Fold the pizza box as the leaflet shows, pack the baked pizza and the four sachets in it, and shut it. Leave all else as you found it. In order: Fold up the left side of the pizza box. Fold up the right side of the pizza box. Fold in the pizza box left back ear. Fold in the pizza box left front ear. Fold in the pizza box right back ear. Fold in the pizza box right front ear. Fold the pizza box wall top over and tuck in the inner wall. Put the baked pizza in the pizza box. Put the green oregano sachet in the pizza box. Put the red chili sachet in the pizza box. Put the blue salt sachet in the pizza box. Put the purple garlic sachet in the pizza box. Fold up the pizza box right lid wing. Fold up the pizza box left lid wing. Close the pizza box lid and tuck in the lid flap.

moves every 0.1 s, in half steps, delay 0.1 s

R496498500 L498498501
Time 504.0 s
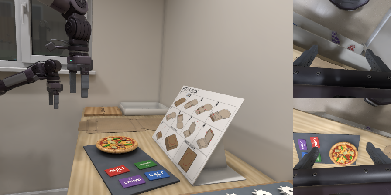C508 R439523425500600500441500580110e382431383 L374555520500600500441500580110e290534527

hold
L505496502502506495500
L518494504506514490500
L532490505510522485500
L544484506514530479500
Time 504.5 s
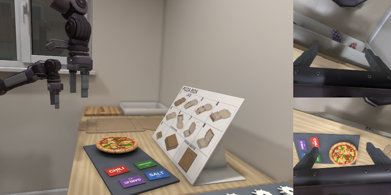C508 R439523425500600500441500580110e382431383 L377554521505600503447500585110e291534529

L555480505516538475500
L567474502521548471500
L576466498526558468500e526488548
L581460490531564465500
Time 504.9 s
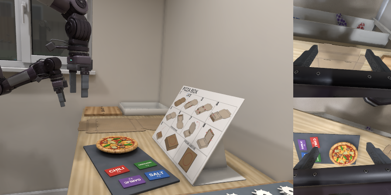C508 R439523425500600500441500580110e382431383 L391550521527595512477495597110e296532536

L583456481536572462500
L579452469541580462500
L573450458546584464500
L566452449552590465500e535464561
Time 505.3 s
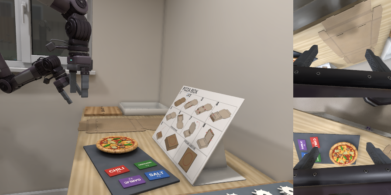C508 R439523425500600500441500580110e382431383 L410540516560579513528465590110e303526550

L552460440555594468500e532460560
R497498499 L535468434558596469500
L517480434557594471500e535440570
L495496444553588481500e533432566
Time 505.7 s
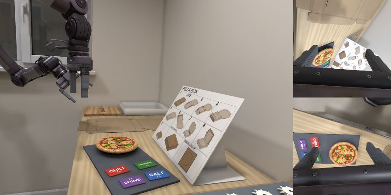C508 R439523425500600500441500580110e382431383 L421532502579560492560426530110e310515565

L478512459548582488500e531424563
L464522479543572495500e529420557
L454530502539562504500e526416552
L447534524536552512500e523410547
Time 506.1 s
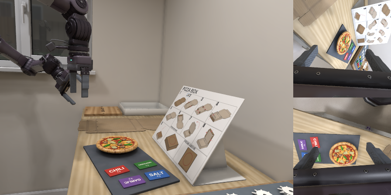C508 R439523425500600500441500580110e382431383 L415536495571562468553422467110e316498578

L441538547535544518500e517408541
L438536567533536523500e510410535
L438530583530528527500e508410528
L436522596530522530500e502414524
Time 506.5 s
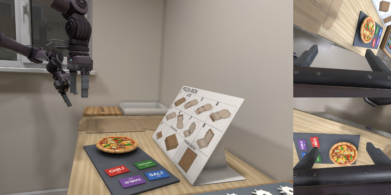C508 R439523425500600500441500580110e382431383 L403544507550580467547443433110e318478586

L436514605528516530500e495418521
L437502607525510530500e492422515
L438494604525504530500e492426511
L439486598521500527500e491430505
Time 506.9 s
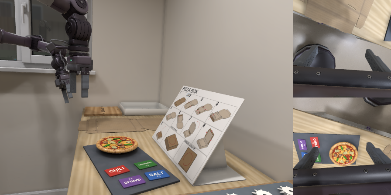C508 R439523425500600500441500580110e382430382 L390546530528594481548469418110e315461591

L443480592518496525500e487440505
L447478583515494524500e488448502
L452476571513494520500e490454499
L459476558511494517500e492462498
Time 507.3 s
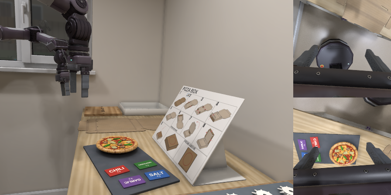C508 R439523425500600500441500580110e382431383 L378542550510599494555489417110e311448592

L465478544508494514500e494470497
L472482533506494511500e495480498
L480488522504496507500e500484496
L489494513502498504500e503492496
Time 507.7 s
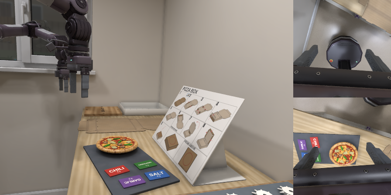C508 R439523425500600500441500580110e382431383 L372538559501600499559499419110e309443592

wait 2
L497498499
hold
L496498500
L494498501
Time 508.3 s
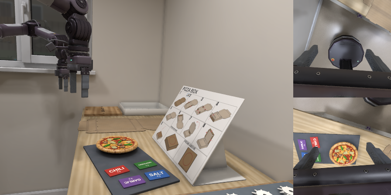C508 R439523425500600500441500580110e382431383 L371537560500600500559500419110e309443592

hold
L497498499
L497498499
hold
hold
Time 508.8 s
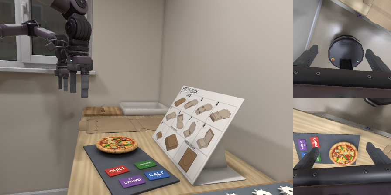C508 R439523425500600500441500580110e382431383 L370537560500600500559500419110e309442592

R496500500
R493504504503496501500
R489510506505494502500e503518494
R487518509508490502500e505530488
R485524515512486505500e507538487
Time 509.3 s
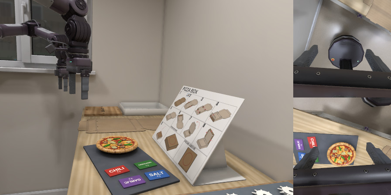C508 R438526426498600504437496577110e382434381 L370537560500600500559500419110e309442592

R483530523514482506500e506542486
R477536533516478505500e509554488
R474540544519474506500e512562489
R471542556522468507500e517566493
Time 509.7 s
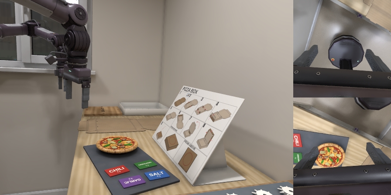C508 R434534433492598516425483565110e383444378 L370537560500600500559500419110e309443592

R470542571525464505500e521572500
R466540584526458502500e527580508
R460536599528452501500
R456530612529446498500
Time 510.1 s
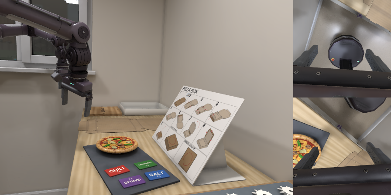C508 R427543452481593531410471532110e388460380 L371537560500600500559500419110e309442592

R451524620529442496500e541572542
R448514628529438491500e545560555
R445504630529432487500e553546569
R438498626526428486500e555536582
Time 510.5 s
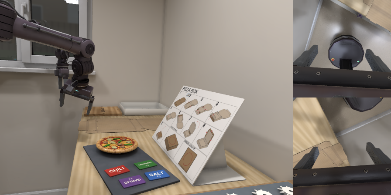C508 R416548480469587539405475480110e398473391 L371537560500600500559500419110e309442592

R437490620526426481500e551528586
R435486612525424480500e550510593
R438482599522424477500e546496598
R442480586519424472500e541482601
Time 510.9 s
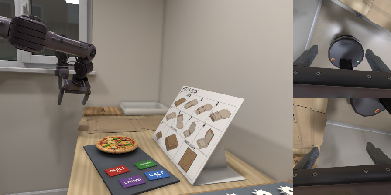C508 R402545505460585534432497427110e409476411 L370537560500600500559500419110e309442592

R446482572516426471500e533472600
R455484560511428469500e526460599
R467486548508430468500e520448596
R476486536506434469500e512444586
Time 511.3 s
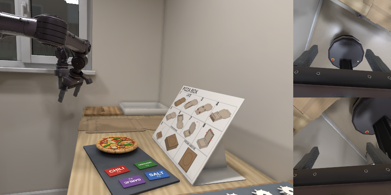C508 R393542519466592520484515402110e415467432 L370537560500600500559500419110e309443592

R486488525502440470500e501444579
R496490518500446470500e497442570
R502490512498450471500e492446561
R507490510497456474500e488450554
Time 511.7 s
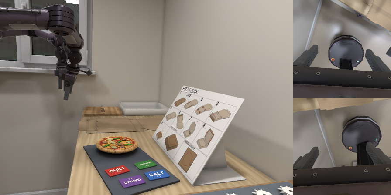C508 R392540524482598508531514406110e415454447 L370537560500600500559500419110e309442592

R512490505495462478500e486456546
R514488501496468480500e485462540
R513492500495476482500e486466533
R511494499495482487500
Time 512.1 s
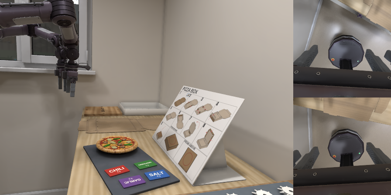C508 R395538525496600501555503416110e412445456 L370537560500600500559500419110e309442592

R506494499498488492500
R503496501
hold
R499498498499500498500
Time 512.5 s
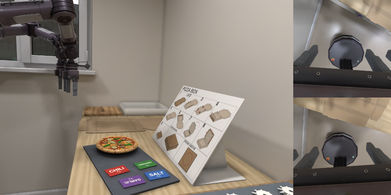C508 R396537525500600500559500419110e411443457 L370537560500600500559500419110e309442592

hold
R496498497500500500500
B501500498
B507502491
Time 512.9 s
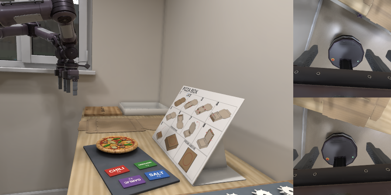C508 R396537525500600500559500419110e411443457 L370537560500600500559500419110e309442592

B516505480
B525508468
B532510459
R504502503 B538511452
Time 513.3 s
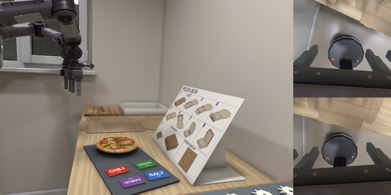C508 R407537524500600500552500414110e415443455 L384537561500600500551500414110e326443598

B541511448
B543511445
B542511446
B539511449
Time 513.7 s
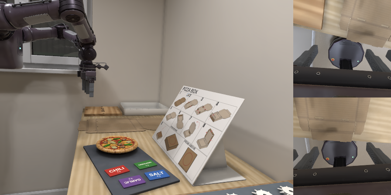C508 R427538519500600500537500407110e424443450 L411537559500600500536500407110e359442606

B534510455
B528508463
B521506474
B512503485
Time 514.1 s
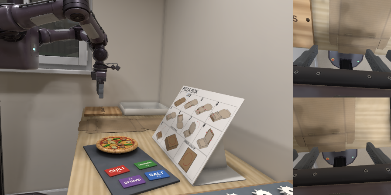C508 R440538514500600500526500403110e428443445 L429537556500600500525500403110e383442608

hold
hold
hold
hold
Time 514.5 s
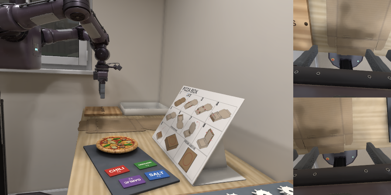C508 R440537513500600500525500403110e429443444 L429537555500600500524500403110e384442608

hold
hold
hold
hold
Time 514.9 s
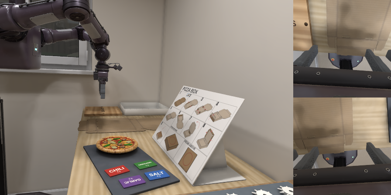C508 R441538513500600500525500403110e429443445 L430537555500600500524500403110e385442608

hold
hold
R497502499 L497502499
R499512498e500514504 L500512500e503514496
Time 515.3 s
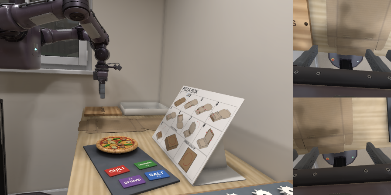C508 R441538513500600500525500403110e429443445 L430537555500600500524500403110e385443608

R499526498e500530504 L500526500e503530496
R498540501e502544504 L497540499e504544498
R498550501e503548505 L497550499e505548497
R497548499e502546504 L497548499e505546497
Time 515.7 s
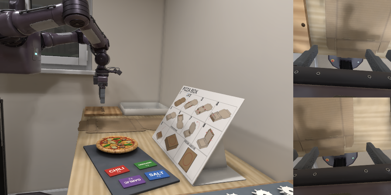C508 R441547513500600500525500403110e429452445 L430546555500600500524500403110e385451608

R497538499e501540502 L497538499e503540496
R497536499e499540503 L497534499e501540497
R497538499e499542503 L497538499e501542497
R497540499e501544502 L498540501e504544498
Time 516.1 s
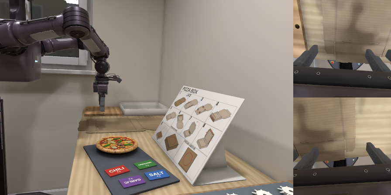C508 R441556513500600500525500403110e429461445 L430555555500600500524500403110e385460608

R499534498e501538502 L498534501e504538498
R499520498e498528501 L497520499e501530497
R497506499e498514501 L497506499
hold
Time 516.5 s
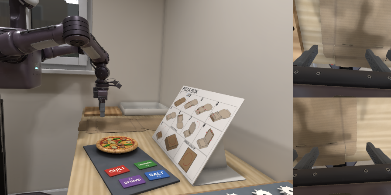C508 R441561513500600500525500403110e429467445 L430561555500600500524500403110e385466608

hold
hold
hold
R512510505500500500460 L514510504500500500460
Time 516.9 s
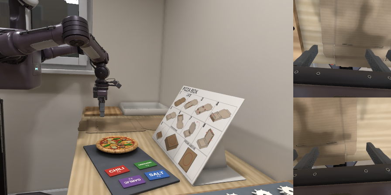C508 R441561513500600500525500403110e429467445 L430561555500600500524500403110e385466608

R526522511500500500460 L528522510500500500460
R538530516500500500460 L537532514500500500460
R546534518 L543536518
R549538519 L549538519500500500460
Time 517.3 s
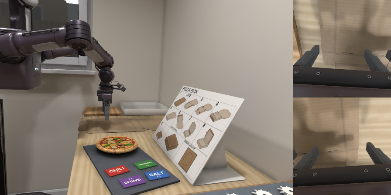C508 R449567516499600500525500403102e430470451 L438567558500600500524500403089e388470605

R546540518502498499460 L549540519500498500460
R537540514501498497460 L538542516501498497460
R528540510499500498460 L528540510501500497460
R514536506500500500460 L514536506502500499460
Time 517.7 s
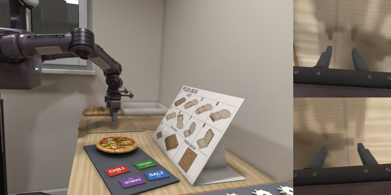C508 R458577520500600499525500403070e431476458 L447577562500600500525500403031e392475600

R504528503502500499460 L505530502500500500469
R500522500502500499460 L500522500
R499516498500500500460 L497516499
R497512499499500498470 L497512499
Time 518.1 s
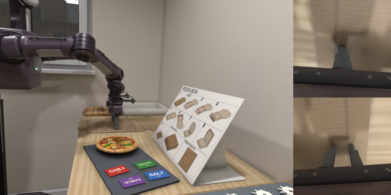C508 R459582520499600500526500403030e431480460 L448582562499600500525500403000e393479599

R496510500 L496510497
R489510497 L489510497500500500500
R480510488 L479510491
R465510482 L463510486e494500510
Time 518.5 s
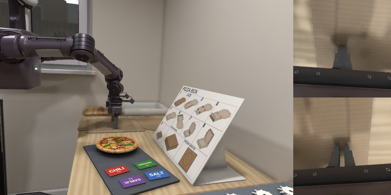C508 R458582520501600500526500403000e431480459 L447582561501600500525500403000e393479600

R454510477e501500477 L448510480e494500510
R446510475 L443510478
R448510476 L446510479
R458510482 L456510485
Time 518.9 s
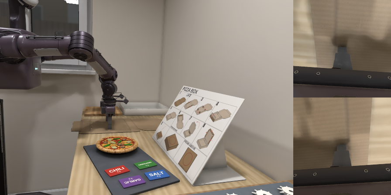C508 R448582516501600500525500403000e431478452 L438582557501600500525500403000e391478603

R472510486 L467510490
R482510492 L479510495
R490510494 L487510498
hold
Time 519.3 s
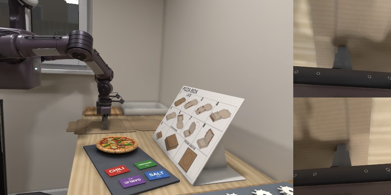C508 R445582515501600500525500403000e431478451 L435582556501600500525500403000e390478604

hold
R502496487499498503500
R511486474499496503500
R523484445 L495512498
R523490417 L499514498
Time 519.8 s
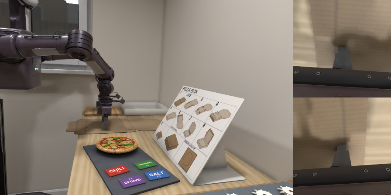C508 R447580511500600500527500404000e430477445 L435582556501600500525500403000e390478604

R520500423 L499516498
R516508450
R508514477
R501518497e502504508
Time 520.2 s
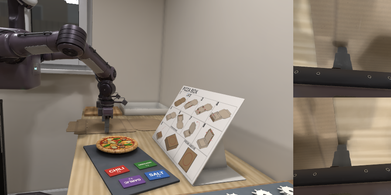C508 R451581497500600500527500404000e429477436 L435582556500600500525500403000e390478604

R495512512
R493500522
R496494518
R498484513
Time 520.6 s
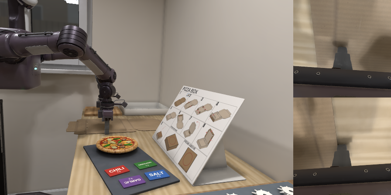C508 R451583498500600499527499404000e429477438 L435582556500600500525500403000e391478603

R496474518
R496470522
R494472531
R490474540
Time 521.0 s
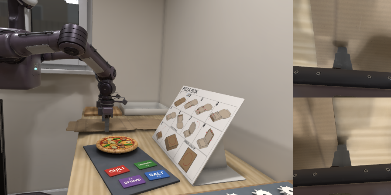C508 R450578499500600498526498404000e429474439 L435582556500600501525501403000e390478603

R487476548 L500516496497500499500
R485478556
R489484538
R488488533
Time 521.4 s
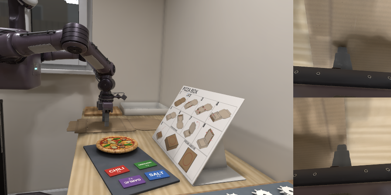C508 R448574508500600499527500404000e430473444 L435582556500600500525500403000e391478603

R489498531
R492508527
R494512523
R494510519
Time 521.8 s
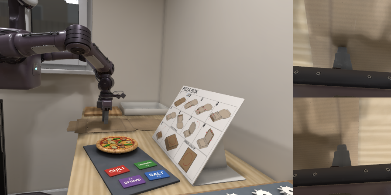C508 R446574514500600500527500404000e431475450 L435582556500600500525500403000e390478604

R496498509
R497482504
R498470505
R498470508 L495512503
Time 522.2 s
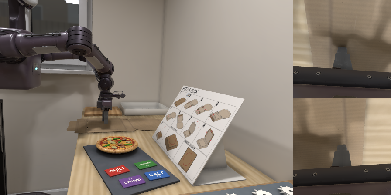C508 R446573516500600500527500404000e430473451 L435582556500600500525500403000e390478604

R497500511 L494498506500498500500
R496534509e502516521 L492482515
R494550506e502520521 L488478541500498500500
R495552503e503528514 L477486567
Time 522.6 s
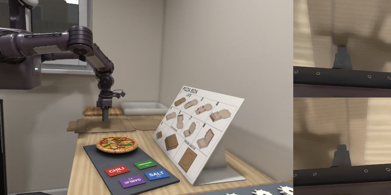C508 R446575518499600500527500404000e431475454 L435580558500600500526500403000e388476607

R496544500 L473498580
R498530501 L477506576
R500516500 L484516547
L496522514
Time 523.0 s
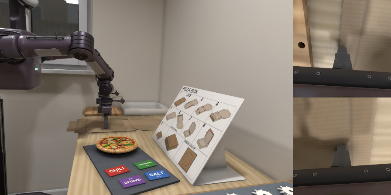C508 R445582519500600500527500404000e431479455 L429580575500600500527500404000e379476617

R499516498 L505518488e518508483
L510506472e523502479
L509494470e515498485
L509484470
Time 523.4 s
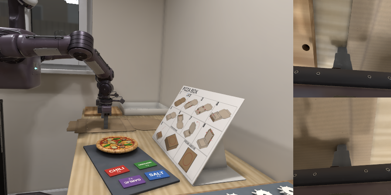C508 R445582518500600499527499404000e431478455 L429583575499600502527502404000e381476614

L509474470
L509468470
L509470466
L512472459
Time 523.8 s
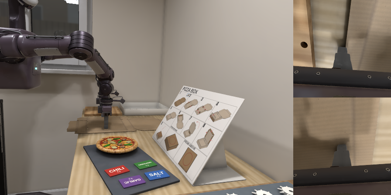C508 R446582519500600499527499404000e431478455 L430579572499600502528502404000e382474613

L509478466
L508482468
L509486466
L509488466
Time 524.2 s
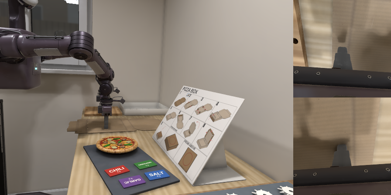C508 R446582519500600500527500404000e431478455 L433574563500600500527500404000e385473609

L507498467
L507508471
L506514477
L505510484
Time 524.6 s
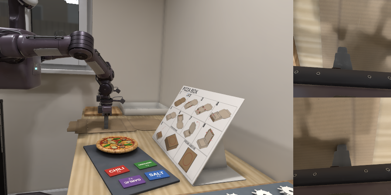C508 R446582519500600500527500404000e431478455 L434574557500600500527500404000e389474605

L499494498
L496478514
L492474527
L490478533e481482519
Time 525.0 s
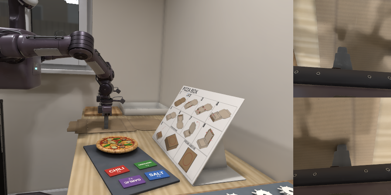C508 R446582519500600500527500404000e431478455 L434572558500600500527500404000e387473607

L493488522
hold
hold
hold
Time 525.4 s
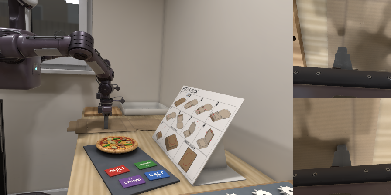C508 R446582519500600500527500404000e431478455 L433570562500600500527500404000e385471609

hold
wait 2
L502500499
hold
hold
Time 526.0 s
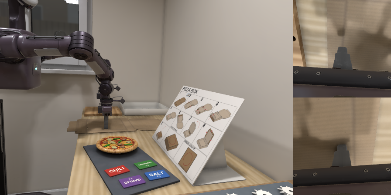C508 R446582519500600500527500404000e431478455 L434570561500600500527500404000e385471609

hold
L492516532
L484532563500498500500
L482544564
L485548549
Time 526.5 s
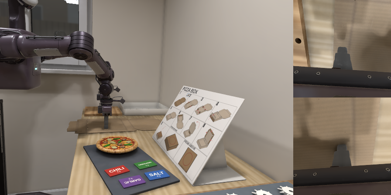C508 R446582519500600500527500404000e431478455 L431575570500600500528500404000e381474614

L490540528
L497526511
L499516503
L499508498
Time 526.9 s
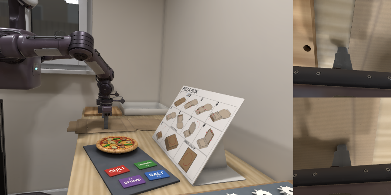C508 R446582519500600500527500404000e431478455 L430583576500600500527500404000e380477616

L501506490
L504506482
L506506477
L506506474
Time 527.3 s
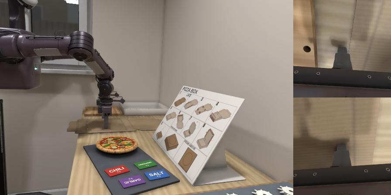C508 R446582519500600500527500404000e431478455 L430583575500600501528501404000e381477615

hold
hold
L502496483
L504486482
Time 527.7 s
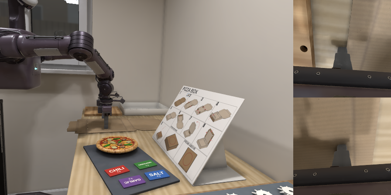C508 R446582519500600500527500404000e431478455 L430583574500600501528502404000e382477614

L505474479
L506468474
L509470466e508482489
L511474462
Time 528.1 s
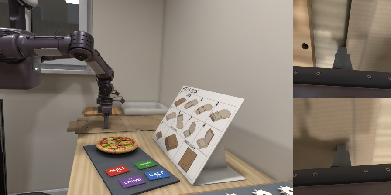C508 R446582519500600499527499404000e431478455 L431579573499600502528502404000e382474613

L511482465
hold
hold
hold
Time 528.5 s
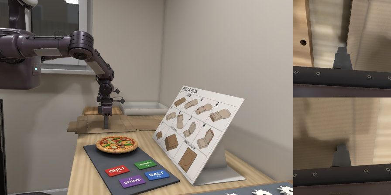C508 R446582518501600499527499404000e431478455 L431576570499600503528503404000e383473612

L510492467
L514486454
L515486444
L515496444
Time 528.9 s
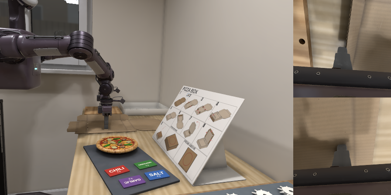C508 R446582518501600498527498404000e431478455 L432573567499600502528502404000e385472609

L515510451
L510522463
L506526474
L505518479
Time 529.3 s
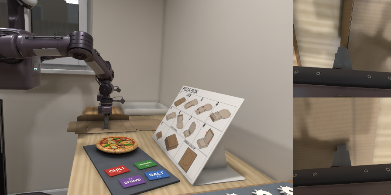C508 R446582518500600499527499404000e431478455 L435574558500600501528501404000e389474605

L501502486
L501484488
L501470486
R495512503 L504468486
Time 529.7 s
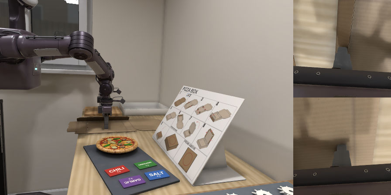C508 R446582518500600499527499404000e431478455 L436573555500600501528501404000e390473604

R500500496 L502498492
R507486480 L500532496
R517482448500498500500 L497550499
R522486418 L496554500
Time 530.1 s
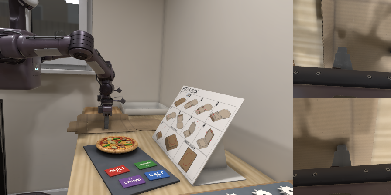C508 R448580515500600500527500404000e431477449 L437575554500600500528500404000e391476603

R521498412 L496544500
R520504423 L499530498
R514512449 L497516499
R507518478 L497518499
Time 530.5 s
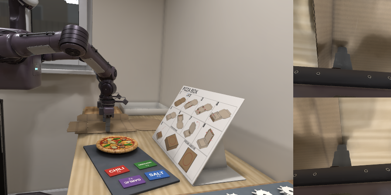C508 R452580497500600500528500404000e429476436 L436582554500600500528500404000e391479602

R503516494 Le505504493
R502512499
hold
hold
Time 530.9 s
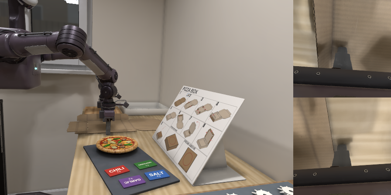C508 R453583496500600500528500404000e429477436 L436582554500600500528500404000e392478601

R497504511
R493504520
R491504525
R493504522
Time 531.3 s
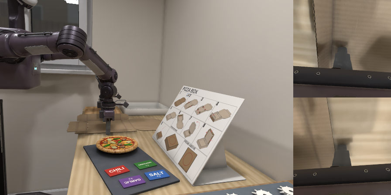C508 R452583497500600499528499404000e429477438 L436582554500600501528501404000e392478601

hold
R495502512
R495494512
R495484512
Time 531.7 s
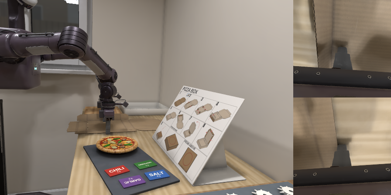C508 R452583498500600498528498404000e430477439 L436582554500600501528501404000e392478601

R494474514e498482501
R494470519
R492472527
R490476533
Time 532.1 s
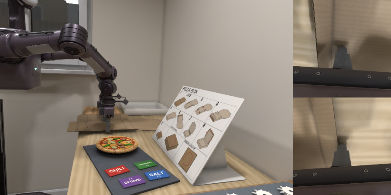C508 R452578499500600498528498404000e429474440 L436582554500600501528501404000e392478602

R491482530
hold
hold
hold
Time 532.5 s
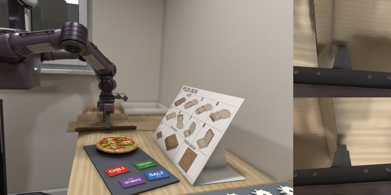C508 R451576502500600498528498404000e429473441 L436582554500600501528501404000e392478601

R491494525
R487488539
R485488549
R484494550
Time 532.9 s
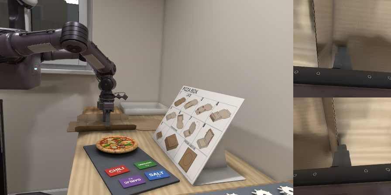C508 R450573505500600498528498404000e430472444 L436582554500600501528501404000e392478601

R485504544
R488512536
R490516528
R493516522
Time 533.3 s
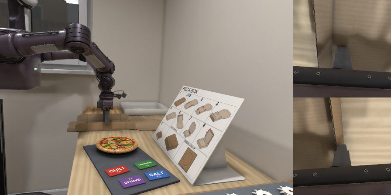C508 R447574514500600499528499404000e431474450 L436582554500600500528500404000e392478601

R496502514
R496484509
R495470512
R496470514
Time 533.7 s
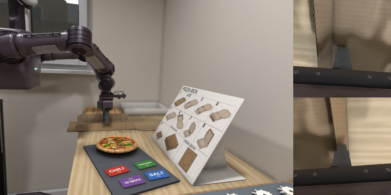C508 R447573516500600499528499404000e430473451 L436582554500600501528501404000e392478602

R497498511
R496532509 L497512499
R497552506 L498488501
R500554504e503526514 L496460502
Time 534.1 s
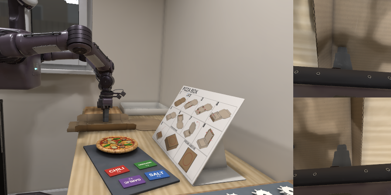C508 R446575518500600499528500404000e431476454 L436582554500600500527500404000e391478602

R497544499e502520512 L496436505
R495528498 L491434509
R495516498 L488458525
L487488539
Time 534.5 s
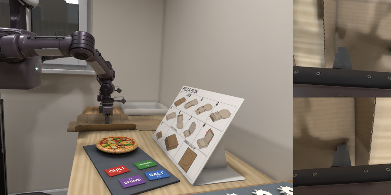C508 R447582519500600500528500404000e431478455 L436570556500600500527500404000e388471606

L494500531
L498502513
hold
L499500498
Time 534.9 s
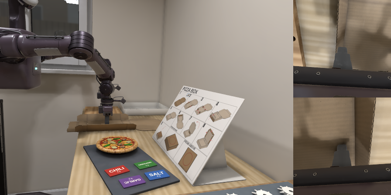C508 R447582519500600500528499404000e431478455 L434569561500600500528500404000e386471609

L504500503500500500540
L527498522500500500540
L553498544500500500540
R497516499 L573498560500500500540
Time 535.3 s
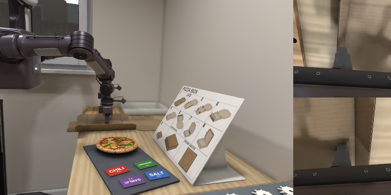C508 R447582519500600500528500404000e431478455 L438569565500600500528500404002e386471608

L583498569500500500536
L582498567
L571500557
L547508541
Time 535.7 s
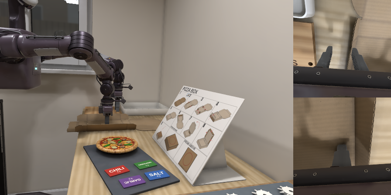C508 R447582519500600499528499404000e431478455 L456569579499600500528500404045e392473601

L525516521
L512532509
L507544501
L510532476
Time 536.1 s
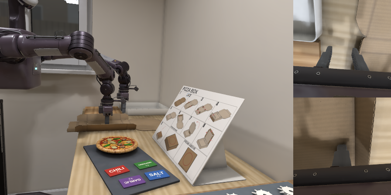C508 R447582519500600499528499404000e431478455 L462574584500600500527500404045e394478597

L514510454
L513500443e519500460
R500516500 L508502443
L498502454
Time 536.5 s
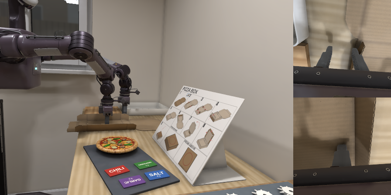C508 R447582519500600499528499404000e431478455 L464577574500600500528500404045e398479590

L486500465
L469500476
L459498483500500500462
L456498485
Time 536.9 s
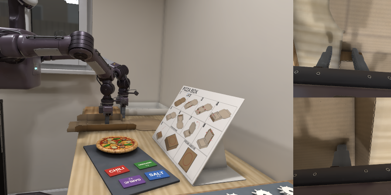C508 R447582519500600499528500404000e431478455 L460577567500600500528500404045e396478593

L461500487
L477500492
L494502497
hold
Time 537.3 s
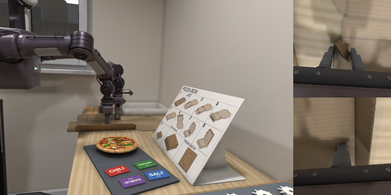C508 R447582519500600499528499404000e431478455 L454577565500600500528500404023e394477597

hold
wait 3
L501500497498500501513
hold
hold
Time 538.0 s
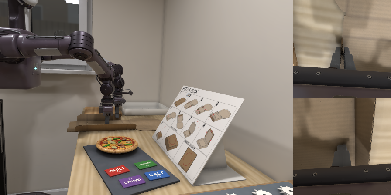C508 R447582519500600499528499404000e431478456 L454577565500600500528500404007e394477597

hold
hold
L500500500500500500497
hold
hold
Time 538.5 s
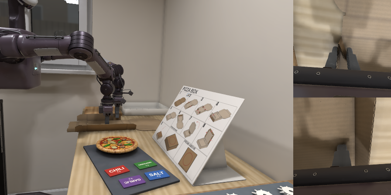C508 R447582519500600499528499404000e431478456 L454577564500600500528500404021e394477597

L500500500500500500496
hold
L478498493500500500528
L441492484
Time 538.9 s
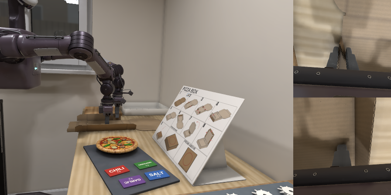C508 R447582519500600499528499404000e431478456 L452577564500600500528500404017e394477598

L405484480
L386478482
L378474488e452480555
L376472494e449480553
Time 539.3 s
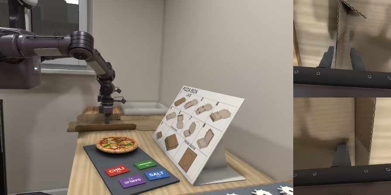C508 R447582519500600499528499404000e431478455 L428572560500600500528500404045e384473611

L377476507e440488557
L381486523e432494559
L401498526
L440508519
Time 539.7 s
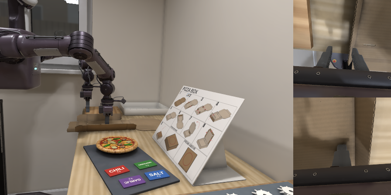C508 R447582519500600499528499404000e431478456 L403569564501600500528500404045e370472623

L470526512
L485546506
L496542488
L507520462
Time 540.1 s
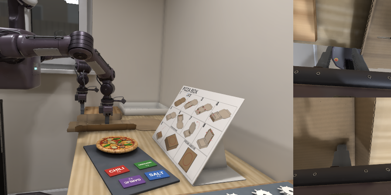C508 R447582519500600499528499404000e431478456 L399577564500600500528500404045e370476624

L516504446
L520500444
L525500455
L529500469e531496470
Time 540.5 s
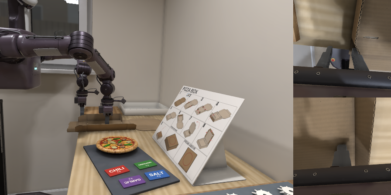C508 R447582519500600499528499404000e431478456 L403577554500600500528500404045e380477616

L534498486
L541498501
L545498508499500498462
L543500513
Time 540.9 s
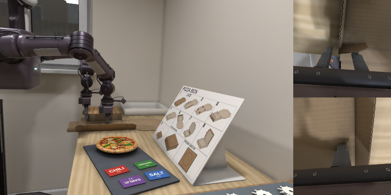C508 R447582519500600499528499404000e431478456 L411577553500600500528500404045e383476613

L533500510500500500500
L515500503
L505500497
hold
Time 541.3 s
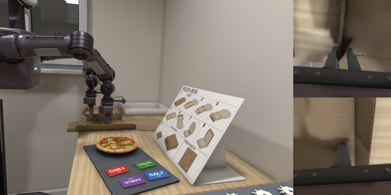C508 R447582519500600499528499404000e431478456 L416577554500600500528500404008e384476612

hold
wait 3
L501502497500500500513
hold
hold
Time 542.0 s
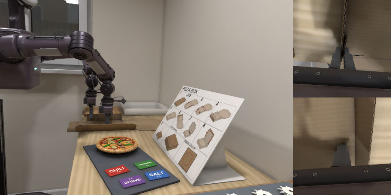C508 R447582519500600499528499404000e431478456 L416577554500600500528500404007e384476611

hold
hold
hold
L514502504500500500540
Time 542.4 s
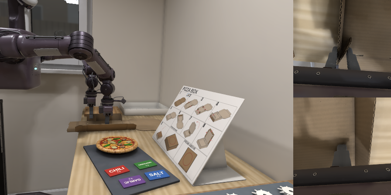C508 R447582519500600499528499404000e431478456 L416577554500600500528500404020e384476611

L538504511500500500540
L558510519500500500536
L569516522
L563518520e518504479
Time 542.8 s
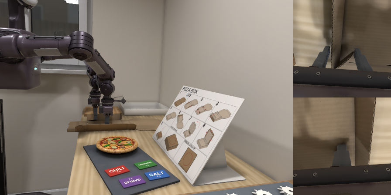C508 R447582519500600499528499404000e431478456 L425579557500600500528500404060e387478609

L546516514
R502494499502500499540 L529516507
R507456501502500499540 L511520503
R513430502500500500540 L501516502
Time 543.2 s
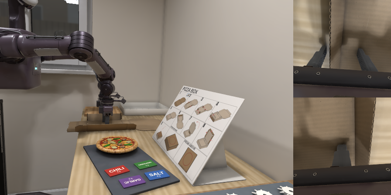C508 R447581519500600500528500404000e431476454 L435582559499600500527500404070e389478606

R513436500500500500540 L495516503502498499500
R524458494500500500540
R538476486500500500532
R562490476
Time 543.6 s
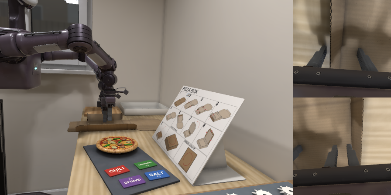C508 R452568518500600500528500404035e430471453 L435582559501600498527498404070e388479607

R591498462
R608504456
R610504455
R589506463
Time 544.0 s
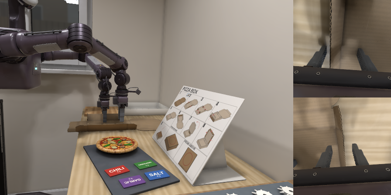C508 R473568510500600500528500404045e430473455 L435582559501600498527498404070e388479607

R554512478
R527526488
R512544493
R503542510
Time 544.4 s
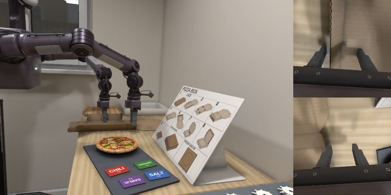C508 R484573505500600500528500404045e431478460 L435582559501600498527498404070e388479607

R490520537
R483504552
R477500555
R472502545
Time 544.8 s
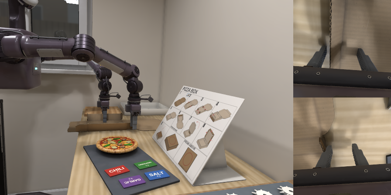C508 R482577513500600500528500404045e430480467 L435582559501600498527498404070e388479607

R469500530e496494514
R465500514
R458500498
R455500488500500500462
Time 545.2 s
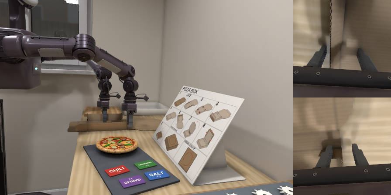C508 R475577519500600500528500404045e430478465 L435582559501600498527498404070e388479607

R457498487
R467500490
R483500498
hold
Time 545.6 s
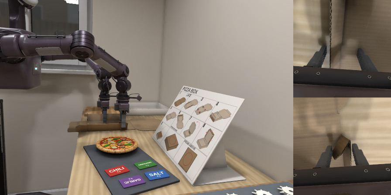C508 R467577517501600500528500404042e431477459 L435582559501600498527498404070e388479607

hold
hold
hold
hold
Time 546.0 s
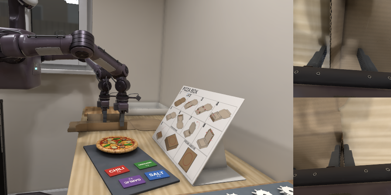C508 R467577517500600500528500404008e431477459 L435582559501600498527498404070e388479607

R499502498500500500497
hold
hold
R499502498498498501512
hold
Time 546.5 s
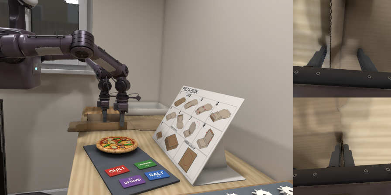C508 R467577517500600500528500404007e431477459 L435582559501600498527498404070e388479607

hold
hold
hold
hold
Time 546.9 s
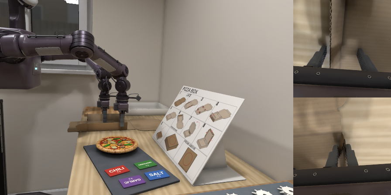C508 R467577517500600500528500404020e431477460 L435582559501600498528498404070e388479607

R478496493500500500525 L498516501
R442490481 L500516500
R415484464 L502516499
R399478452
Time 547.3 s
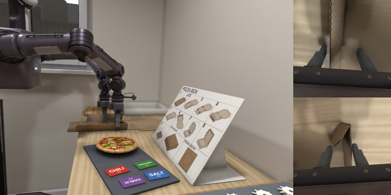C508 R456575513500600499528499404045e431475450 L435582559500600498527498404070e388479606

R395474443e489478420
R395472436e483476423
R402478428
R411486419
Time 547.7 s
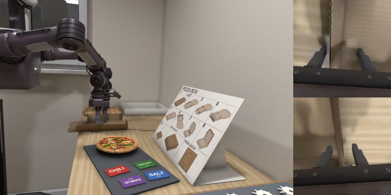C508 R433569499501600500528500404045e427471432 L435582559500600498527498404070e389479606

R432498425
R459508449
R480524475
R492544489
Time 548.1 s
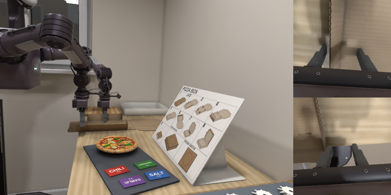C508 R422571487501600500528500404045e423472420 L435582559500600498527498404070e389479606

R493544508
R487522534e520508541
R483504552e522498558
R487498557
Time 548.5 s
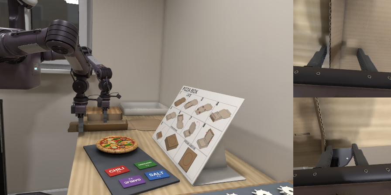C508 R419577493500600499528499404044e427475428 L435582559500600498527498404069e389479606

R496500552
R507500539
R521500527
R535500520
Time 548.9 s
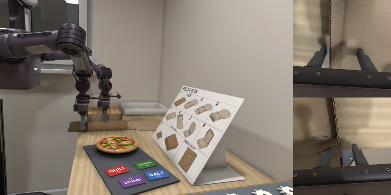C508 R421577502500600499528499404044e429476437 L435582559500600498527498404070e389479606

R543500516502500499462
R542500514
R533500510500500500500
R514500506
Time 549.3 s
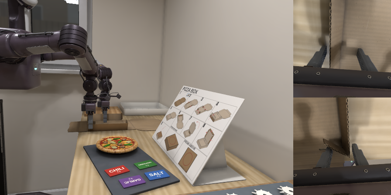C508 R429577505500600500528500404042e430476439 L435582559500600498527498404070e389479606

hold
hold
hold
hold
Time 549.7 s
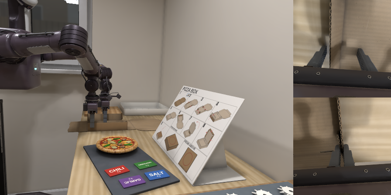C508 R430577506500600500528500404006e430476440 L435582559500600498527498404070e389479606

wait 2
R500504500 L501482502504498500540
R500506500 L505448504
L510426501
L511428499503500501500
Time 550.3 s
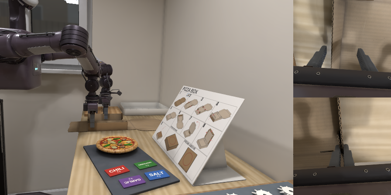C508 R430577506500600500528500404006e430476440 L437573559501600499528499404070e388474607

L518448495
L531470490
L555486480e533494448
L578494467e545498423
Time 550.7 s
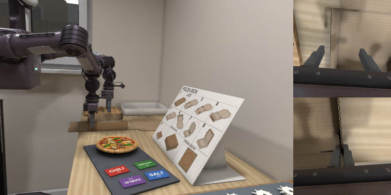C508 R430577506500600500528500404006e430476440 L445565557500600500528500404094e391470601

L592500460
L592504460
L566508471
L533510485
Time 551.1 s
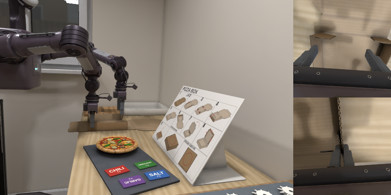C508 R430577506500600500528500404006e430476440 L464566549499600500528500404110e400474581

L512512498
L504516500
L502518487
L504516478
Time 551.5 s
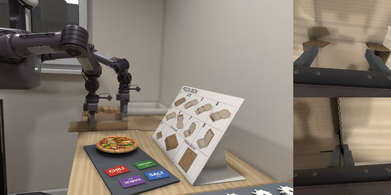C508 R430577506500600500528500404006e430476440 L466569547500600500528500404110e401476577

L504516478
L503516480
L501516486
L500514491
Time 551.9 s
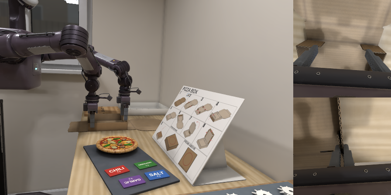C508 R430577506500600500528500404006e430476440 L467572542500600501528501404109e403479571

L498516496
L498520496
L496520497
hold
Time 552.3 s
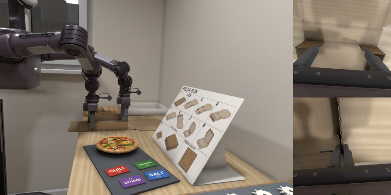C508 R430577506500600500528500404006e430476440 L468573542501600500528500404108e403480571

hold
R497506499501502502513
hold
R497506499500500500500
hold
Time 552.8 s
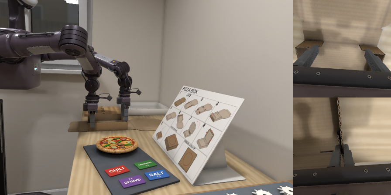C508 R430577506500600500528500404006e430476440 L468573542501600500528499404107e403480571

hold
hold
R500482500500500500522
R500448500
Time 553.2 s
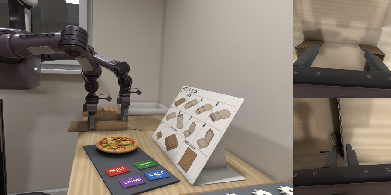C508 R430577506500600500528500404026e430475440 L468573542501600500528499404107e403480571

R494436501500506500500e493462495
R484446504500516500500e494464501
R470464507500528500500e495468507
R456480510500542500500e499482514
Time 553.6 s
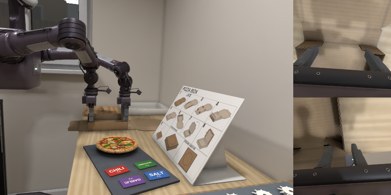C508 R427565506500600500520500402041e428467439 L468573542501600499528499404107e403480572

R441492513501554502500e501494520
R430500517501564502500e503490530
R423504517500570500500e504498541
R423504517498572501500e507510542
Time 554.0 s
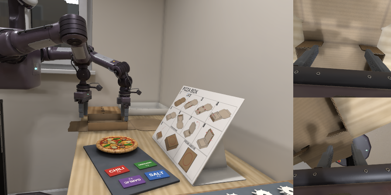C508 R413564510500600500476500403041e429466445 L468573542501600499528499404108e403479571

R423504517501572502500e502504546
R423504517500572500500e500494555
R427508516500570500500e501504556
R433514515500564500500e503522553
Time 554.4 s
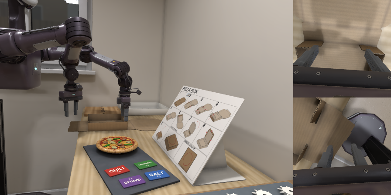C508 R396565513500600500429500430041e429466457 L468573542501600499528499404107e403480571

R447524511501558502500e501530545
R464536508501552502500
R480558504500540500500
R491588500500524500500
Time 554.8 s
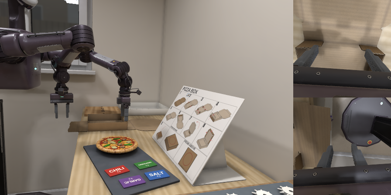C508 R386572516500600500406500465041e429475466 L468573542501600499528499404108e403480571

R502584499500510500500
R510550501
R515518503
R516498505
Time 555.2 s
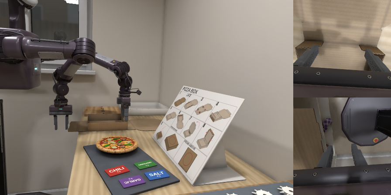C508 R386586517500600500404500472041e430483468 L468573542501600499528499404107e403480571

R513484502
R509470500
R510460501
R515454503500502500500e500464487
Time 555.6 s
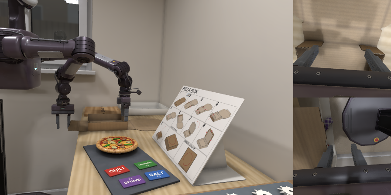C508 R388582517500600500404500472041e430480466 L468573542501600499528499404108e403480571

R521452505
R526454506
R529456507
R534460509
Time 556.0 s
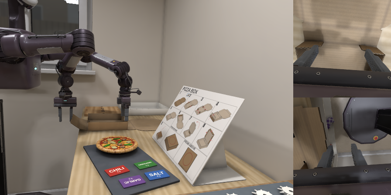C508 R392572518499600500404499472041e430472462 L468573542501600500528499404108e403480571

R540468510
R545476512
R548484513
R548494513
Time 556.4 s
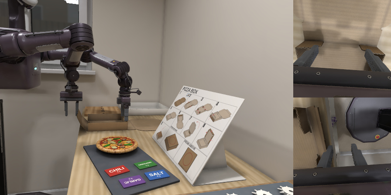C508 R401565521500600500404500472041e429469459 L468573542501600500528499404108e403480571

R547500511e498492496
R545502512
R534502509
R518502504
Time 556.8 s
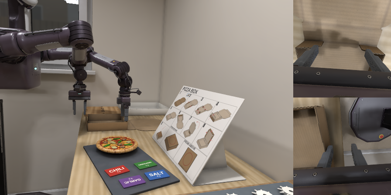C508 R410565523500600500404500472041e429468458 L468573542501600500528499404107e403480571

hold
R500500500
hold
R504502503
R512504505
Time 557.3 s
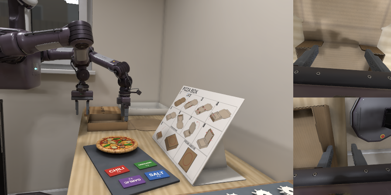C508 R412565524500600500404500473041e429468458 L468573542501600500528499404107e403480571

R518506508
R524510510
R526514511
R525518509
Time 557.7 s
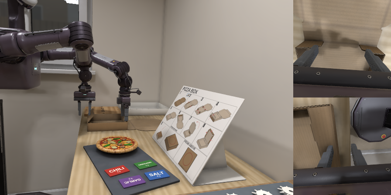C508 R416567525499600499404499473040e429469459 L468573542501600500528499404108e403480571

R520520507501500502500
R514518504499502507500
R505520502497500511500
R500522500496500514500
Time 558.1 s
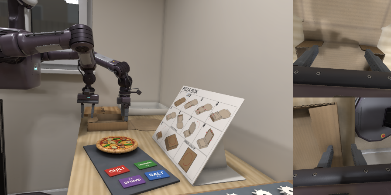C508 R418571526494600498404494473041e430472460 L468573542501600500528499404108e403480571

R497528499497500515500
R497544499495500516500
R500558500496500514460
R504502503500500500500 L504502503500500500500
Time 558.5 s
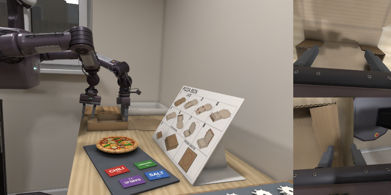C508 R418571526486599497405486473038e430473461 L467573542501600500529500404107e403480571

R504502503500500500500
hold
hold
R489502497501500502514
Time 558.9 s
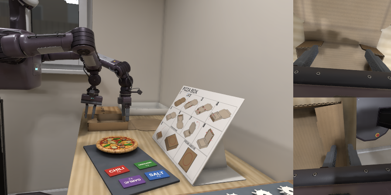C508 R420571527487599497405487474011e430473461 L469573542502600500528500404109e403479571

hold
R493504499498500501500 L491506500
hold
hold
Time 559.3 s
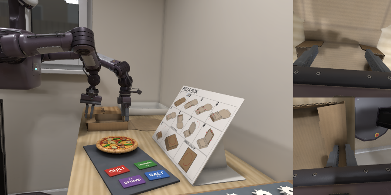C508 R419571526487599496405486474029e430473461 L469572542502600500529500404109e403479572

R497504499
hold
hold
R496506502501500502503 L494508501
R497510504 L494512501
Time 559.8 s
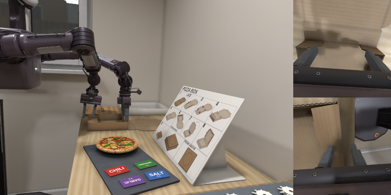C508 R419571526487599496404486474039e430473461 L469572542502600500529499404109e403479572

R496516505 L494514501
R496520505
R496522505
R496522505501500502500
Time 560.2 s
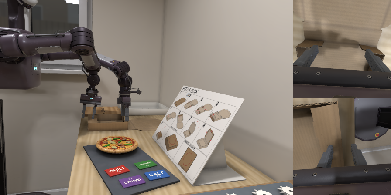C508 R419571526487599497404487474041e430473461 L468573542503600500529499404109e403480572

hold
hold
R496520505500500504500
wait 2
R498508505500500504517
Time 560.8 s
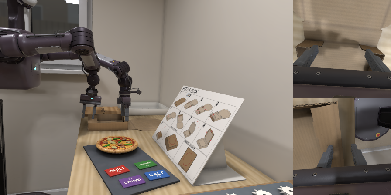C508 R419571526488599497404487474041e430474461 L468573542502600500529499404109e403480571

R498496505
R504492507
R507494505
R509498504 L494512501
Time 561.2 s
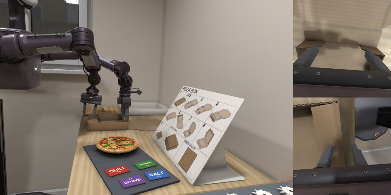C508 R420570527486599496404486474047e430473462 L469573542502600500529500404108e403479571

R508502502
R503510501
R497516499
R495518498
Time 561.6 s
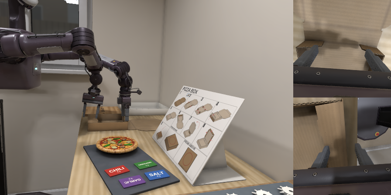C508 R421571528486599497404486474058e430474462 L469573542502600500529500404108e403479571

R495516498
R495512498500500500500
hold
hold
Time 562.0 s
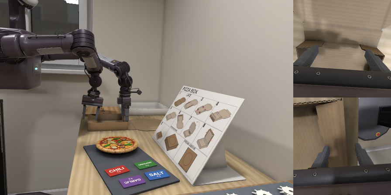C508 R421573528487599497404486474058e430475462 L469573542502600500529500404108e403479571

hold
R496510497499500503484e500500504
R494516497498500505500
R494520497498500505500
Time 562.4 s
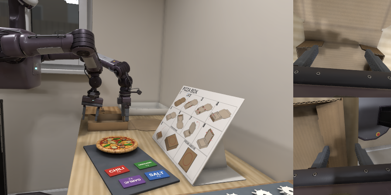C508 R420574528486599497404485474056e430475463 L469573542502600500529500404108e403479571

R493522495498500505500
R486516494
R486514494499500503460
R491520496499500503460
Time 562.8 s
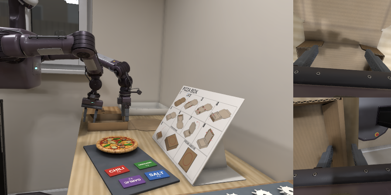C508 R420577527484599497405484475029e430477463 L469573542502600500529500404108e403479571

R495524498499498503471
R494526497
R492526498497500504500
R492526498497500504500
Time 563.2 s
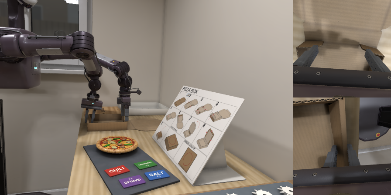C508 R419577527486599497405486474022e430477463 L468573542502600501528500404109e403479571

R492526498498500501500
R494524497502500495500
R495524498502500487500
R497524499502500487500
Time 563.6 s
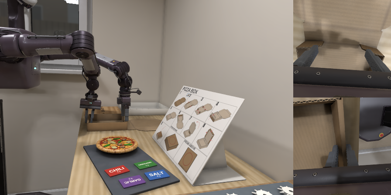C508 R419577527494600499404494474015e430476462 L468573542502600501529500404109e403480571

R499524498503500489500
R500524500502500495500
hold
R502522499
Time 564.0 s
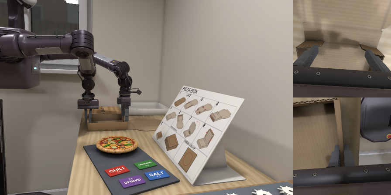C508 R419578527500600501404500474008e430476462 L468573542502600501528500404109e403480571

hold
L494512501
L486510499
L476504497
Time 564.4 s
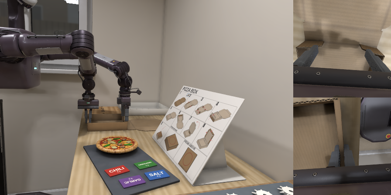C508 R419578527499600500404499474008e430476462 L468573542502600501529500404108e403479572

L470488503
L465470512499500503460
L455466522496500500460
L443474529495502498460
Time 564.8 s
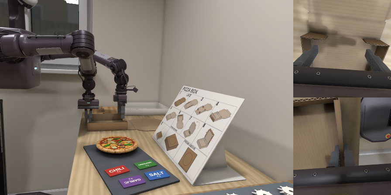C508 R419578527499600500404499474008e430476462 L460568544502600499528499404110e400474583

L427486537491502500500
L415496541488502499460
L410500544486502499460
L410500544486502499467
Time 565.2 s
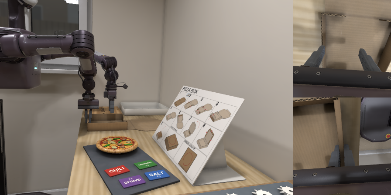C508 R419578527499600501404499474008e430476462 L442566553503600491527491404064e388473606

L412500536488502499500
L417502527491502500500e434502563
L420506504494502501500e450502543
L423512483e470508525
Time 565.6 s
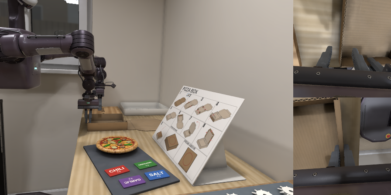C508 R419578527499600501404499474008e430476461 L423566558504599484525483405045e373474621

L436516473e488510511
L453518475
L474518485
L490518494
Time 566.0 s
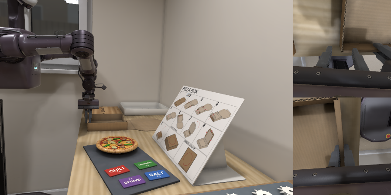C508 R419578527499600501404499474008e430476462 L412570554504599484525483405045e372476623

L497512499
hold
hold
R502522499499500498508 L500508500
L500516500
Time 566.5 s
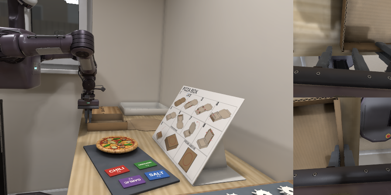C508 R419578527499600501404499474008e430476462 L412571554504599483525483405045e372477623

L500520500
L500526500
R502526499501500497508 L499526498
R502528499 L499530498
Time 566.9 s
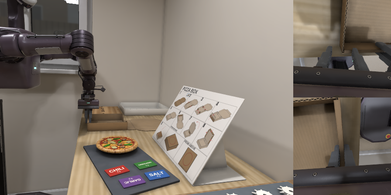C508 R419578527499600500404499474010e430476462 L412572554505598482525481405045e371478623

R502528499499500498508 L497530499504500503500
R502516499500500500500
hold
L497528499
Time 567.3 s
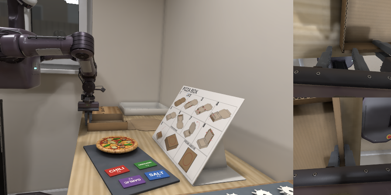C508 R419581527499600500404500474010e430478463 L412572554505598481525480405045e370478624

hold
R501504497
R501504497500500500515
hold
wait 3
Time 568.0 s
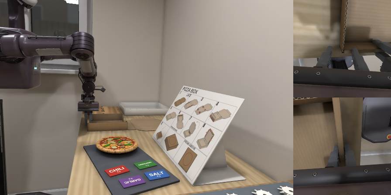C508 R419581527499600500404499474025e430478463 L412572554505598481524480405045e370478624

hold
R502496499 L497524499
R502474499 L497500499
R501450497e498468492 L498474496
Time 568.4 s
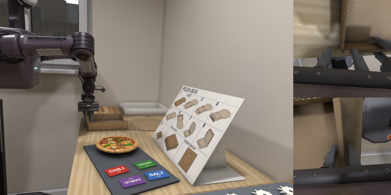C508 R419579527499600500404500474025e430477462 L412572554504598482525481405045e371478624

R498436496e496458488 L503460489
R496434493500500500540e496462484 L503460485503498501540
R501448488500500500540 L507472478501490502540
R506468486502500499540 L516484471499478503540
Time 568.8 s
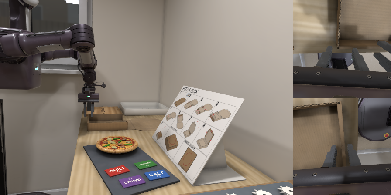C508 R420566526500600500404500474025e430469458 L413564551504599483528483406045e373474621

R510484476503500501540 L524494460498464508540
R515490469503500501540 L528500451497452511540e543504466
R525496450505502502540 L530502445496448509540e543506461
R533502430508500502540 L528502446496448509539
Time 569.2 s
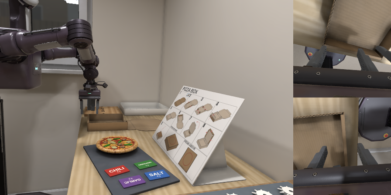C508 R424563519499600503403500474083e429467448 L420564541503598482559484421085e381475614

R537504421508500502527 L527502445496448509500
R539504420508500502500 L528502446496446509500
R540504422508500502500e474504409 L529504448497446511500
R538504423508500502500e468504415 L529504448497448511500
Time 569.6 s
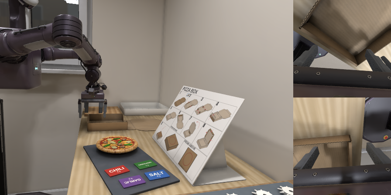C508 R433564501497599510403500474110e425469426 L426564529503598480587488452110e389479605

R538502423508500502500e465508421 L529502448496448509500
R538502423508500502500e462512425 L528502451496446509500
R539502425509502500500e460512435 L530502450496446509500
R539504425507502501500 L528504451496448509500
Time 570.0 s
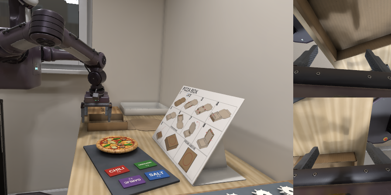C508 R442565484496598517403500474110e416471409 L433565517503598479599495491110e396483595

R539502425508500502500 L530502450496448509500
R535502429508500502500 L527502454496450509500
R520500457 L514500472497470504500
hold
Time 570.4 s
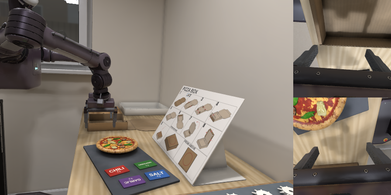C508 R449565469494597523403500474110e408474400 L439566507505597478597501525110e399486586

R497498504
hold
L498500501500500500500
hold
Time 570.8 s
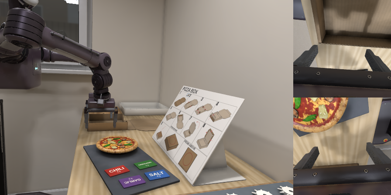C508 R449565470494597522403500474110e408474400 L439566508505597478597500525110e399486586

hold
hold
R496498502
hold
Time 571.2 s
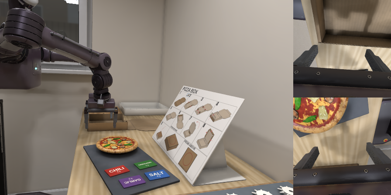C508 R449565470494597522403500474110e408474400 L439566508505597478597501525110e399486586

hold
B500499500
B502494500
B505484500
B509472501
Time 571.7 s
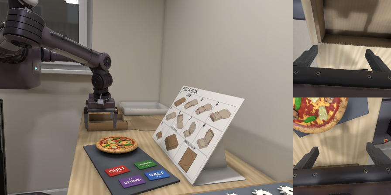C508 R450565469494597522403500474110e410474397 L440566507505597477597500525110e401486583

B512461501
B515453501
B516449501
B516448502
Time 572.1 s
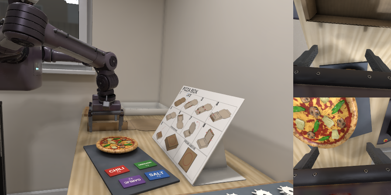C508 R460566452494597522403500474110e421474380 L450566490505597478597501525110e412486566

B516450502
B515454501
B512460501
B509469501
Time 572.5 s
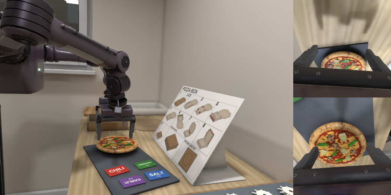C508 R473566433494597522403500474110e433474361 L462566471505597478597501526110e423486548

B507479501
B503491500
hold
hold
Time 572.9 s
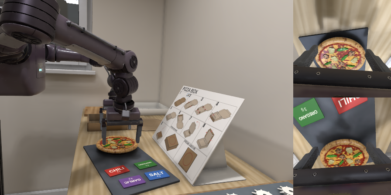C508 R477566426494597522404500474110e437474357 L467566464505597478597501526110e426486544

hold
hold
hold
hold
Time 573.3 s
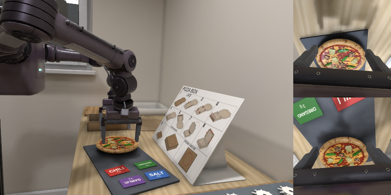C508 R476565427494597522404500474110e436474357 L466566465505597478597500526110e426486543

hold
hold
R494514506 L495514507
R495532507499502498500 L495530512
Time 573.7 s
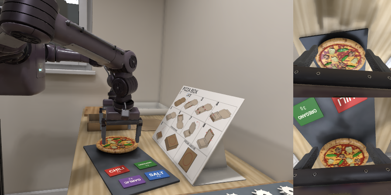C508 R477566427494597522404500474110e437474357 L466566465506597478597500526110e426487544

R496538505 L496538509
R497536504 L499536503
R496534502 L497534499
R496530502 L496530497
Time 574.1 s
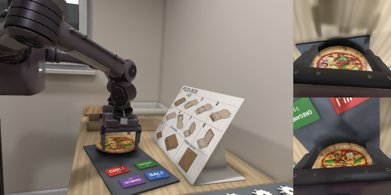C508 R476574428494597522403500474110e439477358 L466575466505597478597501526110e425491544

R497520506 L498520496
R496510509 L502510495
R495502512 L500504491
R494500514 L499500489
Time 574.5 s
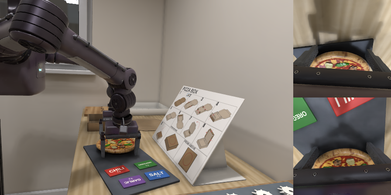C508 R476579429495597522403500474110e440478360 L466579465505597478597501526110e426493542

R493498513 L501498490
R494498510 L502498492
R494496510 L502496492499500498500
R494492510 L501492493
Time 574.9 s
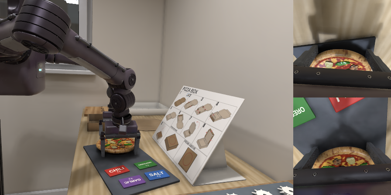C508 R475579430495598521403501475110e441478361 L466579464505598479597501525110e426493540

R494482510 L501480493
R496470509 L500470491
R495460507 L498460492
R495456507e497482499 L498452492
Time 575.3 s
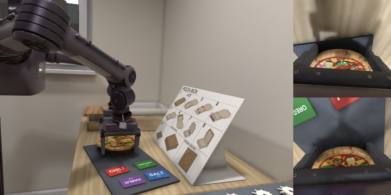C508 R475575431495598521403500475110e440477360 L467575464505598479597500525110e426491541

R496458509e499480503 L499456494
R496464509 L501464493
R495478507 L501476493
R495490507
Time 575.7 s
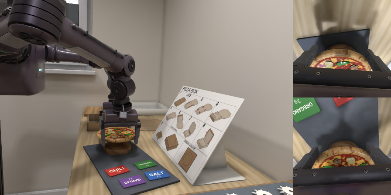C508 R475567431495598521403501475110e439474359 L467568464505598479597500525110e426488541

hold
hold
R490496524 L493496508
R485496540 L488496525
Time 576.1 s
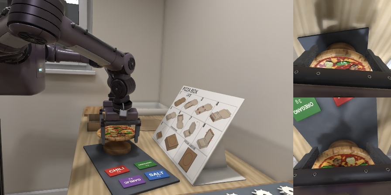C508 R475567432495598521403500475110e439474359 L466567465505598479597500525110e426488542

R480494561 L482494546e482496546
R474496578 L478494564e475494559
R468496592 L474496578e466498568
R465496600 L472496588e453500577
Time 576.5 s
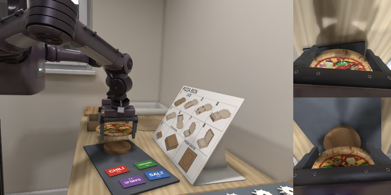C508 R471567446495598521403500475110e446473368 L462567479505598479597500525110e420487556

R463496604 L470494591e449496575
R461496605 L468496592
R463496604 L471496593
R463498604e530502593 L471496593
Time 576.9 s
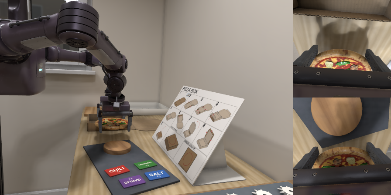C508 R464567468495598521403500476110e454473385 L455567501505598478597500525110e407486573

R463496604e524500599 L471496593
R463496604 L471496593
R463496604 L471496593
R462496602 L470496591
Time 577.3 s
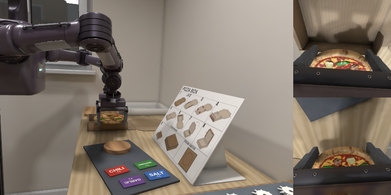C508 R457567490495598521403500476110e458474405 L448567522505597478597500525110e390485585

R462496602e497504599 L470496591
R464496601 L471496590e433490527
R468496592 L475496579
R470496580 L477496567
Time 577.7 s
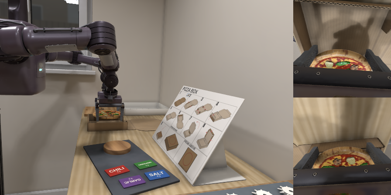C508 R451567511495598520403500475110e457475426 L442567543505597478597500525110e374484591

R476496561 L484496550
R482494542 L490496533
R487496523503498501500 L497496511
L499496498
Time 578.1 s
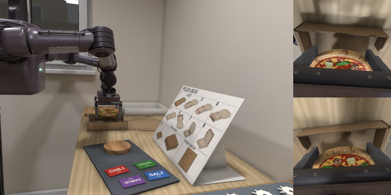C508 R448567520495598520403500475110e454476434 L439567552505597478597501525110e368484592

hold
hold
R498504505 L502506492
R498516505 L503518494
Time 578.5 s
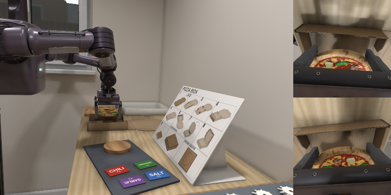C508 R448568520495598520403500475110e454477435 L439568553505598478597501526110e368484592

R498530505 L501532493499500498500
R496540505 L501540493
R496542502 L501542493
R496540502 L501538490
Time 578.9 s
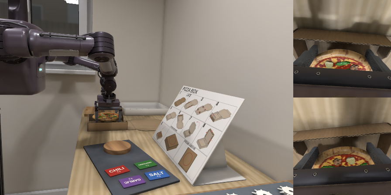C508 R448576520495598521403500475110e454482436 L439577553505597478597501526110e369487592

R495528503 L501528493
R495516503 L501516493
R497506499 L500506496
R499500494 L498500501
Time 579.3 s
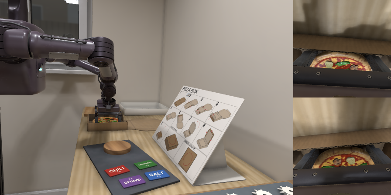C508 R448581520495598521403500475110e454485437 L439581553505597478597501526110e370488592

R500498491 L497498504
R501498490 L497498504
R501498493 L497496504
R501492493 L497492504
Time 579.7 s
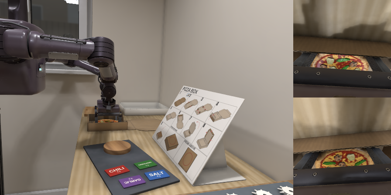C508 R448581519494598521403500475110e455485435 L439581554506597478597500526110e369488592

R501472490e503478494 L497472506
R502450487 L495450507
R503432485 L496432509
R500430484 L496428509
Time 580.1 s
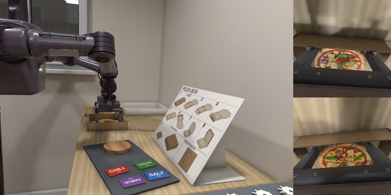C508 R449571517494598522403500474110e456479431 L438572556506597478597500526110e366486592

R501456488 L496454505
R498486496
R500498500
hold
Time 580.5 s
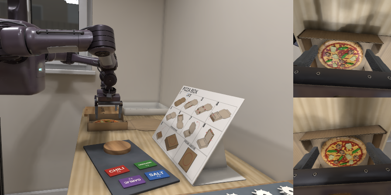C508 R449566516494598521403500474110e456476430 L438566557506597478597500526110e365484593

hold
hold
R498498496 L498496496
R498496496 L497496495
hold
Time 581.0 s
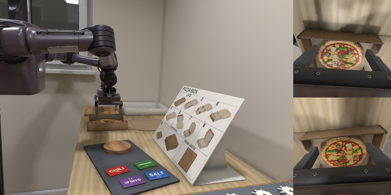C508 R449566516494598521403500474110e456476430 L438566557506597478597500526110e365484593

R498498496
hold
hold
R515500460498512501460 L496496497504518498460e509490500
R533498418496522502460e514496433 L495494496505534497460
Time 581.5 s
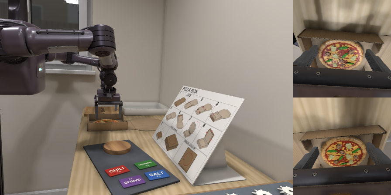C508 R449566515495598521403500476110e457476426 L438566557505597478597500524110e365483593

R544496392496528502460e513494411 L495490491505540497460
R547498384495532503500e508496405 L494492492505540497500
R547500381493534504500e501496404 L494494494507540496460
R547498384492534502462 L494494497507540496460e518486495
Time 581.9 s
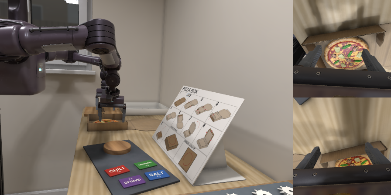C508 R460566491497598519400497499089e458474404 L437565556502598481600497493079e368482592

R546498382494534501500 L494494497505540497460e520476494
R547500381495534503500 L495494496505540497460
R549498380493534504500 L494492494505540497460e514478497
R547498381492534502500 L494492494505540497460e514474497
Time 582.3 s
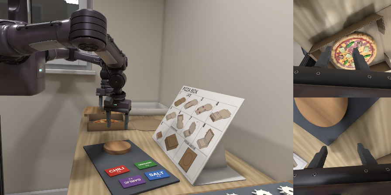C508 R470566465500599514403496525058e454474384 L436564555499599485593496462034e370477591

R547498381494534501500 L495492496507540496500e512482498
R547500381494534501500 L494494497507540496500e513490495
R547498381492534502500 L495494496505540497500
R547498381493532504500 L495494496505538497500
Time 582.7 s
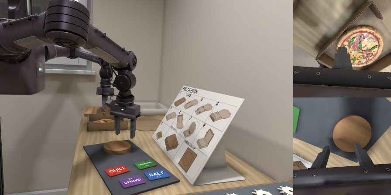C508 R481565438501600509414497550058e446475368 L435562554498600491576496435000e372474591

R547498384495532503500e472502461 L496494497505538497500
R546498382494534501500e476498468 L496494497505540497500e511478494
R546498382492534502500e481500476 L495494496504540495500
R547498384492534502500e487504484 L495492496504540495500
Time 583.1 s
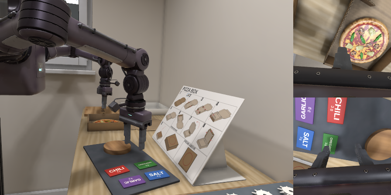C508 R492565412501600505429497571058e439475359 L435561554498600495553497415000e373471590

R547498384494534501500e494502494 L495494498505540497500
R544498392494532501500 L495494498505536497500
R526498434496520500500 L497496499504522498500
R505498479
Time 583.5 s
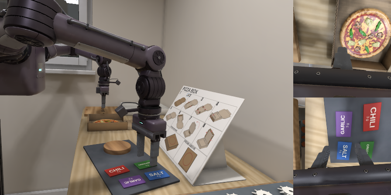C508 R502565387500600500449499586058e438476358 L434560553500600499527499404000e374470590

R498496501
hold
hold
L497500499
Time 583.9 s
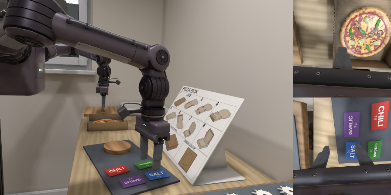C508 R502565387500600500450500586058e438476358 L434560553500600500525500403000e374470590

R497500504
L496502502
R497498504
hold
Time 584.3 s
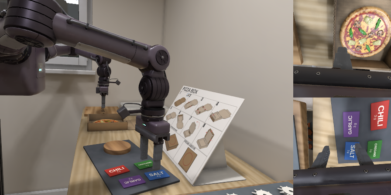C508 R502565387500600500450500586058e438476358 L434560553500600500526500403000e373471590

hold
hold
B500503500
B502513500
B504528500
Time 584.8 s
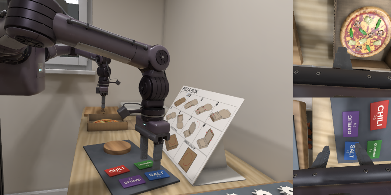C508 R502565388500600500450500586058e438476360 L434560554500600500526500403000e373471592

B506541501
B507548502
B507547502
B506538501
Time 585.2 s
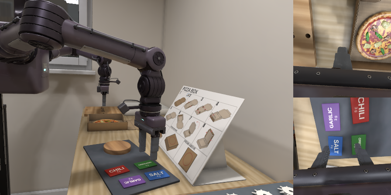C508 R500565408500600499449500586058e436476380 L431561574500600499526499403000e370471612

B504523500
hold
hold
hold
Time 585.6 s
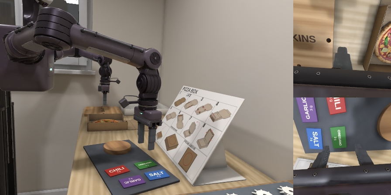C508 R499565417500600499449500586058e435476386 L430561582500600499526499403000e370470618

hold
hold
hold
hold
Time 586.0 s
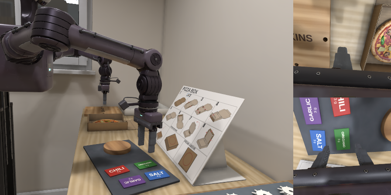C508 R500565416500600500449500586058e435476386 L431560581500600500526500403000e370471617

hold
hold
hold
R499532498
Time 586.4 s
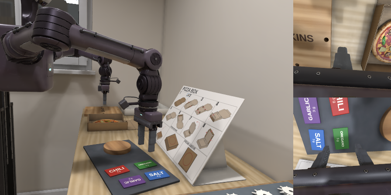C508 R500565416500600500449500586058e435476386 L431560581500600500526500403000e370471618

R499564498
R498564496
R499548498
R497530499
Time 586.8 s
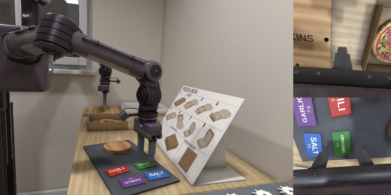C508 R500577415500600500449500586058e437480387 L431560581500600500526500403000e370471618

R497518499
hold
R498500501
R498498501502500499484
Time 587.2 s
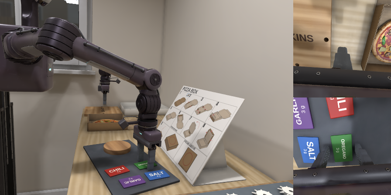C508 R500581415500600500449500586058e438481388 L430560581500600500526500403000e370471618

hold
hold
hold
hold
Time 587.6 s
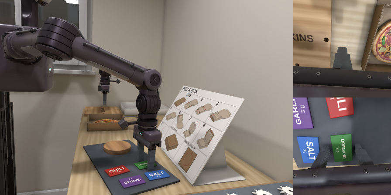C508 R500581415500600500449500586054e437481387 L431560581500600500526500403000e370471618

hold
hold
R498492501
R498480501500500500497
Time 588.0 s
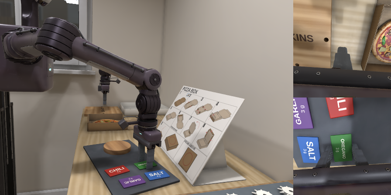C508 R500580415500600500449500586044e437481387 L431560581500600500526500403000e370471618

R498464501
R497454499
R497468499
hold
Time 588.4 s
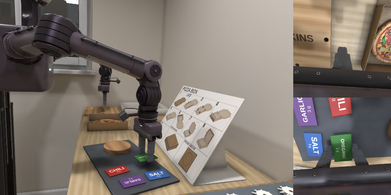C508 R500573415500600501449500586044e436479386 L430560581500600500526500403000e370471618

hold
hold
R487486530500490500500e507488510
R474474562499480498500
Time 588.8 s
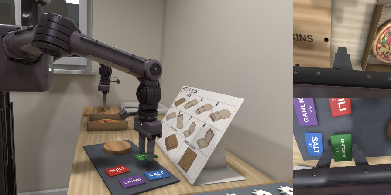C508 R499572418500600501446499584044e436478386 L431560581500600500526500403000e370471618

R468468581499476498500
R464470590500474500500
R461478596501472502500
R461486596500470500500e526484536
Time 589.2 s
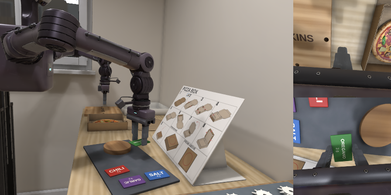C508 R492566437500600500431500572044e439476390 L430560581500600500526500403000e370470618

R461494596500470500500e532480546
R460496599500472500500e533478553
R460498599500472500500e534484559
R461498596500472500500e532490564
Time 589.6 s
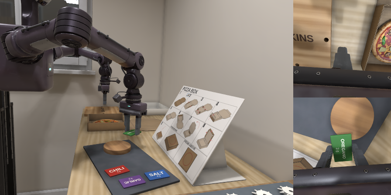C508 R483565459501600500416501555044e445471400 L430561582500600500526500403000e370470618

R459498597501472502500e532496567
R461498596501472502500e530498572
R462498598502472499500e526498574
R461500596502472499500e522498579
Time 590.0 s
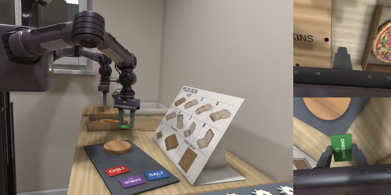C508 R475565481500600500406500535044e452470416 L431560582500600499526500403000e370470618

R461500596500470500500e519498585
R461498596500470500500e513498588
R461498596500472500500
R461498596500472500500
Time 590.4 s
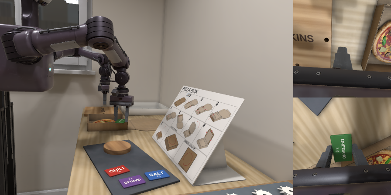C508 R466565503500600500401500513044e455469435 L430561582500600499526500403000e370471618

R461498596502472499500
R461500596503472501500
R461498596501472502500e480498595
R463498595500472500500
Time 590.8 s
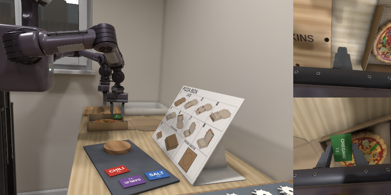C508 R458565526499600500400499491044e452470456 L430561582500600499526500403000e370471618

R463500595501472497500
R462506591502476499500
R472528565502486499500
R481550537
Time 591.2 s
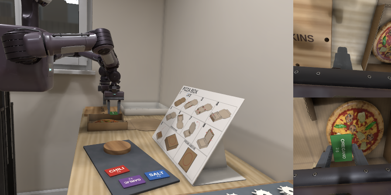C508 R450568545500600500403500474044e445473475 L430560582500600499526499403000e370471617

R492550515
R498536501
R501522497
R498514496500500500509
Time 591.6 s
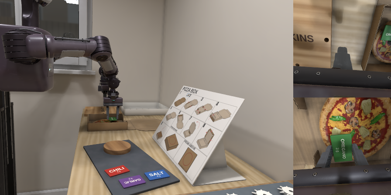C508 R450577547500600500403500474044e444479479 L431560582500600499526500403000e370470617

R498508496
hold
hold
R498498496
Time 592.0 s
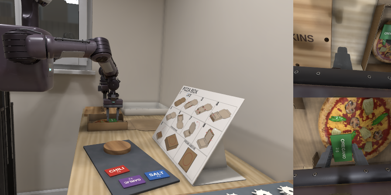C508 R450578547500600500403500474053e443480479 L430561582500600499526499403000e370471617

hold
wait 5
R499498494
hold
hold
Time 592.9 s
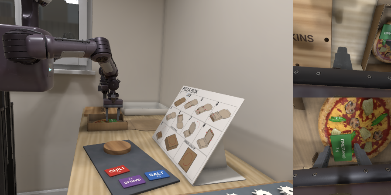C508 R450578547500600500403500474053e444479478 L430560582500600499526500403000e370471617

hold
R498468496
R500438491
R505438463500506500500
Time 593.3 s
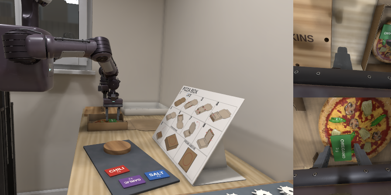C508 R450574547500600500403500474053e445476477 L431561582500600499526499403000e370470617

R512452430500514500500e530464434
R517474409501520502500e532464419
R518492399500524500500e529478414
R518500397500524500500e526494409
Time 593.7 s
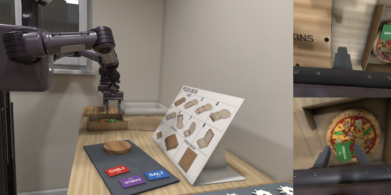C508 R453565531500600500401500486053e451469459 L431560582500600499526499403000e370470617

R516500398500524500504e521500407
R518500397498526501500e513498407
R518500397498526501500
R518500397500524500500
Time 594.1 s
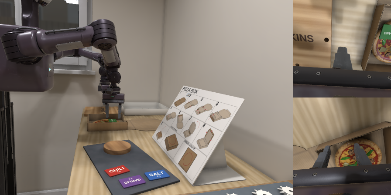C508 R457566508500600500400500505053e455468437 L430560582500600499526499403000e370471618

R518500397500524500500
R518498399500524500500
R518498399500524500500e479500414
R519500397498526501500e472498415
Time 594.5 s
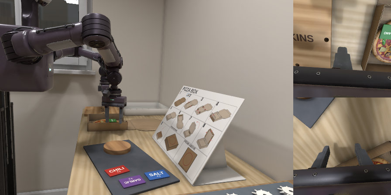C508 R461565486500600501403500524057e451469415 L431560582500600499526499403000e370471618

R518500397500526500500e466504416
R518500399500524500500e462510416
R518500399500524500500e458510427
R518500397498524501500
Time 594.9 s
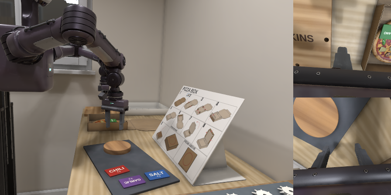C508 R466566463500600501409500542057e442470395 L430560582500600499526499403000e370471618

R518500397498524501500
R518500399499526498500
R517500400499526498500
R518500402500524500500
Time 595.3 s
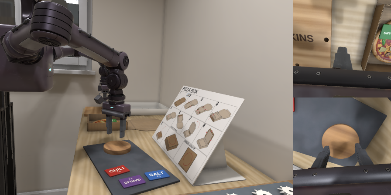C508 R470566440500600500420500559057e429474380 L431560581500600499526500403000e370471618

R518500399500524500500e452512462
R518498399498526501500
R518498399497526499500
R518500399499524498500
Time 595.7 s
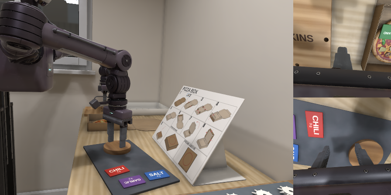C508 R474566418500600500433499574057e418478372 L431560581500600499526500403000e370471618

R516500407500522500500
R509498445500514500500
R500498484
hold
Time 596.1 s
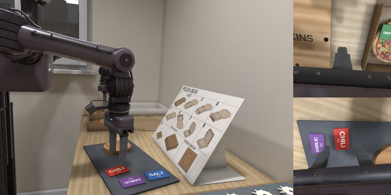C508 R477566402500600501443499582057e413481369 L431560581500600500526500403000e370471617

hold
hold
hold
R499498503
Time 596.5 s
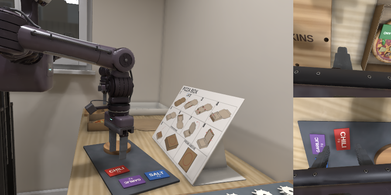C508 R477566402500600501443500582057e413481369 L431560581500600500526500403000e370471617

R498498505
hold
hold
hold
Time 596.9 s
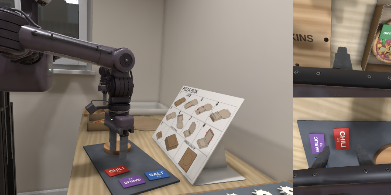C508 R477566403500600500443500582057e414481370 L431560581500600500526500403000e370471617

R497528499
R497558499
R497560499
R498544501
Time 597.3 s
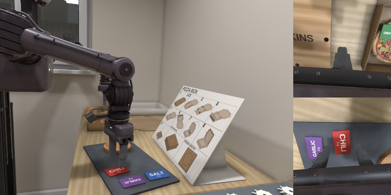C508 R477576403500600500443499582057e416481371 L431560581500600500526500403000e370471618

R498528501
R497516499
R498506501
hold
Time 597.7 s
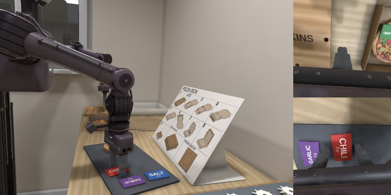C508 R477581403500600500443500582057e417482371 L431560581500600500526500403000e370471618

hold
R497498499500500500484
hold
hold
R496498502
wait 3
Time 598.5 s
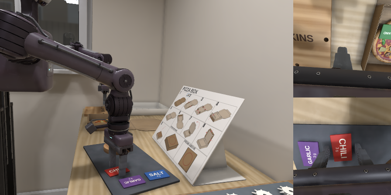C508 R477581403500600500443500582052e417482371 L431560581500600500526500403000e370471618

hold
hold
R498490501
R498480501
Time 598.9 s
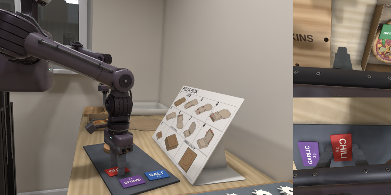C508 R477580403500600500443500582044e417482371 L431560581500600500526500403000e370471618

R498464501
R497454499
R497468499
hold
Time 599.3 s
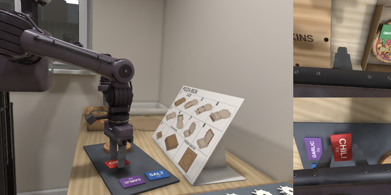C508 R477573403500600501443500582044e414482370 L430560581500600500526500403000e370471618

hold
hold
R490488533500492500500
R479476566500482500500
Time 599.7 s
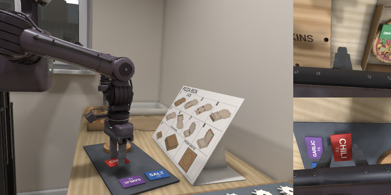C508 R476572405500600501441499580044e415481370 L431560581500600500526500403000e370471617

R471468586497478499500
R468468597499474498500
R466476602500472500500
R466486602501474502500e551472536
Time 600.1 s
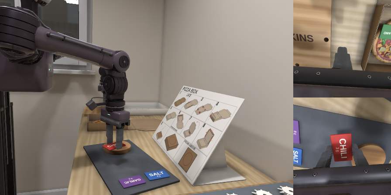C508 R470566426501600500426501567044e422479374 L430560581500600500526500403000e370471617

R466494602501474502500
R466496602500472500500
R466498605500472500500
R465498603503474501500
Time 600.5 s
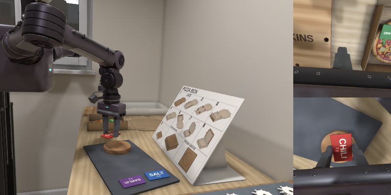C508 R463565449500600499414501550044e435474386 L431560581500600500526500403000e370471617

R466500602503474501500
R466500602500474500500e559484589
R467498604500472500500e554484596
R467498604502472499500e544488599
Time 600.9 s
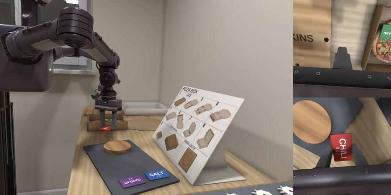C508 R456565473500600500405500531044e447471404 L431560582500600500526500403000e370471617

R465498603503474501500e534476609
R466498602501474502500e527478613
R468498601500474500500e519490608
R465500600502472499500e511500605
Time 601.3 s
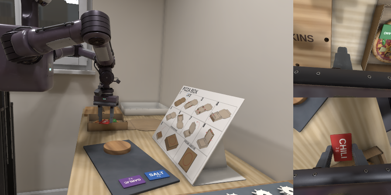C508 R449565496500600500401500511044e454467429 L430561582500600499526500403000e370471618

R465500600502472499500e502500606
R466498602502474499500
R468498601500474500500
R467498599500474500500
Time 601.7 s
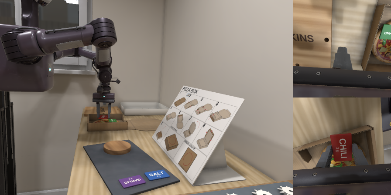C508 R442565519500600499400500490044e453467453 L430561582500600499526500403000e370471618

R467500599502474499500
R468504597503476501500e464508594
R476526574502486499500
R484550547
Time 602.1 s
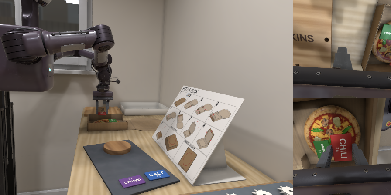C508 R435568540500600500403500474044e446470473 L430560582500600499526500403000e370470617

R493550520e492544527
R496536502
R500524496
R498514496500500500509
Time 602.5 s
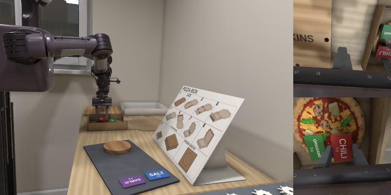C508 R434577543500600500403500474044e445477476 L431560582500600499526500403000e370471617

R499508498
R499504498
hold
hold
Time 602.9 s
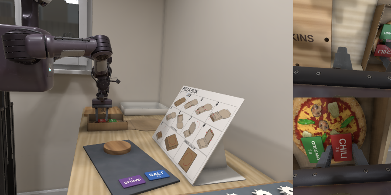C508 R434579543500600500403500474052e445477477 L430560582500600499526499403000e370471617

hold
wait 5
R499498494
hold
hold
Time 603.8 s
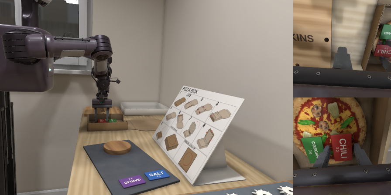C508 R434578543500600500403500474053e445477476 L430560582500600499526500403000e370471617

hold
R499466498
R502436492
R516438462500506500500
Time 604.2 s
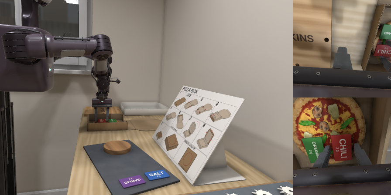C508 R435573543500600500403500474053e446474474 L431561582500600499526499403000e370471617

R532454433500512500500
R543476416500520500500e532482417
R547494406501526502500e528488412
R546500405500526500500
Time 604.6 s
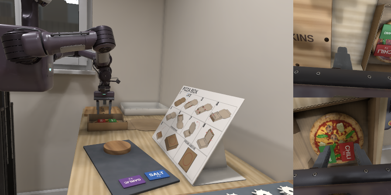C508 R442565528500600500401500486053e452469456 L431560582500600499526500403000e370471617

R545500406500526500504
R546498407500526500500
R547500406498526501500
R549500405498528501500
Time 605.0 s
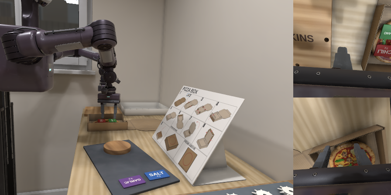C508 R453565507500600501400500506053e455469435 L430560582500600499526499403000e370471618

R546500405500528500500e491498416
R546500405500526500500e486496419
R547500406499526498500e483500425
R547500406499526498500e479504427
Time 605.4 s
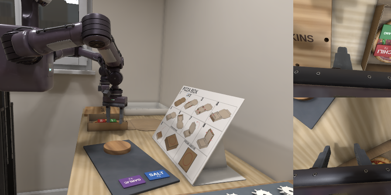C508 R464566486500600500404500527057e452469416 L430560582500600499526499403000e370471618

R547498406500526500500e476506429
R547500406500528500500e474504439
R547500406500528500500
R547500406500526500500
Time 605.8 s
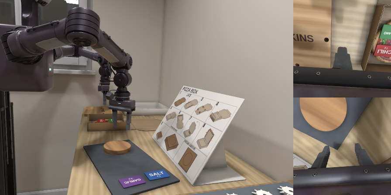C508 R475566465500600501412500547057e445470400 L430561582500600499526500403000e370471618

R547498406500526500500
R547498406497526499500
R546500407497526499500
R546500407500528500500e484504479
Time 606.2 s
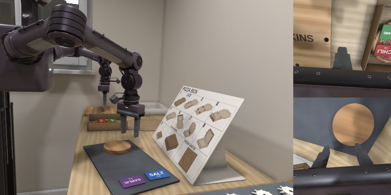C508 R486566444500600500423500564057e439473391 L431560581500600499526500403000e370471618

R546500407500528500500e486502483
R548498408499526498500e493504490
R547498409499526498500e498506496
R546498407499526498500e504506503
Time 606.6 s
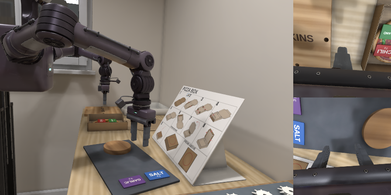C508 R497566423500600500438500578057e436473387 L431560581500600500526500403000e370471618

R546500407500526500500e510504510
R547500409500528500500
R543498416499526498500
R525498450499514498500
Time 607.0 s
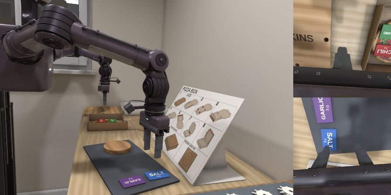C508 R507566403500600501456499590057e438475389 L431560581500600500526500403000e370470618

R505498484
R498496501
hold
R496502502
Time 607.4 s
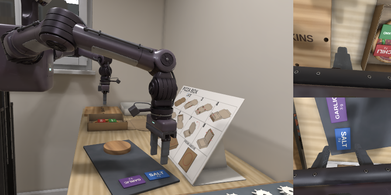C508 R509566398500600501459499591057e438475390 L431560581500600500526500403000e370470618

R496530502500502500500
R496556502500504500500
R498556501
R497544499
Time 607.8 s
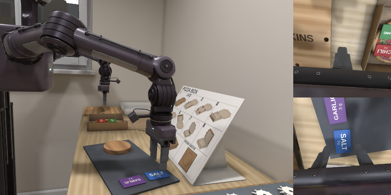C508 R509575398500600501461499592057e440479391 L431560581500600500526500403000e370470618

R496528500
R496516502
R498506501
R498500501
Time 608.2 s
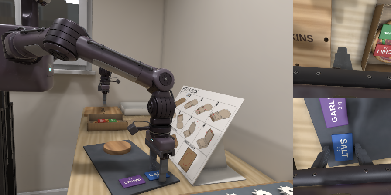C508 R509581398500600500461500592057e441481391 L431560581500600500526500403000e370470618

hold
R498498501500500500484
hold
hold
hold
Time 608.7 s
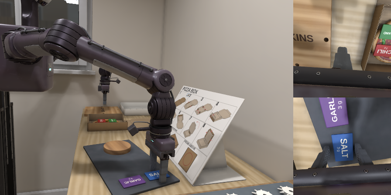C508 R509581398500600500461500592052e441481392 L431560581500600500526500403000e370470618

hold
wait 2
R496490502
R496480502
R498464501
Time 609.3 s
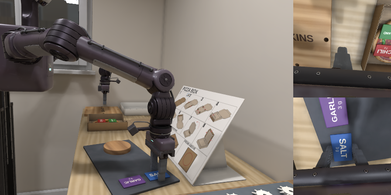C508 R509580399500600500461500592044e440481391 L431560581500600500526500403000e370470618

R497454499
R497468499
hold
R498498501
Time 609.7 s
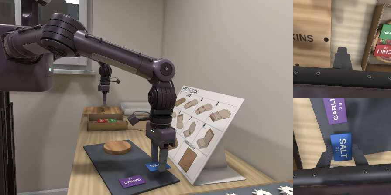C508 R509573398500600501461500592044e439478390 L430560581500600500526500403000e370470618

hold
hold
hold
R495498503
R496498505
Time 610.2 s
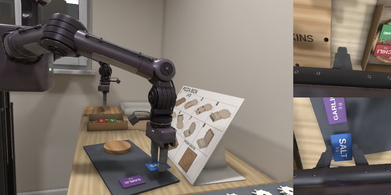C508 R509573398500600500461500592044e439478390 L431560581500600500526500403000e370470618

hold
hold
hold
R484486529500490500500
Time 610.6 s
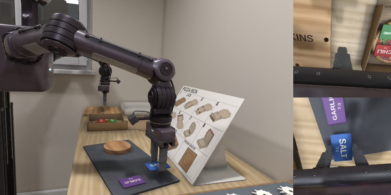C508 R509573399500600500461500592044e439478390 L431560581500600500526500403000e370470618

R472474558500480500500
R465468578499474498500
R460468590500470500500e498482501
R456476596500468500500e505482509
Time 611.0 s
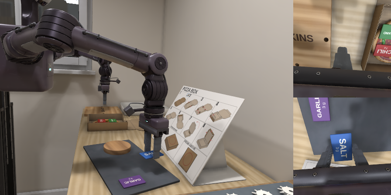C508 R502567415500600500444500583044e437475388 L430560581500600500526500403000e370470618

R456486596500468500500e510486515
R457494598501468502500
R459496597500468500500
R456498596500468500500
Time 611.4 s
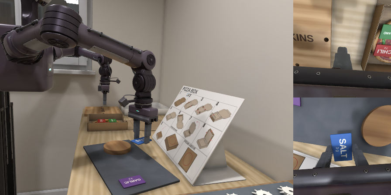C508 R493565437500600500425501566044e439473391 L431560581500600500526500403000e370470618

R456498596501470502500
R456500596501470502500e530492547
R456500596500468500500e529490550
R458498595500468500500e529492555
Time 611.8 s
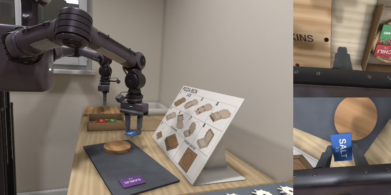C508 R484565459500600500411500546044e445471401 L431560582500600500526500403000e370471618

R458498595500468500500e530494564
R458498595502468499500e528496569
R456498596503468501500e525496573
R456498596501470502500
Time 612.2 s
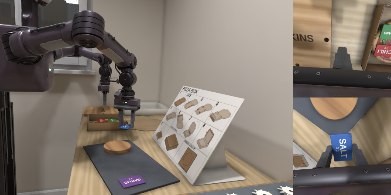C508 R475565480500600500403500523044e451470415 L431560582500600499526500403000e370470618

R458500595500470500500
R458500595502468499500
R458498595502468499500
R457498593500468500500e502496592
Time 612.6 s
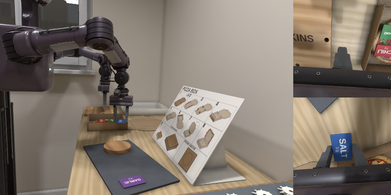C508 R466565502500600500400500499044e455470434 L431561582500600499526500403000e370470618

R457498593500468500500e496496593
R458500595502470499500e489500594
R460506590500474500500
R472528565500484500500
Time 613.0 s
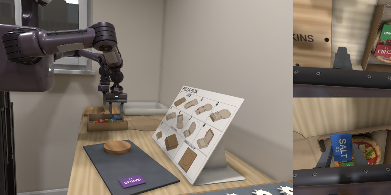C508 R457566524500600499403500476044e453470455 L430560582500600499526500403000e370471618

R481550540
R491550514
R497536499
R499522498
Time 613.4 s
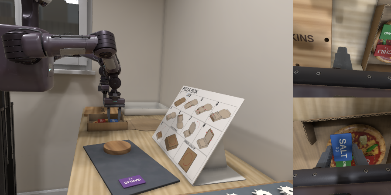C508 R454576529500600500404500474044e452476462 L431560582500600499526500403000e370471617

R499514498502500499509
R498506496
R498502496
hold
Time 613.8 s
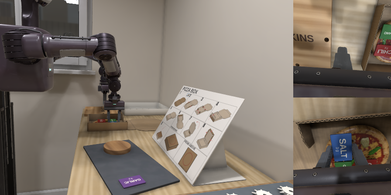C508 R454578529500600500404500474051e452478462 L430560582500600499526499403000e370471618

hold
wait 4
R500500496
hold
R500500496
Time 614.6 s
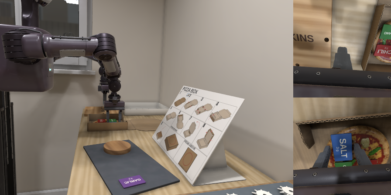C508 R454578529500600500404500474053e452478462 L430560582500600499526500403000e370471618

hold
R498498496
hold
R499492498
R500464496
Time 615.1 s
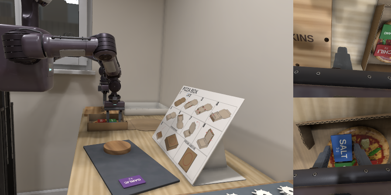C508 R455578529500600500404500474053e452478461 L430560582500600499526500403000e370471618

R501436488500502500500
R509438457500510500500e507462458
R517456423500518500500e513470427
R524478401500524500500e514486408
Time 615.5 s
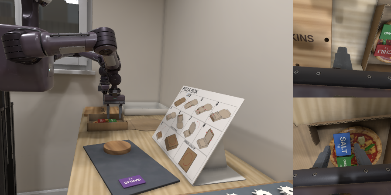C508 R456567523500600500402500479053e454470450 L430561582500600499526499403000e370470618

R527494394500528500500e510498404
R526500393500530500500e503502403
R525500394498530501504e495500403
R525500394498530501500e489506408
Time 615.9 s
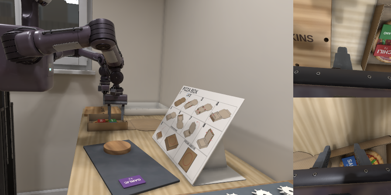C508 R462565499500600500400500500053e454470428 L431561582500600499526500403000e370471618

R526500393500530500500e481504406
R525500391500530500500e474504405
R526500393500530500500e470506414
R525500394500530500500e465504421
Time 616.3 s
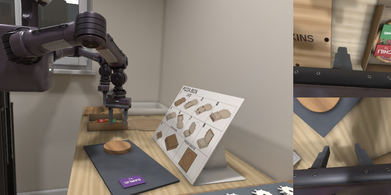C508 R468566476500600500403500524057e448471406 L430560582500600499526499403000e370471618

R525500394500530500500
R525500394500530500500
R526500393498528501500
R526500393498528501500
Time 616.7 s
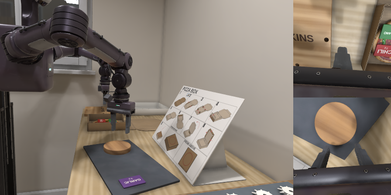C508 R474566452500600501411500545057e438473389 L430560582500600499526500403000e370471618

R527500394499530498500
R526498395499530498500e457506457
R526498395500530500500
R526498395500530500500
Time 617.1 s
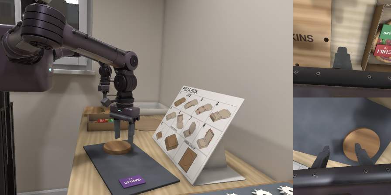C508 R480566428500600501424500564057e427476379 L431560581500600499526500403000e370471618

R526500395498530501500
R526500395497530499500
R526500395499530498500
R525498394500530500500e489500492
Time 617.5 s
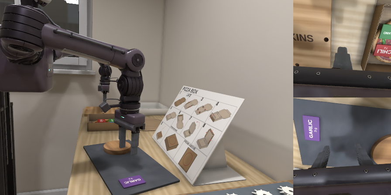C508 R486566404500600500441500581057e421479374 L431560581500600500526500403000e370471618

R522498402498526501500e500496500
R514498442497516499500e504496503
R502498483
hold
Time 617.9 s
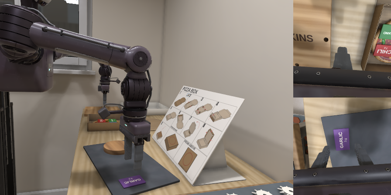C508 R490566387500600500454500589057e420478373 L431560581500600500526500403000e370471618

hold
hold
hold
R497500504
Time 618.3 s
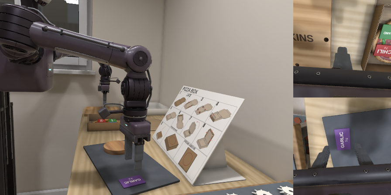C508 R490566388500600500454500589057e420478373 L431560581500600500526500403000e370471618

R497500506
hold
hold
hold
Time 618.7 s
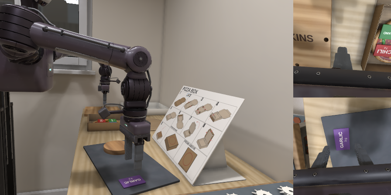C508 R490567388500600500454500589057e420478374 L431560581500600500526500403000e370471618

R498528501
R498558501
R498558501
R500542500
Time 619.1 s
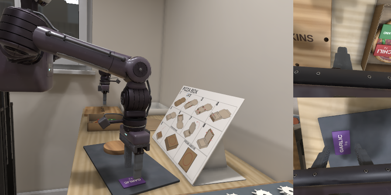C508 R490576388500600500454500589057e423480375 L431560581500600500526500403000e370471618

R498526501
R498516501
R498506501
hold
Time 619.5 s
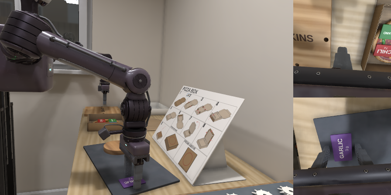C508 R490581388500600500454500589057e424481375 L431560581500600500526500403000e370471618

R498498501500500500484
hold
hold
hold
hold
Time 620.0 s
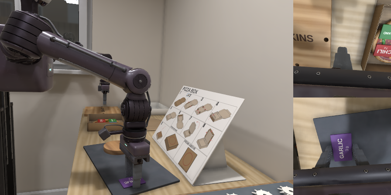C508 R490581388500600500454500589044e424481376 L431560581500600500526500403000e370471618

R498490501
R498480501
R498464501
R496454500
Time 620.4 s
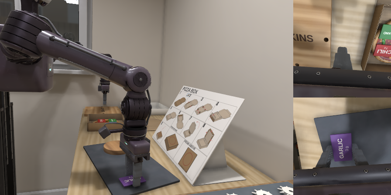C508 R490578388500600500454500589044e423480375 L431560581500600500526500403000e370471618

R496468500
hold
hold
hold
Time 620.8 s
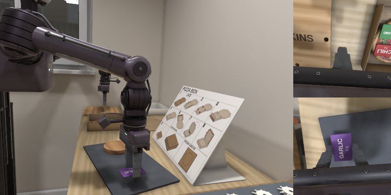C508 R490573388500600500454500589044e422480374 L430560581500600500526500403000e370471618

R486486533500490500500
R473474564500480500500
R466468584500474500500
R462468593502472499500e506486506
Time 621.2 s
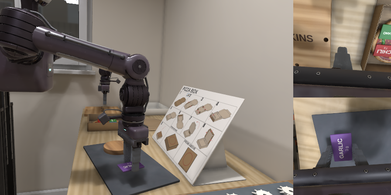C508 R487570397500600500445500584044e420479373 L431560581500600500526500403000e370471618

R462476598500470500500
R461486600500470500500
R459496601501470502500
R459498601501470502500
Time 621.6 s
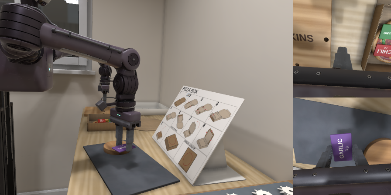C508 R479565420500600500428501569044e424477376 L431560581500600500526500403000e370471618

R459498601502470499500e542486536
R459498601502470499500e545482542
R459498601500470500500e551480552
R461498600500472500500
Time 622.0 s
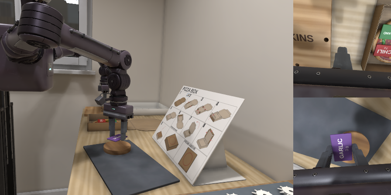C508 R470565442500600500414500550044e434473385 L430560581500600500526500403000e370471618

R461498600501472502500
R458498600503470501500
R458498600502470499500
R460500599500470500500e547488588
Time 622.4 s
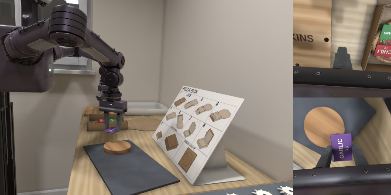C508 R461565465500600500404500529044e445471400 L431560582500600500526500403000e370471618

R461500600501470502500e542488595
R461498600500470500500e535492599
R461498600502470499500e527500601
R460498599502470499500e519498599
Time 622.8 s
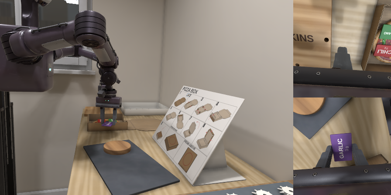C508 R453565488500600499400500506044e453469422 L431560582500600499526500403000e370471618

R460500599500470500500
R460498599501472502500e500486606
R462498598503472501500e488478609
R464504594502474499500e484492602
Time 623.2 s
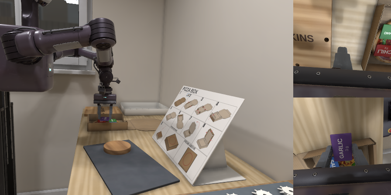C508 R444565511499600500401499484044e453466447 L431560582500600499526500403000e370471618

R470528571502484499500
R481550544
R492550518
R496538502
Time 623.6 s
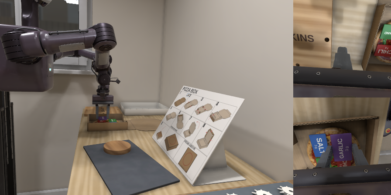C508 R439573525500600500404500474044e452472460 L430561582500600499526499403000e370471617

R499524498
R499514498500500500510
R499508498500500500509
hold
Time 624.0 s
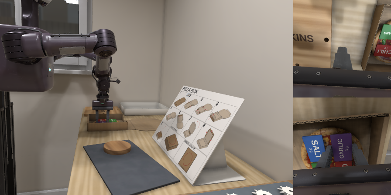C508 R439578525500600500404500474044e452475461 L430560582500600499526500403000e370471617

hold
hold
hold
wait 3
R498500496
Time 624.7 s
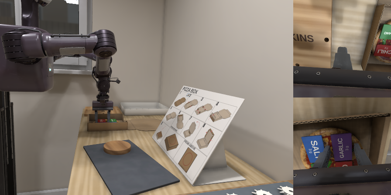C508 R439578525500600500403500474053e452475461 L430560582500600499526500403000e370471617

R499500494
hold
hold
hold
R499466498 L512500493
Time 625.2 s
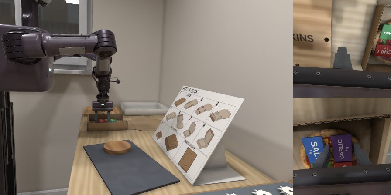C508 R439579525500600500403500474053e452475460 L430560582500600499526500403000e370471617

R501438497500498500500e497460490 L528502489501500497500
R508440494500492500500 L542504484
R515456494500484500460 L550504482501500497500
R528472492500476500460 L554506482501500497500
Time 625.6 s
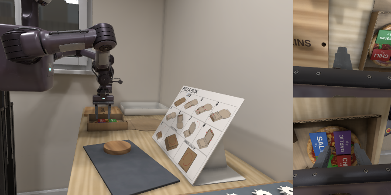C508 R440568524500600500405500469053e451467457 L438562579501600500526499403000e378469615

R542482489500466500460 L556506481503500496500
R559494487500454500500 L556506481502500495500
R573502484500446500500 L558504480
R578504481500444500462 L556506481501500497500
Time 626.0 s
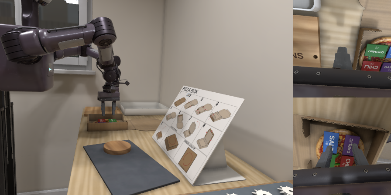C508 R452565522499600500418499443031e451463454 L450563576503600501526500403000e389470609

R578502481502442499500e494482501 L556506481502500495500
R578504481502440499500e494486506 L556506481
R577502483501440497500 L556504481501500497500
R579502482499442498500 L556506481502500495500
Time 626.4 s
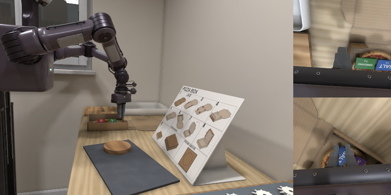C508 R470566518499600500451500413011e450460455 L464565572505600501526500403000e399470602

R579502482500442500500e502516512 L556506481e544502458
R576504482502440499500e508532507 L556504481501500497500
R577506479502442499500e510544510 L558504480503500496500
R578504481500442500500e505546522 L555506480502500495500
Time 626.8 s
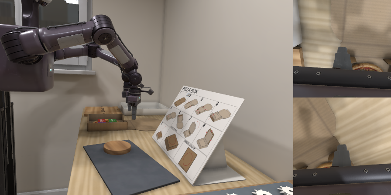C508 R488567515500600500495500400000e451465456 L477567568508600502526500403000e408471593

R570502483500444500500e501546531 L551506481
R540500490499466498500 L531502490501500497500
R510500497
R496498497
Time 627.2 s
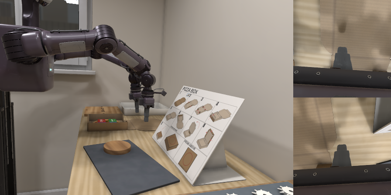C508 R500568512499600500526500403000e451471460 L486568565510599503526500403000e413473588

hold
hold
hold
hold
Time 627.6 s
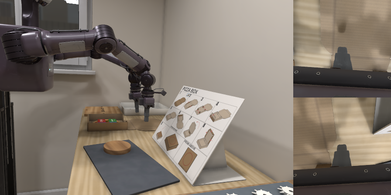C508 R500568512500600500526500403000e451471460 L486568565510599503526500403000e413473588

R496500497
hold
hold
hold
R501520497 L503528501
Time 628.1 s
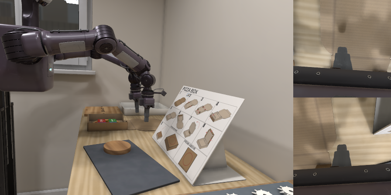C508 R500568512500600500526500403000e451471460 L486568565510599503526500403000e413473588

R504542498e503548514 L507556501
R505552502e503558519 L509562500500502500500
R505550502e495552525 L507552501
R502536499e496542522 L503536501
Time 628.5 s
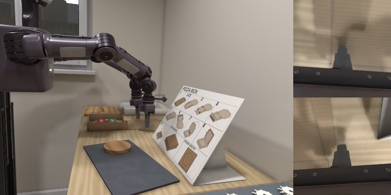C508 R502579513499600499526500403000e452480463 L488581566510599502525500403000e416480585

R499524498e493536517 L500520500
R497516499 L500512500
R499514498
R502508499
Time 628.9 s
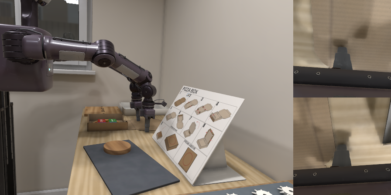C508 R502583513500600500526500403000e451485465 L488582566510599502525500403000e416481584

R499506503
R498506508
R496504514
R496504518
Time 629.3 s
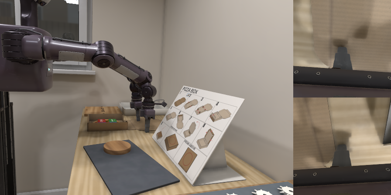C508 R502583513500600499525499403000e450486466 L488582566510599503525500403000e416481584

R495504516502500499500
R495496512503500496500
R494486510503500494500
R492478515506500490500
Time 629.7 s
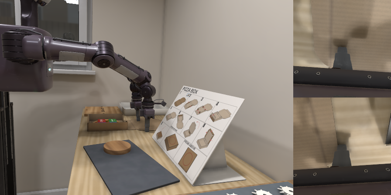C508 R502582515503600499525499403000e451484465 L488582566510600503525500403000e416481584

R491472521507498487500 L499512498
R487472527508498485500
R485476535509498484500
R483478545509498486500
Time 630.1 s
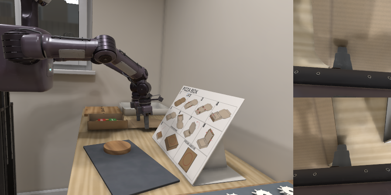C508 R501578517515599501524497403000e453479459 L488582567510599504526501403000e416481584

R482480551509498491500
R479488554509496495500
R488502533
R494510523
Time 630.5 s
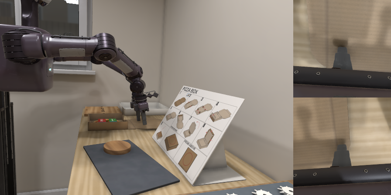C508 R498576526520598505526500403000e452479462 L489582567510599503525500403000e416481584

R494516519
R494518514
R497518511
R497518504
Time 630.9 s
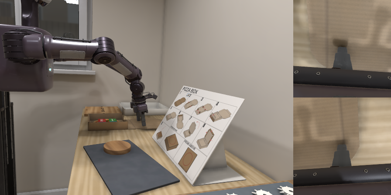C508 R497580530520598505526500403000e450482467 L489582567510599503525500403000e416481584

R497516499
hold
R499504498
hold
hold
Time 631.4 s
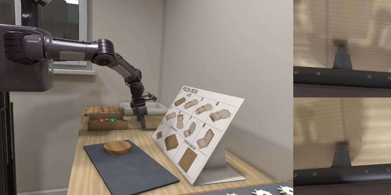C508 R497582530520598505526500403000e450483467 L489582567511599503525500403000e416481584

R506492481498500508500 L499498489490502499500
R514484463497500515500 L502486483482502496500
R519486442496500518500 L508480468476502493500
R515496431494500519500 L512482450468504492500
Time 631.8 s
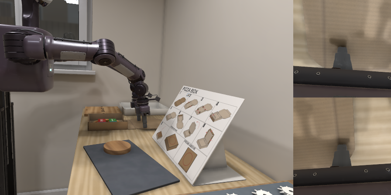C508 R500580523510599503526500403000e451483465 L490580563513599491524488404000e414481588

R508508443496500518500 L510496442466504491500
R504516466496500514500 L510506447467502490500
R500516484498500508500 L506514465476502493500
R497512495 L503516485486502496500
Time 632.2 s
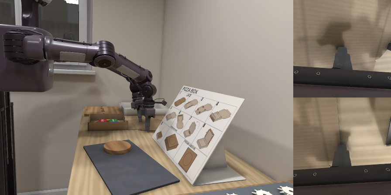C508 R502582515500600500526500403000e450486466 L492581553518593469520465408000e411487592

R496510497 L501516493
R495510503 L501520493
R492510511 L501520493500500500500
R492510518
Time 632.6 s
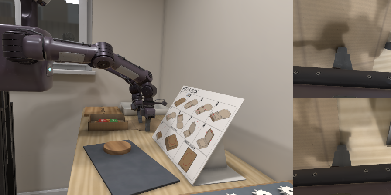C508 R502582515500600500525500403000e449487468 L492582553519592466520463409000e411488592

R489510522
R486508525
R486504525
R489500517
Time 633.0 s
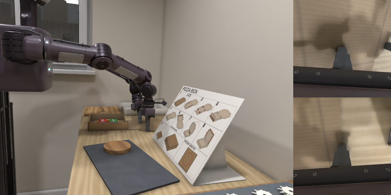C508 R501582518500600499525499403000e448488471 L492582552519592466520463409000e411488591

R494494510 L501518493
R497488506
R497486506500500500500
R496486505
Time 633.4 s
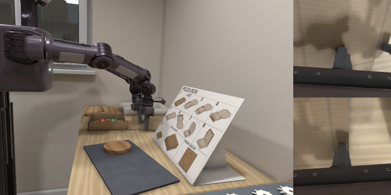C508 R501580520500600500526500403000e448486472 L492582552519592466520462410000e411488592

R497488506
R498490508
hold
R499496498
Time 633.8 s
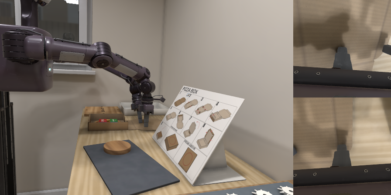C508 R500578522500600500526500403000e447486474 L492582552519592466520462410000e411488592

hold
hold
R505500468500504500500
R511500440500508500500
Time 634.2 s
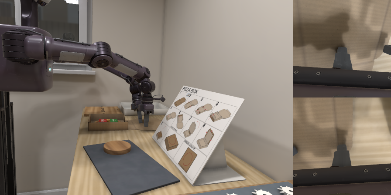C508 R501578520500600499524499403000e448485471 L492582552519592466520462410000e411488591

R513502441
R508510460
R503518480
R499526494
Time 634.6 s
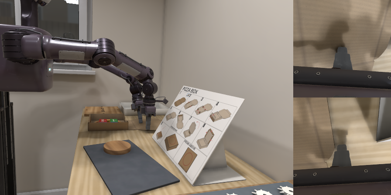C508 R503580511500600500522500402000e452484462 L493582552519592466520462409000e411488591

R499522498
R498514501
R498506508
R493502517
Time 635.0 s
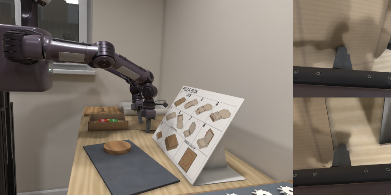C508 R503583511500600500522500402000e451486464 L493582552519592466520462409000e411488592

R493502520
R495502516
R494498514
R494492514
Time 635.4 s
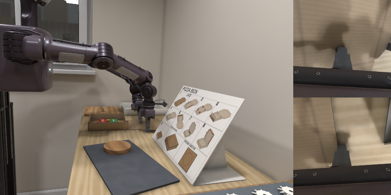C508 R502583514500600498521498402000e450487467 L493582552519592466520463409000e411488591

R494488514
R495486516
R493486517
R493486520
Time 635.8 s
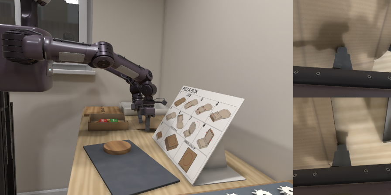C508 R502580514500600498521498402000e450486468 L493582552519592466520463409000e411488591

R492486523
R491488525
R492492523
hold
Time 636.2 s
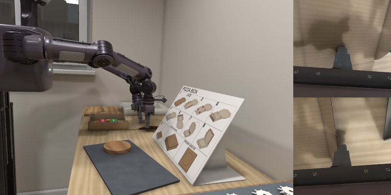C508 R502577516500600498521498402000e449484469 L493582552519592466520463409000e411488591

hold
hold
hold
R493502520506498494500
R490500528507498487500
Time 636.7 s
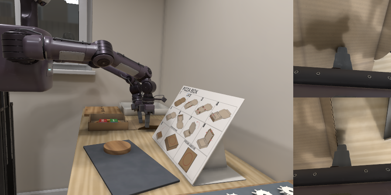C508 R502577517501600498521498402000e450483468 L493582552519592466520463409000e411488591

R488500533508498485500
R489504538509498484500
R489510538507498483500
R488512532506498486500
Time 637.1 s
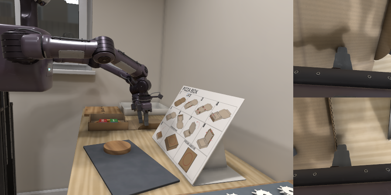C508 R501576522514599502521499402000e452481463 L493582552519592466520463409000e411488591

R489512531507498492500
R489516526504500498500
R490518524
R491518521
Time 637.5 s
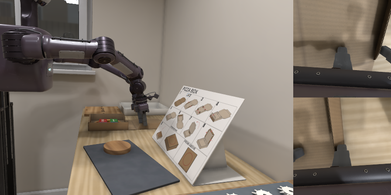C508 R499578527521598503521499402000e451483465 L493582552519592466520462409000e411488592

R492518515
R493518513505498504500
R492508515510496515500
R492494523520496525500
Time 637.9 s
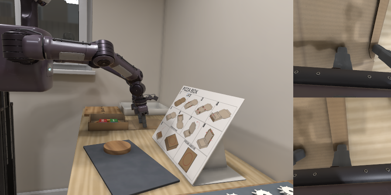C508 R499581529519598505522500402000e450485467 L493582552519592466520462409000e411488592

R489492531528496523500
R492492532534496513500 L498514496
R493494529533496507500 L497498499
R494494526529496507500 L495478507503500501500
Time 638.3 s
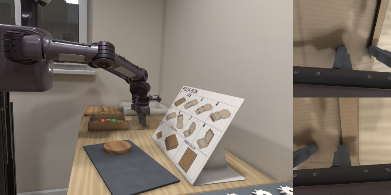C508 R497579535505597525523524406000e453487458 L493582552519592466520462409000e411488592

R491494525521498505500 L492474540515502503500
R489494526513500502500 L486480576531504506500
R488498532507500501500 L480490590534502509500
R487502539 L475498597533498510500
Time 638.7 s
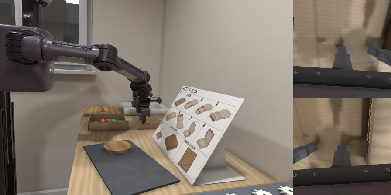C508 R496579541501592538524537410000e453489457 L491578564515597480519477405000e411481592

R490506533 L475506602530498518500
R493510520 L476508595523500526500
R497516506 L486512555512500518500
R499518498 L493520517
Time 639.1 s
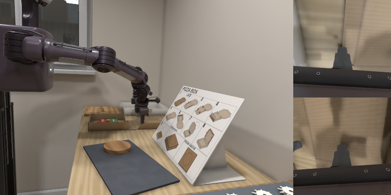C508 R494580548501592539524537410000e451491463 L487579585501600499521499402000e416481585

R497516495 L494520501
R497520495 L497516499
R497520495
L499504498
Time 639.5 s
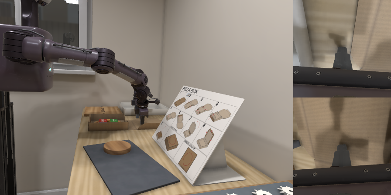C508 R494582548501592539524538411000e451492463 L486583586500600499521499402000e417484584

hold
hold
L502504487500498500500
L504504478
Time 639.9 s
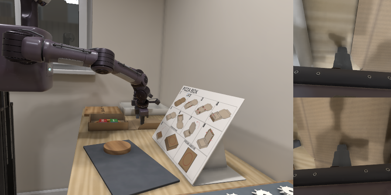C508 R494582548501592540524538411000e451492464 L486583586500600500522500403000e417484583

L505504472
L505504475
L502500483
L502496483
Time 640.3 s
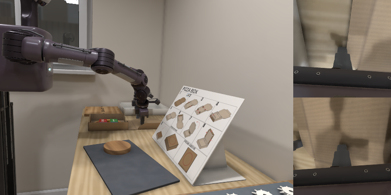C508 R494582548501592539524538411000e451492464 L487583583500600501523501403000e418484582

L504490482
L503482480
L504478478
L505478475
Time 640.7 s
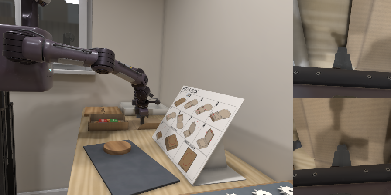C508 R495582548501592539524538410000e451492463 L487581583500600501523501403000e417483582

L505478472
L506480469
L504486473
hold
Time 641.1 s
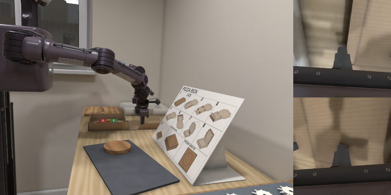C508 R495582548501592539524538410000e451492463 L488577581500600502523502403000e418481582

hold
L501500481
L503500480
L505498472498504496500
L508494464498504492500
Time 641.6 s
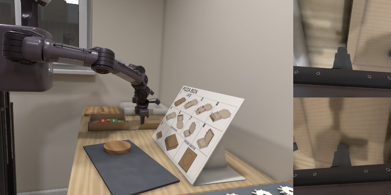C508 R495582548501592539524537410000e451492463 L488577580500600502523502403000e417480582

L510494459496504488500
L508500460497504486500
L507506462499502485500
L506510465500502484500
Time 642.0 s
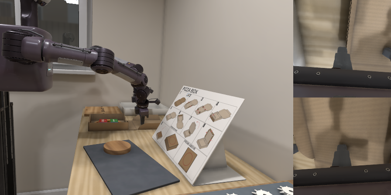C508 R495582548501592539524538410000e451492464 L489575575510599503522501402000e414478587

L504512470500502484500
L504512470500502487500
L504514473
L505518475
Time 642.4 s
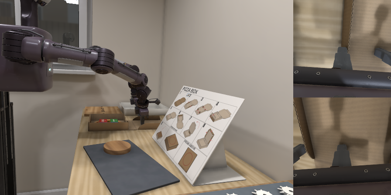C508 R495582548501592539524538410000e451492464 L490576570520598505521501402000e413479589

L504520478497500499500
L503522480
L501520486
L501518488
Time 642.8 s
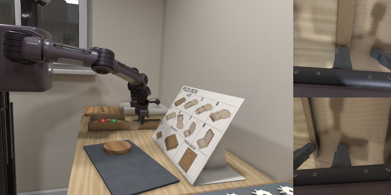C508 R495582548501592539524538410000e451492464 L491580567521598505522500402000e414481588

L500514491
L501508493
L503492494499502503500
L508472494497500504500
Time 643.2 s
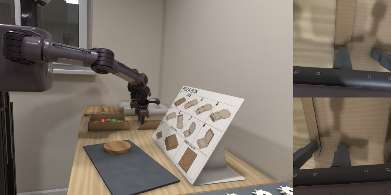C508 R495582548501592539524538410000e451492464 L491581567520598505521500402000e414481587

L512456496497500504500
R496516497 L513454500499500503540
R497496495 L514462506499500503500
R499472489497500499500 L517472511
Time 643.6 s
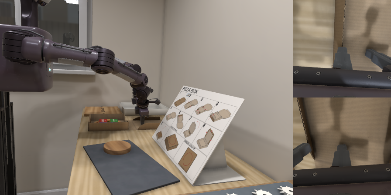C508 R495582548501592539524538411000e451492463 L494572567518598504521500402000e415477585

R502450474494500497500 L518478513499500503500
R506436456493500495500 L519484515
R511432435488502495500 L531490524499500503500
R515432422486502494500e510444459 L539498531500500504500
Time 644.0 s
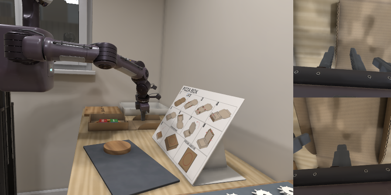C508 R496571541503594534524533409000e454482455 L499569571515599503521500402040e418477580

R519438413485502492500e505444459 L528498519
R519448413486502494500 L508498502500500500500
R506468444491502496500 L496498500
hold
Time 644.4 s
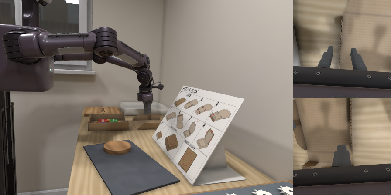C508 R501558523509597524524522405000e455472444 L505569574513599503521500402040e422480573

R497500499498500501500
hold
hold
hold
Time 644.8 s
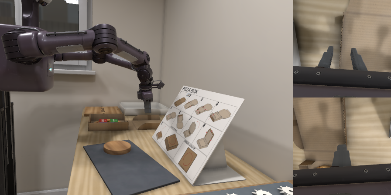C508 R500558523509597523524521405000e455472445 L504568574514599503521500402040e421480573

hold
R496498500 L493496499
hold
L493498499
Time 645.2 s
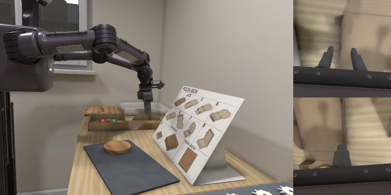C508 R500558523509597523524521405000e455472445 L504568574514599503521500402040e421479574

R497498499
hold
hold
L498522501
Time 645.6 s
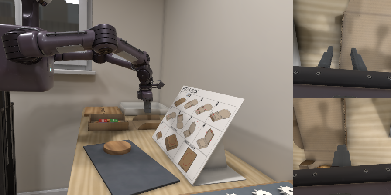C508 R500558523509597523524521405000e455472445 L504568574514599503521500402040e421479574

L504544503
L504546503
L503534501
L500524500
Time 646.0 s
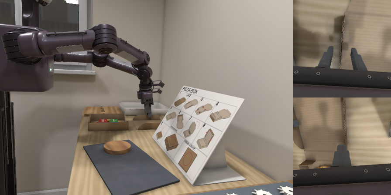C508 R500558523508597523524521405000e455472445 L506577575513599503521500402040e423487568

L497516499
L494506501
hold
L493498499
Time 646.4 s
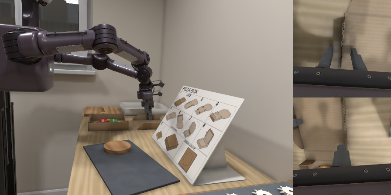C508 R500558523509597523524521405000e455472445 L506580575514599503521500402040e424489566

L493498499500498500460
L492498498
hold
hold
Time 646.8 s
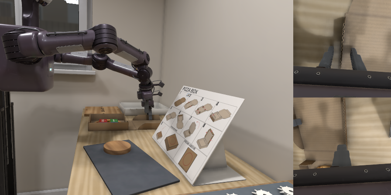C508 R500558523509597523524521405000e455472445 L506580575513599503522500402023e424489566

hold
hold
hold
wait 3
L491498500
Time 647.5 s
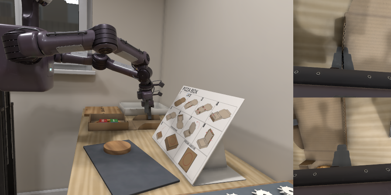C508 R500558523509597523524521405000e455472445 L506580575513599503522500402002e424489566

hold
hold
hold
R497466506508498502500 L488498502502500495500
R496432514518498504500 L487484500505502484500
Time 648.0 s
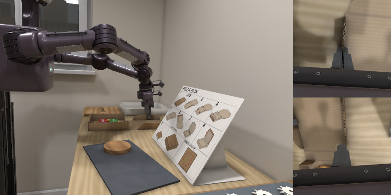C508 R500557523508597524524521405000e455471444 L506580575514599503522500402002e423488569

R496410518522498504500 L487468498506502474500e457476602
R495402521525496505500 L489456497507502467500e445486600
R500396525528496505500 L489452497508502464500
R504398529529496507500 L486454496508502464500
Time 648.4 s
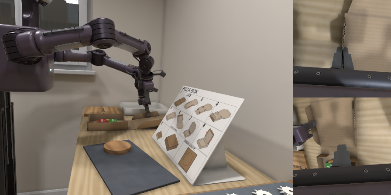C508 R500537528504591541525539411000e454467436 L504573575534594508522500402002e411482592

R521408543529494507500 L485456492508502464500
R534422559526494506500 L480460493506502465500
R541436571523496506500 L478462493507500467500
R539448577520498503500 L477462494509500466500
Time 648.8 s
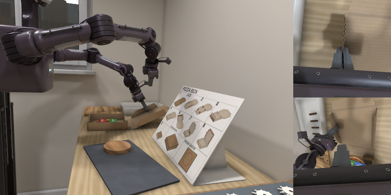C508 R506518539498581559526558422000e453464445 L501563574558581513522500402002e399480604

R526468582513500502500e474500621 L474464494508502464500
R511486583e459510635 L469466494508502464500
R497502579e455524619 L468468492508500464500
R490516569e466534584 L467470490509500466500
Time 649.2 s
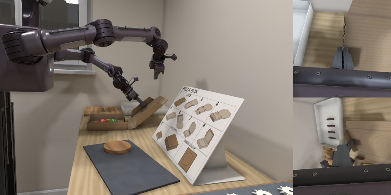C508 R511512558495576565525564427000e446466471 L495556573578561517521500402002e388480612

R490526544e482530543 L468472488507502467500
R491532521e497524515 L470474487506502469500e479508511
R491538505e502522504 L475478488506500474500e489512506
R492540498e505520497 L480484493505500479500e502510499
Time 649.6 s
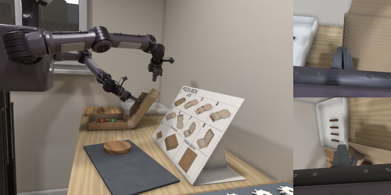C508 R510518568496576565525564427000e444470476 L488550571590540519521500402002e383482614

R493534495e505518497 L487490498502500487500e505506497
R494522494e503516501
R494510494e500512504 L499496498501500497500
Re497508506 L499496498
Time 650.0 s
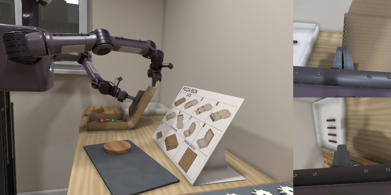C508 R509525568496576565525564427000e445472474 L486549571592533520521500402002e383483614

hold
hold
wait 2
L501498497
R494498492 L505496497
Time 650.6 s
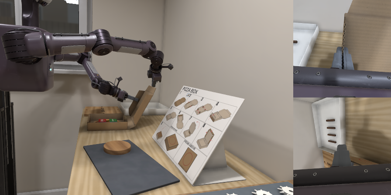C508 R509525568496576565525564427000e445472474 L486549571592533520521500402002e383483614

L505496497
hold
hold
hold
R475498491
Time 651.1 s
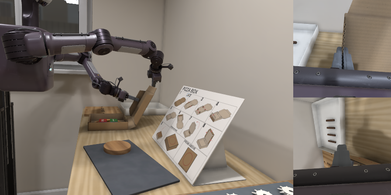C508 R509525567496576565525564427000e446472474 L487549571592533520521500402002e383483614

R456494485
R457490482
R460496485
R462504489498498501500
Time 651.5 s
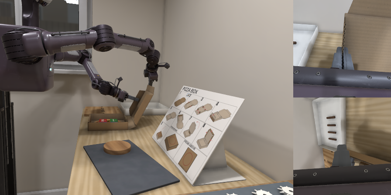C508 R502524565497575566525564427000e451468461 L487549570593532520521500402002e384483614

R461510491
R463518490
R467524490
R475528491
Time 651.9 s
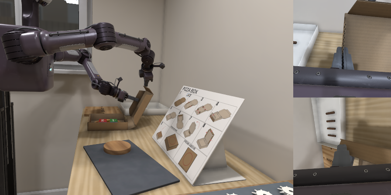C508 R496526564497576565526564427000e453469455 L486549571593532520521500402002e384483614

R480528493
R486526494
R491520496
R494514497
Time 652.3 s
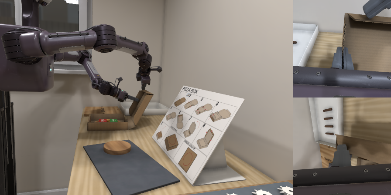C508 R494531564497576565526564427000e453471453 L487549571592533520521500402002e384483614

hold
hold
hold
R499476498
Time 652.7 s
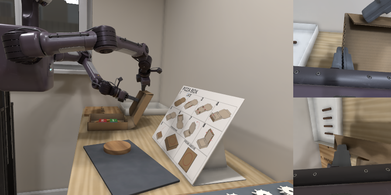C508 R493531564497576565526564427000e453471453 L487549571592533520521500402002e383483614

R504450498
R506442503 L500494500
R506450506 L499496503e496510502
R511464503 L497498506e489518506
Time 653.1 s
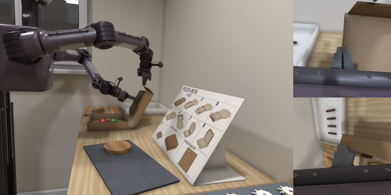C508 R495520565496576565525563427000e451466457 L487549571592533520521500402002e383483614

R519478497 L496500509e489516506
R540490485503502501500 L496498509e489508501
R557498474507502501500 L497498506e490512503
R555510463513504502500 L497498504e491510500
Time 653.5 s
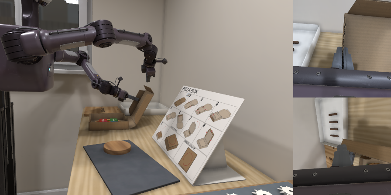C508 R504518563496575567525565428000e450466460 L486549574592533520522499402002e379486616

R548522454516506505500 L497496504e492510502
R538540436521506505500
R531552422523508506500
R524556421524508507500
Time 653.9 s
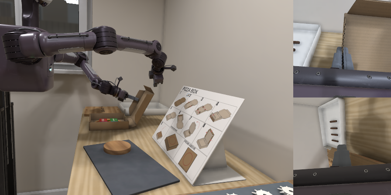C508 R513526550497564577518576438000e455476444 L486549575592533520522499402002e378487616

R513558436522506507500
R495566457515506503500
R480574475510504501500 L497500499502500499500
R471568484e494538476 L497498499
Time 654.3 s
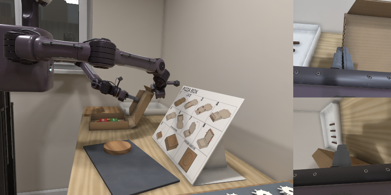C508 R513541539499554584513584447000e456490430 L486549574592533520522500402002e378487616

R471554488503500501500
R474534489
R477514492
R481502494
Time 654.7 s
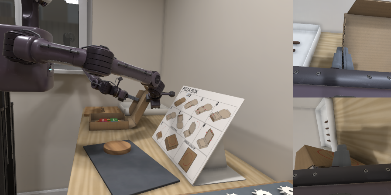C508 R508550537499553585513584448000e454494425 L486549574592533520522500402002e378487616

R484498495
hold
hold
hold
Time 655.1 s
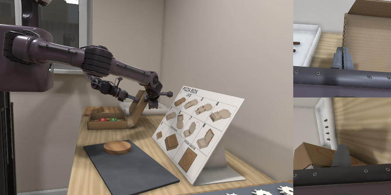C508 R506550537498553585513584448000e454494423 L486549574592533520521500402002e378487616

L499498498499500498522
hold
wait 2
L499498498500500500500
hold
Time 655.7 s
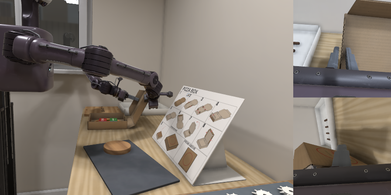C508 R506550537498553585513584448000e454494423 L486549574592533520521500402024e378487616

hold
hold
L478500493498500508500
L446502484493500522500
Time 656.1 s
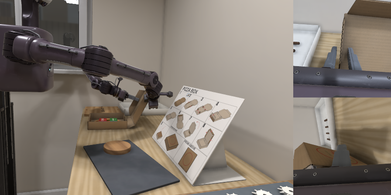C508 R507550537498553585513584448000e454494423 L485549574591535520521500402024e376487617

L424500477492500532540
L424506468493500533540
L429512461495500532540
L435516455493500533540e540486490
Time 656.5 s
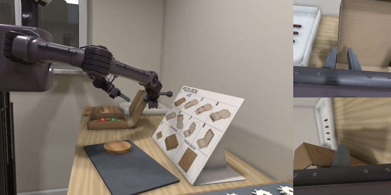C508 R506550537499553585513584448000e454494423 L469550567581557517521500402024e369486619

L432518450491500534540e565464481
L417520438490500541540e589454471
L402524428491498550540e601460455
L393526419489498556500e599456444
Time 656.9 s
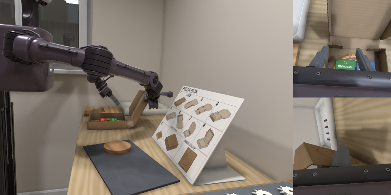C508 R506550537498553585513584448000e454494423 L451555554560579512521499402077e385478613

L385526412488498559500e588434437
L378526409489500560500e579428428
L383524413488500559500e562440430
L422514444492500540500e535466456
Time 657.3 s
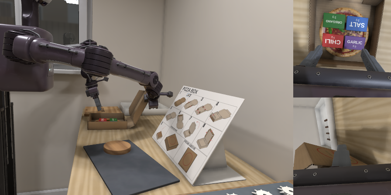C508 R506550537498553585513584448000e454494423 L426561535521598504522500402090e401464599

L468504479e512488484
hold
hold
hold
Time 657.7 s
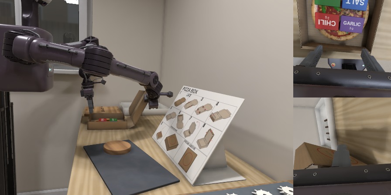C508 R506550537498553585513584448000e454494423 L422561533514599503522500402090e403463596

hold
hold
L497502499
hold
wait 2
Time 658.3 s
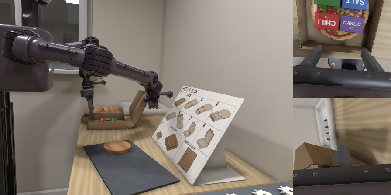C508 R506550537498553585513584448000e454494423 L422562533514599503521500402090e403463596

L482522496502500487500
L467542493506502474500
L474544494506502469500
L489534497506502474500
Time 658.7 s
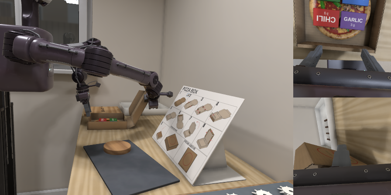C508 R506550537498553585513584448000e454494423 L418569532529596506521500402090e410467591

R492504498502502499500 L497520499503500485500
R485512497504502500540 L499508498
R482522496507502501540 L500506500
R485530497507500501540 L503506501
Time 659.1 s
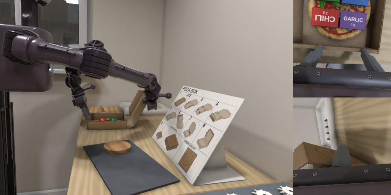C508 R504553536500550587512586450000e453497421 L418571532536593508521500402090e413470587

R485532497505496502540 L505506502
R480530497505494504540 L505506502
R469524496502492508540 L508506502
R460518494500488509540 L511506503
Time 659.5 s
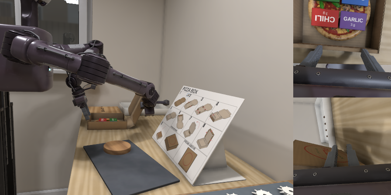C508 R500559535494547588511588454035e452501420 L418571532535593508521500402090e412469587

R455516492502488508540 L510508501
R455516492502488508536 L508508502
R456518494508492511500 L505508502499502498500
R452518496515494510500 L505508502500502496500
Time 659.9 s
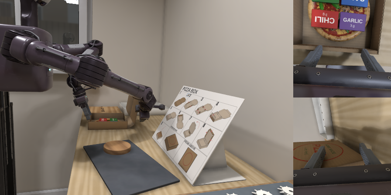C508 R490563533483543589508590458085e451504418 L419571532536593508521500402089e412469588

R454512495514492497500 L504508500500500496500
R460502494510490481500 L504508500500500496500
R455500492506488474500 L504508500500500496500
R445504491504486473500 L504508500500500496500
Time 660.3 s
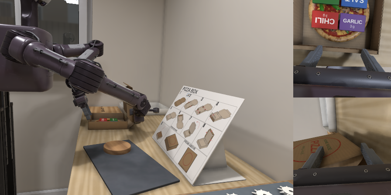C508 R482563532482536591522592467084e448506412 L419571532539592508521500402089e414470586

R443512492504484470500 L504508500500500496500
R454510495506484465500 L504508500500500496500
R465508498507482462500 L504508500500500496500
R476504502508482460500e505484502
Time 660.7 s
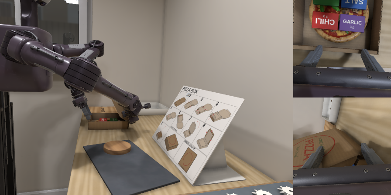C508 R473565531481537591549584476085e447505408 L419571532542590509521500402089e415470584

R480506504508482460500 L503504501
R481506503508482460500 L497496499497500504500
R485506501509484461500 L486484496497500515500
R485506501507486467500 L472470495494500526500e460512560
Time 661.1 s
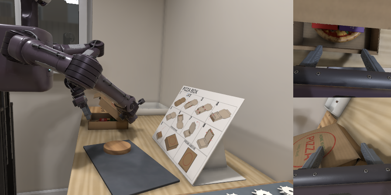C508 R469566531481537591575565489085e448502408 L419569532537592508521500402090e413469586

R485508501504488470500 L466468496493500529500e456512562
R486510503505490475500 L470478498493500529500e464484538
R491508500505492479500 L485488497494502523500e474472519
R495506498503494485500 L498492496495500516500e481480510
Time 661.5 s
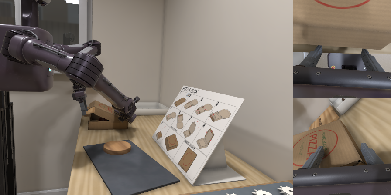C508 R467568532481537591587550498085e448502409 L413564531517598504520500402090e406467595

L501496497498500508500
R498502501
hold
hold
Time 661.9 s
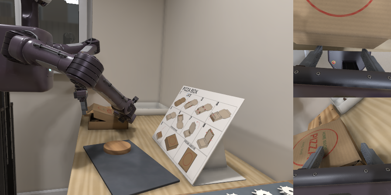C508 R467568532481537591588547499085e448502409 L413564531514599503520500402090e405466596

R497500499
hold
L498500501
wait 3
R493500499 L498500501
R488500499
L501504502501500502500
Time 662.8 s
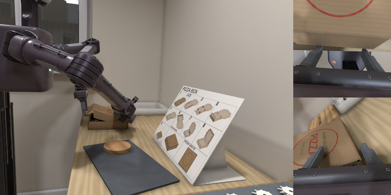C508 R466568532481537591588547499085e448502409 L413564531514599503520500402090e405466596

R496498500 L504510503499500503500
L508514502499500503500
L514518504
L521518505
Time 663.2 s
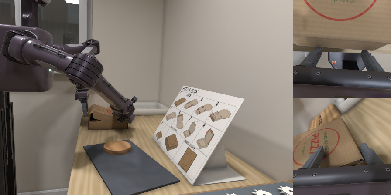C508 R465568532481537591588547499085e448502409 L415567532512599502520500402090e405468596

R496500502501498497500 L522514504
R496500502502498495500 L518508504
R496502500501498493500 L513504502
R496506500500496491500
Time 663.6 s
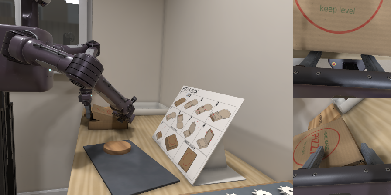C508 R465568532481537591589545500085e448502409 L420570533512599503520500402090e405470597

R494508501501494488500
R493510499501496488500
R493510499501496488500 L498496501
R493512499501494488500 L496496500
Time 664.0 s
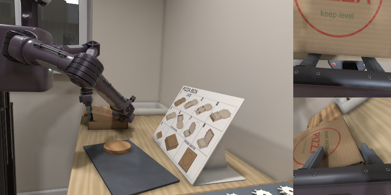C508 R465569532481537591592538504085e449502409 L420570533512599502520500402090e405470597

R493512499501494488500 L493496499
L495498498
hold
R496502500499500498500
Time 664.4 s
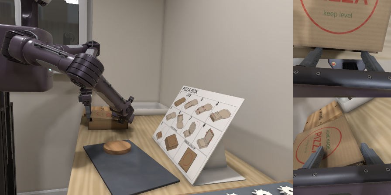C508 R464570532481537591594532507085e449502410 L419570533512599502520500402090e405470597

hold
hold
hold
hold
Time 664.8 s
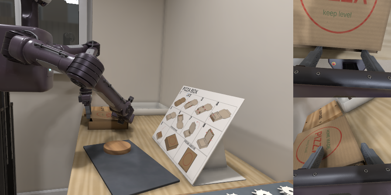C508 R464570532481538591595532507085e449502410 L419570533512599502520500402090e405470597

R493502499500500500500 L490496499501500497500
R491502500501498497500 L478492496500500496500
R491502500501496493500 L465486494
R492504502501496490500 L462482493
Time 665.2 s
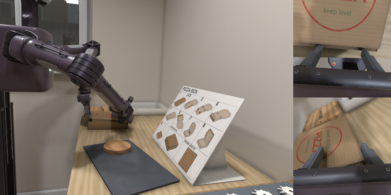C508 R464571532481537591595530508085e449502410 L416569532513599502520500402090e405469597

R495504503501496490500 L475488495502500499500
R496504502501496490500
L497500499
hold
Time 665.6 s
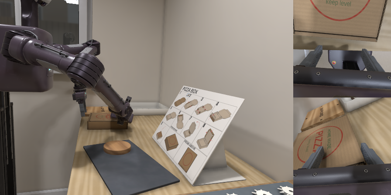C508 R463571532481537591597523511085e449502410 L412567531514599503520500402090e406468595

R497500499499500498500
hold
hold
R503492501 L505470502497500504500
R509478500 L516442509498500508500
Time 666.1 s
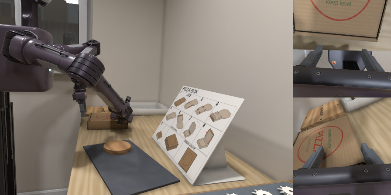C508 R463571533481538591597523511085e449501410 L412566531513599503520500402090e404467597

R512448484 L521438530499500510500e445446529
R509426466 L523444551499500512500e430448540
R489424447 L527446572498500513500e417474549
R468432433 L527454581496500514500e421486543
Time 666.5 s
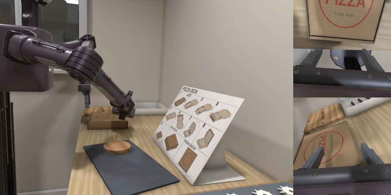C508 R465559527481538591597522511085e446493401 L417553540505600501520500402090e389457606

R448438421 L517472552e456490519
R439446419 L505490518
R458468448
R483490482
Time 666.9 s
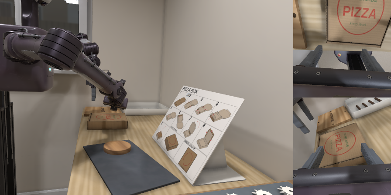C508 R454547511482538591597522510085e434487384 L421548549500600499520499402090e382456609

hold
hold
hold
hold
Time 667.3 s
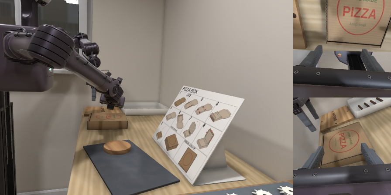C508 R454547510481538591597523511085e434487384 L421548549500600500520500402090e383456609

R498498501 L496498497
R501498502
hold
hold
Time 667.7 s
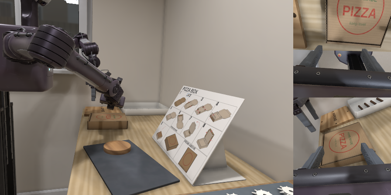C508 R454546510481538591597523511085e434487385 L421548549501600500520500402090e383456608

R498498501
hold
L497498499
hold
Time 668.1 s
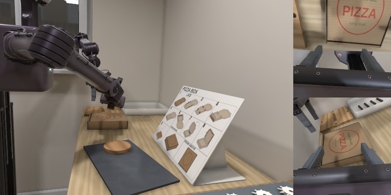C508 R454546511481538591597523511085e435487385 L421548549501600500520500402090e383456608

hold
hold
hold
hold
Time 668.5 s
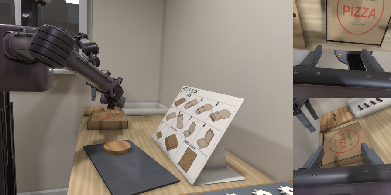C508 R454546511481538591597523511085e435487385 L421548549501600500520500402090e383456608

done
